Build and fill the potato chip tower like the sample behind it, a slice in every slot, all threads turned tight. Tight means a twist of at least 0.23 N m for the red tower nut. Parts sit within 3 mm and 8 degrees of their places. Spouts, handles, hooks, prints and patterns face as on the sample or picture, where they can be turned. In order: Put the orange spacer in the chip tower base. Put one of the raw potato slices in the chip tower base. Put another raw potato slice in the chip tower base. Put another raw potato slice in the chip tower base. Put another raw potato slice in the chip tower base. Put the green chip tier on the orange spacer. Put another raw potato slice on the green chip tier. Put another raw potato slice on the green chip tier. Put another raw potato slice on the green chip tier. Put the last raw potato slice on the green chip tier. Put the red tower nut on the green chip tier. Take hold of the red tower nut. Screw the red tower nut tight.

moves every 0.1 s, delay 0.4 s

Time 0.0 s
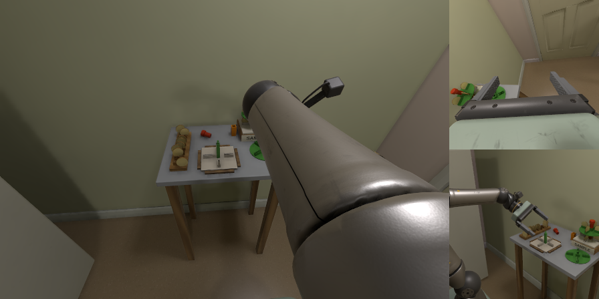C538 R559563344574554540529529409110e519527230

hold
R500497500
R500491500e500491500
R500483500e500482500
R500477500e500478500
R500475500e500479500
R500477500e500480500
R500480500e500480500
R500483500e500480500
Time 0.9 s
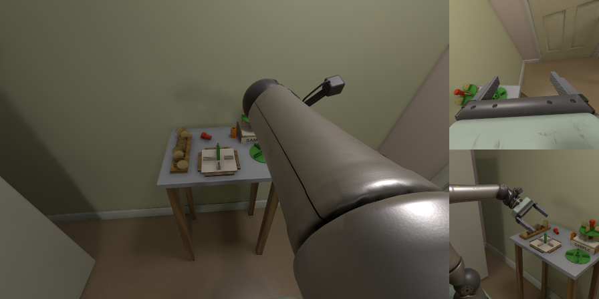C538 R559562344574554540529529409110e519529230

R500489500e500482500
hold
hold
hold
hold
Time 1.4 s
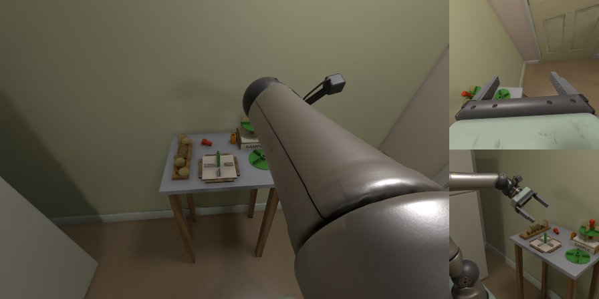C538 R559562344574554540529529409110e519528230

hold
hold
Re507499500
hold
hold
hold
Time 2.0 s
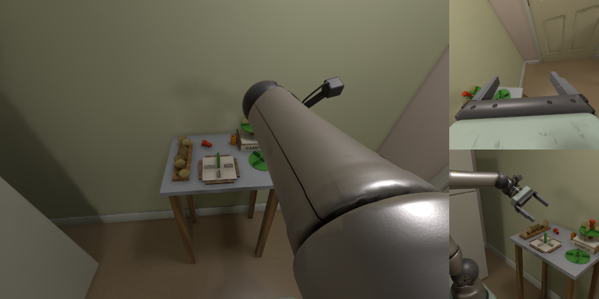C538 R559563344574554540529529409110e519527230

hold
hold
B504500500
B515500500
B529500500
B539499500
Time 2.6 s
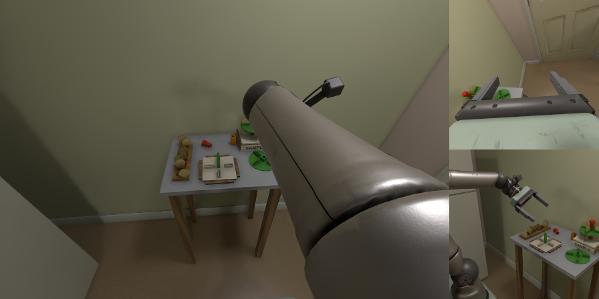C538 R559562344574554540529529409110e521527230

B538499500
B526500499
hold
hold
hold
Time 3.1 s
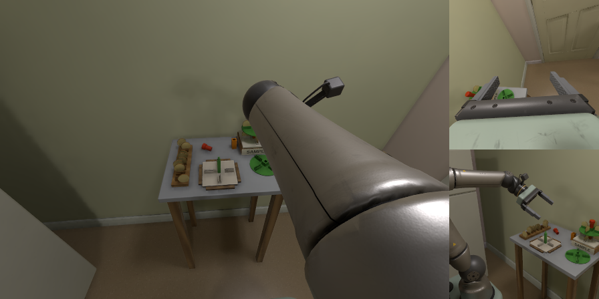C538 R559562344574554541529529409110e521527232

hold
hold
hold
hold
R500500501500499500460
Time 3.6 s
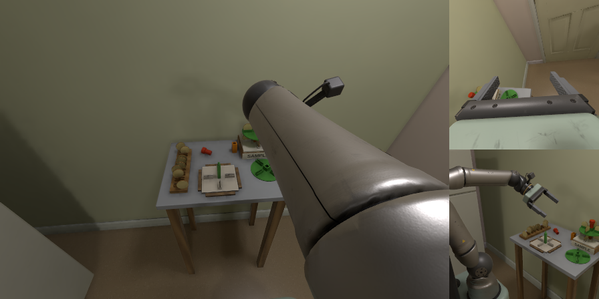C538 R559562344574554540529529409110e521527230

R500500501499498500460
R498502503498494501460
R497504507497490502466
R495506512495487502500
R492509518495484503500
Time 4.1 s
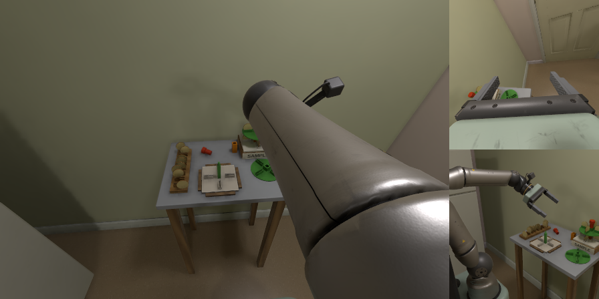C538 R559563344574554541530529409101e521527230

R489513524495483503500
R487517528495482503500
R485521534496482503500
R483523538496482503500
R482525541497483503500
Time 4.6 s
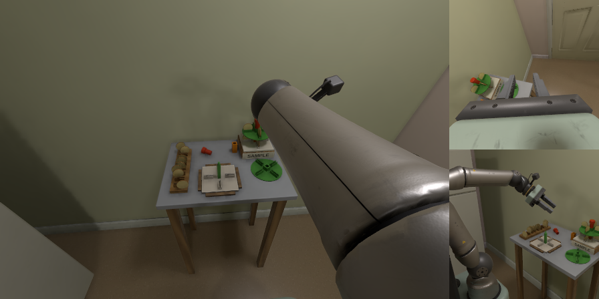C538 R556565349562560551547524415037e525527229

R481527542498484502500
R480528542498485502500
R480528543499486501500
R481529543500487501500
R481529542500487501500
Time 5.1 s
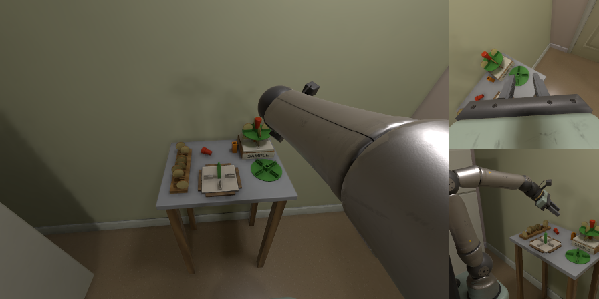C538 R548577369540567563571520433037e531523243

R481529542500488500500
R482529542501488499500
R481530541502488499500
R482530540502489499500
R482530540502489499500
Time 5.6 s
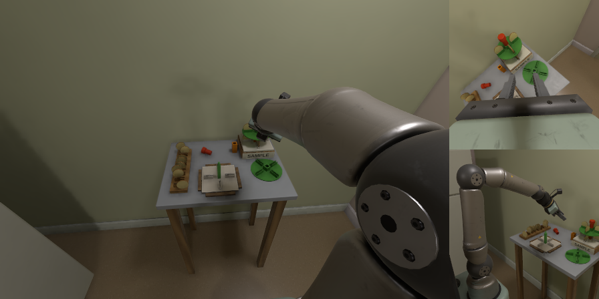C538 R537593392521569569586520453037e532522266

R482531540502489498500
R482532540503489497500
R482533539503488496500
R484533537503488495500
R486534535504488494500
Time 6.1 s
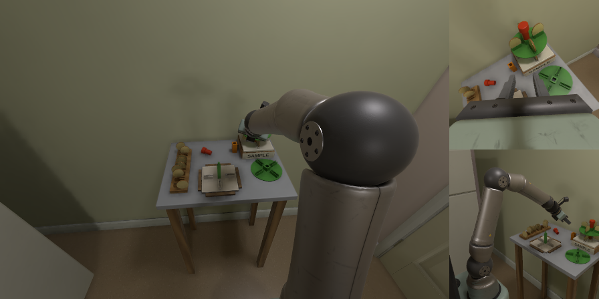C538 R526609415507568573595519474037e532528292

R486535531505487493500
R488533525504487492500
R493528517503490493500
R497524510503493495500
R498518505502495497500
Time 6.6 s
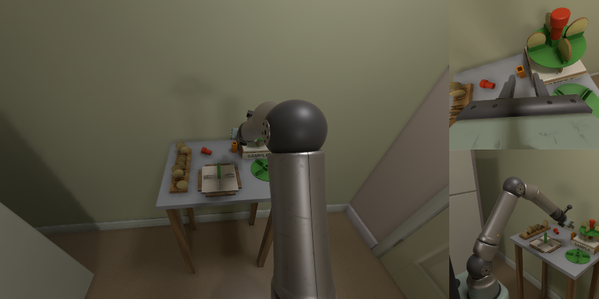C538 R517628435495564577599512496037e525541315

R499512502
R502507500
R500504499
hold
hold
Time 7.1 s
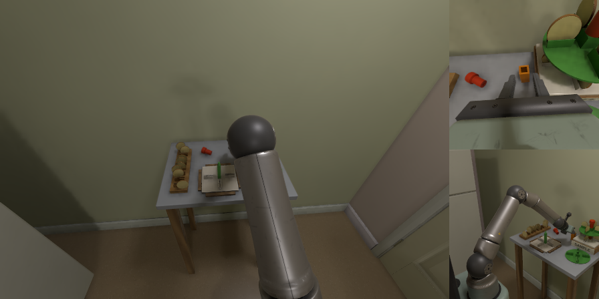C538 R513643444488560579599500515037e512553326

hold
R499502502
R499505504
R498509507
R497511510
R497512513
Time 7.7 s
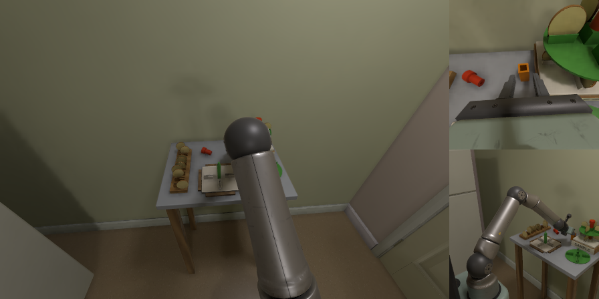C538 R513645444488560579599500515037e510554327

R497511514
R498509514
R499507511
R499505507
R499503504
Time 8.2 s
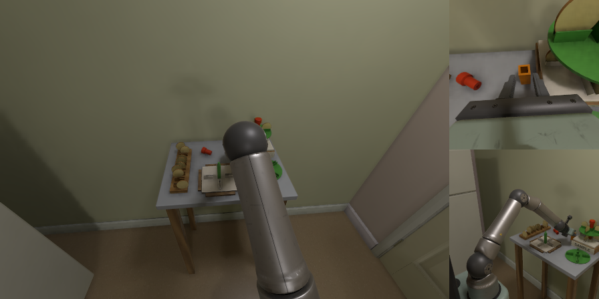C538 R512650448488560579599500515037e510559331

hold
hold
R501500500501500500485
hold
hold
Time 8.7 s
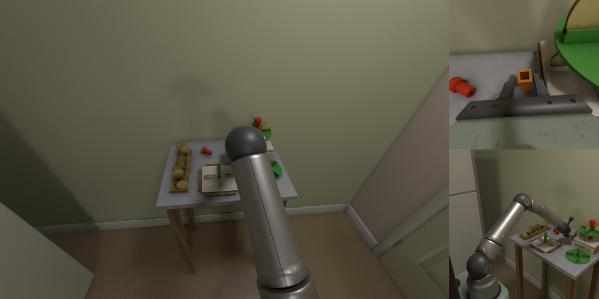C538 R511654454488560579599500515037e511564335

hold
hold
hold
R499500499
R499499498
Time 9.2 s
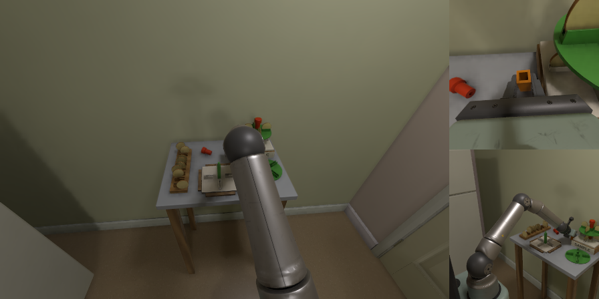C538 R511654454488560579599500515026e510565335

R499496494
R500493491
R499491488500498499500
R498490486500496499500
R497490484501492499500
R495489483501488499500e513485491
R494488482501485498500e518483491
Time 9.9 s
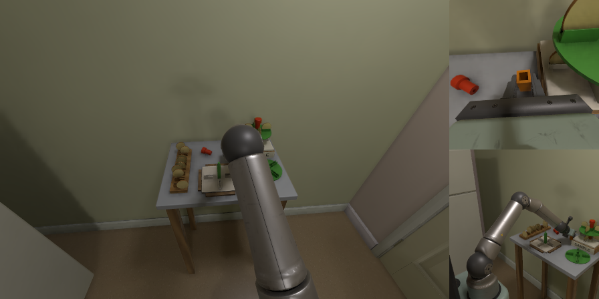C538 R511652451488560579599500515026e509562333

R492485479501483498500
R489483476501482499500
R488482473501481499500
R488480471500481498500
R487479471500481498500
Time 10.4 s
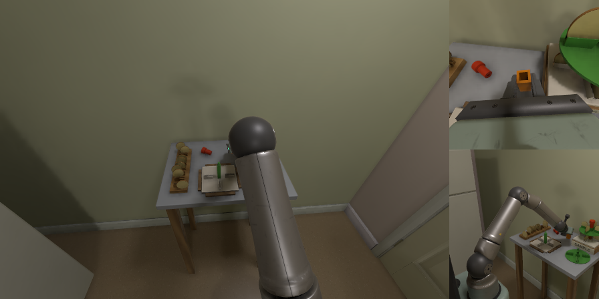C538 R508645441474559577594496535026e513554327

R486480471500481499500
R486481471499481499500
R487481472498481499500
R488481473498481500500
R489483475498482500500
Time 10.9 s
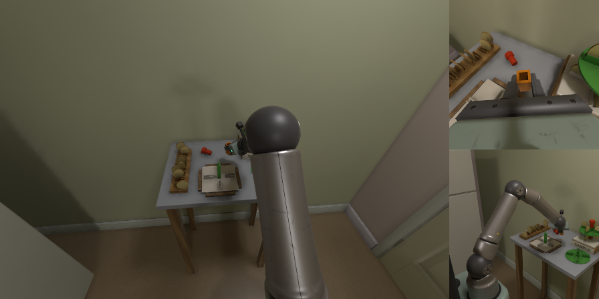C538 R502634426450559564575493565026e520544319

R489485476499482500500
R490487478498481500500
R491489481498481501500
R492491484498481501500
R493493486498482501500
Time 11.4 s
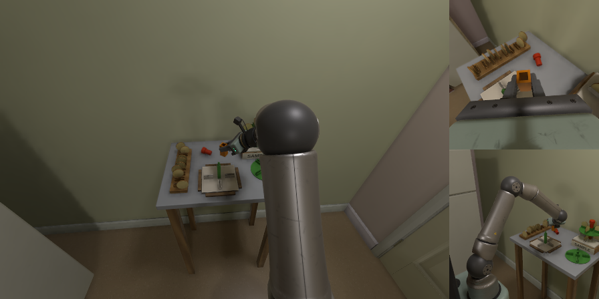C538 R495624411432561541548494587026e523539312

R495496489498482501500
R496499491498482501500
R498503494498485501500
R499506496499488501500
R499508498500492501500
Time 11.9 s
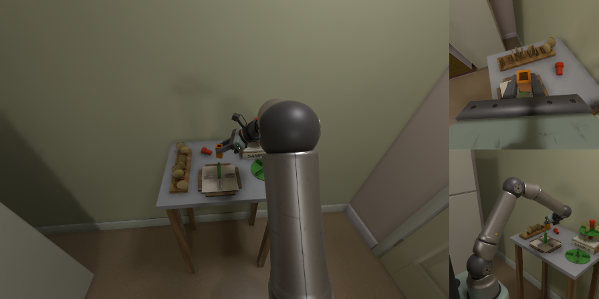C538 R491619401422561513515497599026e525540314

R500508500
R500506500500499500500
hold
R499501500
hold
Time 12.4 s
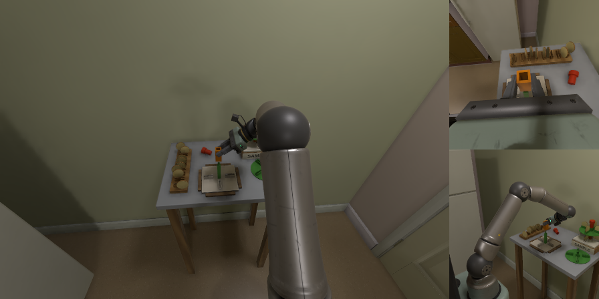C538 R490622398420560494492500600026e525546322

hold
hold
R501502500499501500500
R501504500499502500500
R500507500500503500500
R500510499500503500500
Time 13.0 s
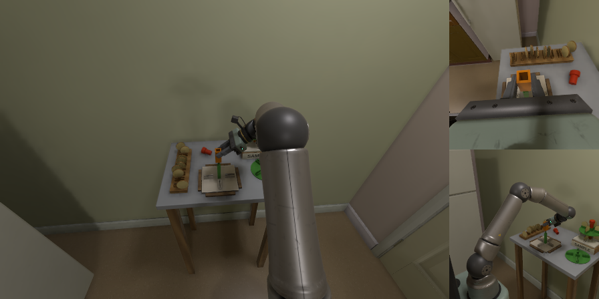C538 R490623398420560493491499600026e525547322

R500511500
R500512500
R500514500
R500516500
R500521500
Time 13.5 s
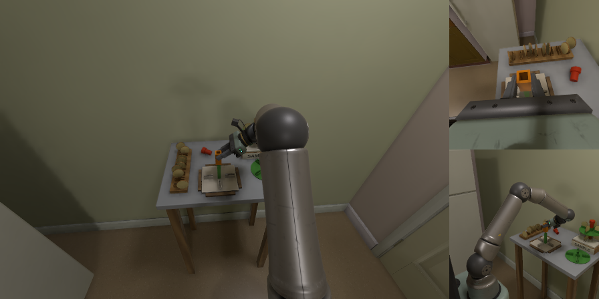C538 R490627398420560496495500600026e525547323

R500526500e496512511
R500528500
R500528500
R501524500
R500521500
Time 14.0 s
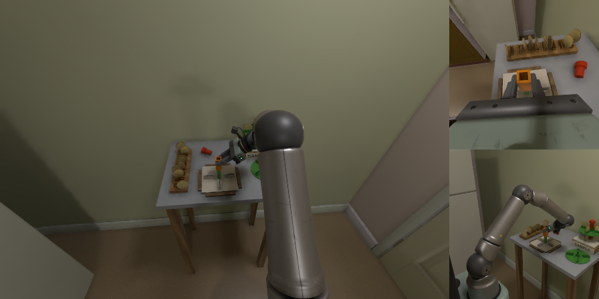C538 R490636398420560496495501600026e525550326

R500513500
R500506500
hold
hold
R500501500500500500512
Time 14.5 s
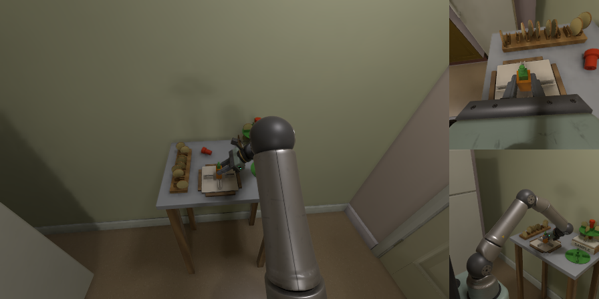C538 R490650398420560496495501600026e524556332

hold
hold
hold
hold
hold
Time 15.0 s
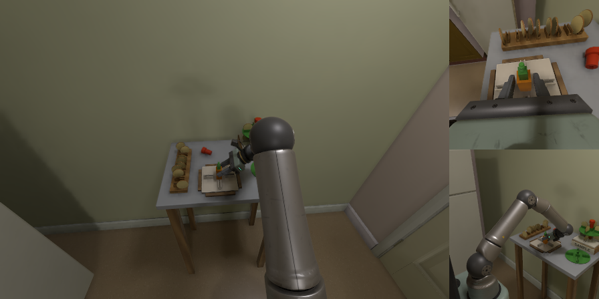C538 R490650398420560496495500600038e524557332

R501498500
R503497500
R507492501
R509486501
R509478500500499499500
R507471500
R497465501500499498500
R485464501500498497500
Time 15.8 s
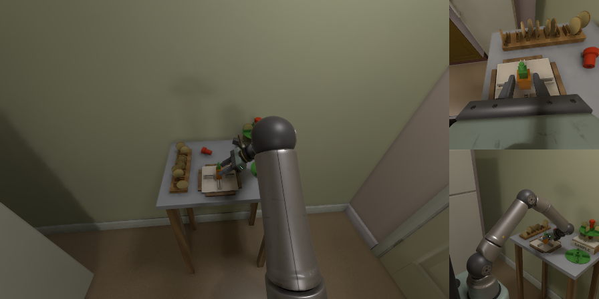C538 R492648398420560496496500600038e525556332

R471468501500497496500
R463476501500497496500
R456485501501497496500
R452493501501497496473
R451502501500498497500
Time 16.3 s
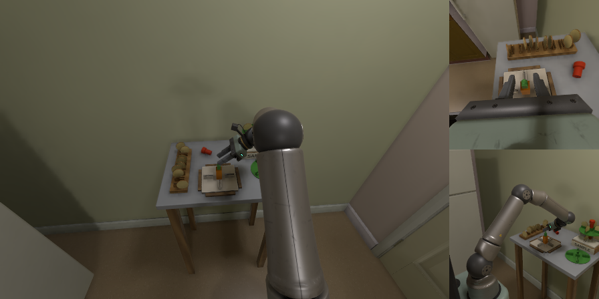C538 R489631399423563494493500600038e524549325

R453509501500498497500
R457516501501497496500
R462521501501497496500
R473524501501498497500
R483524500501498498500
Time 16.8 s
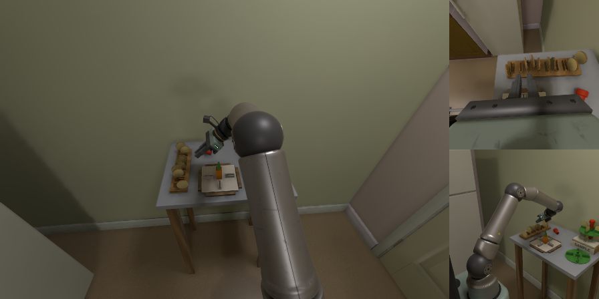C538 R464626399428569490488501599011e514548322

R492518500500499499500
R497513500500500499500
R500507500
R500504500
hold
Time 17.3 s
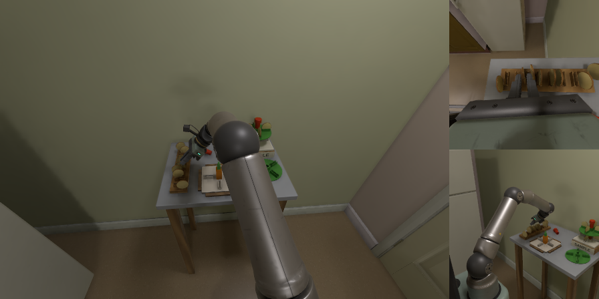C538 R449638399433573488483500598011e504556326

hold
hold
R500503499500498500500
R498506498500496500500e495506503
R495512497500496500500
R492516497500496500500
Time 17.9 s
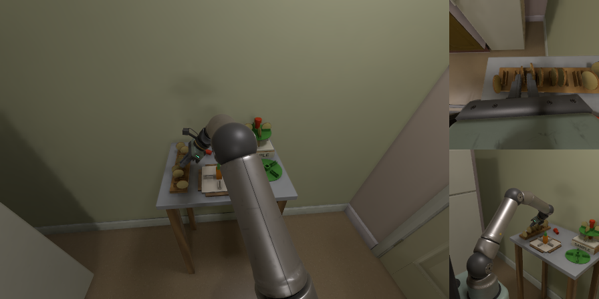C538 R448641400433573488483500599011e503558327

R492517498500497500500
R493515498
R495510498
R497505499
hold
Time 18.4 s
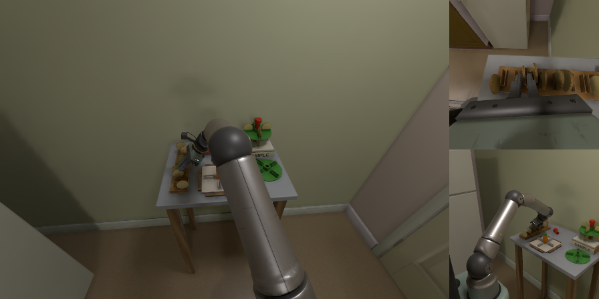C538 R446647398434573484476500597011e501561329

hold
R500500500500500500497
hold
R500500500500500500497
hold
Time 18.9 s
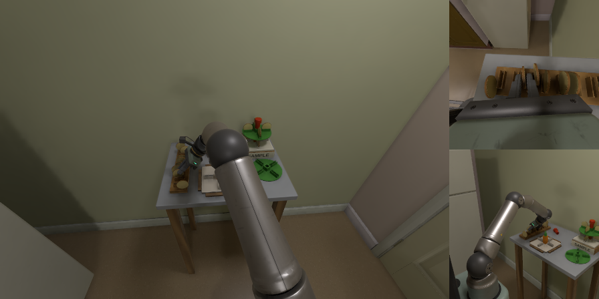C538 R444650398434573483476500597011e500564330

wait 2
R500499500
R500498500500500500507
R500494500
R502490500501501499500
R506487500501502496500
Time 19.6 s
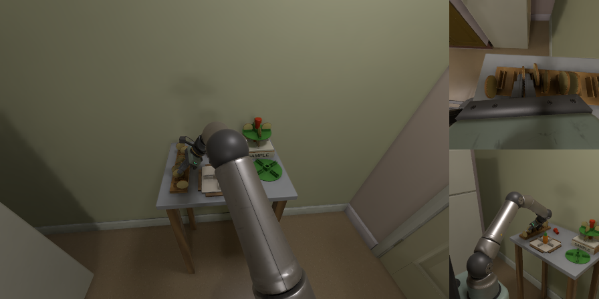C538 R444650398434573483476500597003e500564330

R512485499501503493500
R523485500501504489500
R534487500502505487500
R542491500502505486500
R546494500502506485500
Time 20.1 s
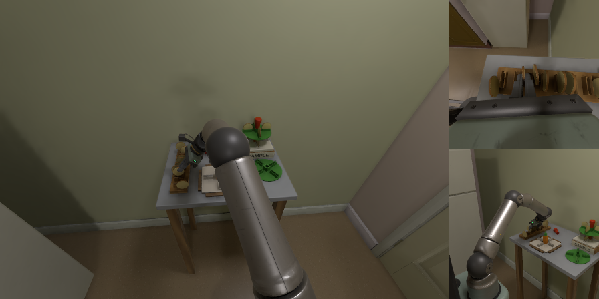C538 R445646398436575485477500597004e500561328

R544498500502506485500
R539502499502505486500
R528507500501504488500
R517509500501504490500
R509511500501503494500
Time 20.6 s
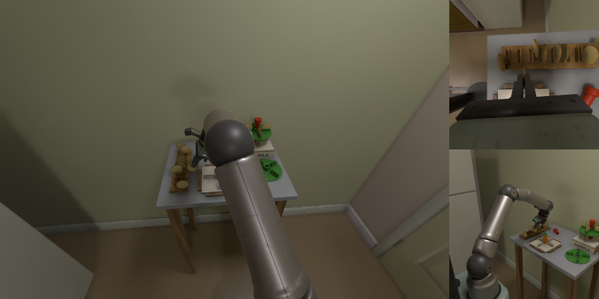C538 R464640398455589493487501599004e500551320

R504510500
R501507501500500499500
R499504500
hold
hold
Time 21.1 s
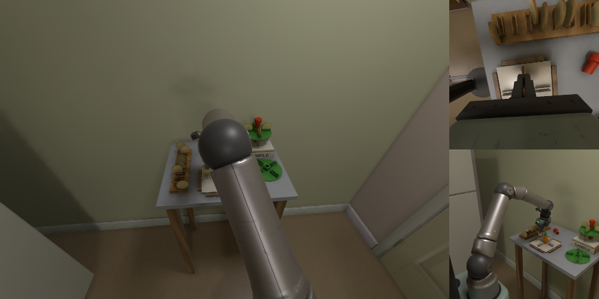C538 R478644398473596499495500600004e499549316

hold
R500501499500500500509
R500503498
R499506498
R499509499
R500511499
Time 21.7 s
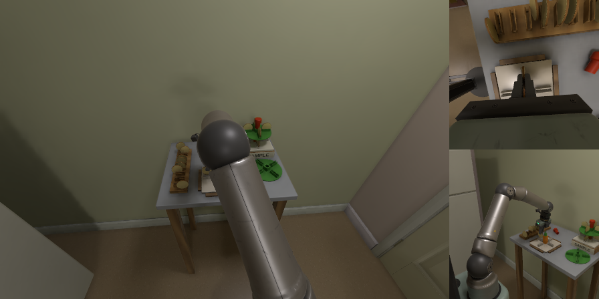C538 R478646398474596499495500600004e498550317

R500510500
R500508500
R500505500
hold
R500500500500500501510
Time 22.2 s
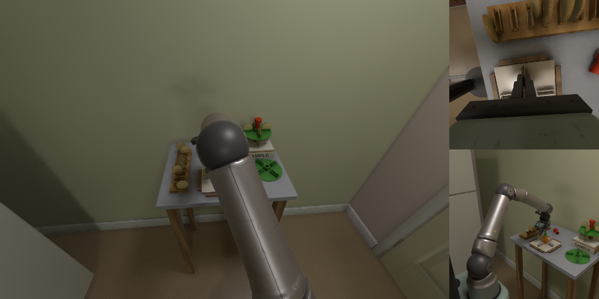C538 R478650397474596499495500600004e497551317

R500500500500500500507
hold
hold
hold
hold
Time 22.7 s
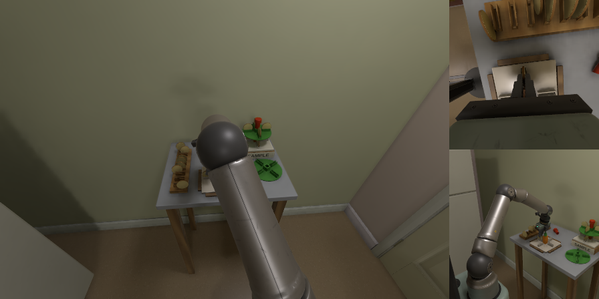C538 R478652397473596499495500600006e497552318

hold
R500499500
R501496500
R503490500
R504484500500500501500
R503479499500500503500
R501477497499499504500
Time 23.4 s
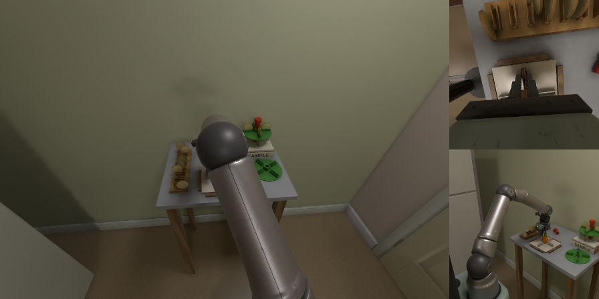C538 R478652397474596499495500600011e497552318

R492478492499498508500
R481481487499497512500
R471484481498496515500
R464488478498496516500
R464494478498496516500
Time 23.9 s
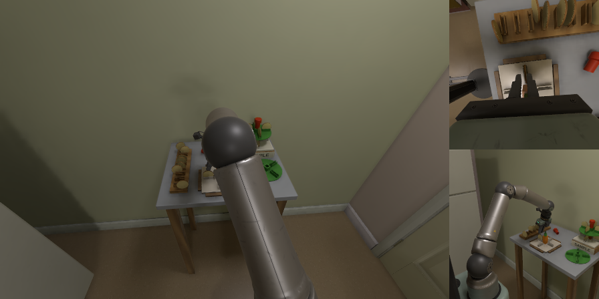C538 R479641396469595498494500600011e500548316

R469499481498496515500
R479506488499497512500
R487511493499498509500
R494512496499499505500
R498511498e496505505
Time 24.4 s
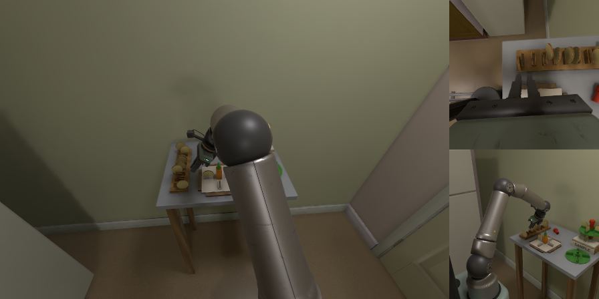C538 R462635385444582492487501599011e505543312

R500507500
R500504500
hold
hold
hold
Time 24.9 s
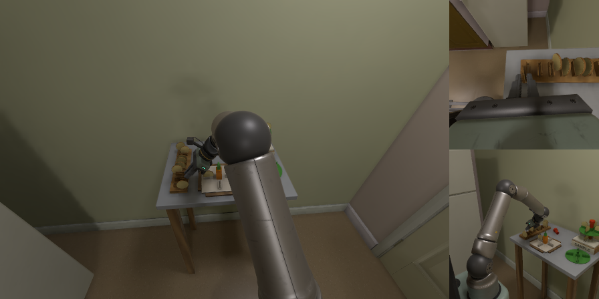C538 R457640382435575489484500599011e506545314

R499502499500498501500
R498506498500497501500
R495512498500497500500
R492516497500496500500
R491517497
R492515499
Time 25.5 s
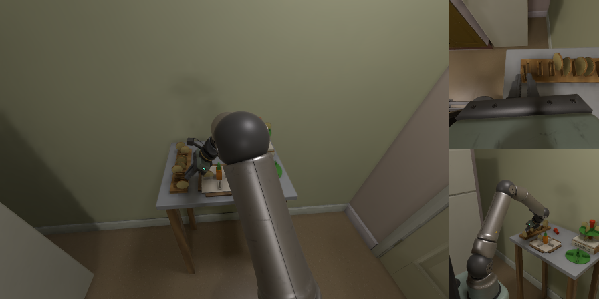C538 R457641382435575489483500599011e506545315

R495510499
R498505500
hold
R500501500
R500500500500500500497
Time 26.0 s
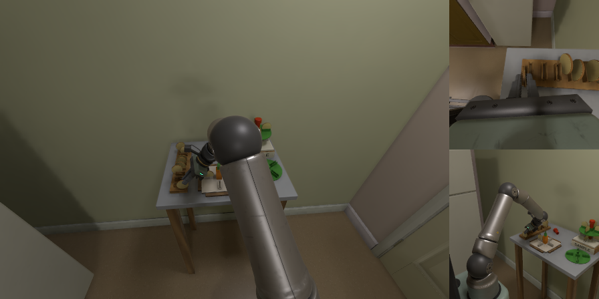C538 R453649381435575485478500598011e503550319

hold
R500500500500500500497
hold
hold
hold
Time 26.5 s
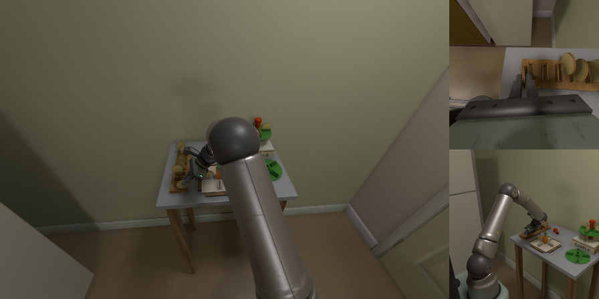C538 R452651381435575485478500598006e503550319

R500499500
R500497500500500500507
R500492500
R502486500
R507478500499500499500
R514472501
R524470502498500500500
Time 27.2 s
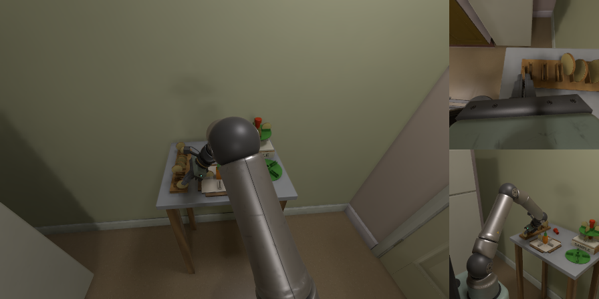C538 R452650381435575485478500598003e503550319

R534472503497501500500
R542477505
R546483506499501499500
R549490508
R549495510500502500500
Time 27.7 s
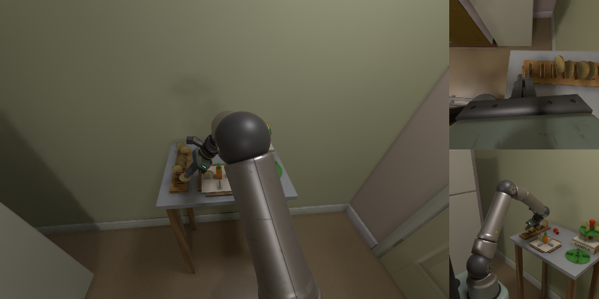C538 R459638381436575484479502598004e507545315

R548502512500503500500e513504509
R546508515501503500500
R539515520502504500500
R532522523502505500500
R521526523502504500500
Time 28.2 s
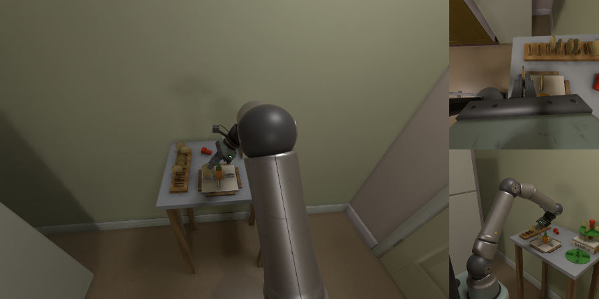C538 R484629385436575485482504598004e517542315

R511527519502503500500
R504521512
R502515506501502500500
R501508502
R499504500
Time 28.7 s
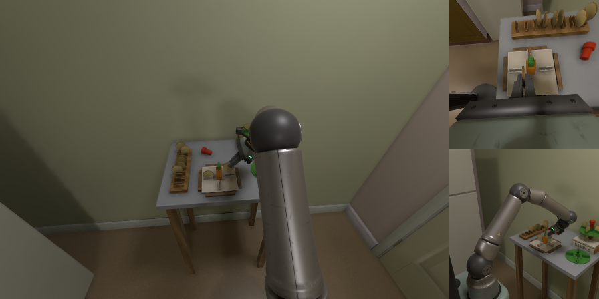C538 R504638396435575492489501599004e523549325

hold
hold
hold
R500501500500500499509
R500503500
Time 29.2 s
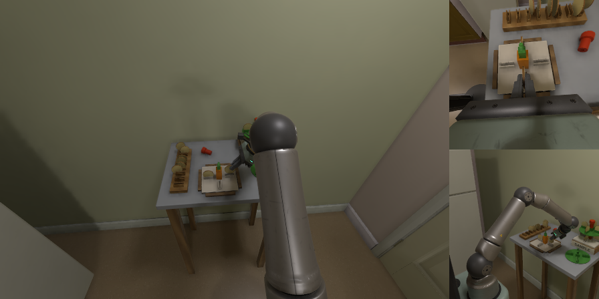C538 R505646399434575494491500600004e524553329

R500507500
R501510500
R500510500
R500509500
R500508500
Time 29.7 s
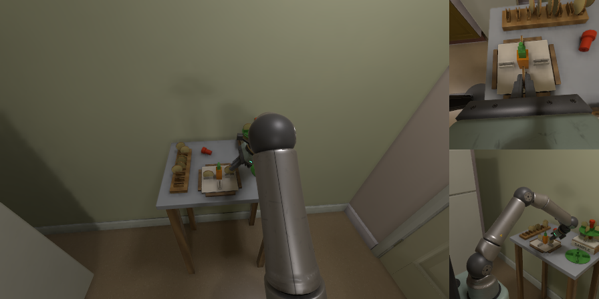C538 R505647399435576494491500600004e523553329

R500505500
R500502500
R500500500500500500510
R500500500500500500507
hold
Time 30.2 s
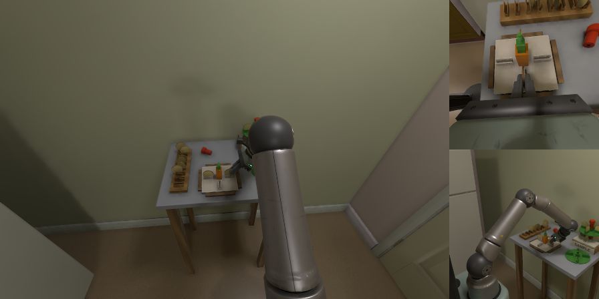C538 R505652399435576494491500600004e523555331

hold
hold
hold
hold
hold
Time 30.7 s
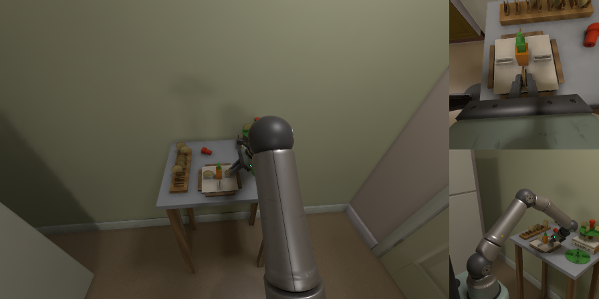C538 R505652399435576494491500600011e523556331

hold
R500499500
R501496500
R502489501
R503483501500500501500
R499478503500500502500
R492476506500500503500
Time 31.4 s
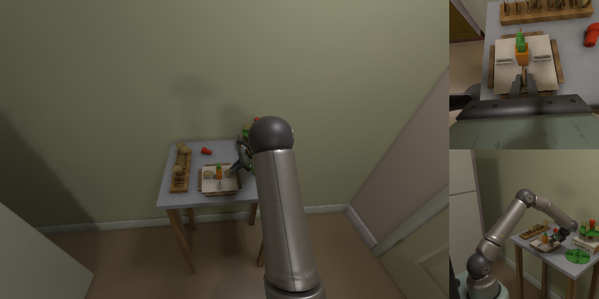C538 R505652399435576494491500600011e523556331

R478479511500500504500
R466483516499500504503
R458488519499500504500
R454491520500501503495
R452493521500501502500
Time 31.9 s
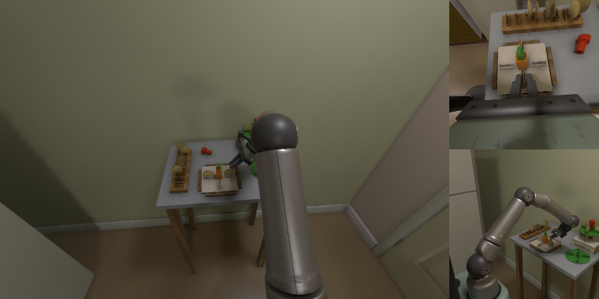C538 R504642401433574494491500600011e524553329

R451495521
R452496521
R452497520
R453500520
R457503519501501499500
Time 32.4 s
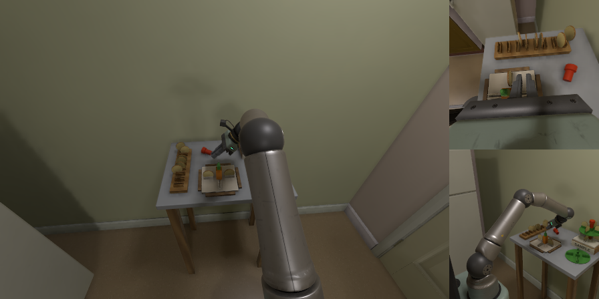C538 R481635411429570494492500600008e517558332

R467507515501501498500
R476511510
R488513506
R495511502
R499506500
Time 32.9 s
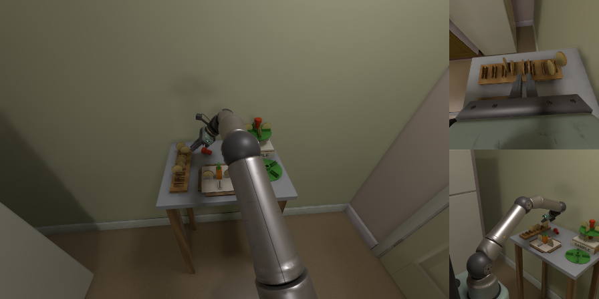C538 R455635422429571494492500600008e507571338

R500504500500500499500
hold
hold
hold
R499503500
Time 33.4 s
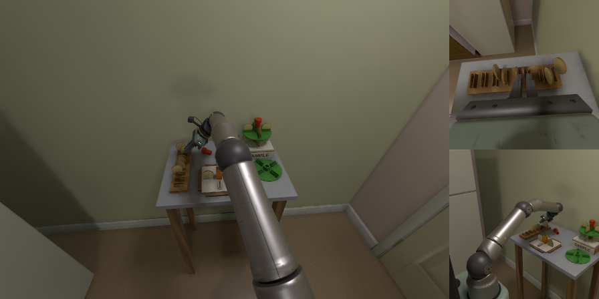C538 R448640425430571495492500600008e504578341

R498506499
R495512498500499500500
R492516498500498500500
R491517498
R493515499
R496510499
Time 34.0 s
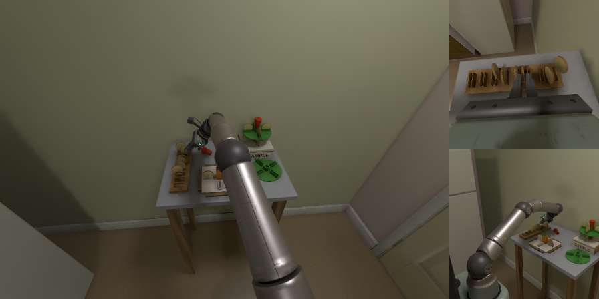C538 R448642425431572495492500600008e504579341

R497506500
hold
hold
R501500500500500500497
hold
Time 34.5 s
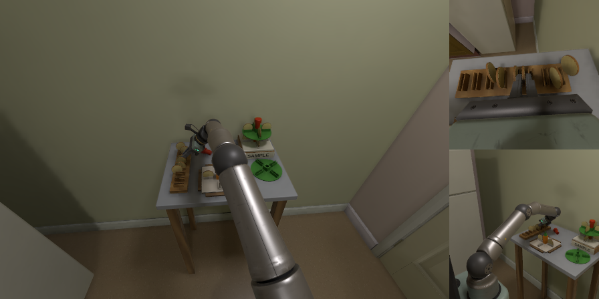C538 R444650424431572493491500600008e502583342

hold
R500500500
hold
hold
R500499500
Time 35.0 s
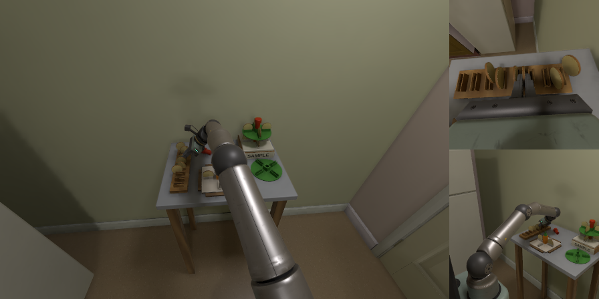C538 R444651424431572493491500600004e501583342

R500497500
R500492500501501500500
R500488500501502500500
R500483499501506499500
R501480498502510498500
R503478496504514497500
R505479495505516496500
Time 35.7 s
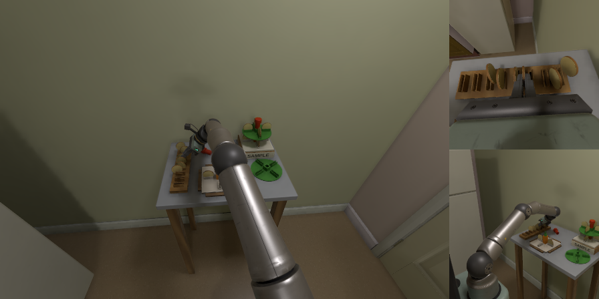C538 R444648424431572495492499600004e501582342

R507479494505517496500
R509480492505518496500
R511482491505519497500
R512483489505519497500
R515484487504518497500
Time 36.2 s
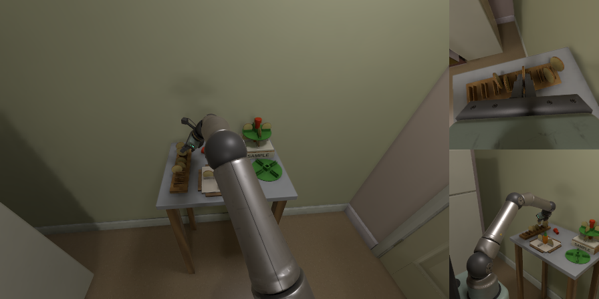C538 R445637422435575515515493599004e499565331

R517485486504518498500
R519487484505518499500e499477465
R521489482505518499500
R523490481504519499500
R526492480504519500500
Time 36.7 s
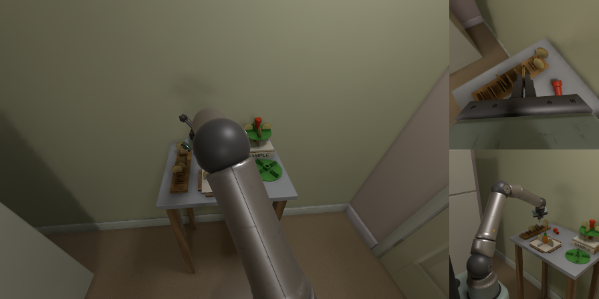C538 R453627416450575543548483586004e497547312

R528496478503518501500
R530499476502519503500
R531503475501519504500
R532507475500518504500
R532513476498517505500
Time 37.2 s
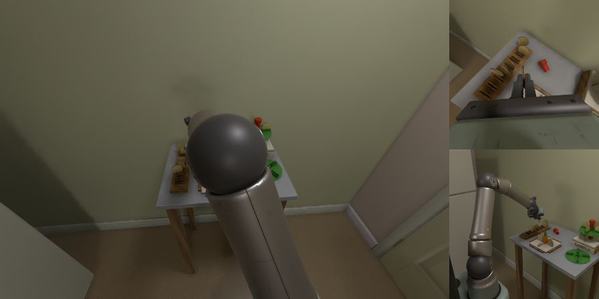C538 R466622405469571564575476562004e499535293

R531519477496517507500
R527526480495517508500
R522531484494515508500
R515534489493512507500
R510533493493510505500
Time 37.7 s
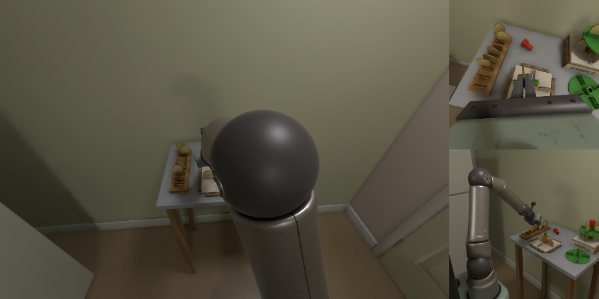C538 R483626392487569571593484533004e507528282

R505527496495506503500
R501518498498503502500
R501509500
R500504500
hold
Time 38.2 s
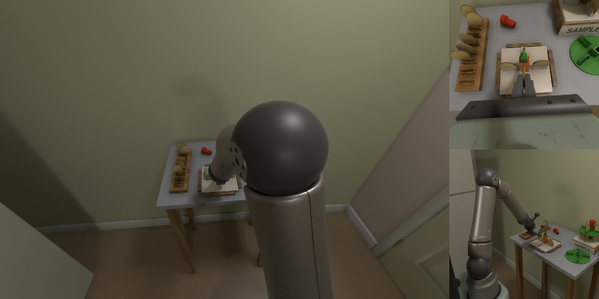C538 R492642385495576565599498510004e512529289

hold
R500500500
hold
hold
R500502500
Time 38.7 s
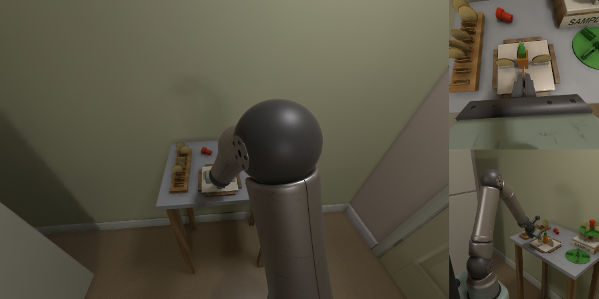C538 R492646385495576564600500509004e513530293

R500503500
R499506500
R499509500
R500511500499499500500
R501511500
R500508500500500500500
R499504500
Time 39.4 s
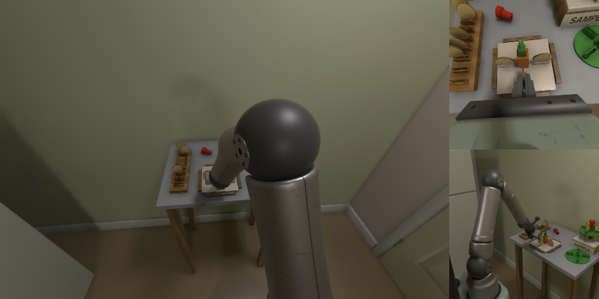C538 R492648385495576564600500509004e514531295

hold
R501501500500500500507
hold
R500500500
hold
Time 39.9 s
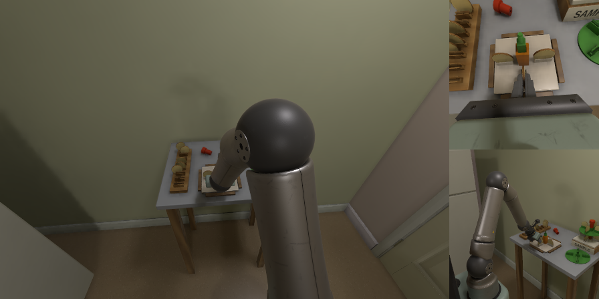C538 R492652385494577564600500509004e514533299

hold
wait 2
R500498500
R500495499
R500489497
R500483496500499500500
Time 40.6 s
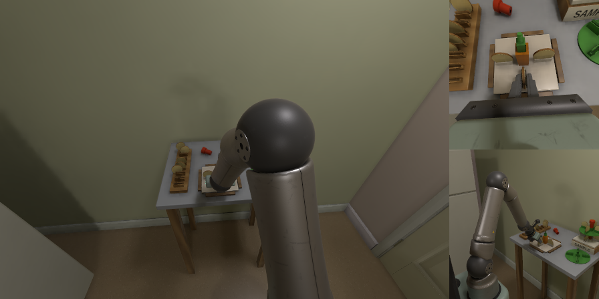C538 R492652385494577564600500509011e514533299

R499477496500497499500
R498475497500494498500
R495476501500489497500
R492479506499485496500
R487482511499483496500
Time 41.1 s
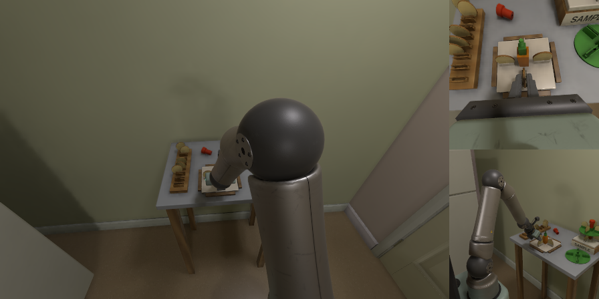C538 R492646384494577564599500510011e514531294

R482485514499482496500
R481488518499482496500
R476490520498481497500
R474493522498481498500
R474495524498481500500
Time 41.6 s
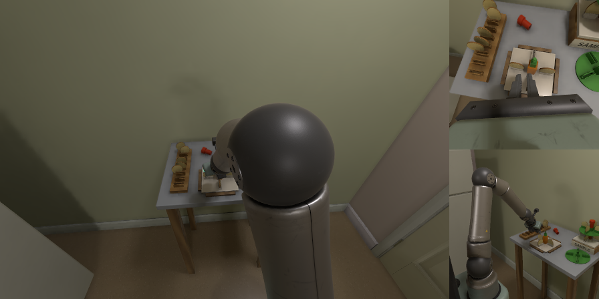C538 R488634386483578560593493535011e512528285

R472497524498481501500
R472498524498481501500
R473499524498481501500
R475501523499481502500
R477503522499481504500
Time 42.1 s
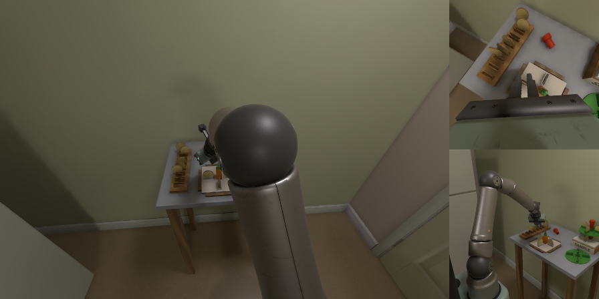C538 R474630398466581548574492567011e507532294

R478503520499481504500
R480504518499482504500
R481505516499482505500
R484505514499481505500
R487506512500481505500
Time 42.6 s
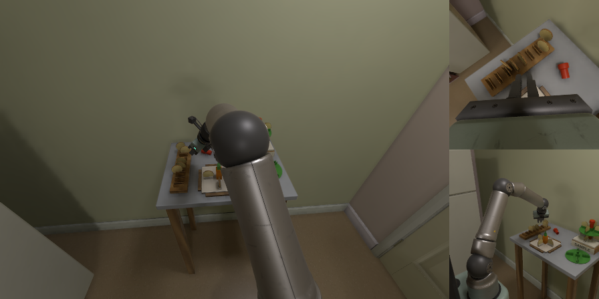C538 R460631411449581529545497589011e504543311

R490507509500482505500
R493508507500483505500
R496510505500486505500
R497511502501490504500
R498512501501494502500
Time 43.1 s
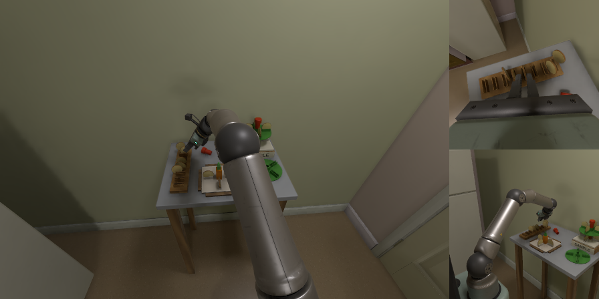C538 R451633418436576507511500599011e505559329

R499511500
R500508500
R501504500
hold
hold
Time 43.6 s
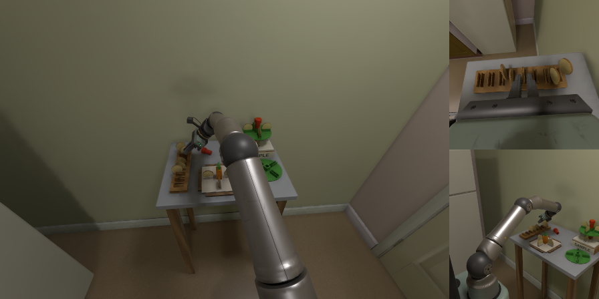C538 R449639420431572494491500600011e507572339

hold
R498502499
R496506498
R494511497499501500500
R492516497
R491517498
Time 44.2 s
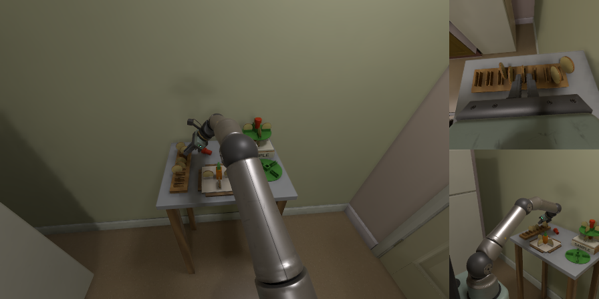C538 R449641420431572494491500600011e507573339

R491516499
R494510500
R497506500
hold
hold
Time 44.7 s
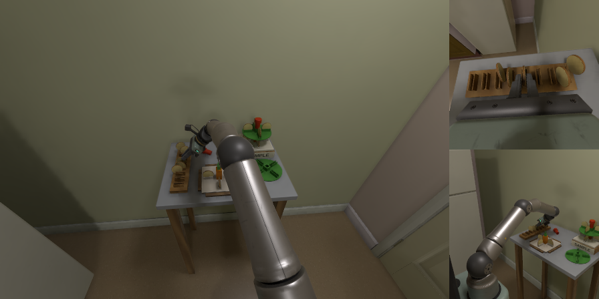C538 R445648419431572494492501600011e505575340

R500500500500500500497
hold
R500500500500500500497
hold
hold
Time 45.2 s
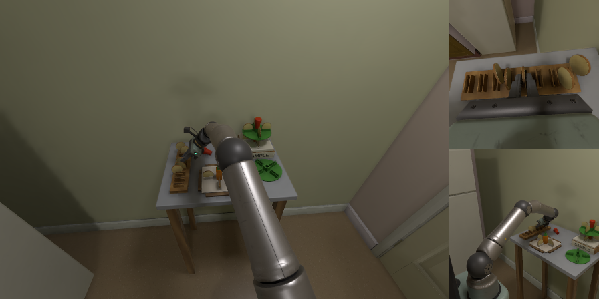C538 R444651419431572494492501600008e504577340

hold
R501499500
R501497500500500500507
R500493500500501500500
R500490500499502500500
R502488499498505499500
R504487500496509498500
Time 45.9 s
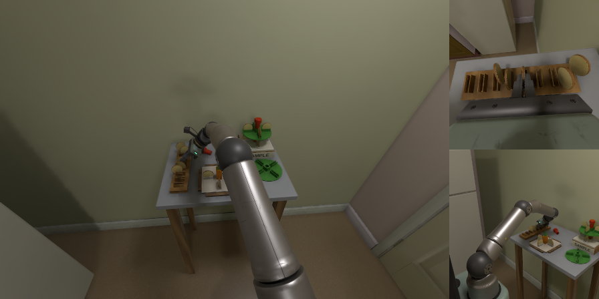C538 R444650419431572494492501600003e504576340

R507486499494513498500
R510488498493515497500
R514489497493516496500
R518489497493516495500
R522490497493516495500
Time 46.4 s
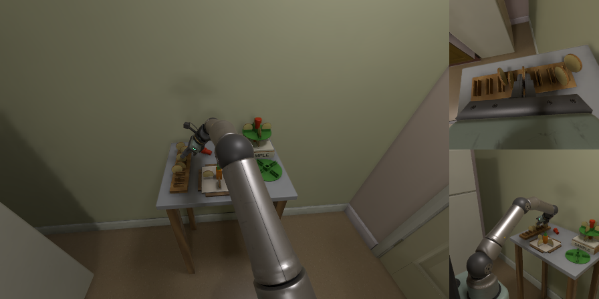C538 R445644419432573498503505600004e504572338

R524490497493517495500
R525491496494517494500
R526492495494516494500
R527493495494516494500
R528494496495517493500
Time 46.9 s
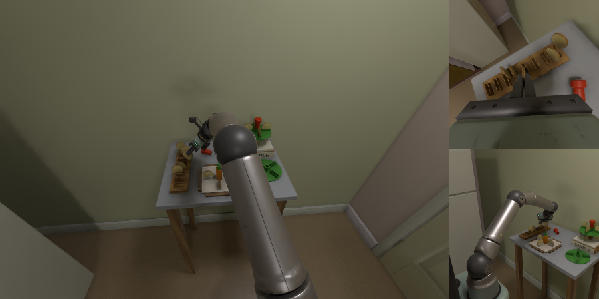C538 R455638417439579508534517592004e504561330

R526495495495517493500
R526497495495516493500
R526500496496516493500
R523501496497517493500
R521502497497517492500
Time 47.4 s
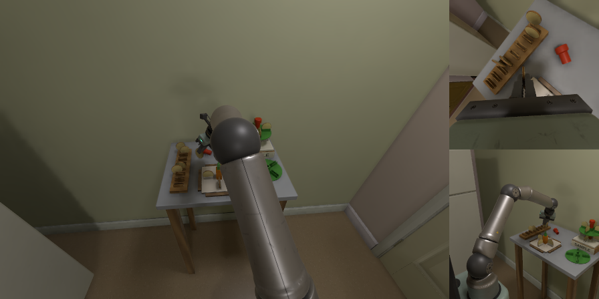C538 R469634415452586517564520574004e504551321

R519504497497517492500
R517507497497517492500
R515508497497517492500
R512510498498517493500
R509512499498516493500
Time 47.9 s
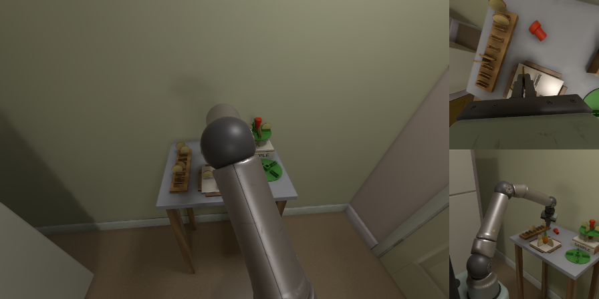C538 R483634413471593523586514549004e500548315

R506514499499514494500
R503516500499511495500
R502514499499507497500
R501511500500504499500
R500508500
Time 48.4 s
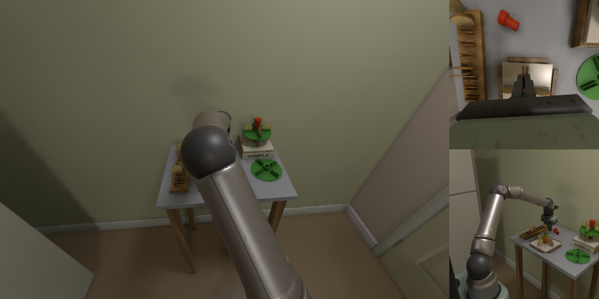C538 R489640412492597525598503518004e491550312

R499504500
hold
hold
R500501500500500500509
R500503500
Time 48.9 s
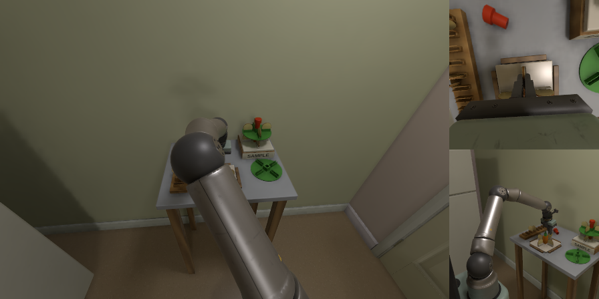C538 R490646411498597525600500509004e486555313

R500507499499499500500
R500509499
R500510500500500500500
R500510500
R500508500
R500505500
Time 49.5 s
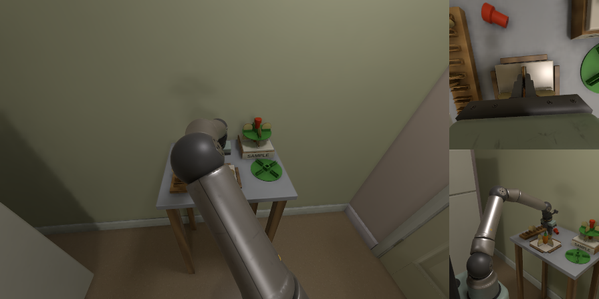C538 R490647411498597525600500509004e486555314

R500502500
R500501500500500500510
R500500500500500500507
hold
hold
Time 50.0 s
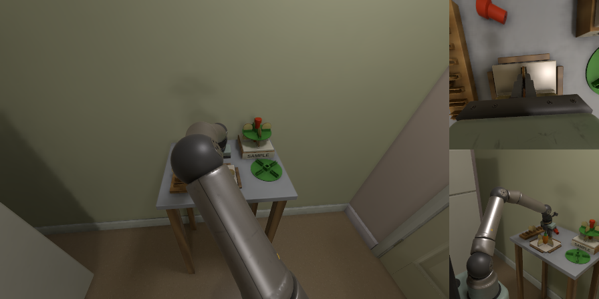C538 R490652411498597525600500509004e485557315

hold
hold
R500498500
R500496499
R500490497
R501484496
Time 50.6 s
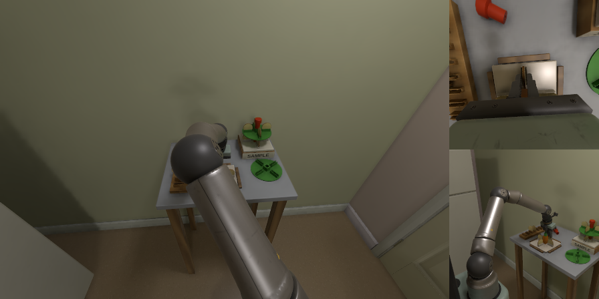C538 R490652411498597525600500509011e485557315

R502481495500498502500
R503481495499496504500
R508485496499493506500
R513489497499490509515
R521493497500489511500
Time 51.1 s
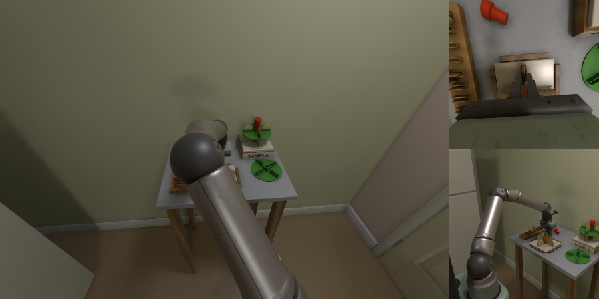C538 R490647410497597525600500510011e486555313

R528496497500488512500
R536499498501488512500
R543500498502489511500
R547501497504490510500
R548502497505491508500
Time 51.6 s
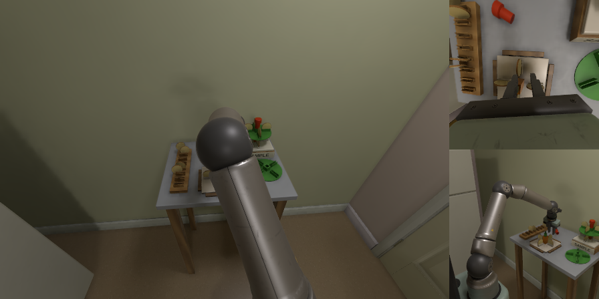C538 R498640408479595522595515526026e498547313

R549503497506493506500
R550504498507495504500
R550505498509496503500
R549506497511496501500e525502503
R547507497514497498500e522500500
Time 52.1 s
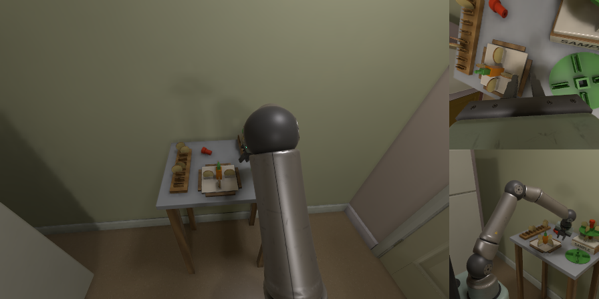C538 R522641407458588522584530545026e519544319

R542507498515498497500
R534508499516499496500
R525509499515499494500
R515510499512499495500
R508512500508499496500
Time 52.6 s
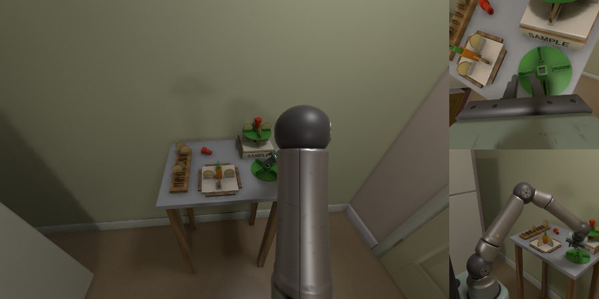C538 R549644405454581536580520556026e534545321

R504512500504500498500
R501510500502500499500
R500507500
R499504500
hold
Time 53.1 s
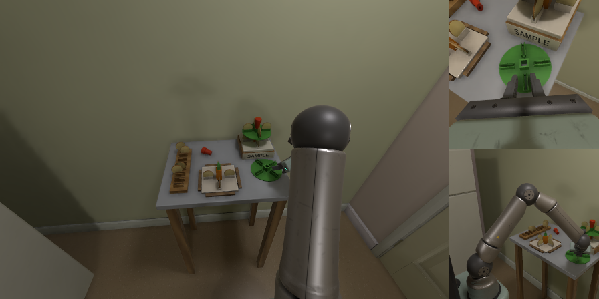C538 R559649405459575553580501560026e542545320

R500500500
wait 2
R500502501
R499505502
R497510503
R496514505
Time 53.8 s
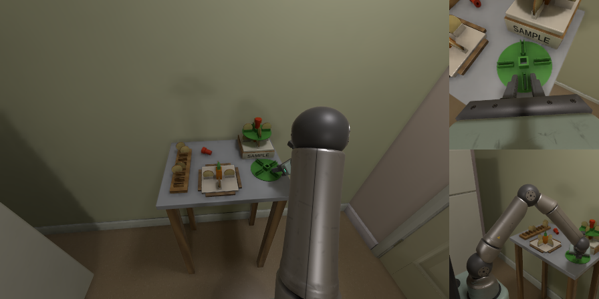C538 R559652405460574554580500560026e543546322

R496515506
R497513505
R498509502500501500500
R499504501
hold
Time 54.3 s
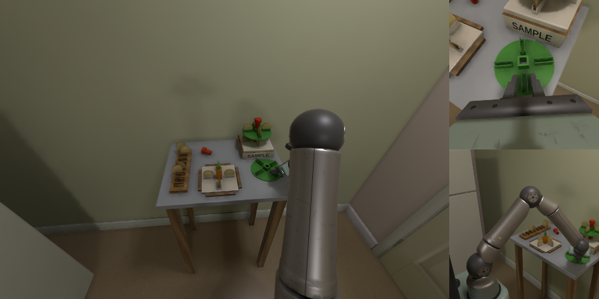C538 R558657407460574554580500560026e543548324

hold
R500500500500500500482
hold
hold
hold
hold
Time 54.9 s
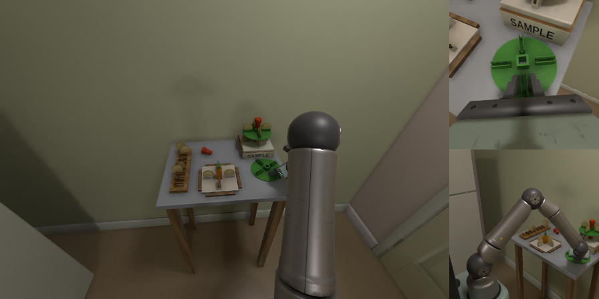C538 R557660408460574554580500559026e543551326

hold
R500499500
R499497500
R499492500500499500500
R499486500500497500500
R496479500500493500500
R492473500501489500500
R484470498501485500500
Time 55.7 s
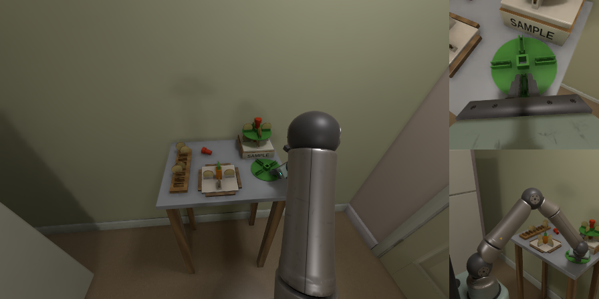C538 R557660408460574554580500559013e543550326

R475468496500483501500
R466470494500483501500
R460471493500482500500
R456473492500483500500
R454475492500483501500
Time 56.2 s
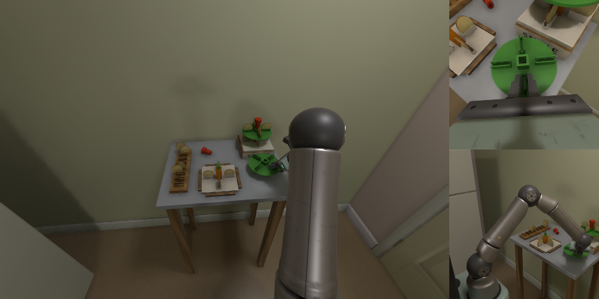C538 R553648407452574547569499572013e542546322

R453479491500483501500
R452481492500483500500
R454484492500483500500
R457487493500482501500
R464493496500482501500
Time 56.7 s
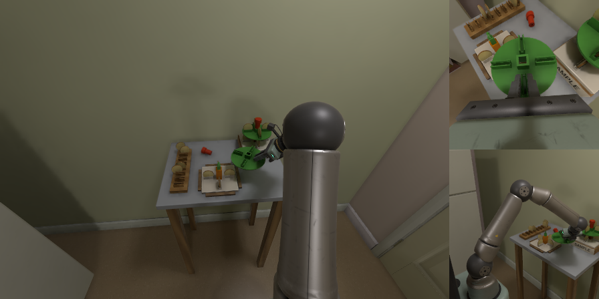C538 R531632403439574528542500591013e536541316

R470498498500483501500
R479504499500485501500
R488507500501488501500
R494509500500493500500
R498509500500497500500
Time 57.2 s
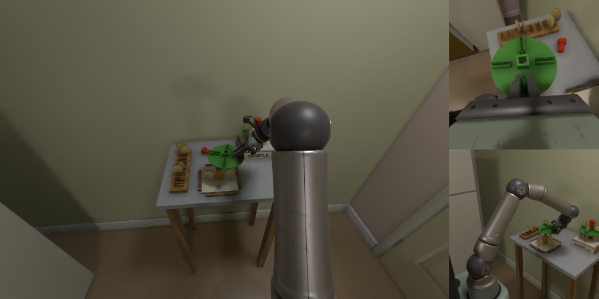C538 R507625399434575506509500600013e529541316

R499507500
hold
R500501500
hold
hold
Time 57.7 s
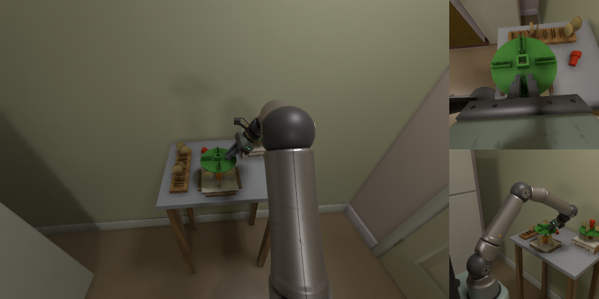C538 R500629399433574493490500600013e528546322

hold
R501501500e496501501
R501503500
R500507500
R500510500
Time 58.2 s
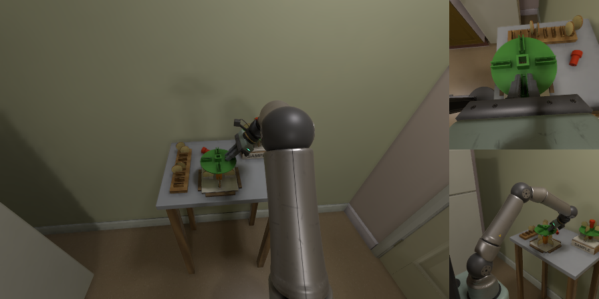C538 R500630399433574494490500600013e528546322

R500511500500501500500
R500511500
R500511500
R501512500
R501511500
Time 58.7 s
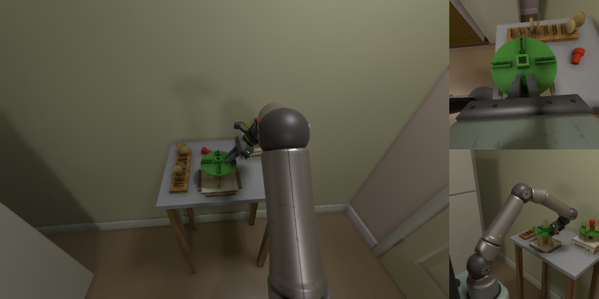C538 R500634399433574494490500600013e526547324

R500510500
R500508500
R500504500
R500501500
hold
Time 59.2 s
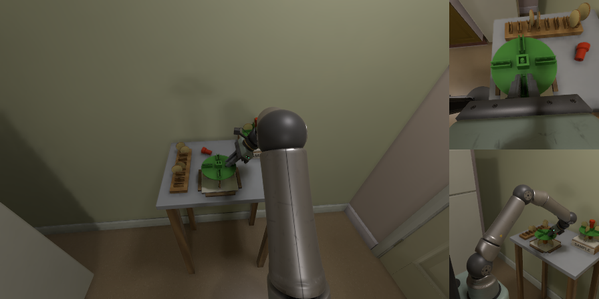C538 R500640399434574494491500600013e526550326

hold
hold
R500500500500500500511
hold
hold
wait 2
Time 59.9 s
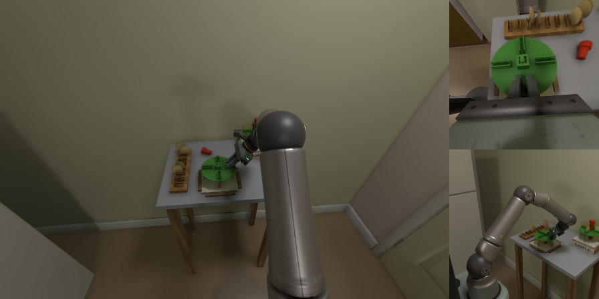C538 R500642399433574494491500600013e526550327

hold
R501499500
R502496500
R503490501
R503484501
R496481503
R487480505500500501500
R472485508
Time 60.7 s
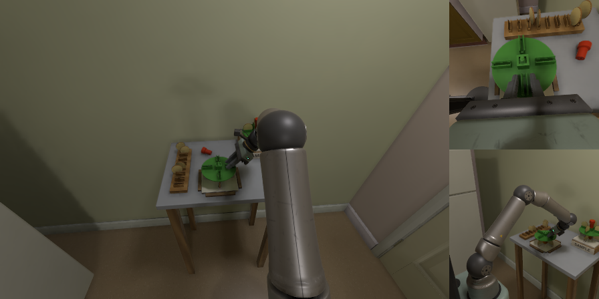C538 R501640399433574494491500600024e527550326

R460491510500500501484
R452496511
R450499511
R449501511500501501500
R449503512
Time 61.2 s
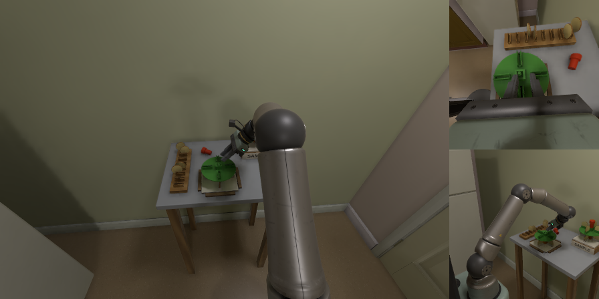C538 R492631402433574494491500600024e525548324

R451506511500500501500
R454509510500500501500
R464512508500501501500
R476514505500501501500
R488513503
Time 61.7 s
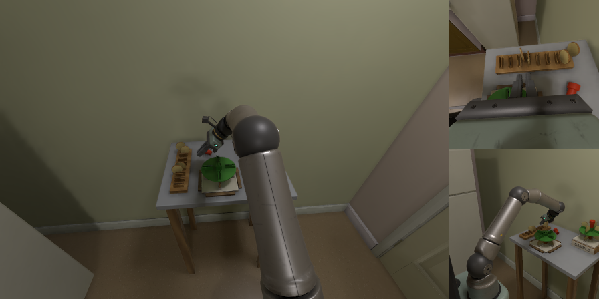C538 R468631408432573494492500600007e514554328

R495512501
R498507500
R500504500
hold
hold
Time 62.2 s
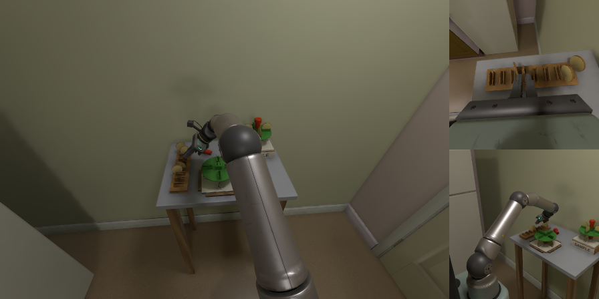C538 R450638411431572494492501600007e507562332

hold
R499502499
R497506499
R494512498
R491516498
R491517498
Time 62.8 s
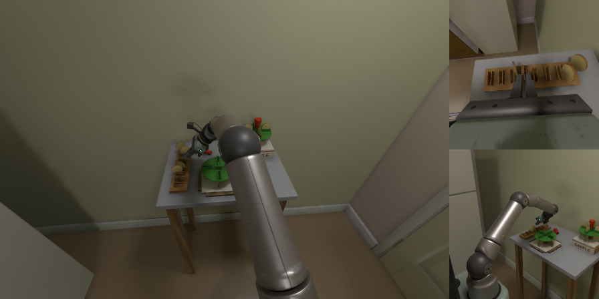C538 R450640411431572494492500600007e507563333

R492515499
R495510499
R498505500
R500502500
hold
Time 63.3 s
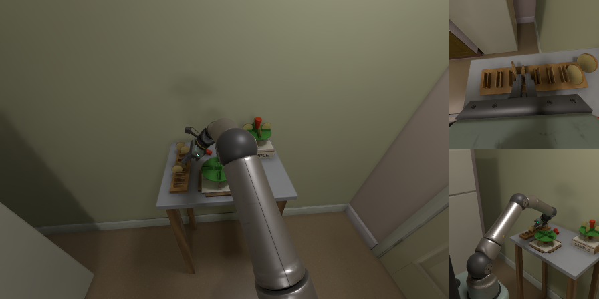C538 R447646410431572494492500600007e505565334

R500500500500500500497
hold
hold
hold
hold
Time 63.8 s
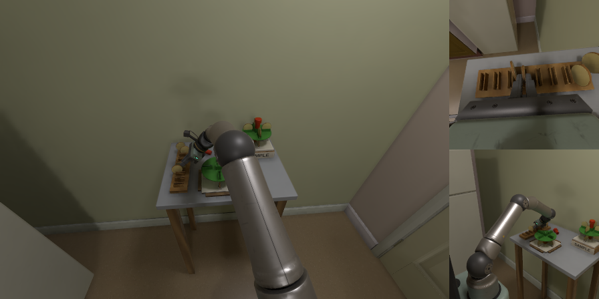C538 R445650410431572494492500600007e504567334

R500500500500500500507
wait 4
R500499500
R500497500
R501492500
R503487500
R509480499
R516475497500500499500
R526473495
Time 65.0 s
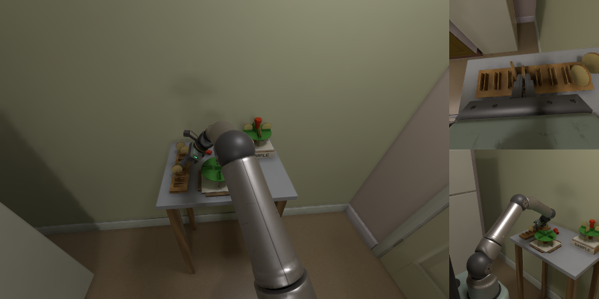C538 R445649410431572494492500600004e504567334

R534473493500499499500
R541476492
R544479492
R545481492500500499500
R546483492
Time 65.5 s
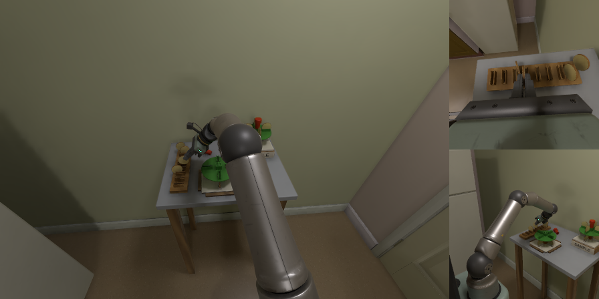C538 R453638409432573495492500600004e508559330

R547486491500499499500
R547488491
R546492492500499499500
R544498492
R537506494500500499500
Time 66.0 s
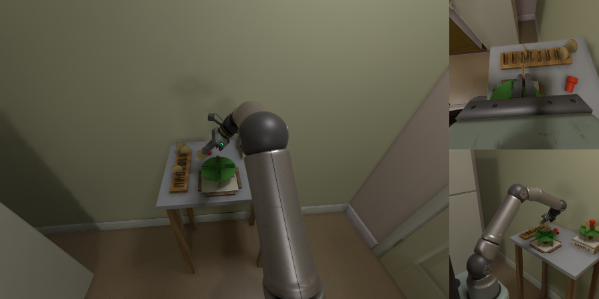C538 R477626405433574495492500600004e518549324

R528511495500500498500
R515513497
R506512499
R502508500
R500504500
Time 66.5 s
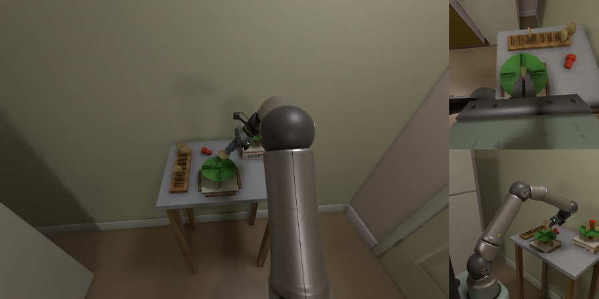C538 R501623400434575495491499600004e527545321

hold
hold
hold
R500501500500500500509
R500503500
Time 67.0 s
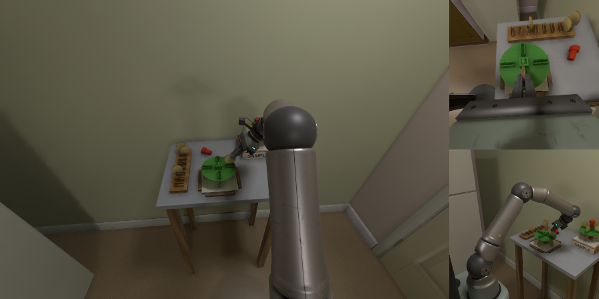C538 R505629399435576494491500600004e529546322

R501507500
R501509500
R500511500
R500511500
R500508500
R500504500
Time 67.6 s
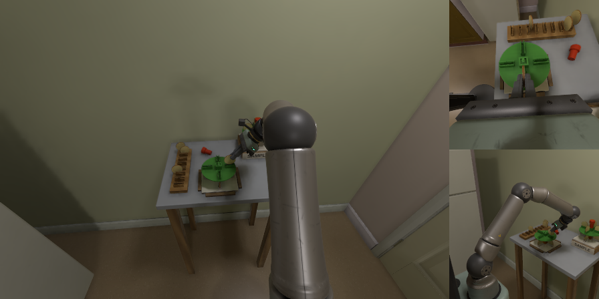C538 R505630399435576494491500600004e529546323

hold
R500500500499500500510
R500500500499500500507
R500500500500500500500
hold
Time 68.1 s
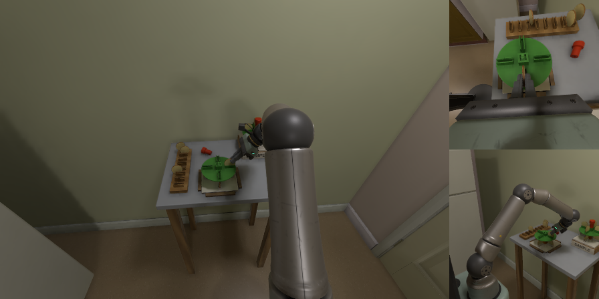C538 R505635399435576494491500600004e529548324

hold
hold
hold
R501499500
R501496500
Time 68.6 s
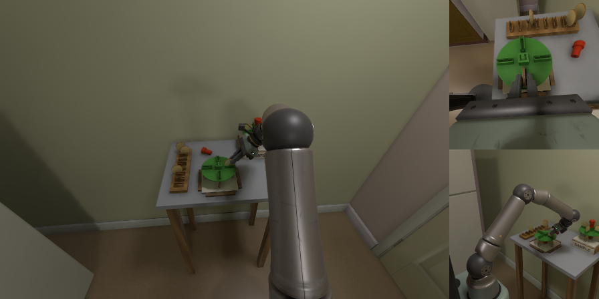C538 R505635399435576494491500600011e529548325

R503490501
R503484501
R498480501500499500500
R490479502500498501500
R476486504500496501500
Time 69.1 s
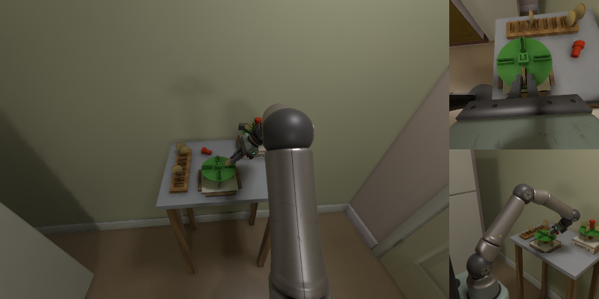C538 R506634399435575494491500600011e529548324

R463494505500495501500
R453501505500496501500
R450505506500497501500
R449507506500496501500
R449509506500497501500
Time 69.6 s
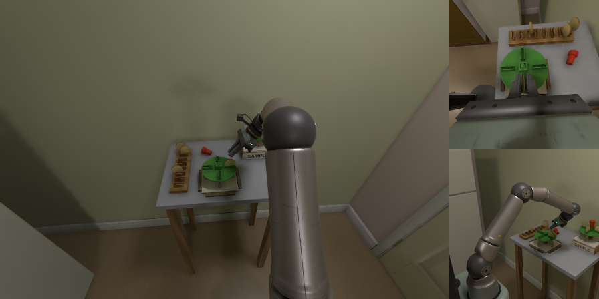C538 R501625401434575492488500599011e527546323

R449510506500497501500
R450511505500497501500
R453513506500496501500
R456515505500496501500
R465517504500497501500
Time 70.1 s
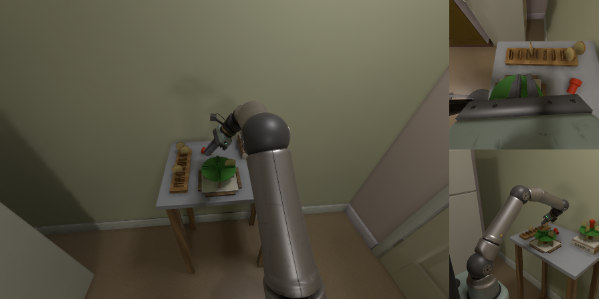C538 R474627404434574487480500598011e518552327

R477517502500497501500
R488515501
R495513501
R499507500
R500504500
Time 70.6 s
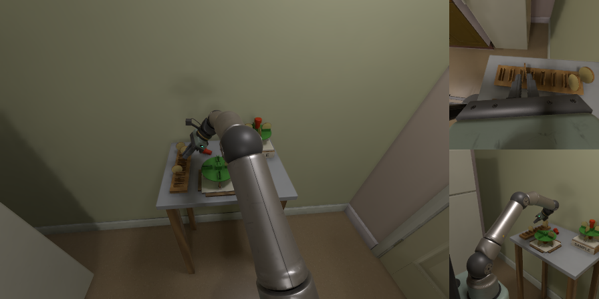C538 R450635406434573482473500596011e507564333

hold
hold
hold
R499502499
R498506498
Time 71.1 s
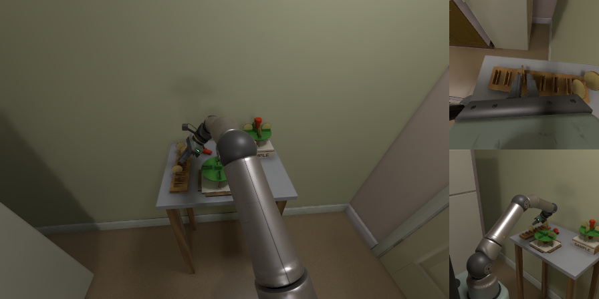C538 R446641407434573480472500596011e505568335

R494511496500499500500
R492516495
R491517496
R492515498
R495510499
R497506499
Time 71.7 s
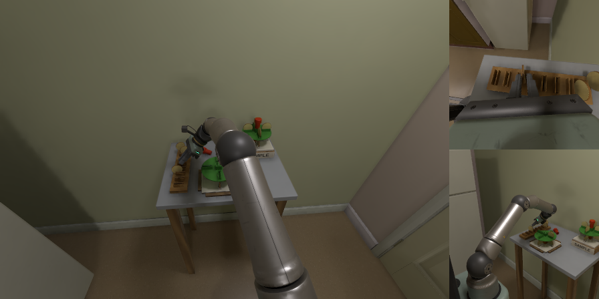C538 R445643406434573480471500596011e505568336

hold
hold
R500500500500500500497
hold
R500500500500500500497
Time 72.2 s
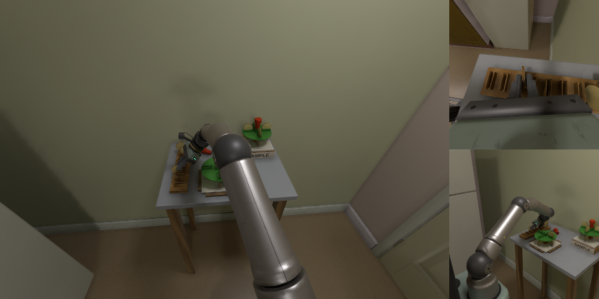C538 R441650404434573480471500596011e502571336

hold
hold
hold
R501499500
R501497500500500500507
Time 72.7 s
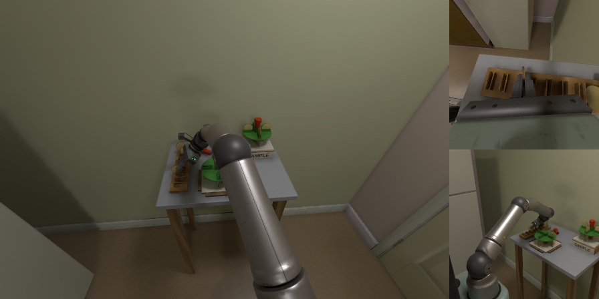C538 R441650404434573480471500596003e502571336

R501493500
R502489500501501500500
R508483499502504500500
R516477497502506500500
R526474495502506500500
R534474493502507499500
R539475492501506499500
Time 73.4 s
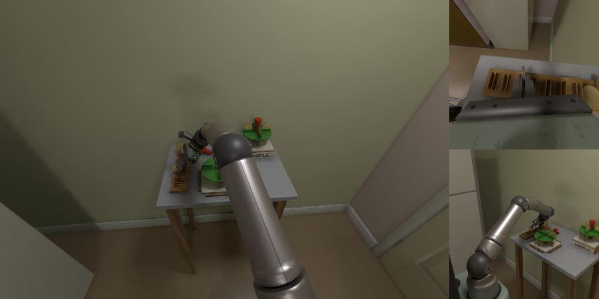C538 R442648404434573481472499596004e503569335

R541476492500505499500
R542480492499504499500
R541484492499503499500
R536491493498503499500
R528499495497503499500e505495495
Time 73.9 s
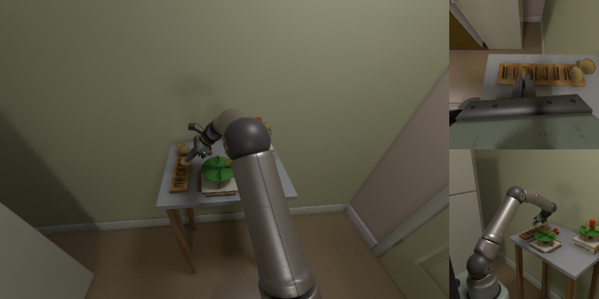C538 R457634401433574492484496599004e511553326

R516505497e501499499
R506507499499500499500
R502506500
R500504500
hold
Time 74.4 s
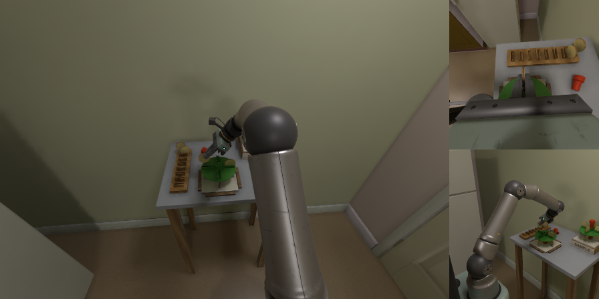C538 R477627398433574495491499600004e518545319

hold
hold
R500501500500500500509
R500503500
R499506500
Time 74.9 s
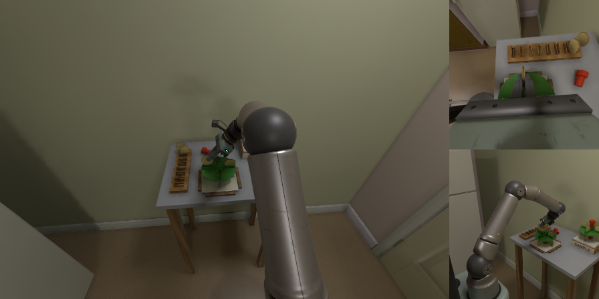C538 R479630397434575494491500600004e518545320

R499509499
R500511499
R500510500500501500500
R500508501
R500505500
hold
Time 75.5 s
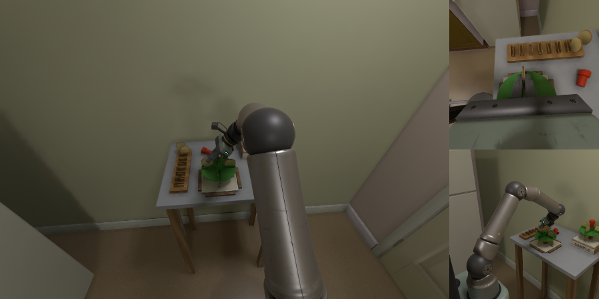C538 R479633397434575494491500600004e518546320

R500500500500500500510
R500500500500500500507
hold
hold
hold
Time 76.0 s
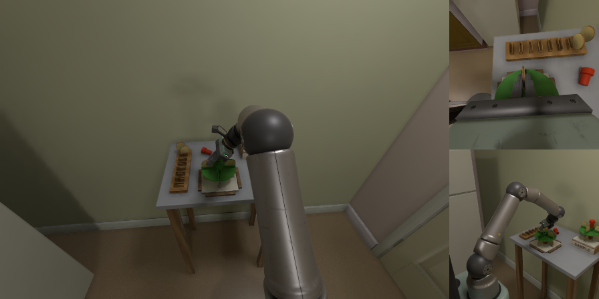C538 R479636397434575495491500600004e518547322

hold
hold
hold
hold
R501498500
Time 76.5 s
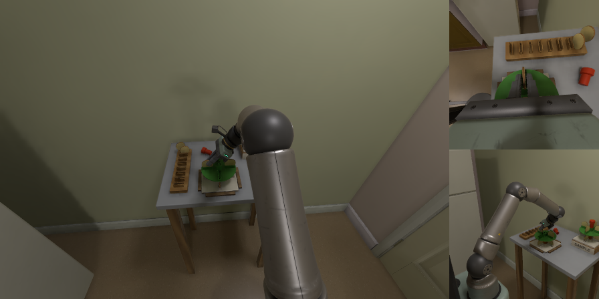C538 R479636397434575495491500600011e518547322

R501496500
R504490501
R506484501
R507480501499503499500
R505480502499506498500
R501484505499510498500
R497488508498514497540
R491492512498516496540
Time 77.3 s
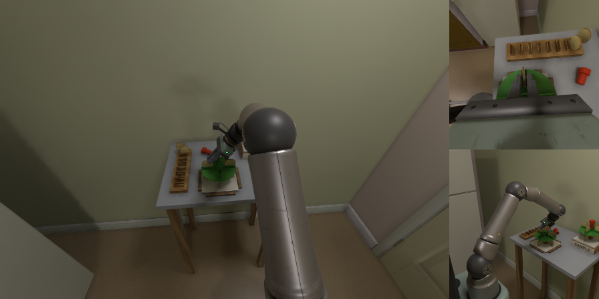C538 R481632397434575495491500600011e519546320

R487494516498517496530
R483496520499518496500
R480498522500519496500
R477499525500518497500
R475501527500518497500
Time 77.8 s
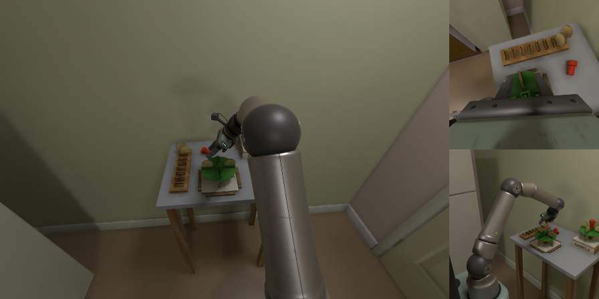C538 R480624401438578506513503599051e517541315

R474503529501519498500
R472504529502519498500
R473506530502519499500
R473509529502518500500
R474511527503518500500
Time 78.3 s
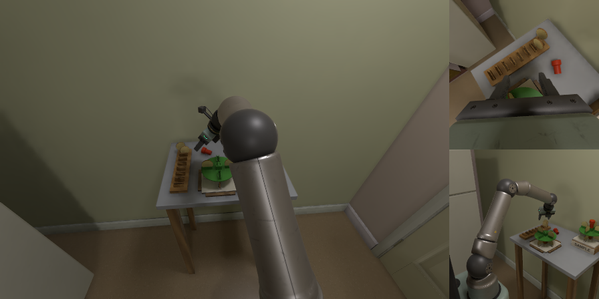C538 R469623414449582524546502589062e507544314

R476512525503519500500
R479514522503519501500
R482516520504518502500
R486518516504518503500
R490519511503517503500
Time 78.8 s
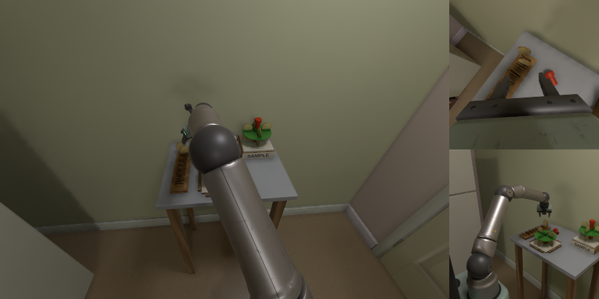C538 R454626430462582543574499567062e492555318

R494519507502514502500
R496518504502510502500
R498515502502505501500
R500512500501502500500
R501508500500501500500
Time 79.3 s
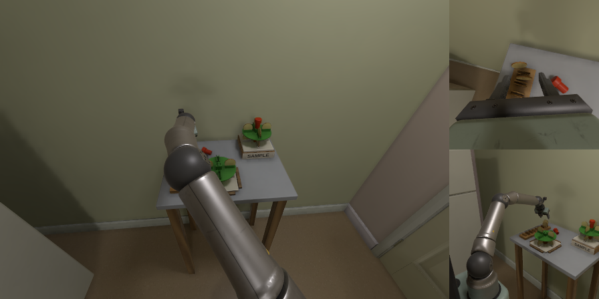C538 R445635439477578558593499538062e477569319

R500504500
hold
hold
R500503501
R500506502
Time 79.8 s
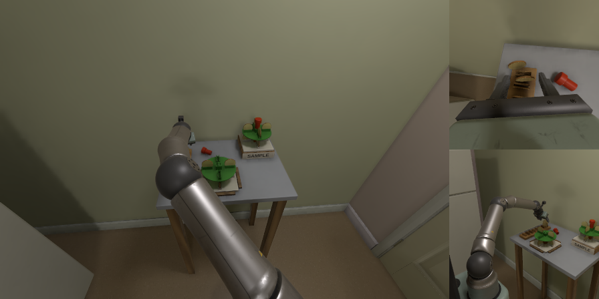C538 R444643440482577562596500528062e473574319

R500511503
R499515504
R499516505
R498514505
R499510503
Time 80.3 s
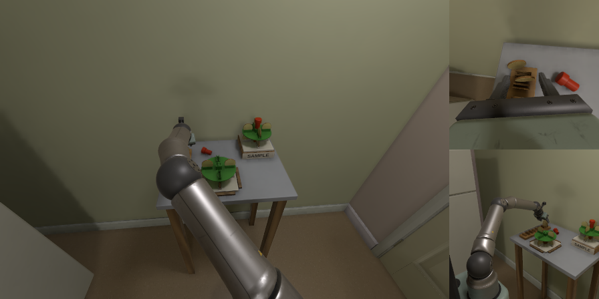C538 R443645441482577562596500528062e473575319

R499506501
hold
hold
R500500500500500500497
hold
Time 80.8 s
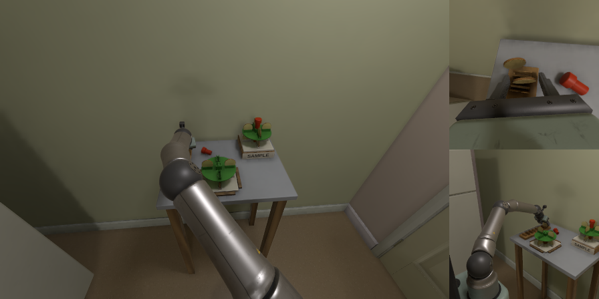C538 R443652443482577562596500528062e472580322

R500500500500500500497
hold
R500500500500500500497
hold
R500500501500500500497
hold
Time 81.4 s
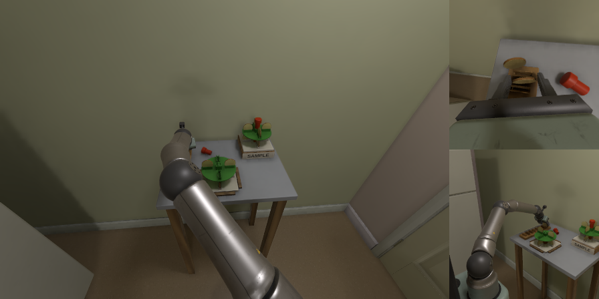C538 R443652443482577562596500528055e472581323

R501500500500500500497
hold
hold
hold
R500499500
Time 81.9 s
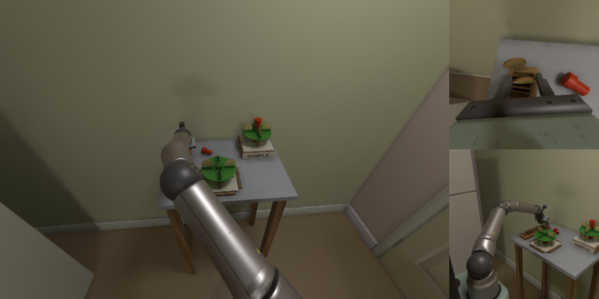C538 R443652443482577562596500528050e472581323

R500497500
R500492500500499499500
R500486499500498499500
R502481497500494499500
R505478494499490497500
R509474489499486496500
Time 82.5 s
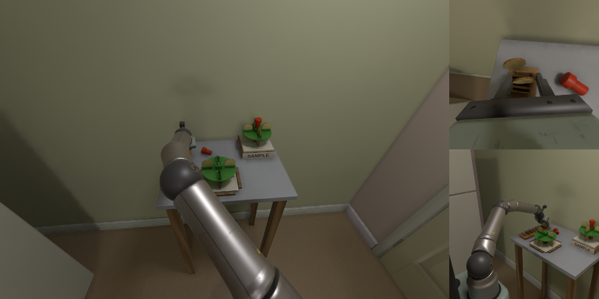C538 R443652443482577561596500529050e472580322

R512473483498483496500
R519473477498481496500
R523475472499481497500
R526476468499481497500
R529478465498481497500
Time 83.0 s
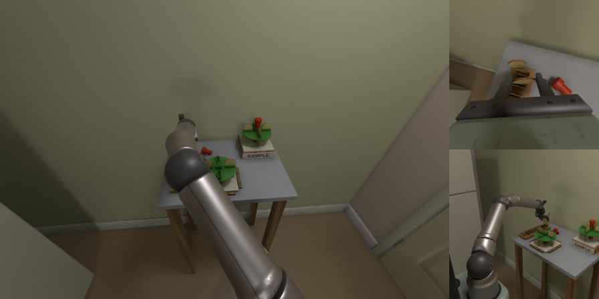C538 R446640439475578557589496545050e478571321

R532481462498481498500
R533483460499481499500
R533486460500481500500
R533489461500481500500
R533493462500480501500
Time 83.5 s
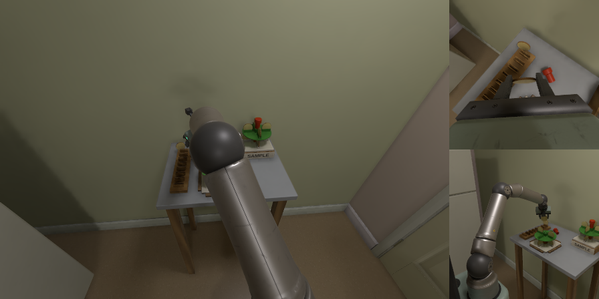C538 R460626422461581544567492574050e495549314

R531496463501480502500
R528501467502481502500
R524505471502481502500
R521510476502481502500
R517514481502482502500
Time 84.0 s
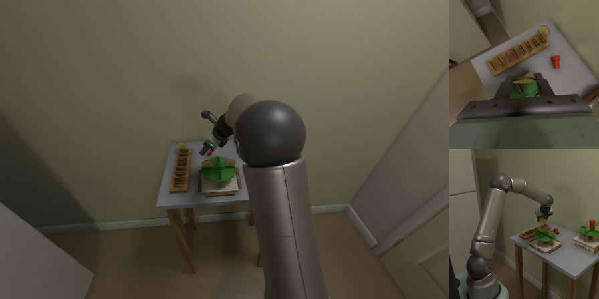C538 R478620401447580528535491593050e514535303

R511517487502484502500
R506519492502487502500
R503517496502492501500
R502513499501496501500
R501508500
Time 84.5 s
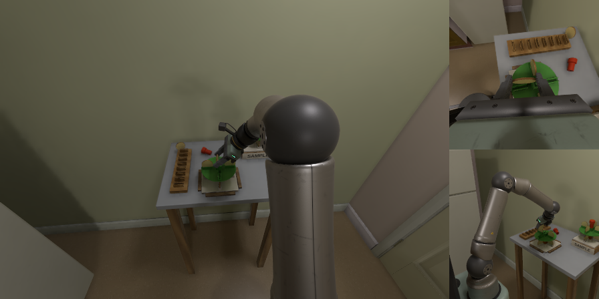C538 R489624387437577511502486599050e523533302

R500504500
hold
hold
hold
R500502500500500500496
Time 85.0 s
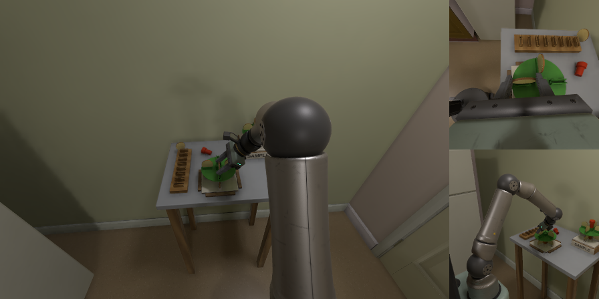C538 R491631385435575506491484598050e524536307

R500503500500500500509
R500506501
R501509500
R501511500
R500510500
R499507500
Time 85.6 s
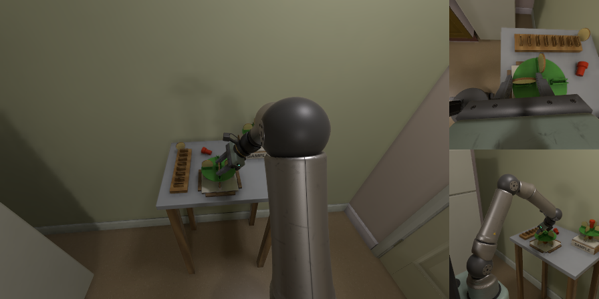C538 R490632385435575506491484598050e524536308

R500504500
R500502500
R500501500500500500510
R500500500500500500506
R500500500
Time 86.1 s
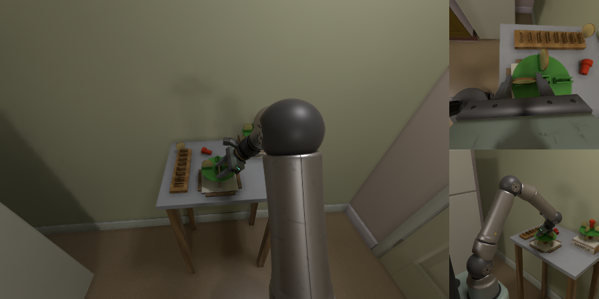C538 R491637385435575506491484598050e524537310

hold
hold
hold
R500498499
R500496499
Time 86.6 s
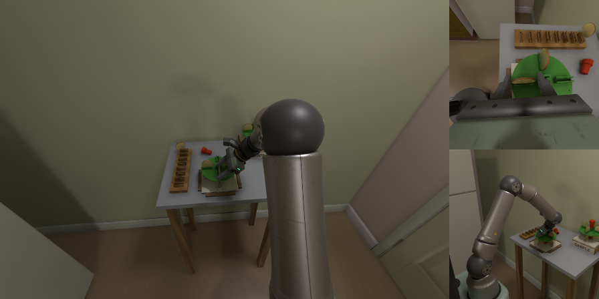C538 R491638385435575506491484598056e524538311

R500490498
R500483497500501500500
R500477497499503499500
R498474499499505499506
R494474504499509500500
R490477510498514500500
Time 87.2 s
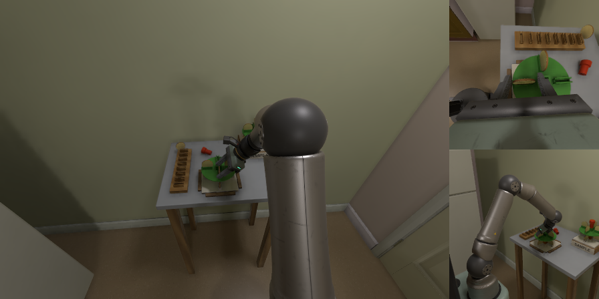C538 R491634385435575506491484598056e524537309

R483482519497517499500
R477485527498518499500
R472490533499517500500
R470493537499517500500
R468497540500517500500
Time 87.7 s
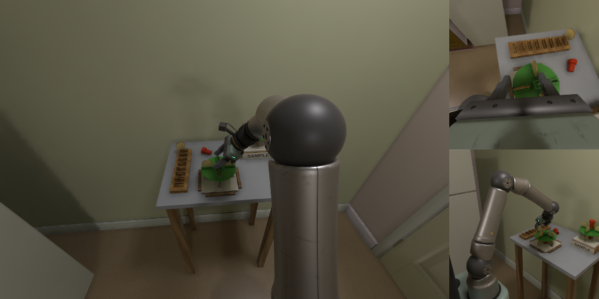C538 R487621387437576516509487599062e524532300

R466501540500517501500
R466504541501516502500
R466506542502515502500
R467509541502515502500
R467511540502515503500
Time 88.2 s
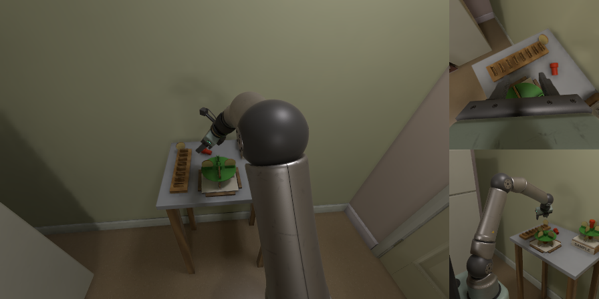C538 R471617407446577533540490591062e515535304

R468514540502516504500
R469517539502516505500
R471520536503516505500
R475522532503517506500
R480524526503517507500
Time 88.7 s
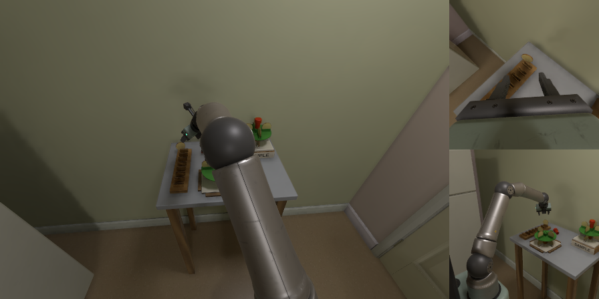C538 R452621429454574549565491575062e500548315

R485525520503515506500
R492524513502512505500
R495522507502509504500
R499517503501506502500
R500514500
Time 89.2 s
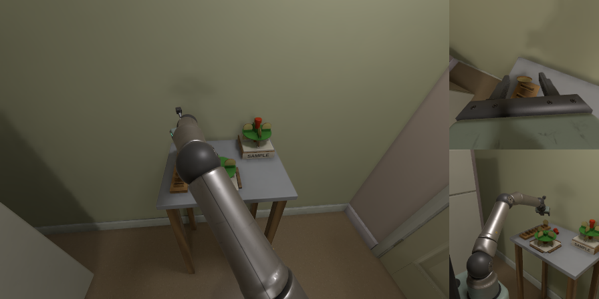C538 R438633446464567564586497551062e484568324

R500508500
R501504501
hold
hold
hold
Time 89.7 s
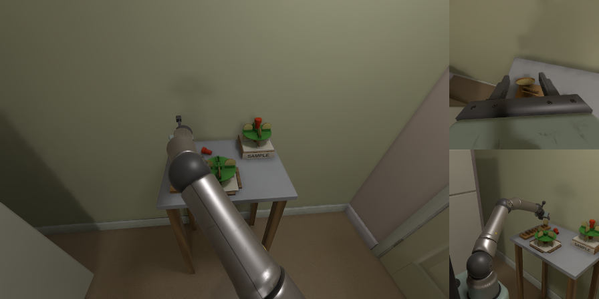C538 R436643449469565569591500541062e478577325

R500503500
R499506501
R499511503501500500500
R498515505
R498516505
R498514504
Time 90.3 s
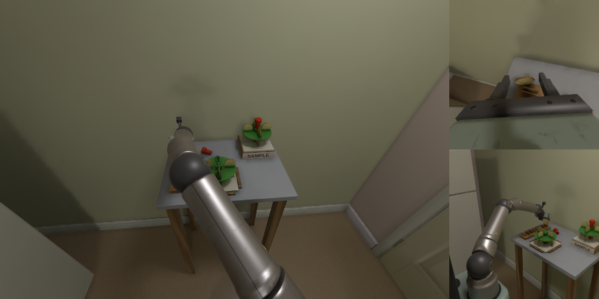C538 R436644449469565569591500541062e478577325

R499509503
R500505502
R500502501
hold
hold
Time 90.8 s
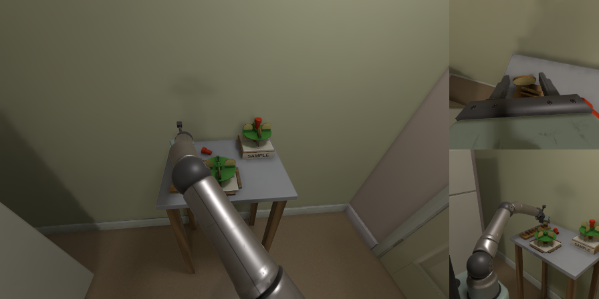C538 R435651451469564570591500541062e478583328

R500500500500500500497
hold
R500500500500500500497
hold
R500500500500500500497
hold
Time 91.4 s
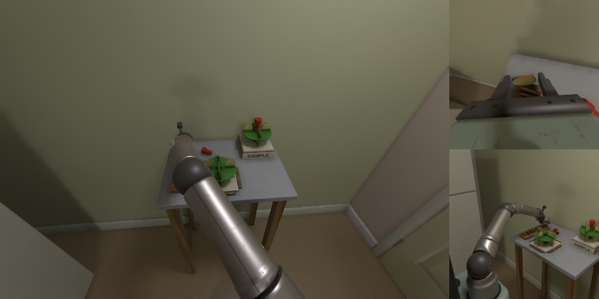C538 R435652452469564570591500541059e478584329

R500500500500500500497
hold
R500500500500500500497
hold
hold
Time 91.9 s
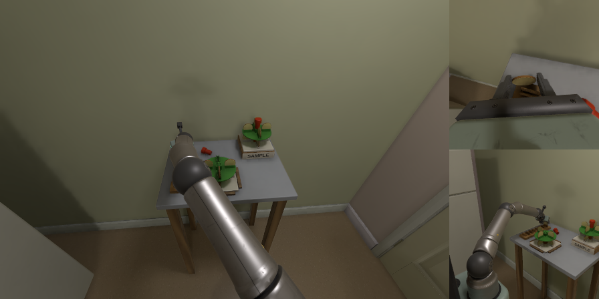C538 R435652452469564570591500541050e478584329

hold
R500499500
R500497500
R500493500500499500500
R500489499499498500500
R501485499498495500500
R503483497497492500500
R507482495496488500500
R509482492494485500500
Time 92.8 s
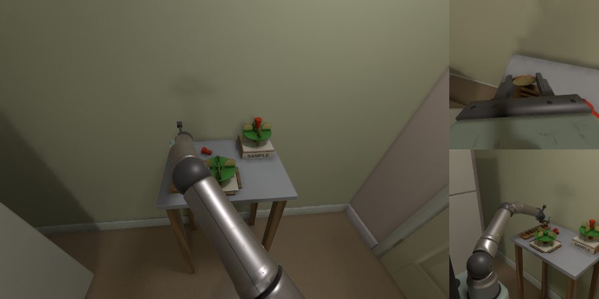C538 R435651452468564570591500542050e478583329

R513482490494483500500
R517483487494483500500
R522483483494483501500
R525484480495483501500
R529485478495483501500
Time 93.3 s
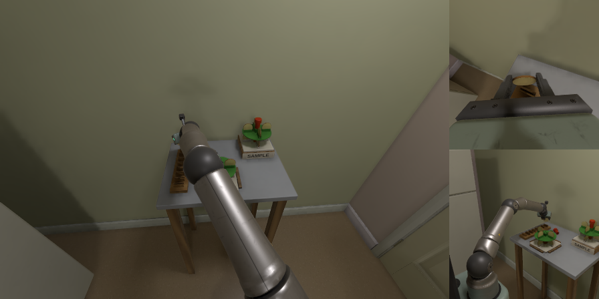C538 R438642449457569559582503557050e486576331

R532486476494482502500
R535488473495482502500
R538489471496483502500
R539490469497483503500
R540492470497482504500
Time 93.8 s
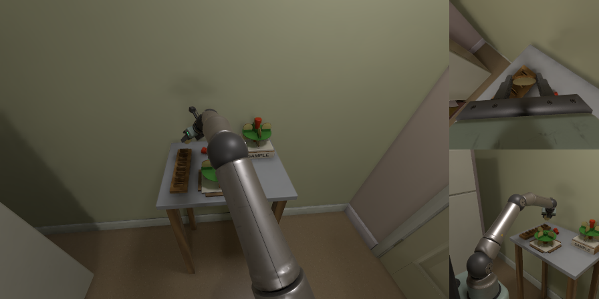C538 R450632440441573535560510580050e502567333

R539495471498482504500
R537498472499483504500
R532501475500483505500
R527504480501483505500
R519509486502486504500
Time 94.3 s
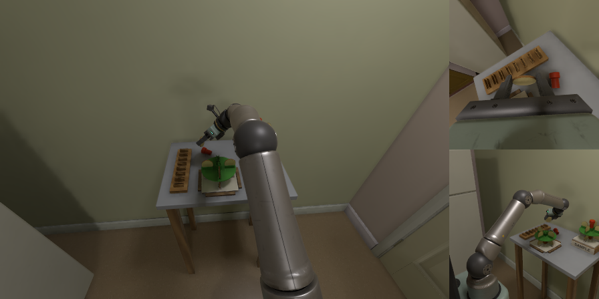C538 R471626424430571508529518594050e517559332

R511511491502489503500
R505511496501493501500
R502511499500497500500
R500508499500499500500
R500504500
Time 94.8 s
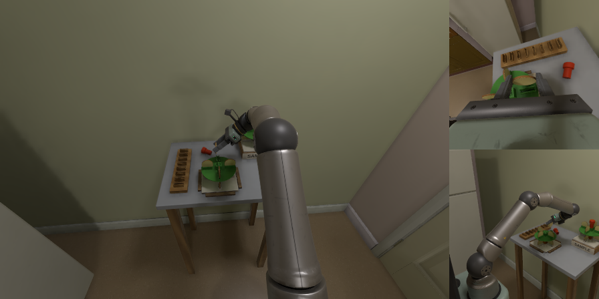C538 R487627412424564487498517599050e527559334

hold
hold
hold
R500501500500500500496e504500500
R500503500500500500509
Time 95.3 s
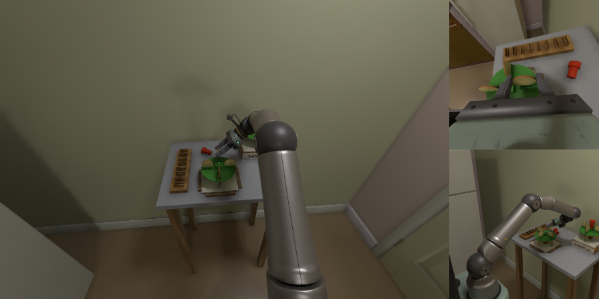C538 R488631411425563483491516598050e528562336

R501506500
R499509500500500501500
R499510500
R500510500
R500508500
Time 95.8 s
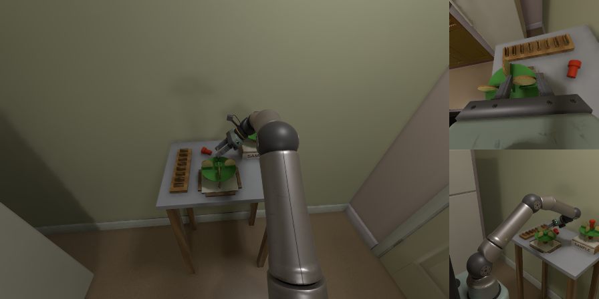C538 R488632411425564483491516598050e529562337

R500505500
hold
R500500500500500500510
R500500500500500500506
hold
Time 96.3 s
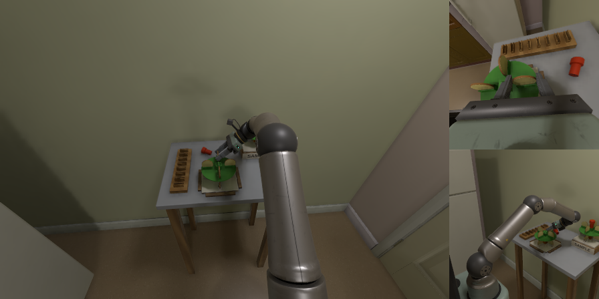C538 R488637411424563483491516598050e529564338

hold
hold
hold
R500498501
R500495501
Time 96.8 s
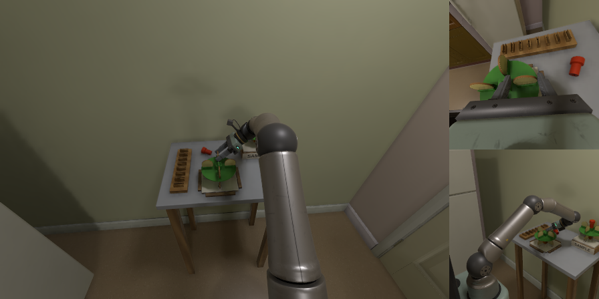C538 R488637411424563483491516598056e529564338

R500490502
R500484504500501499500
R498481507501502498500
R495481510502503497500
R492489518502506494500
R488498525503509491491
R483508530505511488500
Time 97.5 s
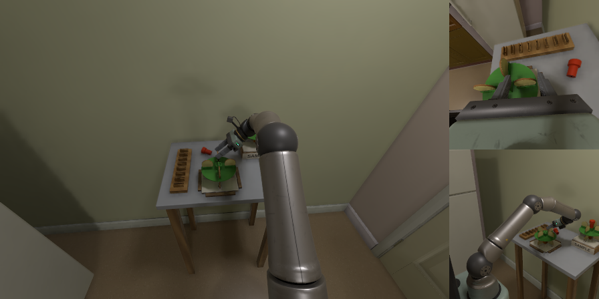C538 R488633412424563483492516598056e529563337

R482514533506511487500
R482516533506511487500
R484518531506511486500
R485517526507510486500
R487516523507510486500
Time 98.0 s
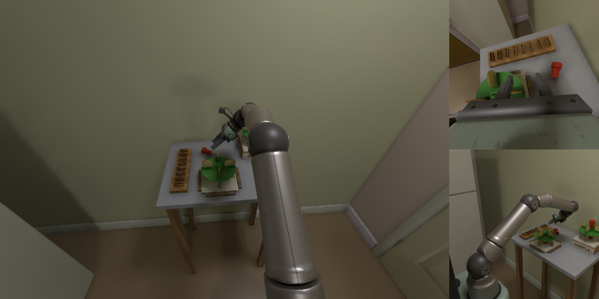C538 R483629423433574497507510599047e523564337

R490515519507510486500
R491514516507510486500
R493512512507509486500
R495511508506508487500
R498511505505507490500
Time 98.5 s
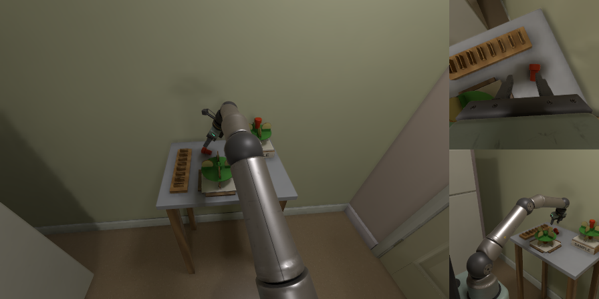C538 R474638438455588517526495596047e509572339

R499512504504505493500
R500512502502503496500
R500511500501501498500e490506498
R500507500
hold
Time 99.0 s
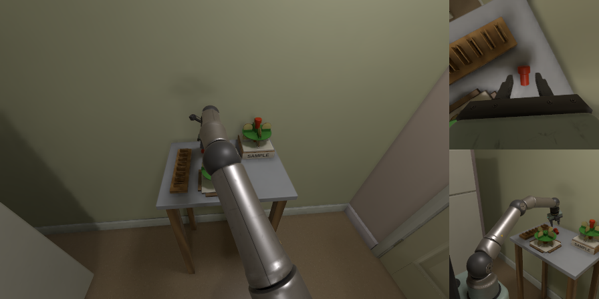C538 R470644444479593532537477590047e496577337

R501501500
hold
hold
hold
R499503501
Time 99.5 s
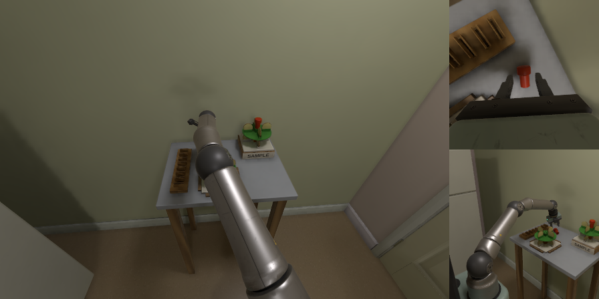C538 R470649445485592535539473588047e492579336

R498507503
R497513506
R497517508
R497519508
R496516506
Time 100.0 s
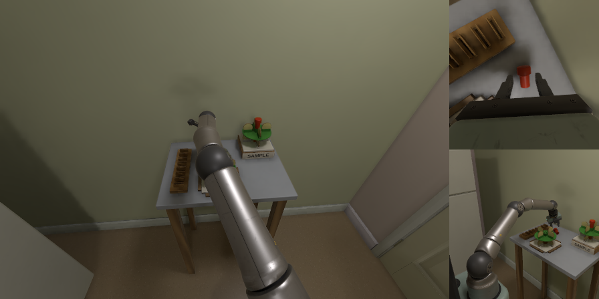C538 R470650445485592535539473588047e492580336

R497511504
R498506503
hold
R500500500
R500500500500500501485
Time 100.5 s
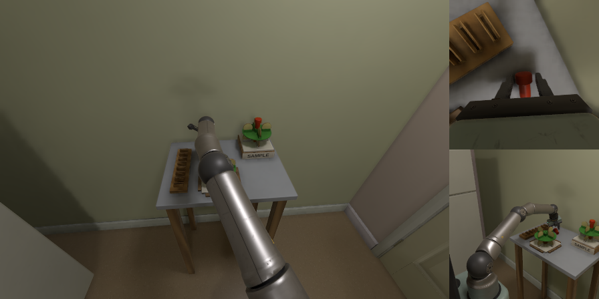C538 R468659448486593535539473588047e492589340

R500500500
hold
hold
hold
R500500500500500500495
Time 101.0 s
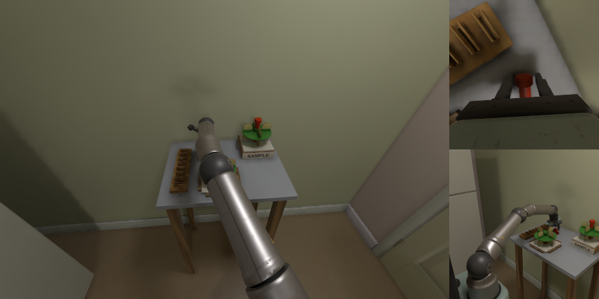C538 R468660449485592535540473588037e492590341

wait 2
R500499500
R500497500
R500493500501501500500
R500489500503502501500
R500485498505504503500
R501483497508506505500
R501481494510509506500
R501480490511511507500
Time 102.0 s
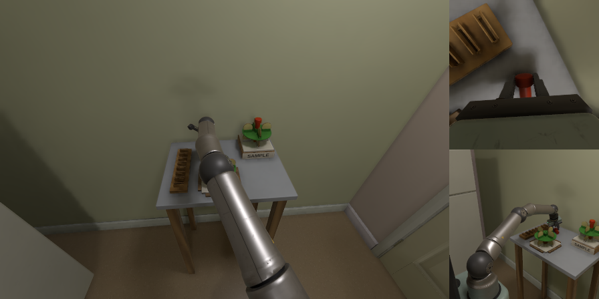C538 R468659449485592536540473587036e492589340

R502480487512512507500
R503480485512512507500
R503479482512512507500
R504479480512513507500
R505479478511513506500
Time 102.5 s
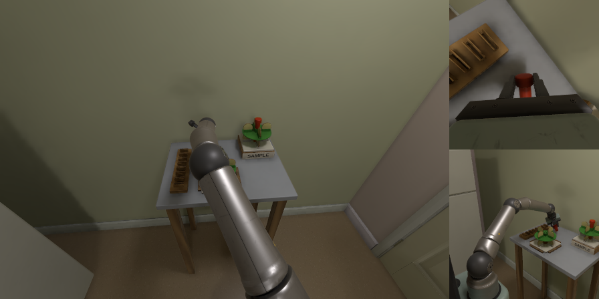C538 R468649447482583552555464576036e488573330

R506480478511513506500
R506481477511514506500
R506482477511514505500
R506483478511514504500
R507483478511515504500e490491475
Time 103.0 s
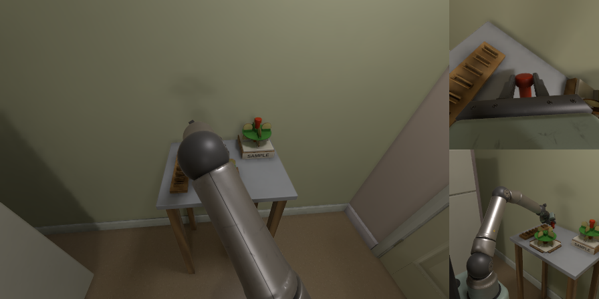C538 R470638436487567573575458551036e488554315

R507484478511515504500e488494477
R507485479511514503500e489495480
R508487480511515503500
R508488481511515503500
R508489482512515502500
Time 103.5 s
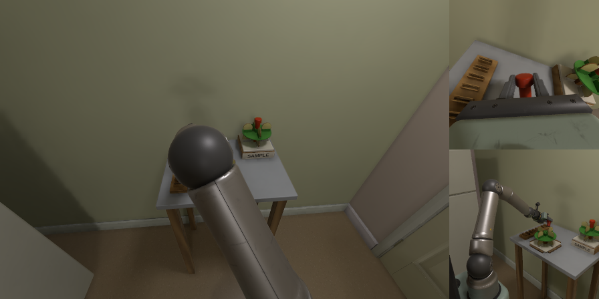C538 R474628424503549587589459520036e488545302

R509490483512515502500
R508492484511515502500
R509493485511514502500
R509494486512514502500
R510495487512515501500
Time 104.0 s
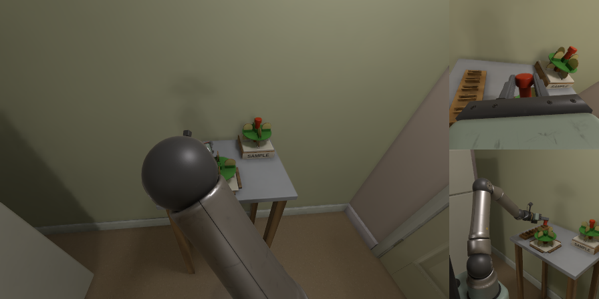C538 R478620412526530592592464486036e483544293

R509496489512515501500
R510497490512514501500
R510499492512514501500
R510501494512514501500
R511502496512514501500
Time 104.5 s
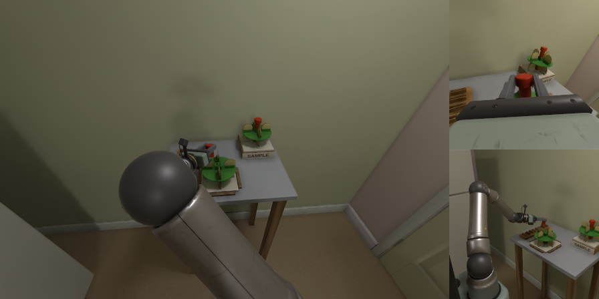C538 R484616404550512586585474454036e475548290

R511503496512514501500
R509506498510512500500
R507509499508509500500
R505510500505505500500
R502509500502502500500
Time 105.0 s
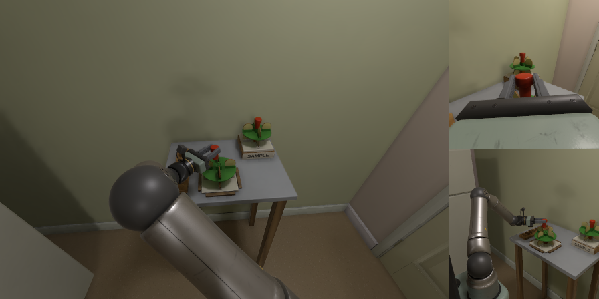C538 R489616400571495570569490429036e467559294

R501506500501501500500
R501503500
hold
hold
hold
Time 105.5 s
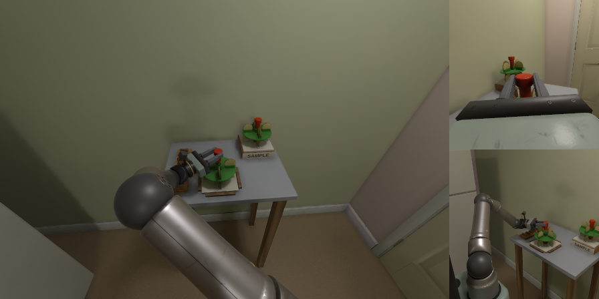C538 R493621399580487558558500419036e462568300

R499501500
R499502500
R500504500
R500506500
R500506500
R500505500
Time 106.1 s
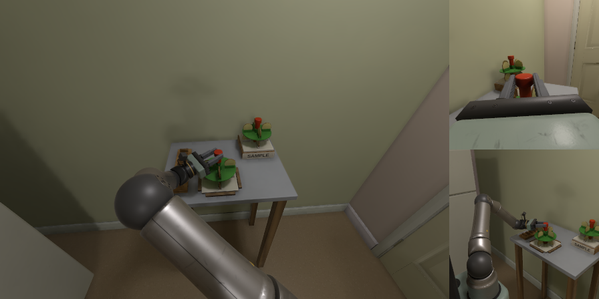C538 R493622399581487558558500419036e462569300

R500504500
R500503500
hold
hold
hold
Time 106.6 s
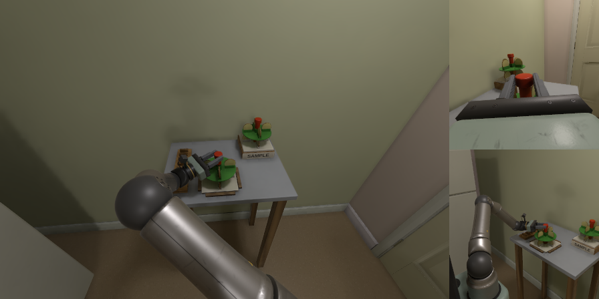C538 R493625399581487558558500419036e461571301

R500501500500500500512
hold
R500500500
hold
hold
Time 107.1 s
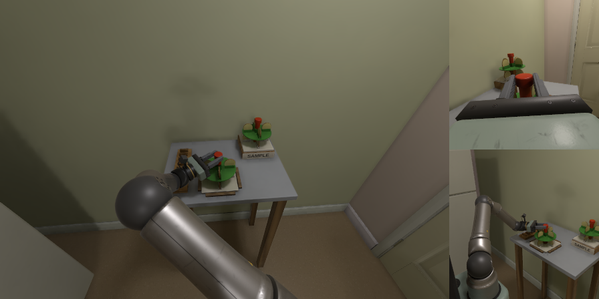C538 R493625399581487558558500419036e461571301

hold
R500500500499500502500
R500500500498500504500
R500500500495500508500
R500501500492500511500
R501501500490500513500
R501502500489500515500
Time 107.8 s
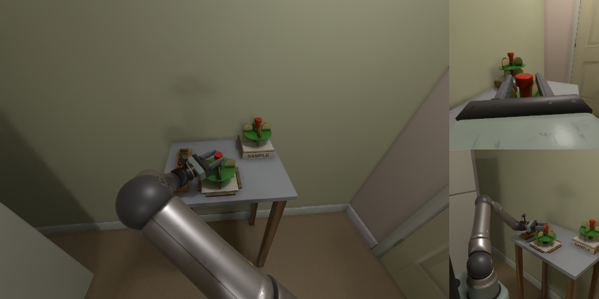C538 R493625399581489558558500419048e461571301

R501502500489500515500
R500501500489500515500
R500501500490500515500
R500501500490500515500
R500502500489500515500
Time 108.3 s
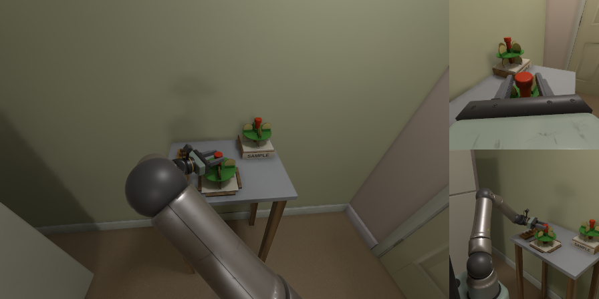C538 R493626399580517557558500419048e470559300

R500501500489500515500
R500501500490500515500
R499501500490500515500
R499501500489500515500
R500501500489500515500
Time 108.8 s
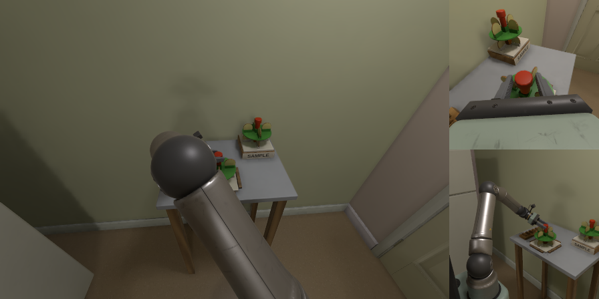C538 R493627399571550550558500419048e483548301

R499501500490500515500
R499502499490500515500
R499501499490500515500
R500501499489500515500
R499501499489500515500
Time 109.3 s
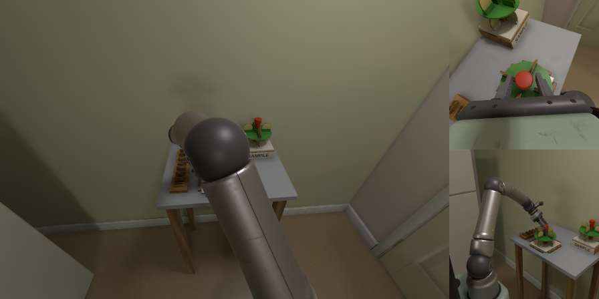C538 R492627399552577537558500419048e495542304

R499501500490500515500
R499501500490500515500
R499501499489500514500
R499500499490500514500
R499500499491500513500
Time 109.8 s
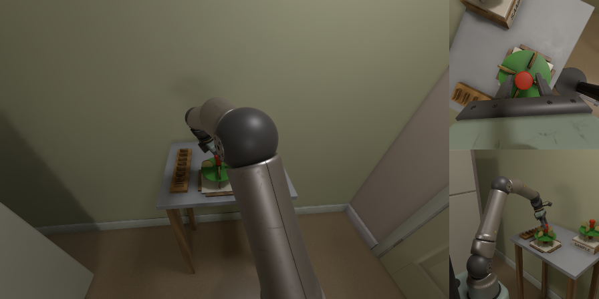C538 R492628398528594520558500419048e507540308

R500500499493500509500
R499501500496500505500
hold
R500500500500500501500
hold
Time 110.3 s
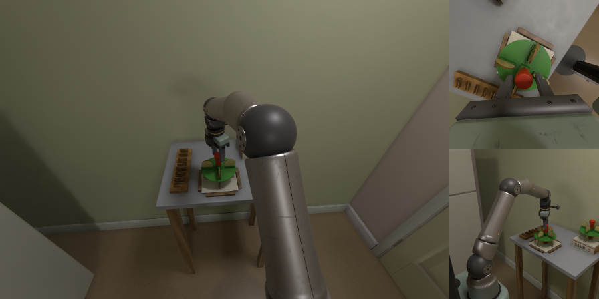C538 R491628398503600502558500419048e516542314

hold
R500500500500500500483
hold
hold
hold
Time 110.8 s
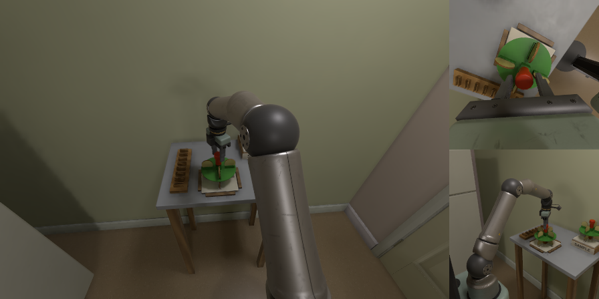C538 R491628398500600500558500419048e518542316

R500500500500508500500
R500500500500521500495
R500500500500534500500
R500500500500545500500e487501496
R500500500500550500500
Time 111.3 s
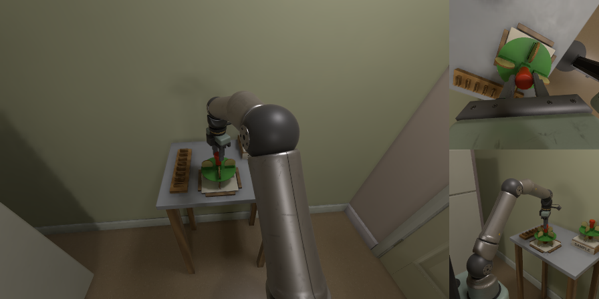C538 R491628398499600500557500418036e518542316

R500500500500551500500
R500500500500552500500
R500500500500552500500
R500500500500551500500
R500500500499552500500
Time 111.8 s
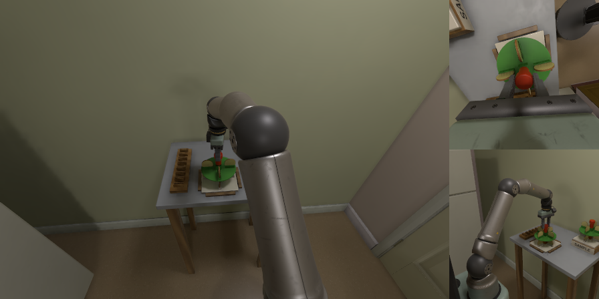C538 R491628398500600500484500401036e513542314

R500500500499552500500
R500500500500551500500
R500500500500551500500e485503497
R500500500500552500500
R500500500500552500500
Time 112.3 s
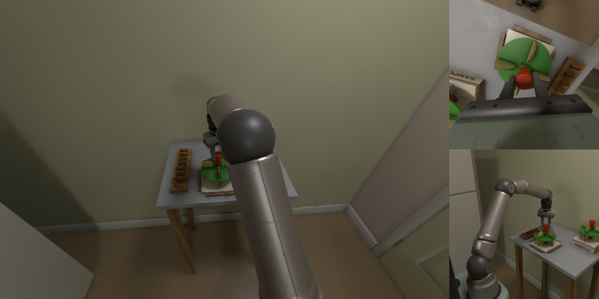C538 R491628398500600500408500460036e507543313

R501500500500551500500
R500500500500552500500
R500500500500552500500
R500500500500552500500
R500500500500551500500e485507497
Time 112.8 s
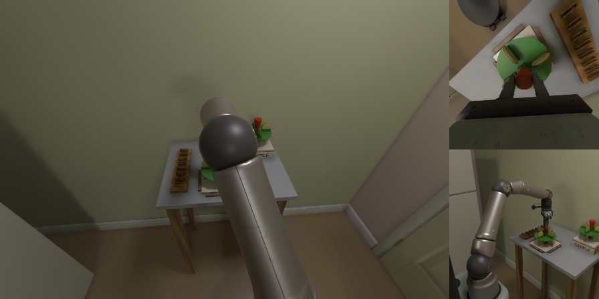C538 R491628398500600500416500554036e500545311

R500500500500551500500
R500500500500551500500
R500500500500551500500
R500500500500552500500
R500500500500552500500
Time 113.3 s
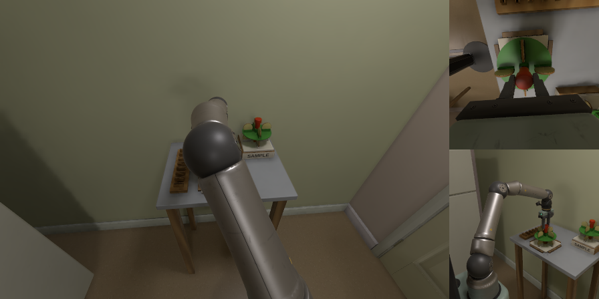C538 R491628398500600500499500600036e493548310

R500500500500552499500e484511499
R500500500500547500500
R500499500500540500500
R501499499500528500500
R500499499500513500500
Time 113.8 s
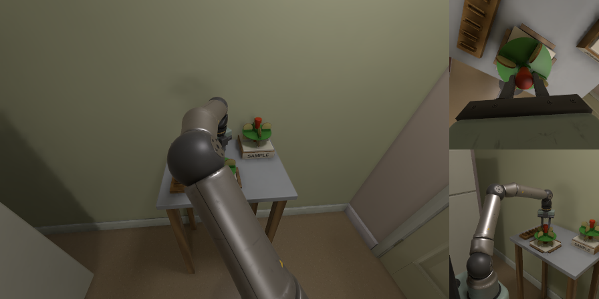C538 R491628398500600500583500556036e486552310

hold
R500499500
hold
hold
hold
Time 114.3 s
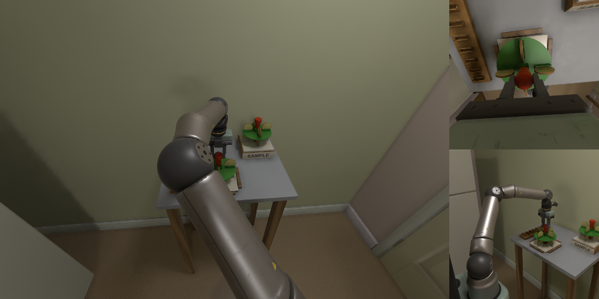C538 R491628398500600500600500506036e481555309

hold
hold
R500498499500500500510
R500498499500500500509
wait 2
R500501500500492500500
R500501500500478500500
R500500500500464500500
R500500500500453500500e509493501
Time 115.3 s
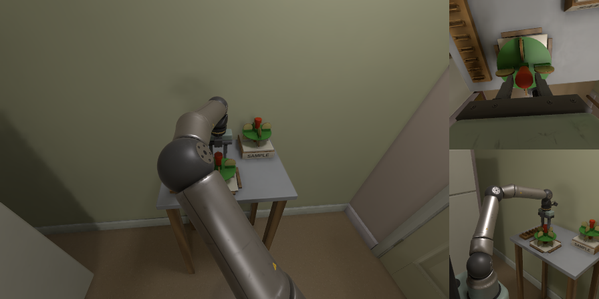C538 R491628398500600500600500507045e481555309

R500500500500448500500
R500500500500447500500
R500499500500446500500
R500500500500446500500
R500500501500447500500
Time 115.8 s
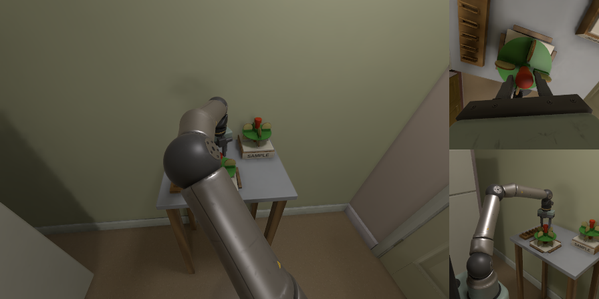C538 R491628398500600500584500555045e484553309

R501500500500447500500
R500499500500446500500
R500500500500446500500e511496501
R500500500500447500500
R500500500500447500500
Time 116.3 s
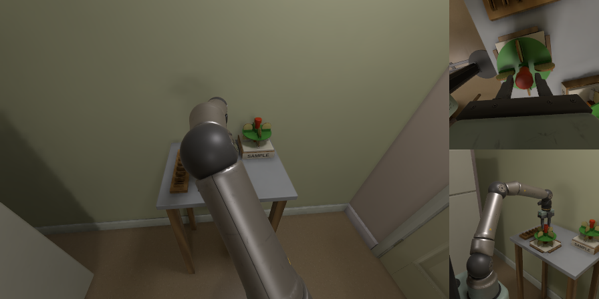C538 R491628398500600500497500600045e493548310

R500500500500447500500
R500500500500446500500
R500500500500446500500
R500500500500447500500
R500500500500447500500
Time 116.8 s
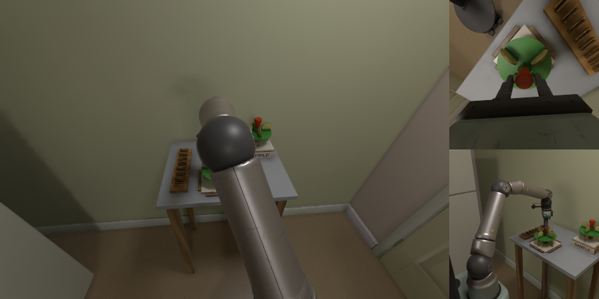C538 R491628398500600500413500549045e500545311

R500500500500446500500
R500500500500446500500e508499502
R500500500500446500500
R499500500500451500500
R500500500500459500500
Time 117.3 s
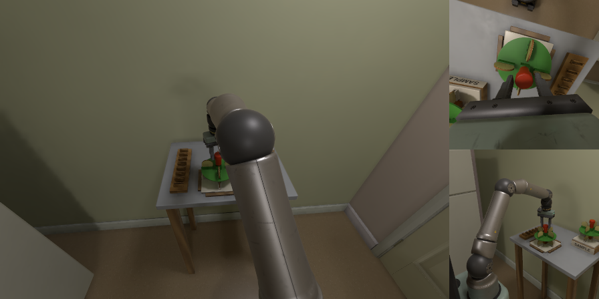C538 R491628398500600500413500451045e507543313

R500500500500472500500
R500500500500487500500
hold
hold
hold
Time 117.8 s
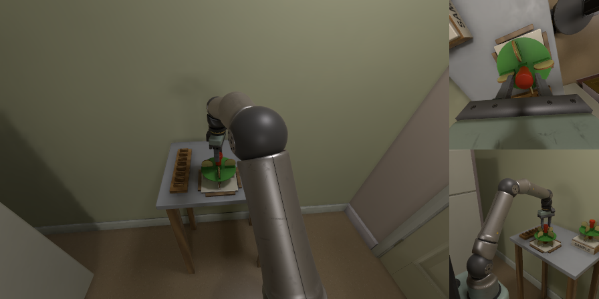C538 R491628398500600500489500401045e513542314

hold
hold
R500501500
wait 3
R500500500500500500485
hold
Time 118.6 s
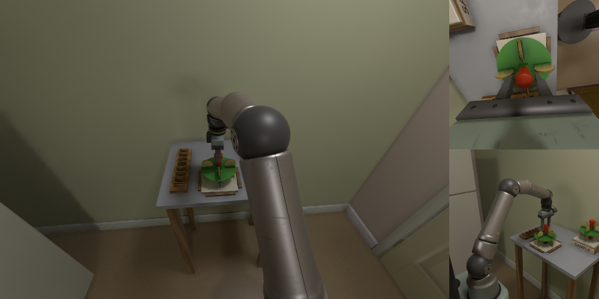C538 R491628398500600500501500400045e513542314

hold
hold
R500500500500508500493
R500500500500522500504
R500500500500536500500
R500500500500547500500
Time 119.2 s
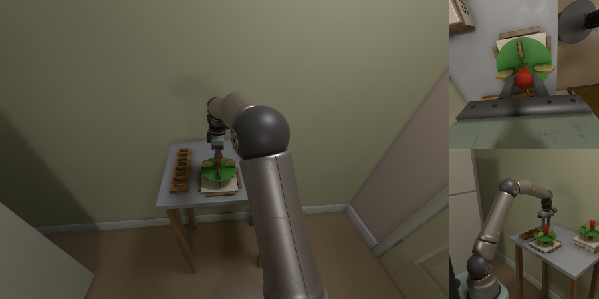C538 R491628398500600500501500400036e513542314

R500500500500552500500
R500500500500553500500
R500500500500553500500e485502497
R500500500500554500500
R500500500500554500500
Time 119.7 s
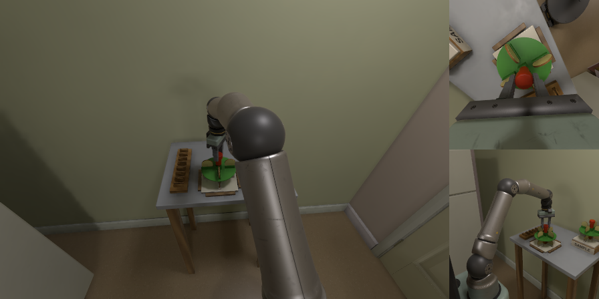C538 R491628398500600500452500412036e511542314

R500500500500553500500
R500500500500554500500
R500500500500554500500
R500500499500554500500
R500500499500554500500e485506497
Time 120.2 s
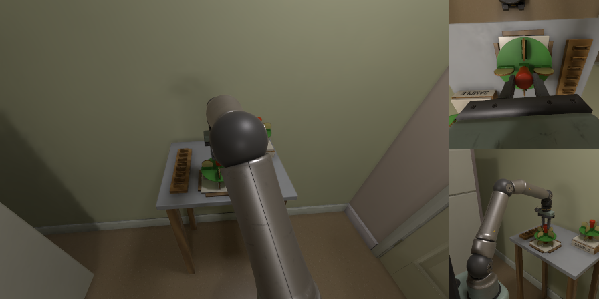C538 R491628398500600500400500496036e503544312

R500500500500553500500
R500500500500553500500
R500500500500554500500
R500500500500554500500
R500500500500553500500e484508498
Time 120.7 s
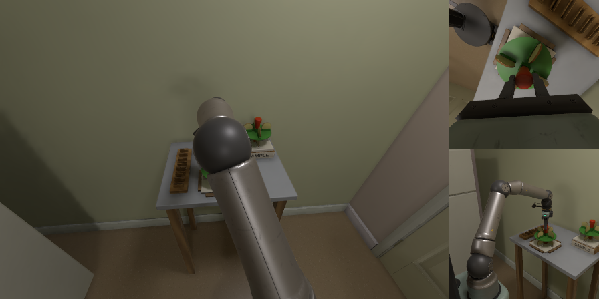C538 R491628398500600500445500584036e496546311

R500500500500553500500
R500500500500554500500
R500500500500554500500
R500500500500549500500
R500500500500542500500
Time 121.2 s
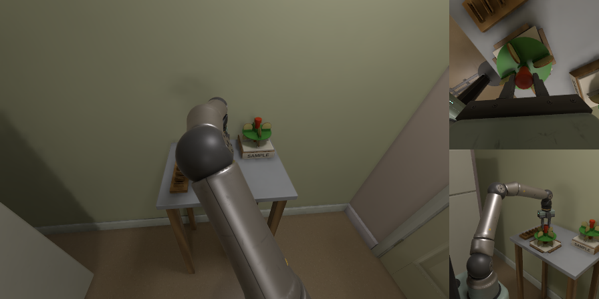C538 R491628398500600500543500590036e489550310

R500500500500529500500
R500499500500513500500
hold
hold
hold
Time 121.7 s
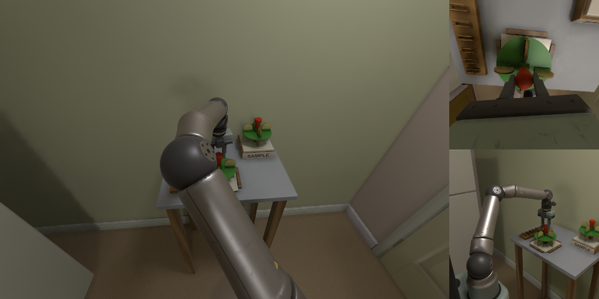C538 R491629398500600500598500518036e482555309

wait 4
R500498500500500500510
R500498500500500500509
hold
hold
R500501500500492500500e499501500
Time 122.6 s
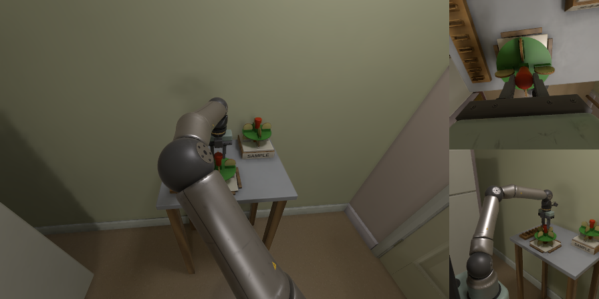C538 R491629398500600500600500507036e481555309

R500501500500478500500
R500500500500464500500
R501500500500453500500
R500500499500448500500
R500500500500447500500
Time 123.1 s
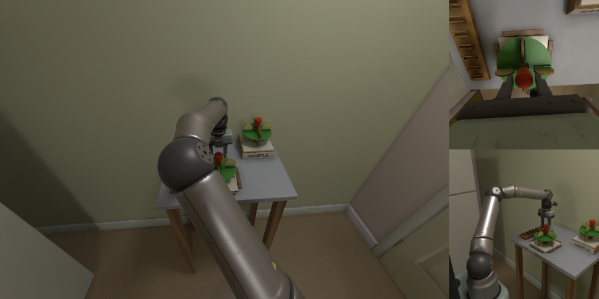C538 R491628398500600500599500516045e481555309

R500500500500447500500
R500500500500446500500e512493501
R500499500500446500500
R500500500500447500500
R500500500500446500500
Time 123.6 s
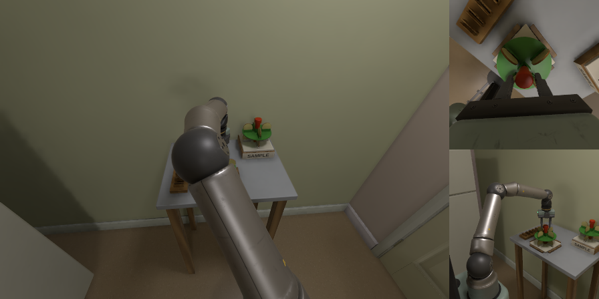C538 R491628398500600500547500588045e488550310

R500500500500446500500
R500500500500447500500
R501500500500447500500
R500500500500446500500e510497502
R500500500500446500500
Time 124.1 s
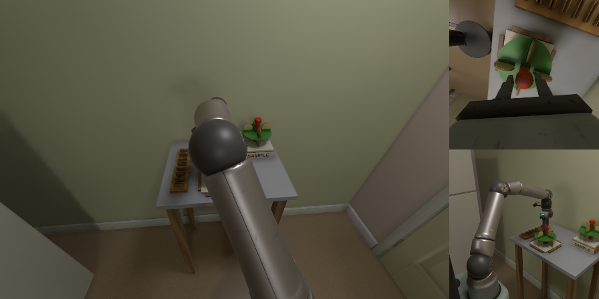C538 R491628398500600500448500585045e496546311

R499500500500446500500
R501500500500447500500
R500500500500447500500
R500500500500446500500
R500500500500446500500
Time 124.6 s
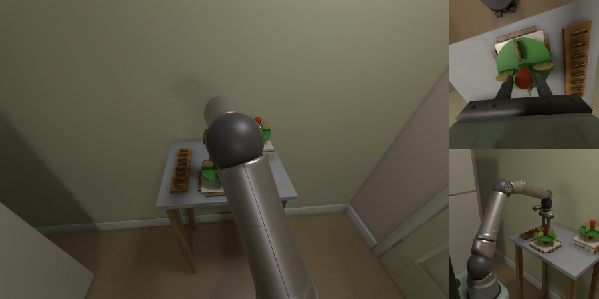C538 R491628398500600500400500500045e503544312

R500500500500447500500
R500500500500451500500
R500500500500458500500
R500500500500472500500
R500500500500488500500e499500499
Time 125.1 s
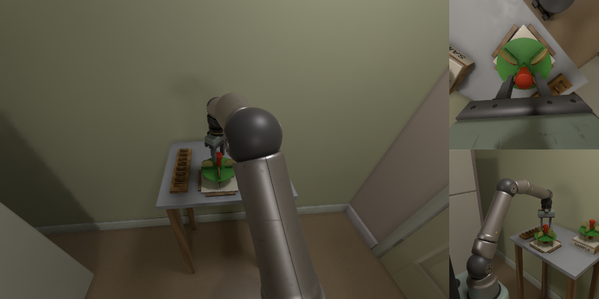C538 R491628398500600500449500414045e510543314

hold
hold
hold
R500500500500500500500
R500500500500500500485
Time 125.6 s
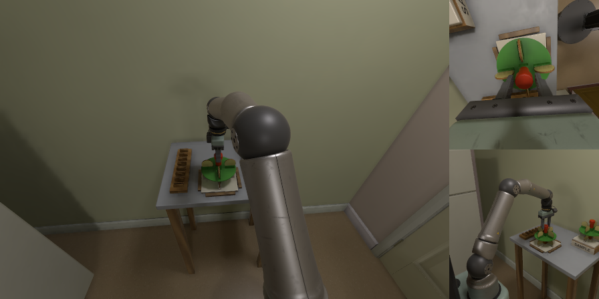C538 R491628398500600500500500400045e513542315

hold
hold
hold
R500500500500502500493
R500500500500515500504
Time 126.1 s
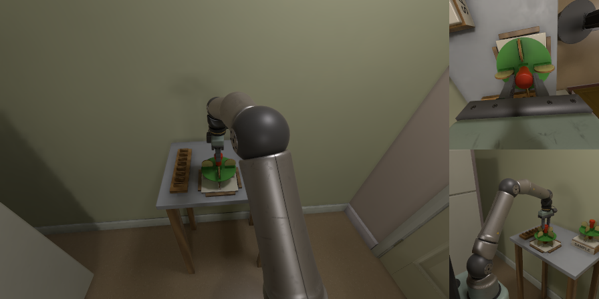C538 R491628398500600500500500400036e513542314

R500500500500530500500
R500500500500542500500
R500500500500549500500
R500500500500552499500
R500500500500554499500
R500500500500554500500
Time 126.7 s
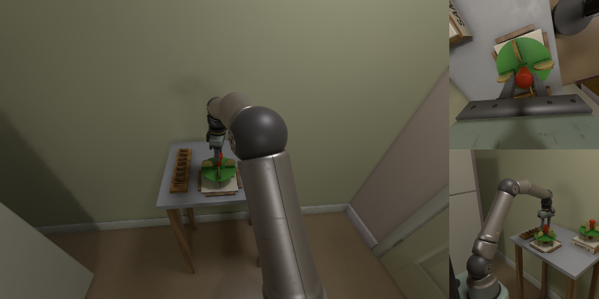C538 R491628398500600500477500403036e512542314

R500500500500554500500e485502496
R500500500500554500500
R500500500500554500500
R500500500500554500500
R500500500500553500500
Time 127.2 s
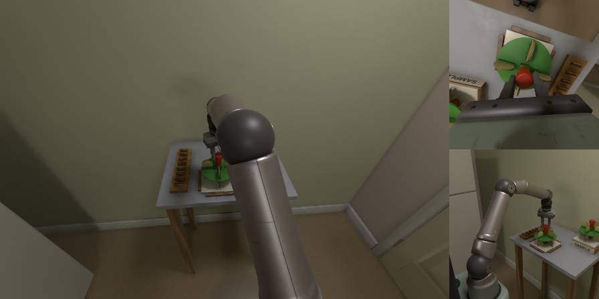C538 R491628398500600500406500466036e506543313

R500500500500553500500
R500500500500554500500
R500500500500554500500e484508498
R500500500500553500500
R500500500500553500500
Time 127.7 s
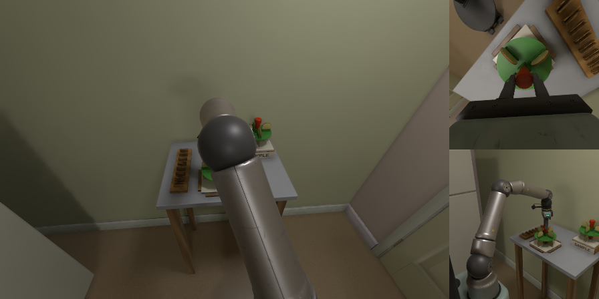C538 R491629398500600500422500563036e499545311

R500500500500554500500
R500500500499554500500
R500500500499553500500
R500500499499554500500e483511499
R500500499499553500500
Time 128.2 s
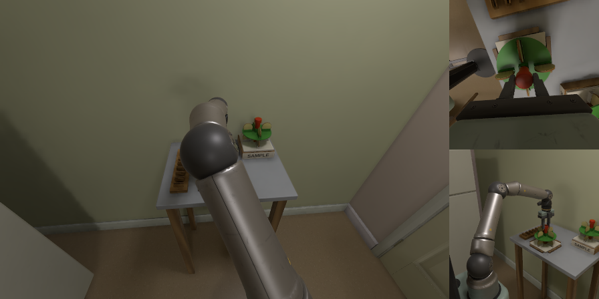C538 R491628398500600500513500599036e491549310

R500500500499546500500
R500499500500536500500
R500499500500520500500
hold
R500499500500501500500
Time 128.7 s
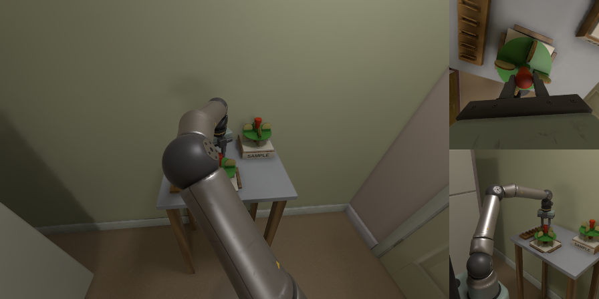C538 R491629398500600500591500540036e483554309

hold
hold
R500499500500500500510
R500499500500500500509
hold
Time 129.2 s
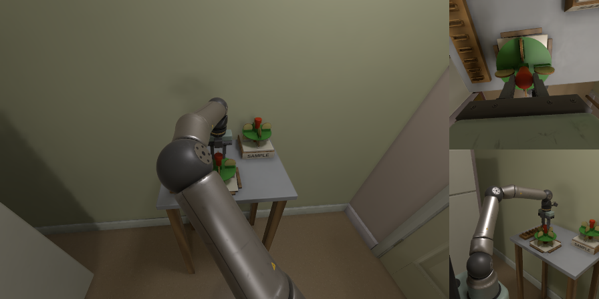C538 R491629398500600500600500507036e480556309

hold
R500501499500497500500
R500501499500485500500
R500500500500471500500
R500499501500458500500
R500500500500450500500
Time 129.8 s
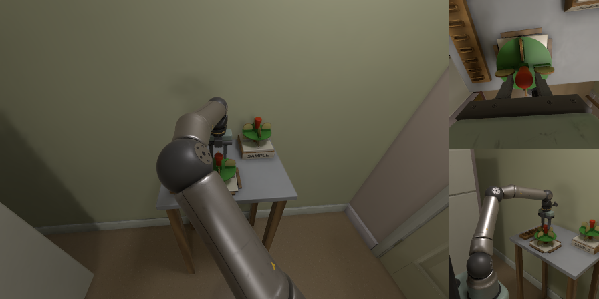C538 R491628398500600500600500507045e480556309

R500500500500447500500e512492501
R500500500499447500500
R500500500500447500500
R500500500500446500500
R500499499500446500500
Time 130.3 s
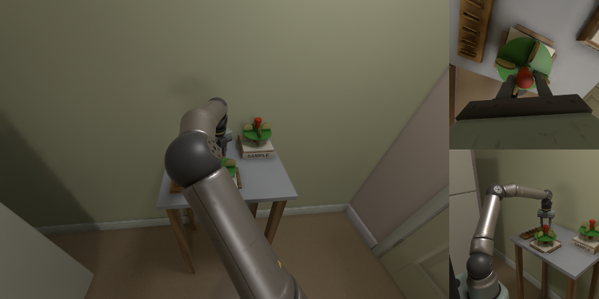C538 R491629398500600500578500563045e486552309

R500500500500446500500
R500500500500446500500
R500500500499447500500
R500500500499447500500e511497503
R500500500500447500500
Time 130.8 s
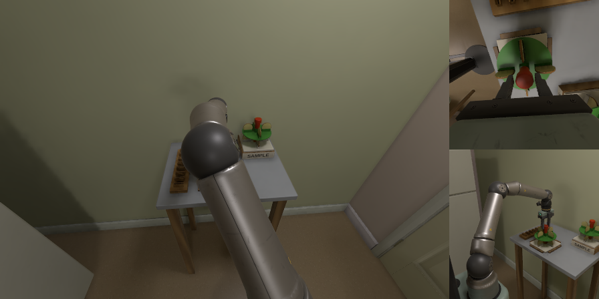C538 R491629398501600500487500599045e493548310

R500500500500446500500
R501500500500446500500
R500500500500447500500
R499500500500447500500
R500500500500446500500
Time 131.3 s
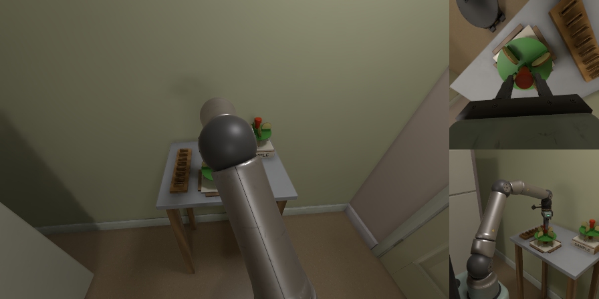C538 R491629398501600500408500540045e500545311

R500500500500446500500e509499503
R500500500499447500500
R499500500499448500500
R501500500500454500500
R500500500501464500500
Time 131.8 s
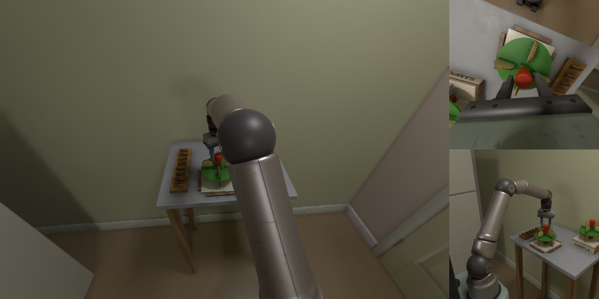C538 R491628398500600501419501442045e508543313

R500500500500479500500
hold
hold
hold
hold
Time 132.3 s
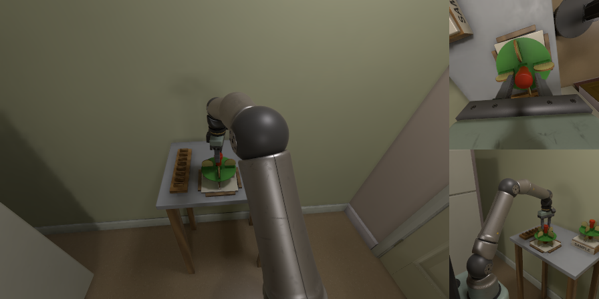C538 R491628398500600500494501400045e513542314

hold
R500501500
hold
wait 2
R500500500500500500485
hold
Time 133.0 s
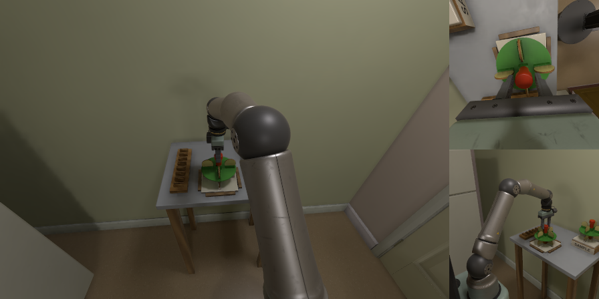C538 R491628398500600500500500400045e514542315

hold
hold
R500500500500508500493
R500500500500521500504
R500500500500534500500
R500500500500545500500
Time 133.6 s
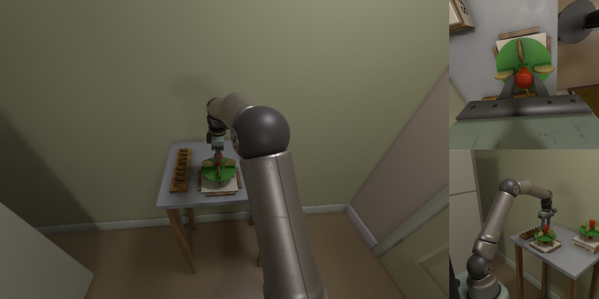C538 R491629398500600500500500400036e514542315

R500500500500550500500
R500500500500551500500e486501496
R500500500500552500500
R500500500500552500500
R500500500500552500500
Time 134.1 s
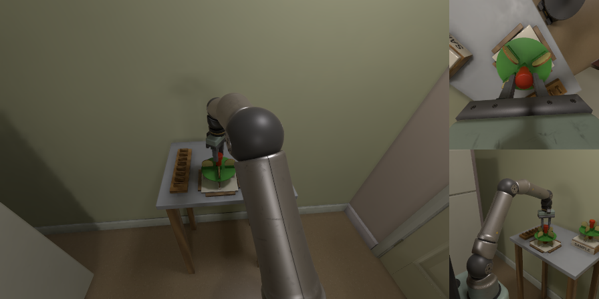C538 R491629398500600500445500417036e511543314

R500500500500551500500
R500500500500551500500
R500500500500551500500
R500500500500552500500e484505497
R500500499500552500500
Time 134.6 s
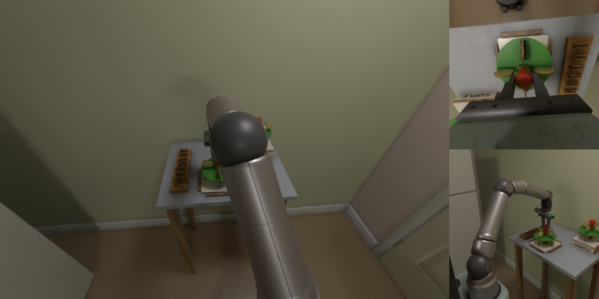C538 R491629398500600500400500500036e504544312

R500500499500551500500
R500500500500551500500
R500500500500552500500
R500500500500552500500
R500500500500552500500
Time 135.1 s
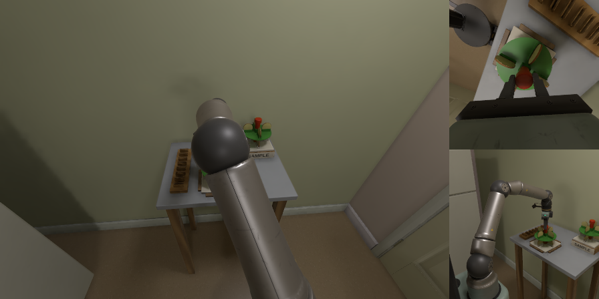C538 R491629398500600500445500583036e497546311

R500500500500552500500e484510499
R500500500500547500500
R500500500500540500500
R500500500499535500500
R500500500499533500500
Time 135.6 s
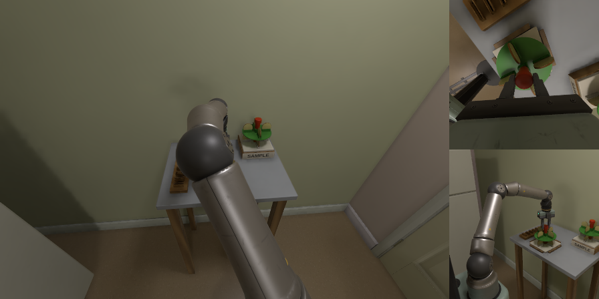C538 R491629398500600500540500592036e490549310

R500500499500530500500
R500500499500527500500
R500500500500524500500
R500500500500521500500
R499500499500515500500
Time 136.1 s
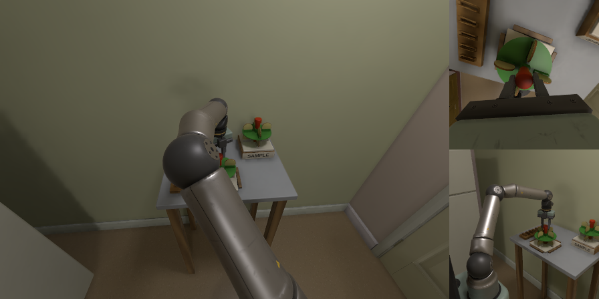C538 R491629398500600500590500543036e484553310

R499500499500508500500
R499500499499505500500
hold
hold
R499500499500503500518
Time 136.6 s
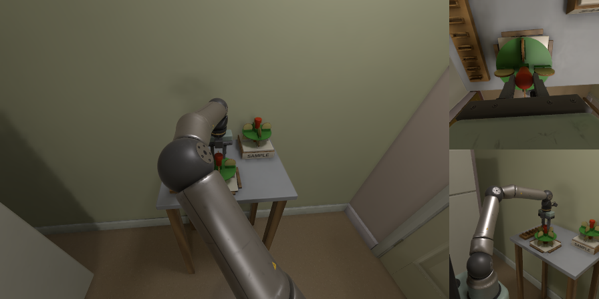C538 R491629398500600500599500511036e481555309

hold
hold
R501500500
hold
R500498500
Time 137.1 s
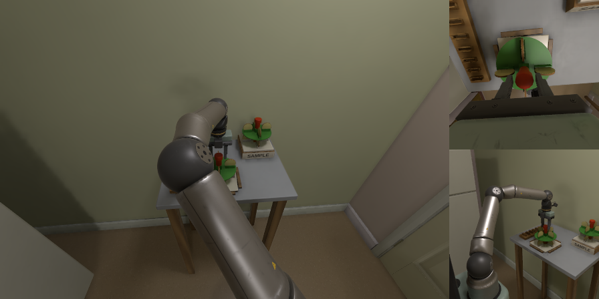C538 R491629398500600500600500508054e481556310

R500497500
R500492500
R500485500500499500500
R501479498500496500500
R502475497500493500500
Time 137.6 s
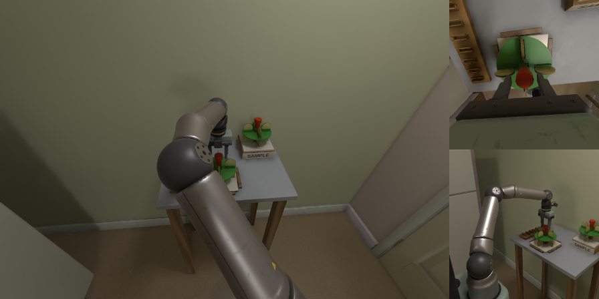C538 R491629398500600500600500507054e481556309

R501472494500490500500e506490493
R502470492500488500500e507488491
R502474491500488500500e508488491
R503479493500490500500e507490493
R501487495499493500500
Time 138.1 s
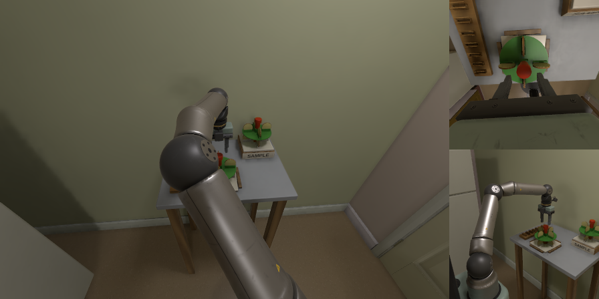C538 R492618397500600500599500514054e483552308

R500493498499496500500
hold
hold
hold
hold
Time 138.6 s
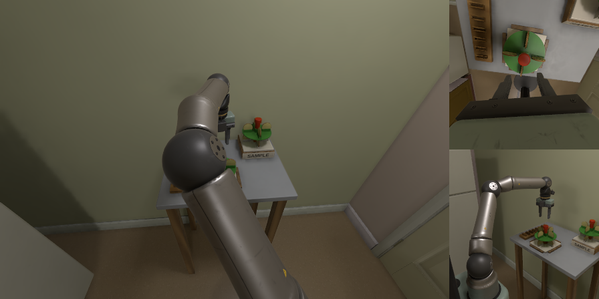C538 R493607393500600500595500532054e487547303

hold
hold
hold
hold
hold
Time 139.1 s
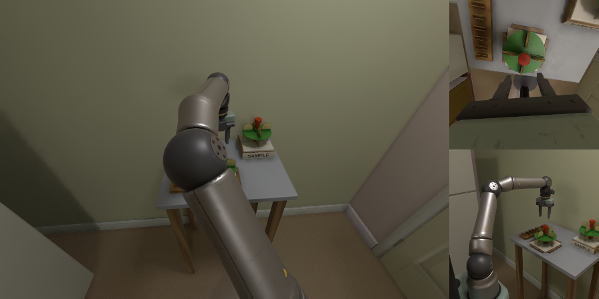C538 R493607393500600499595500532054e487547303

hold
hold
hold
hold
hold
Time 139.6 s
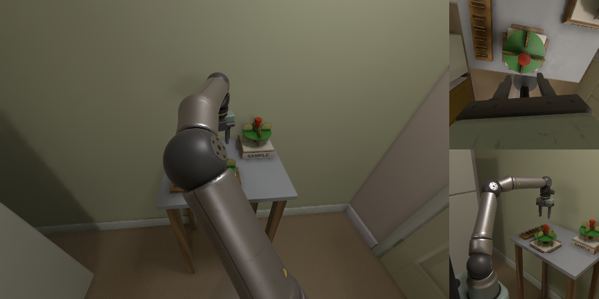C538 R493607393500600499595500532054e487547303

done
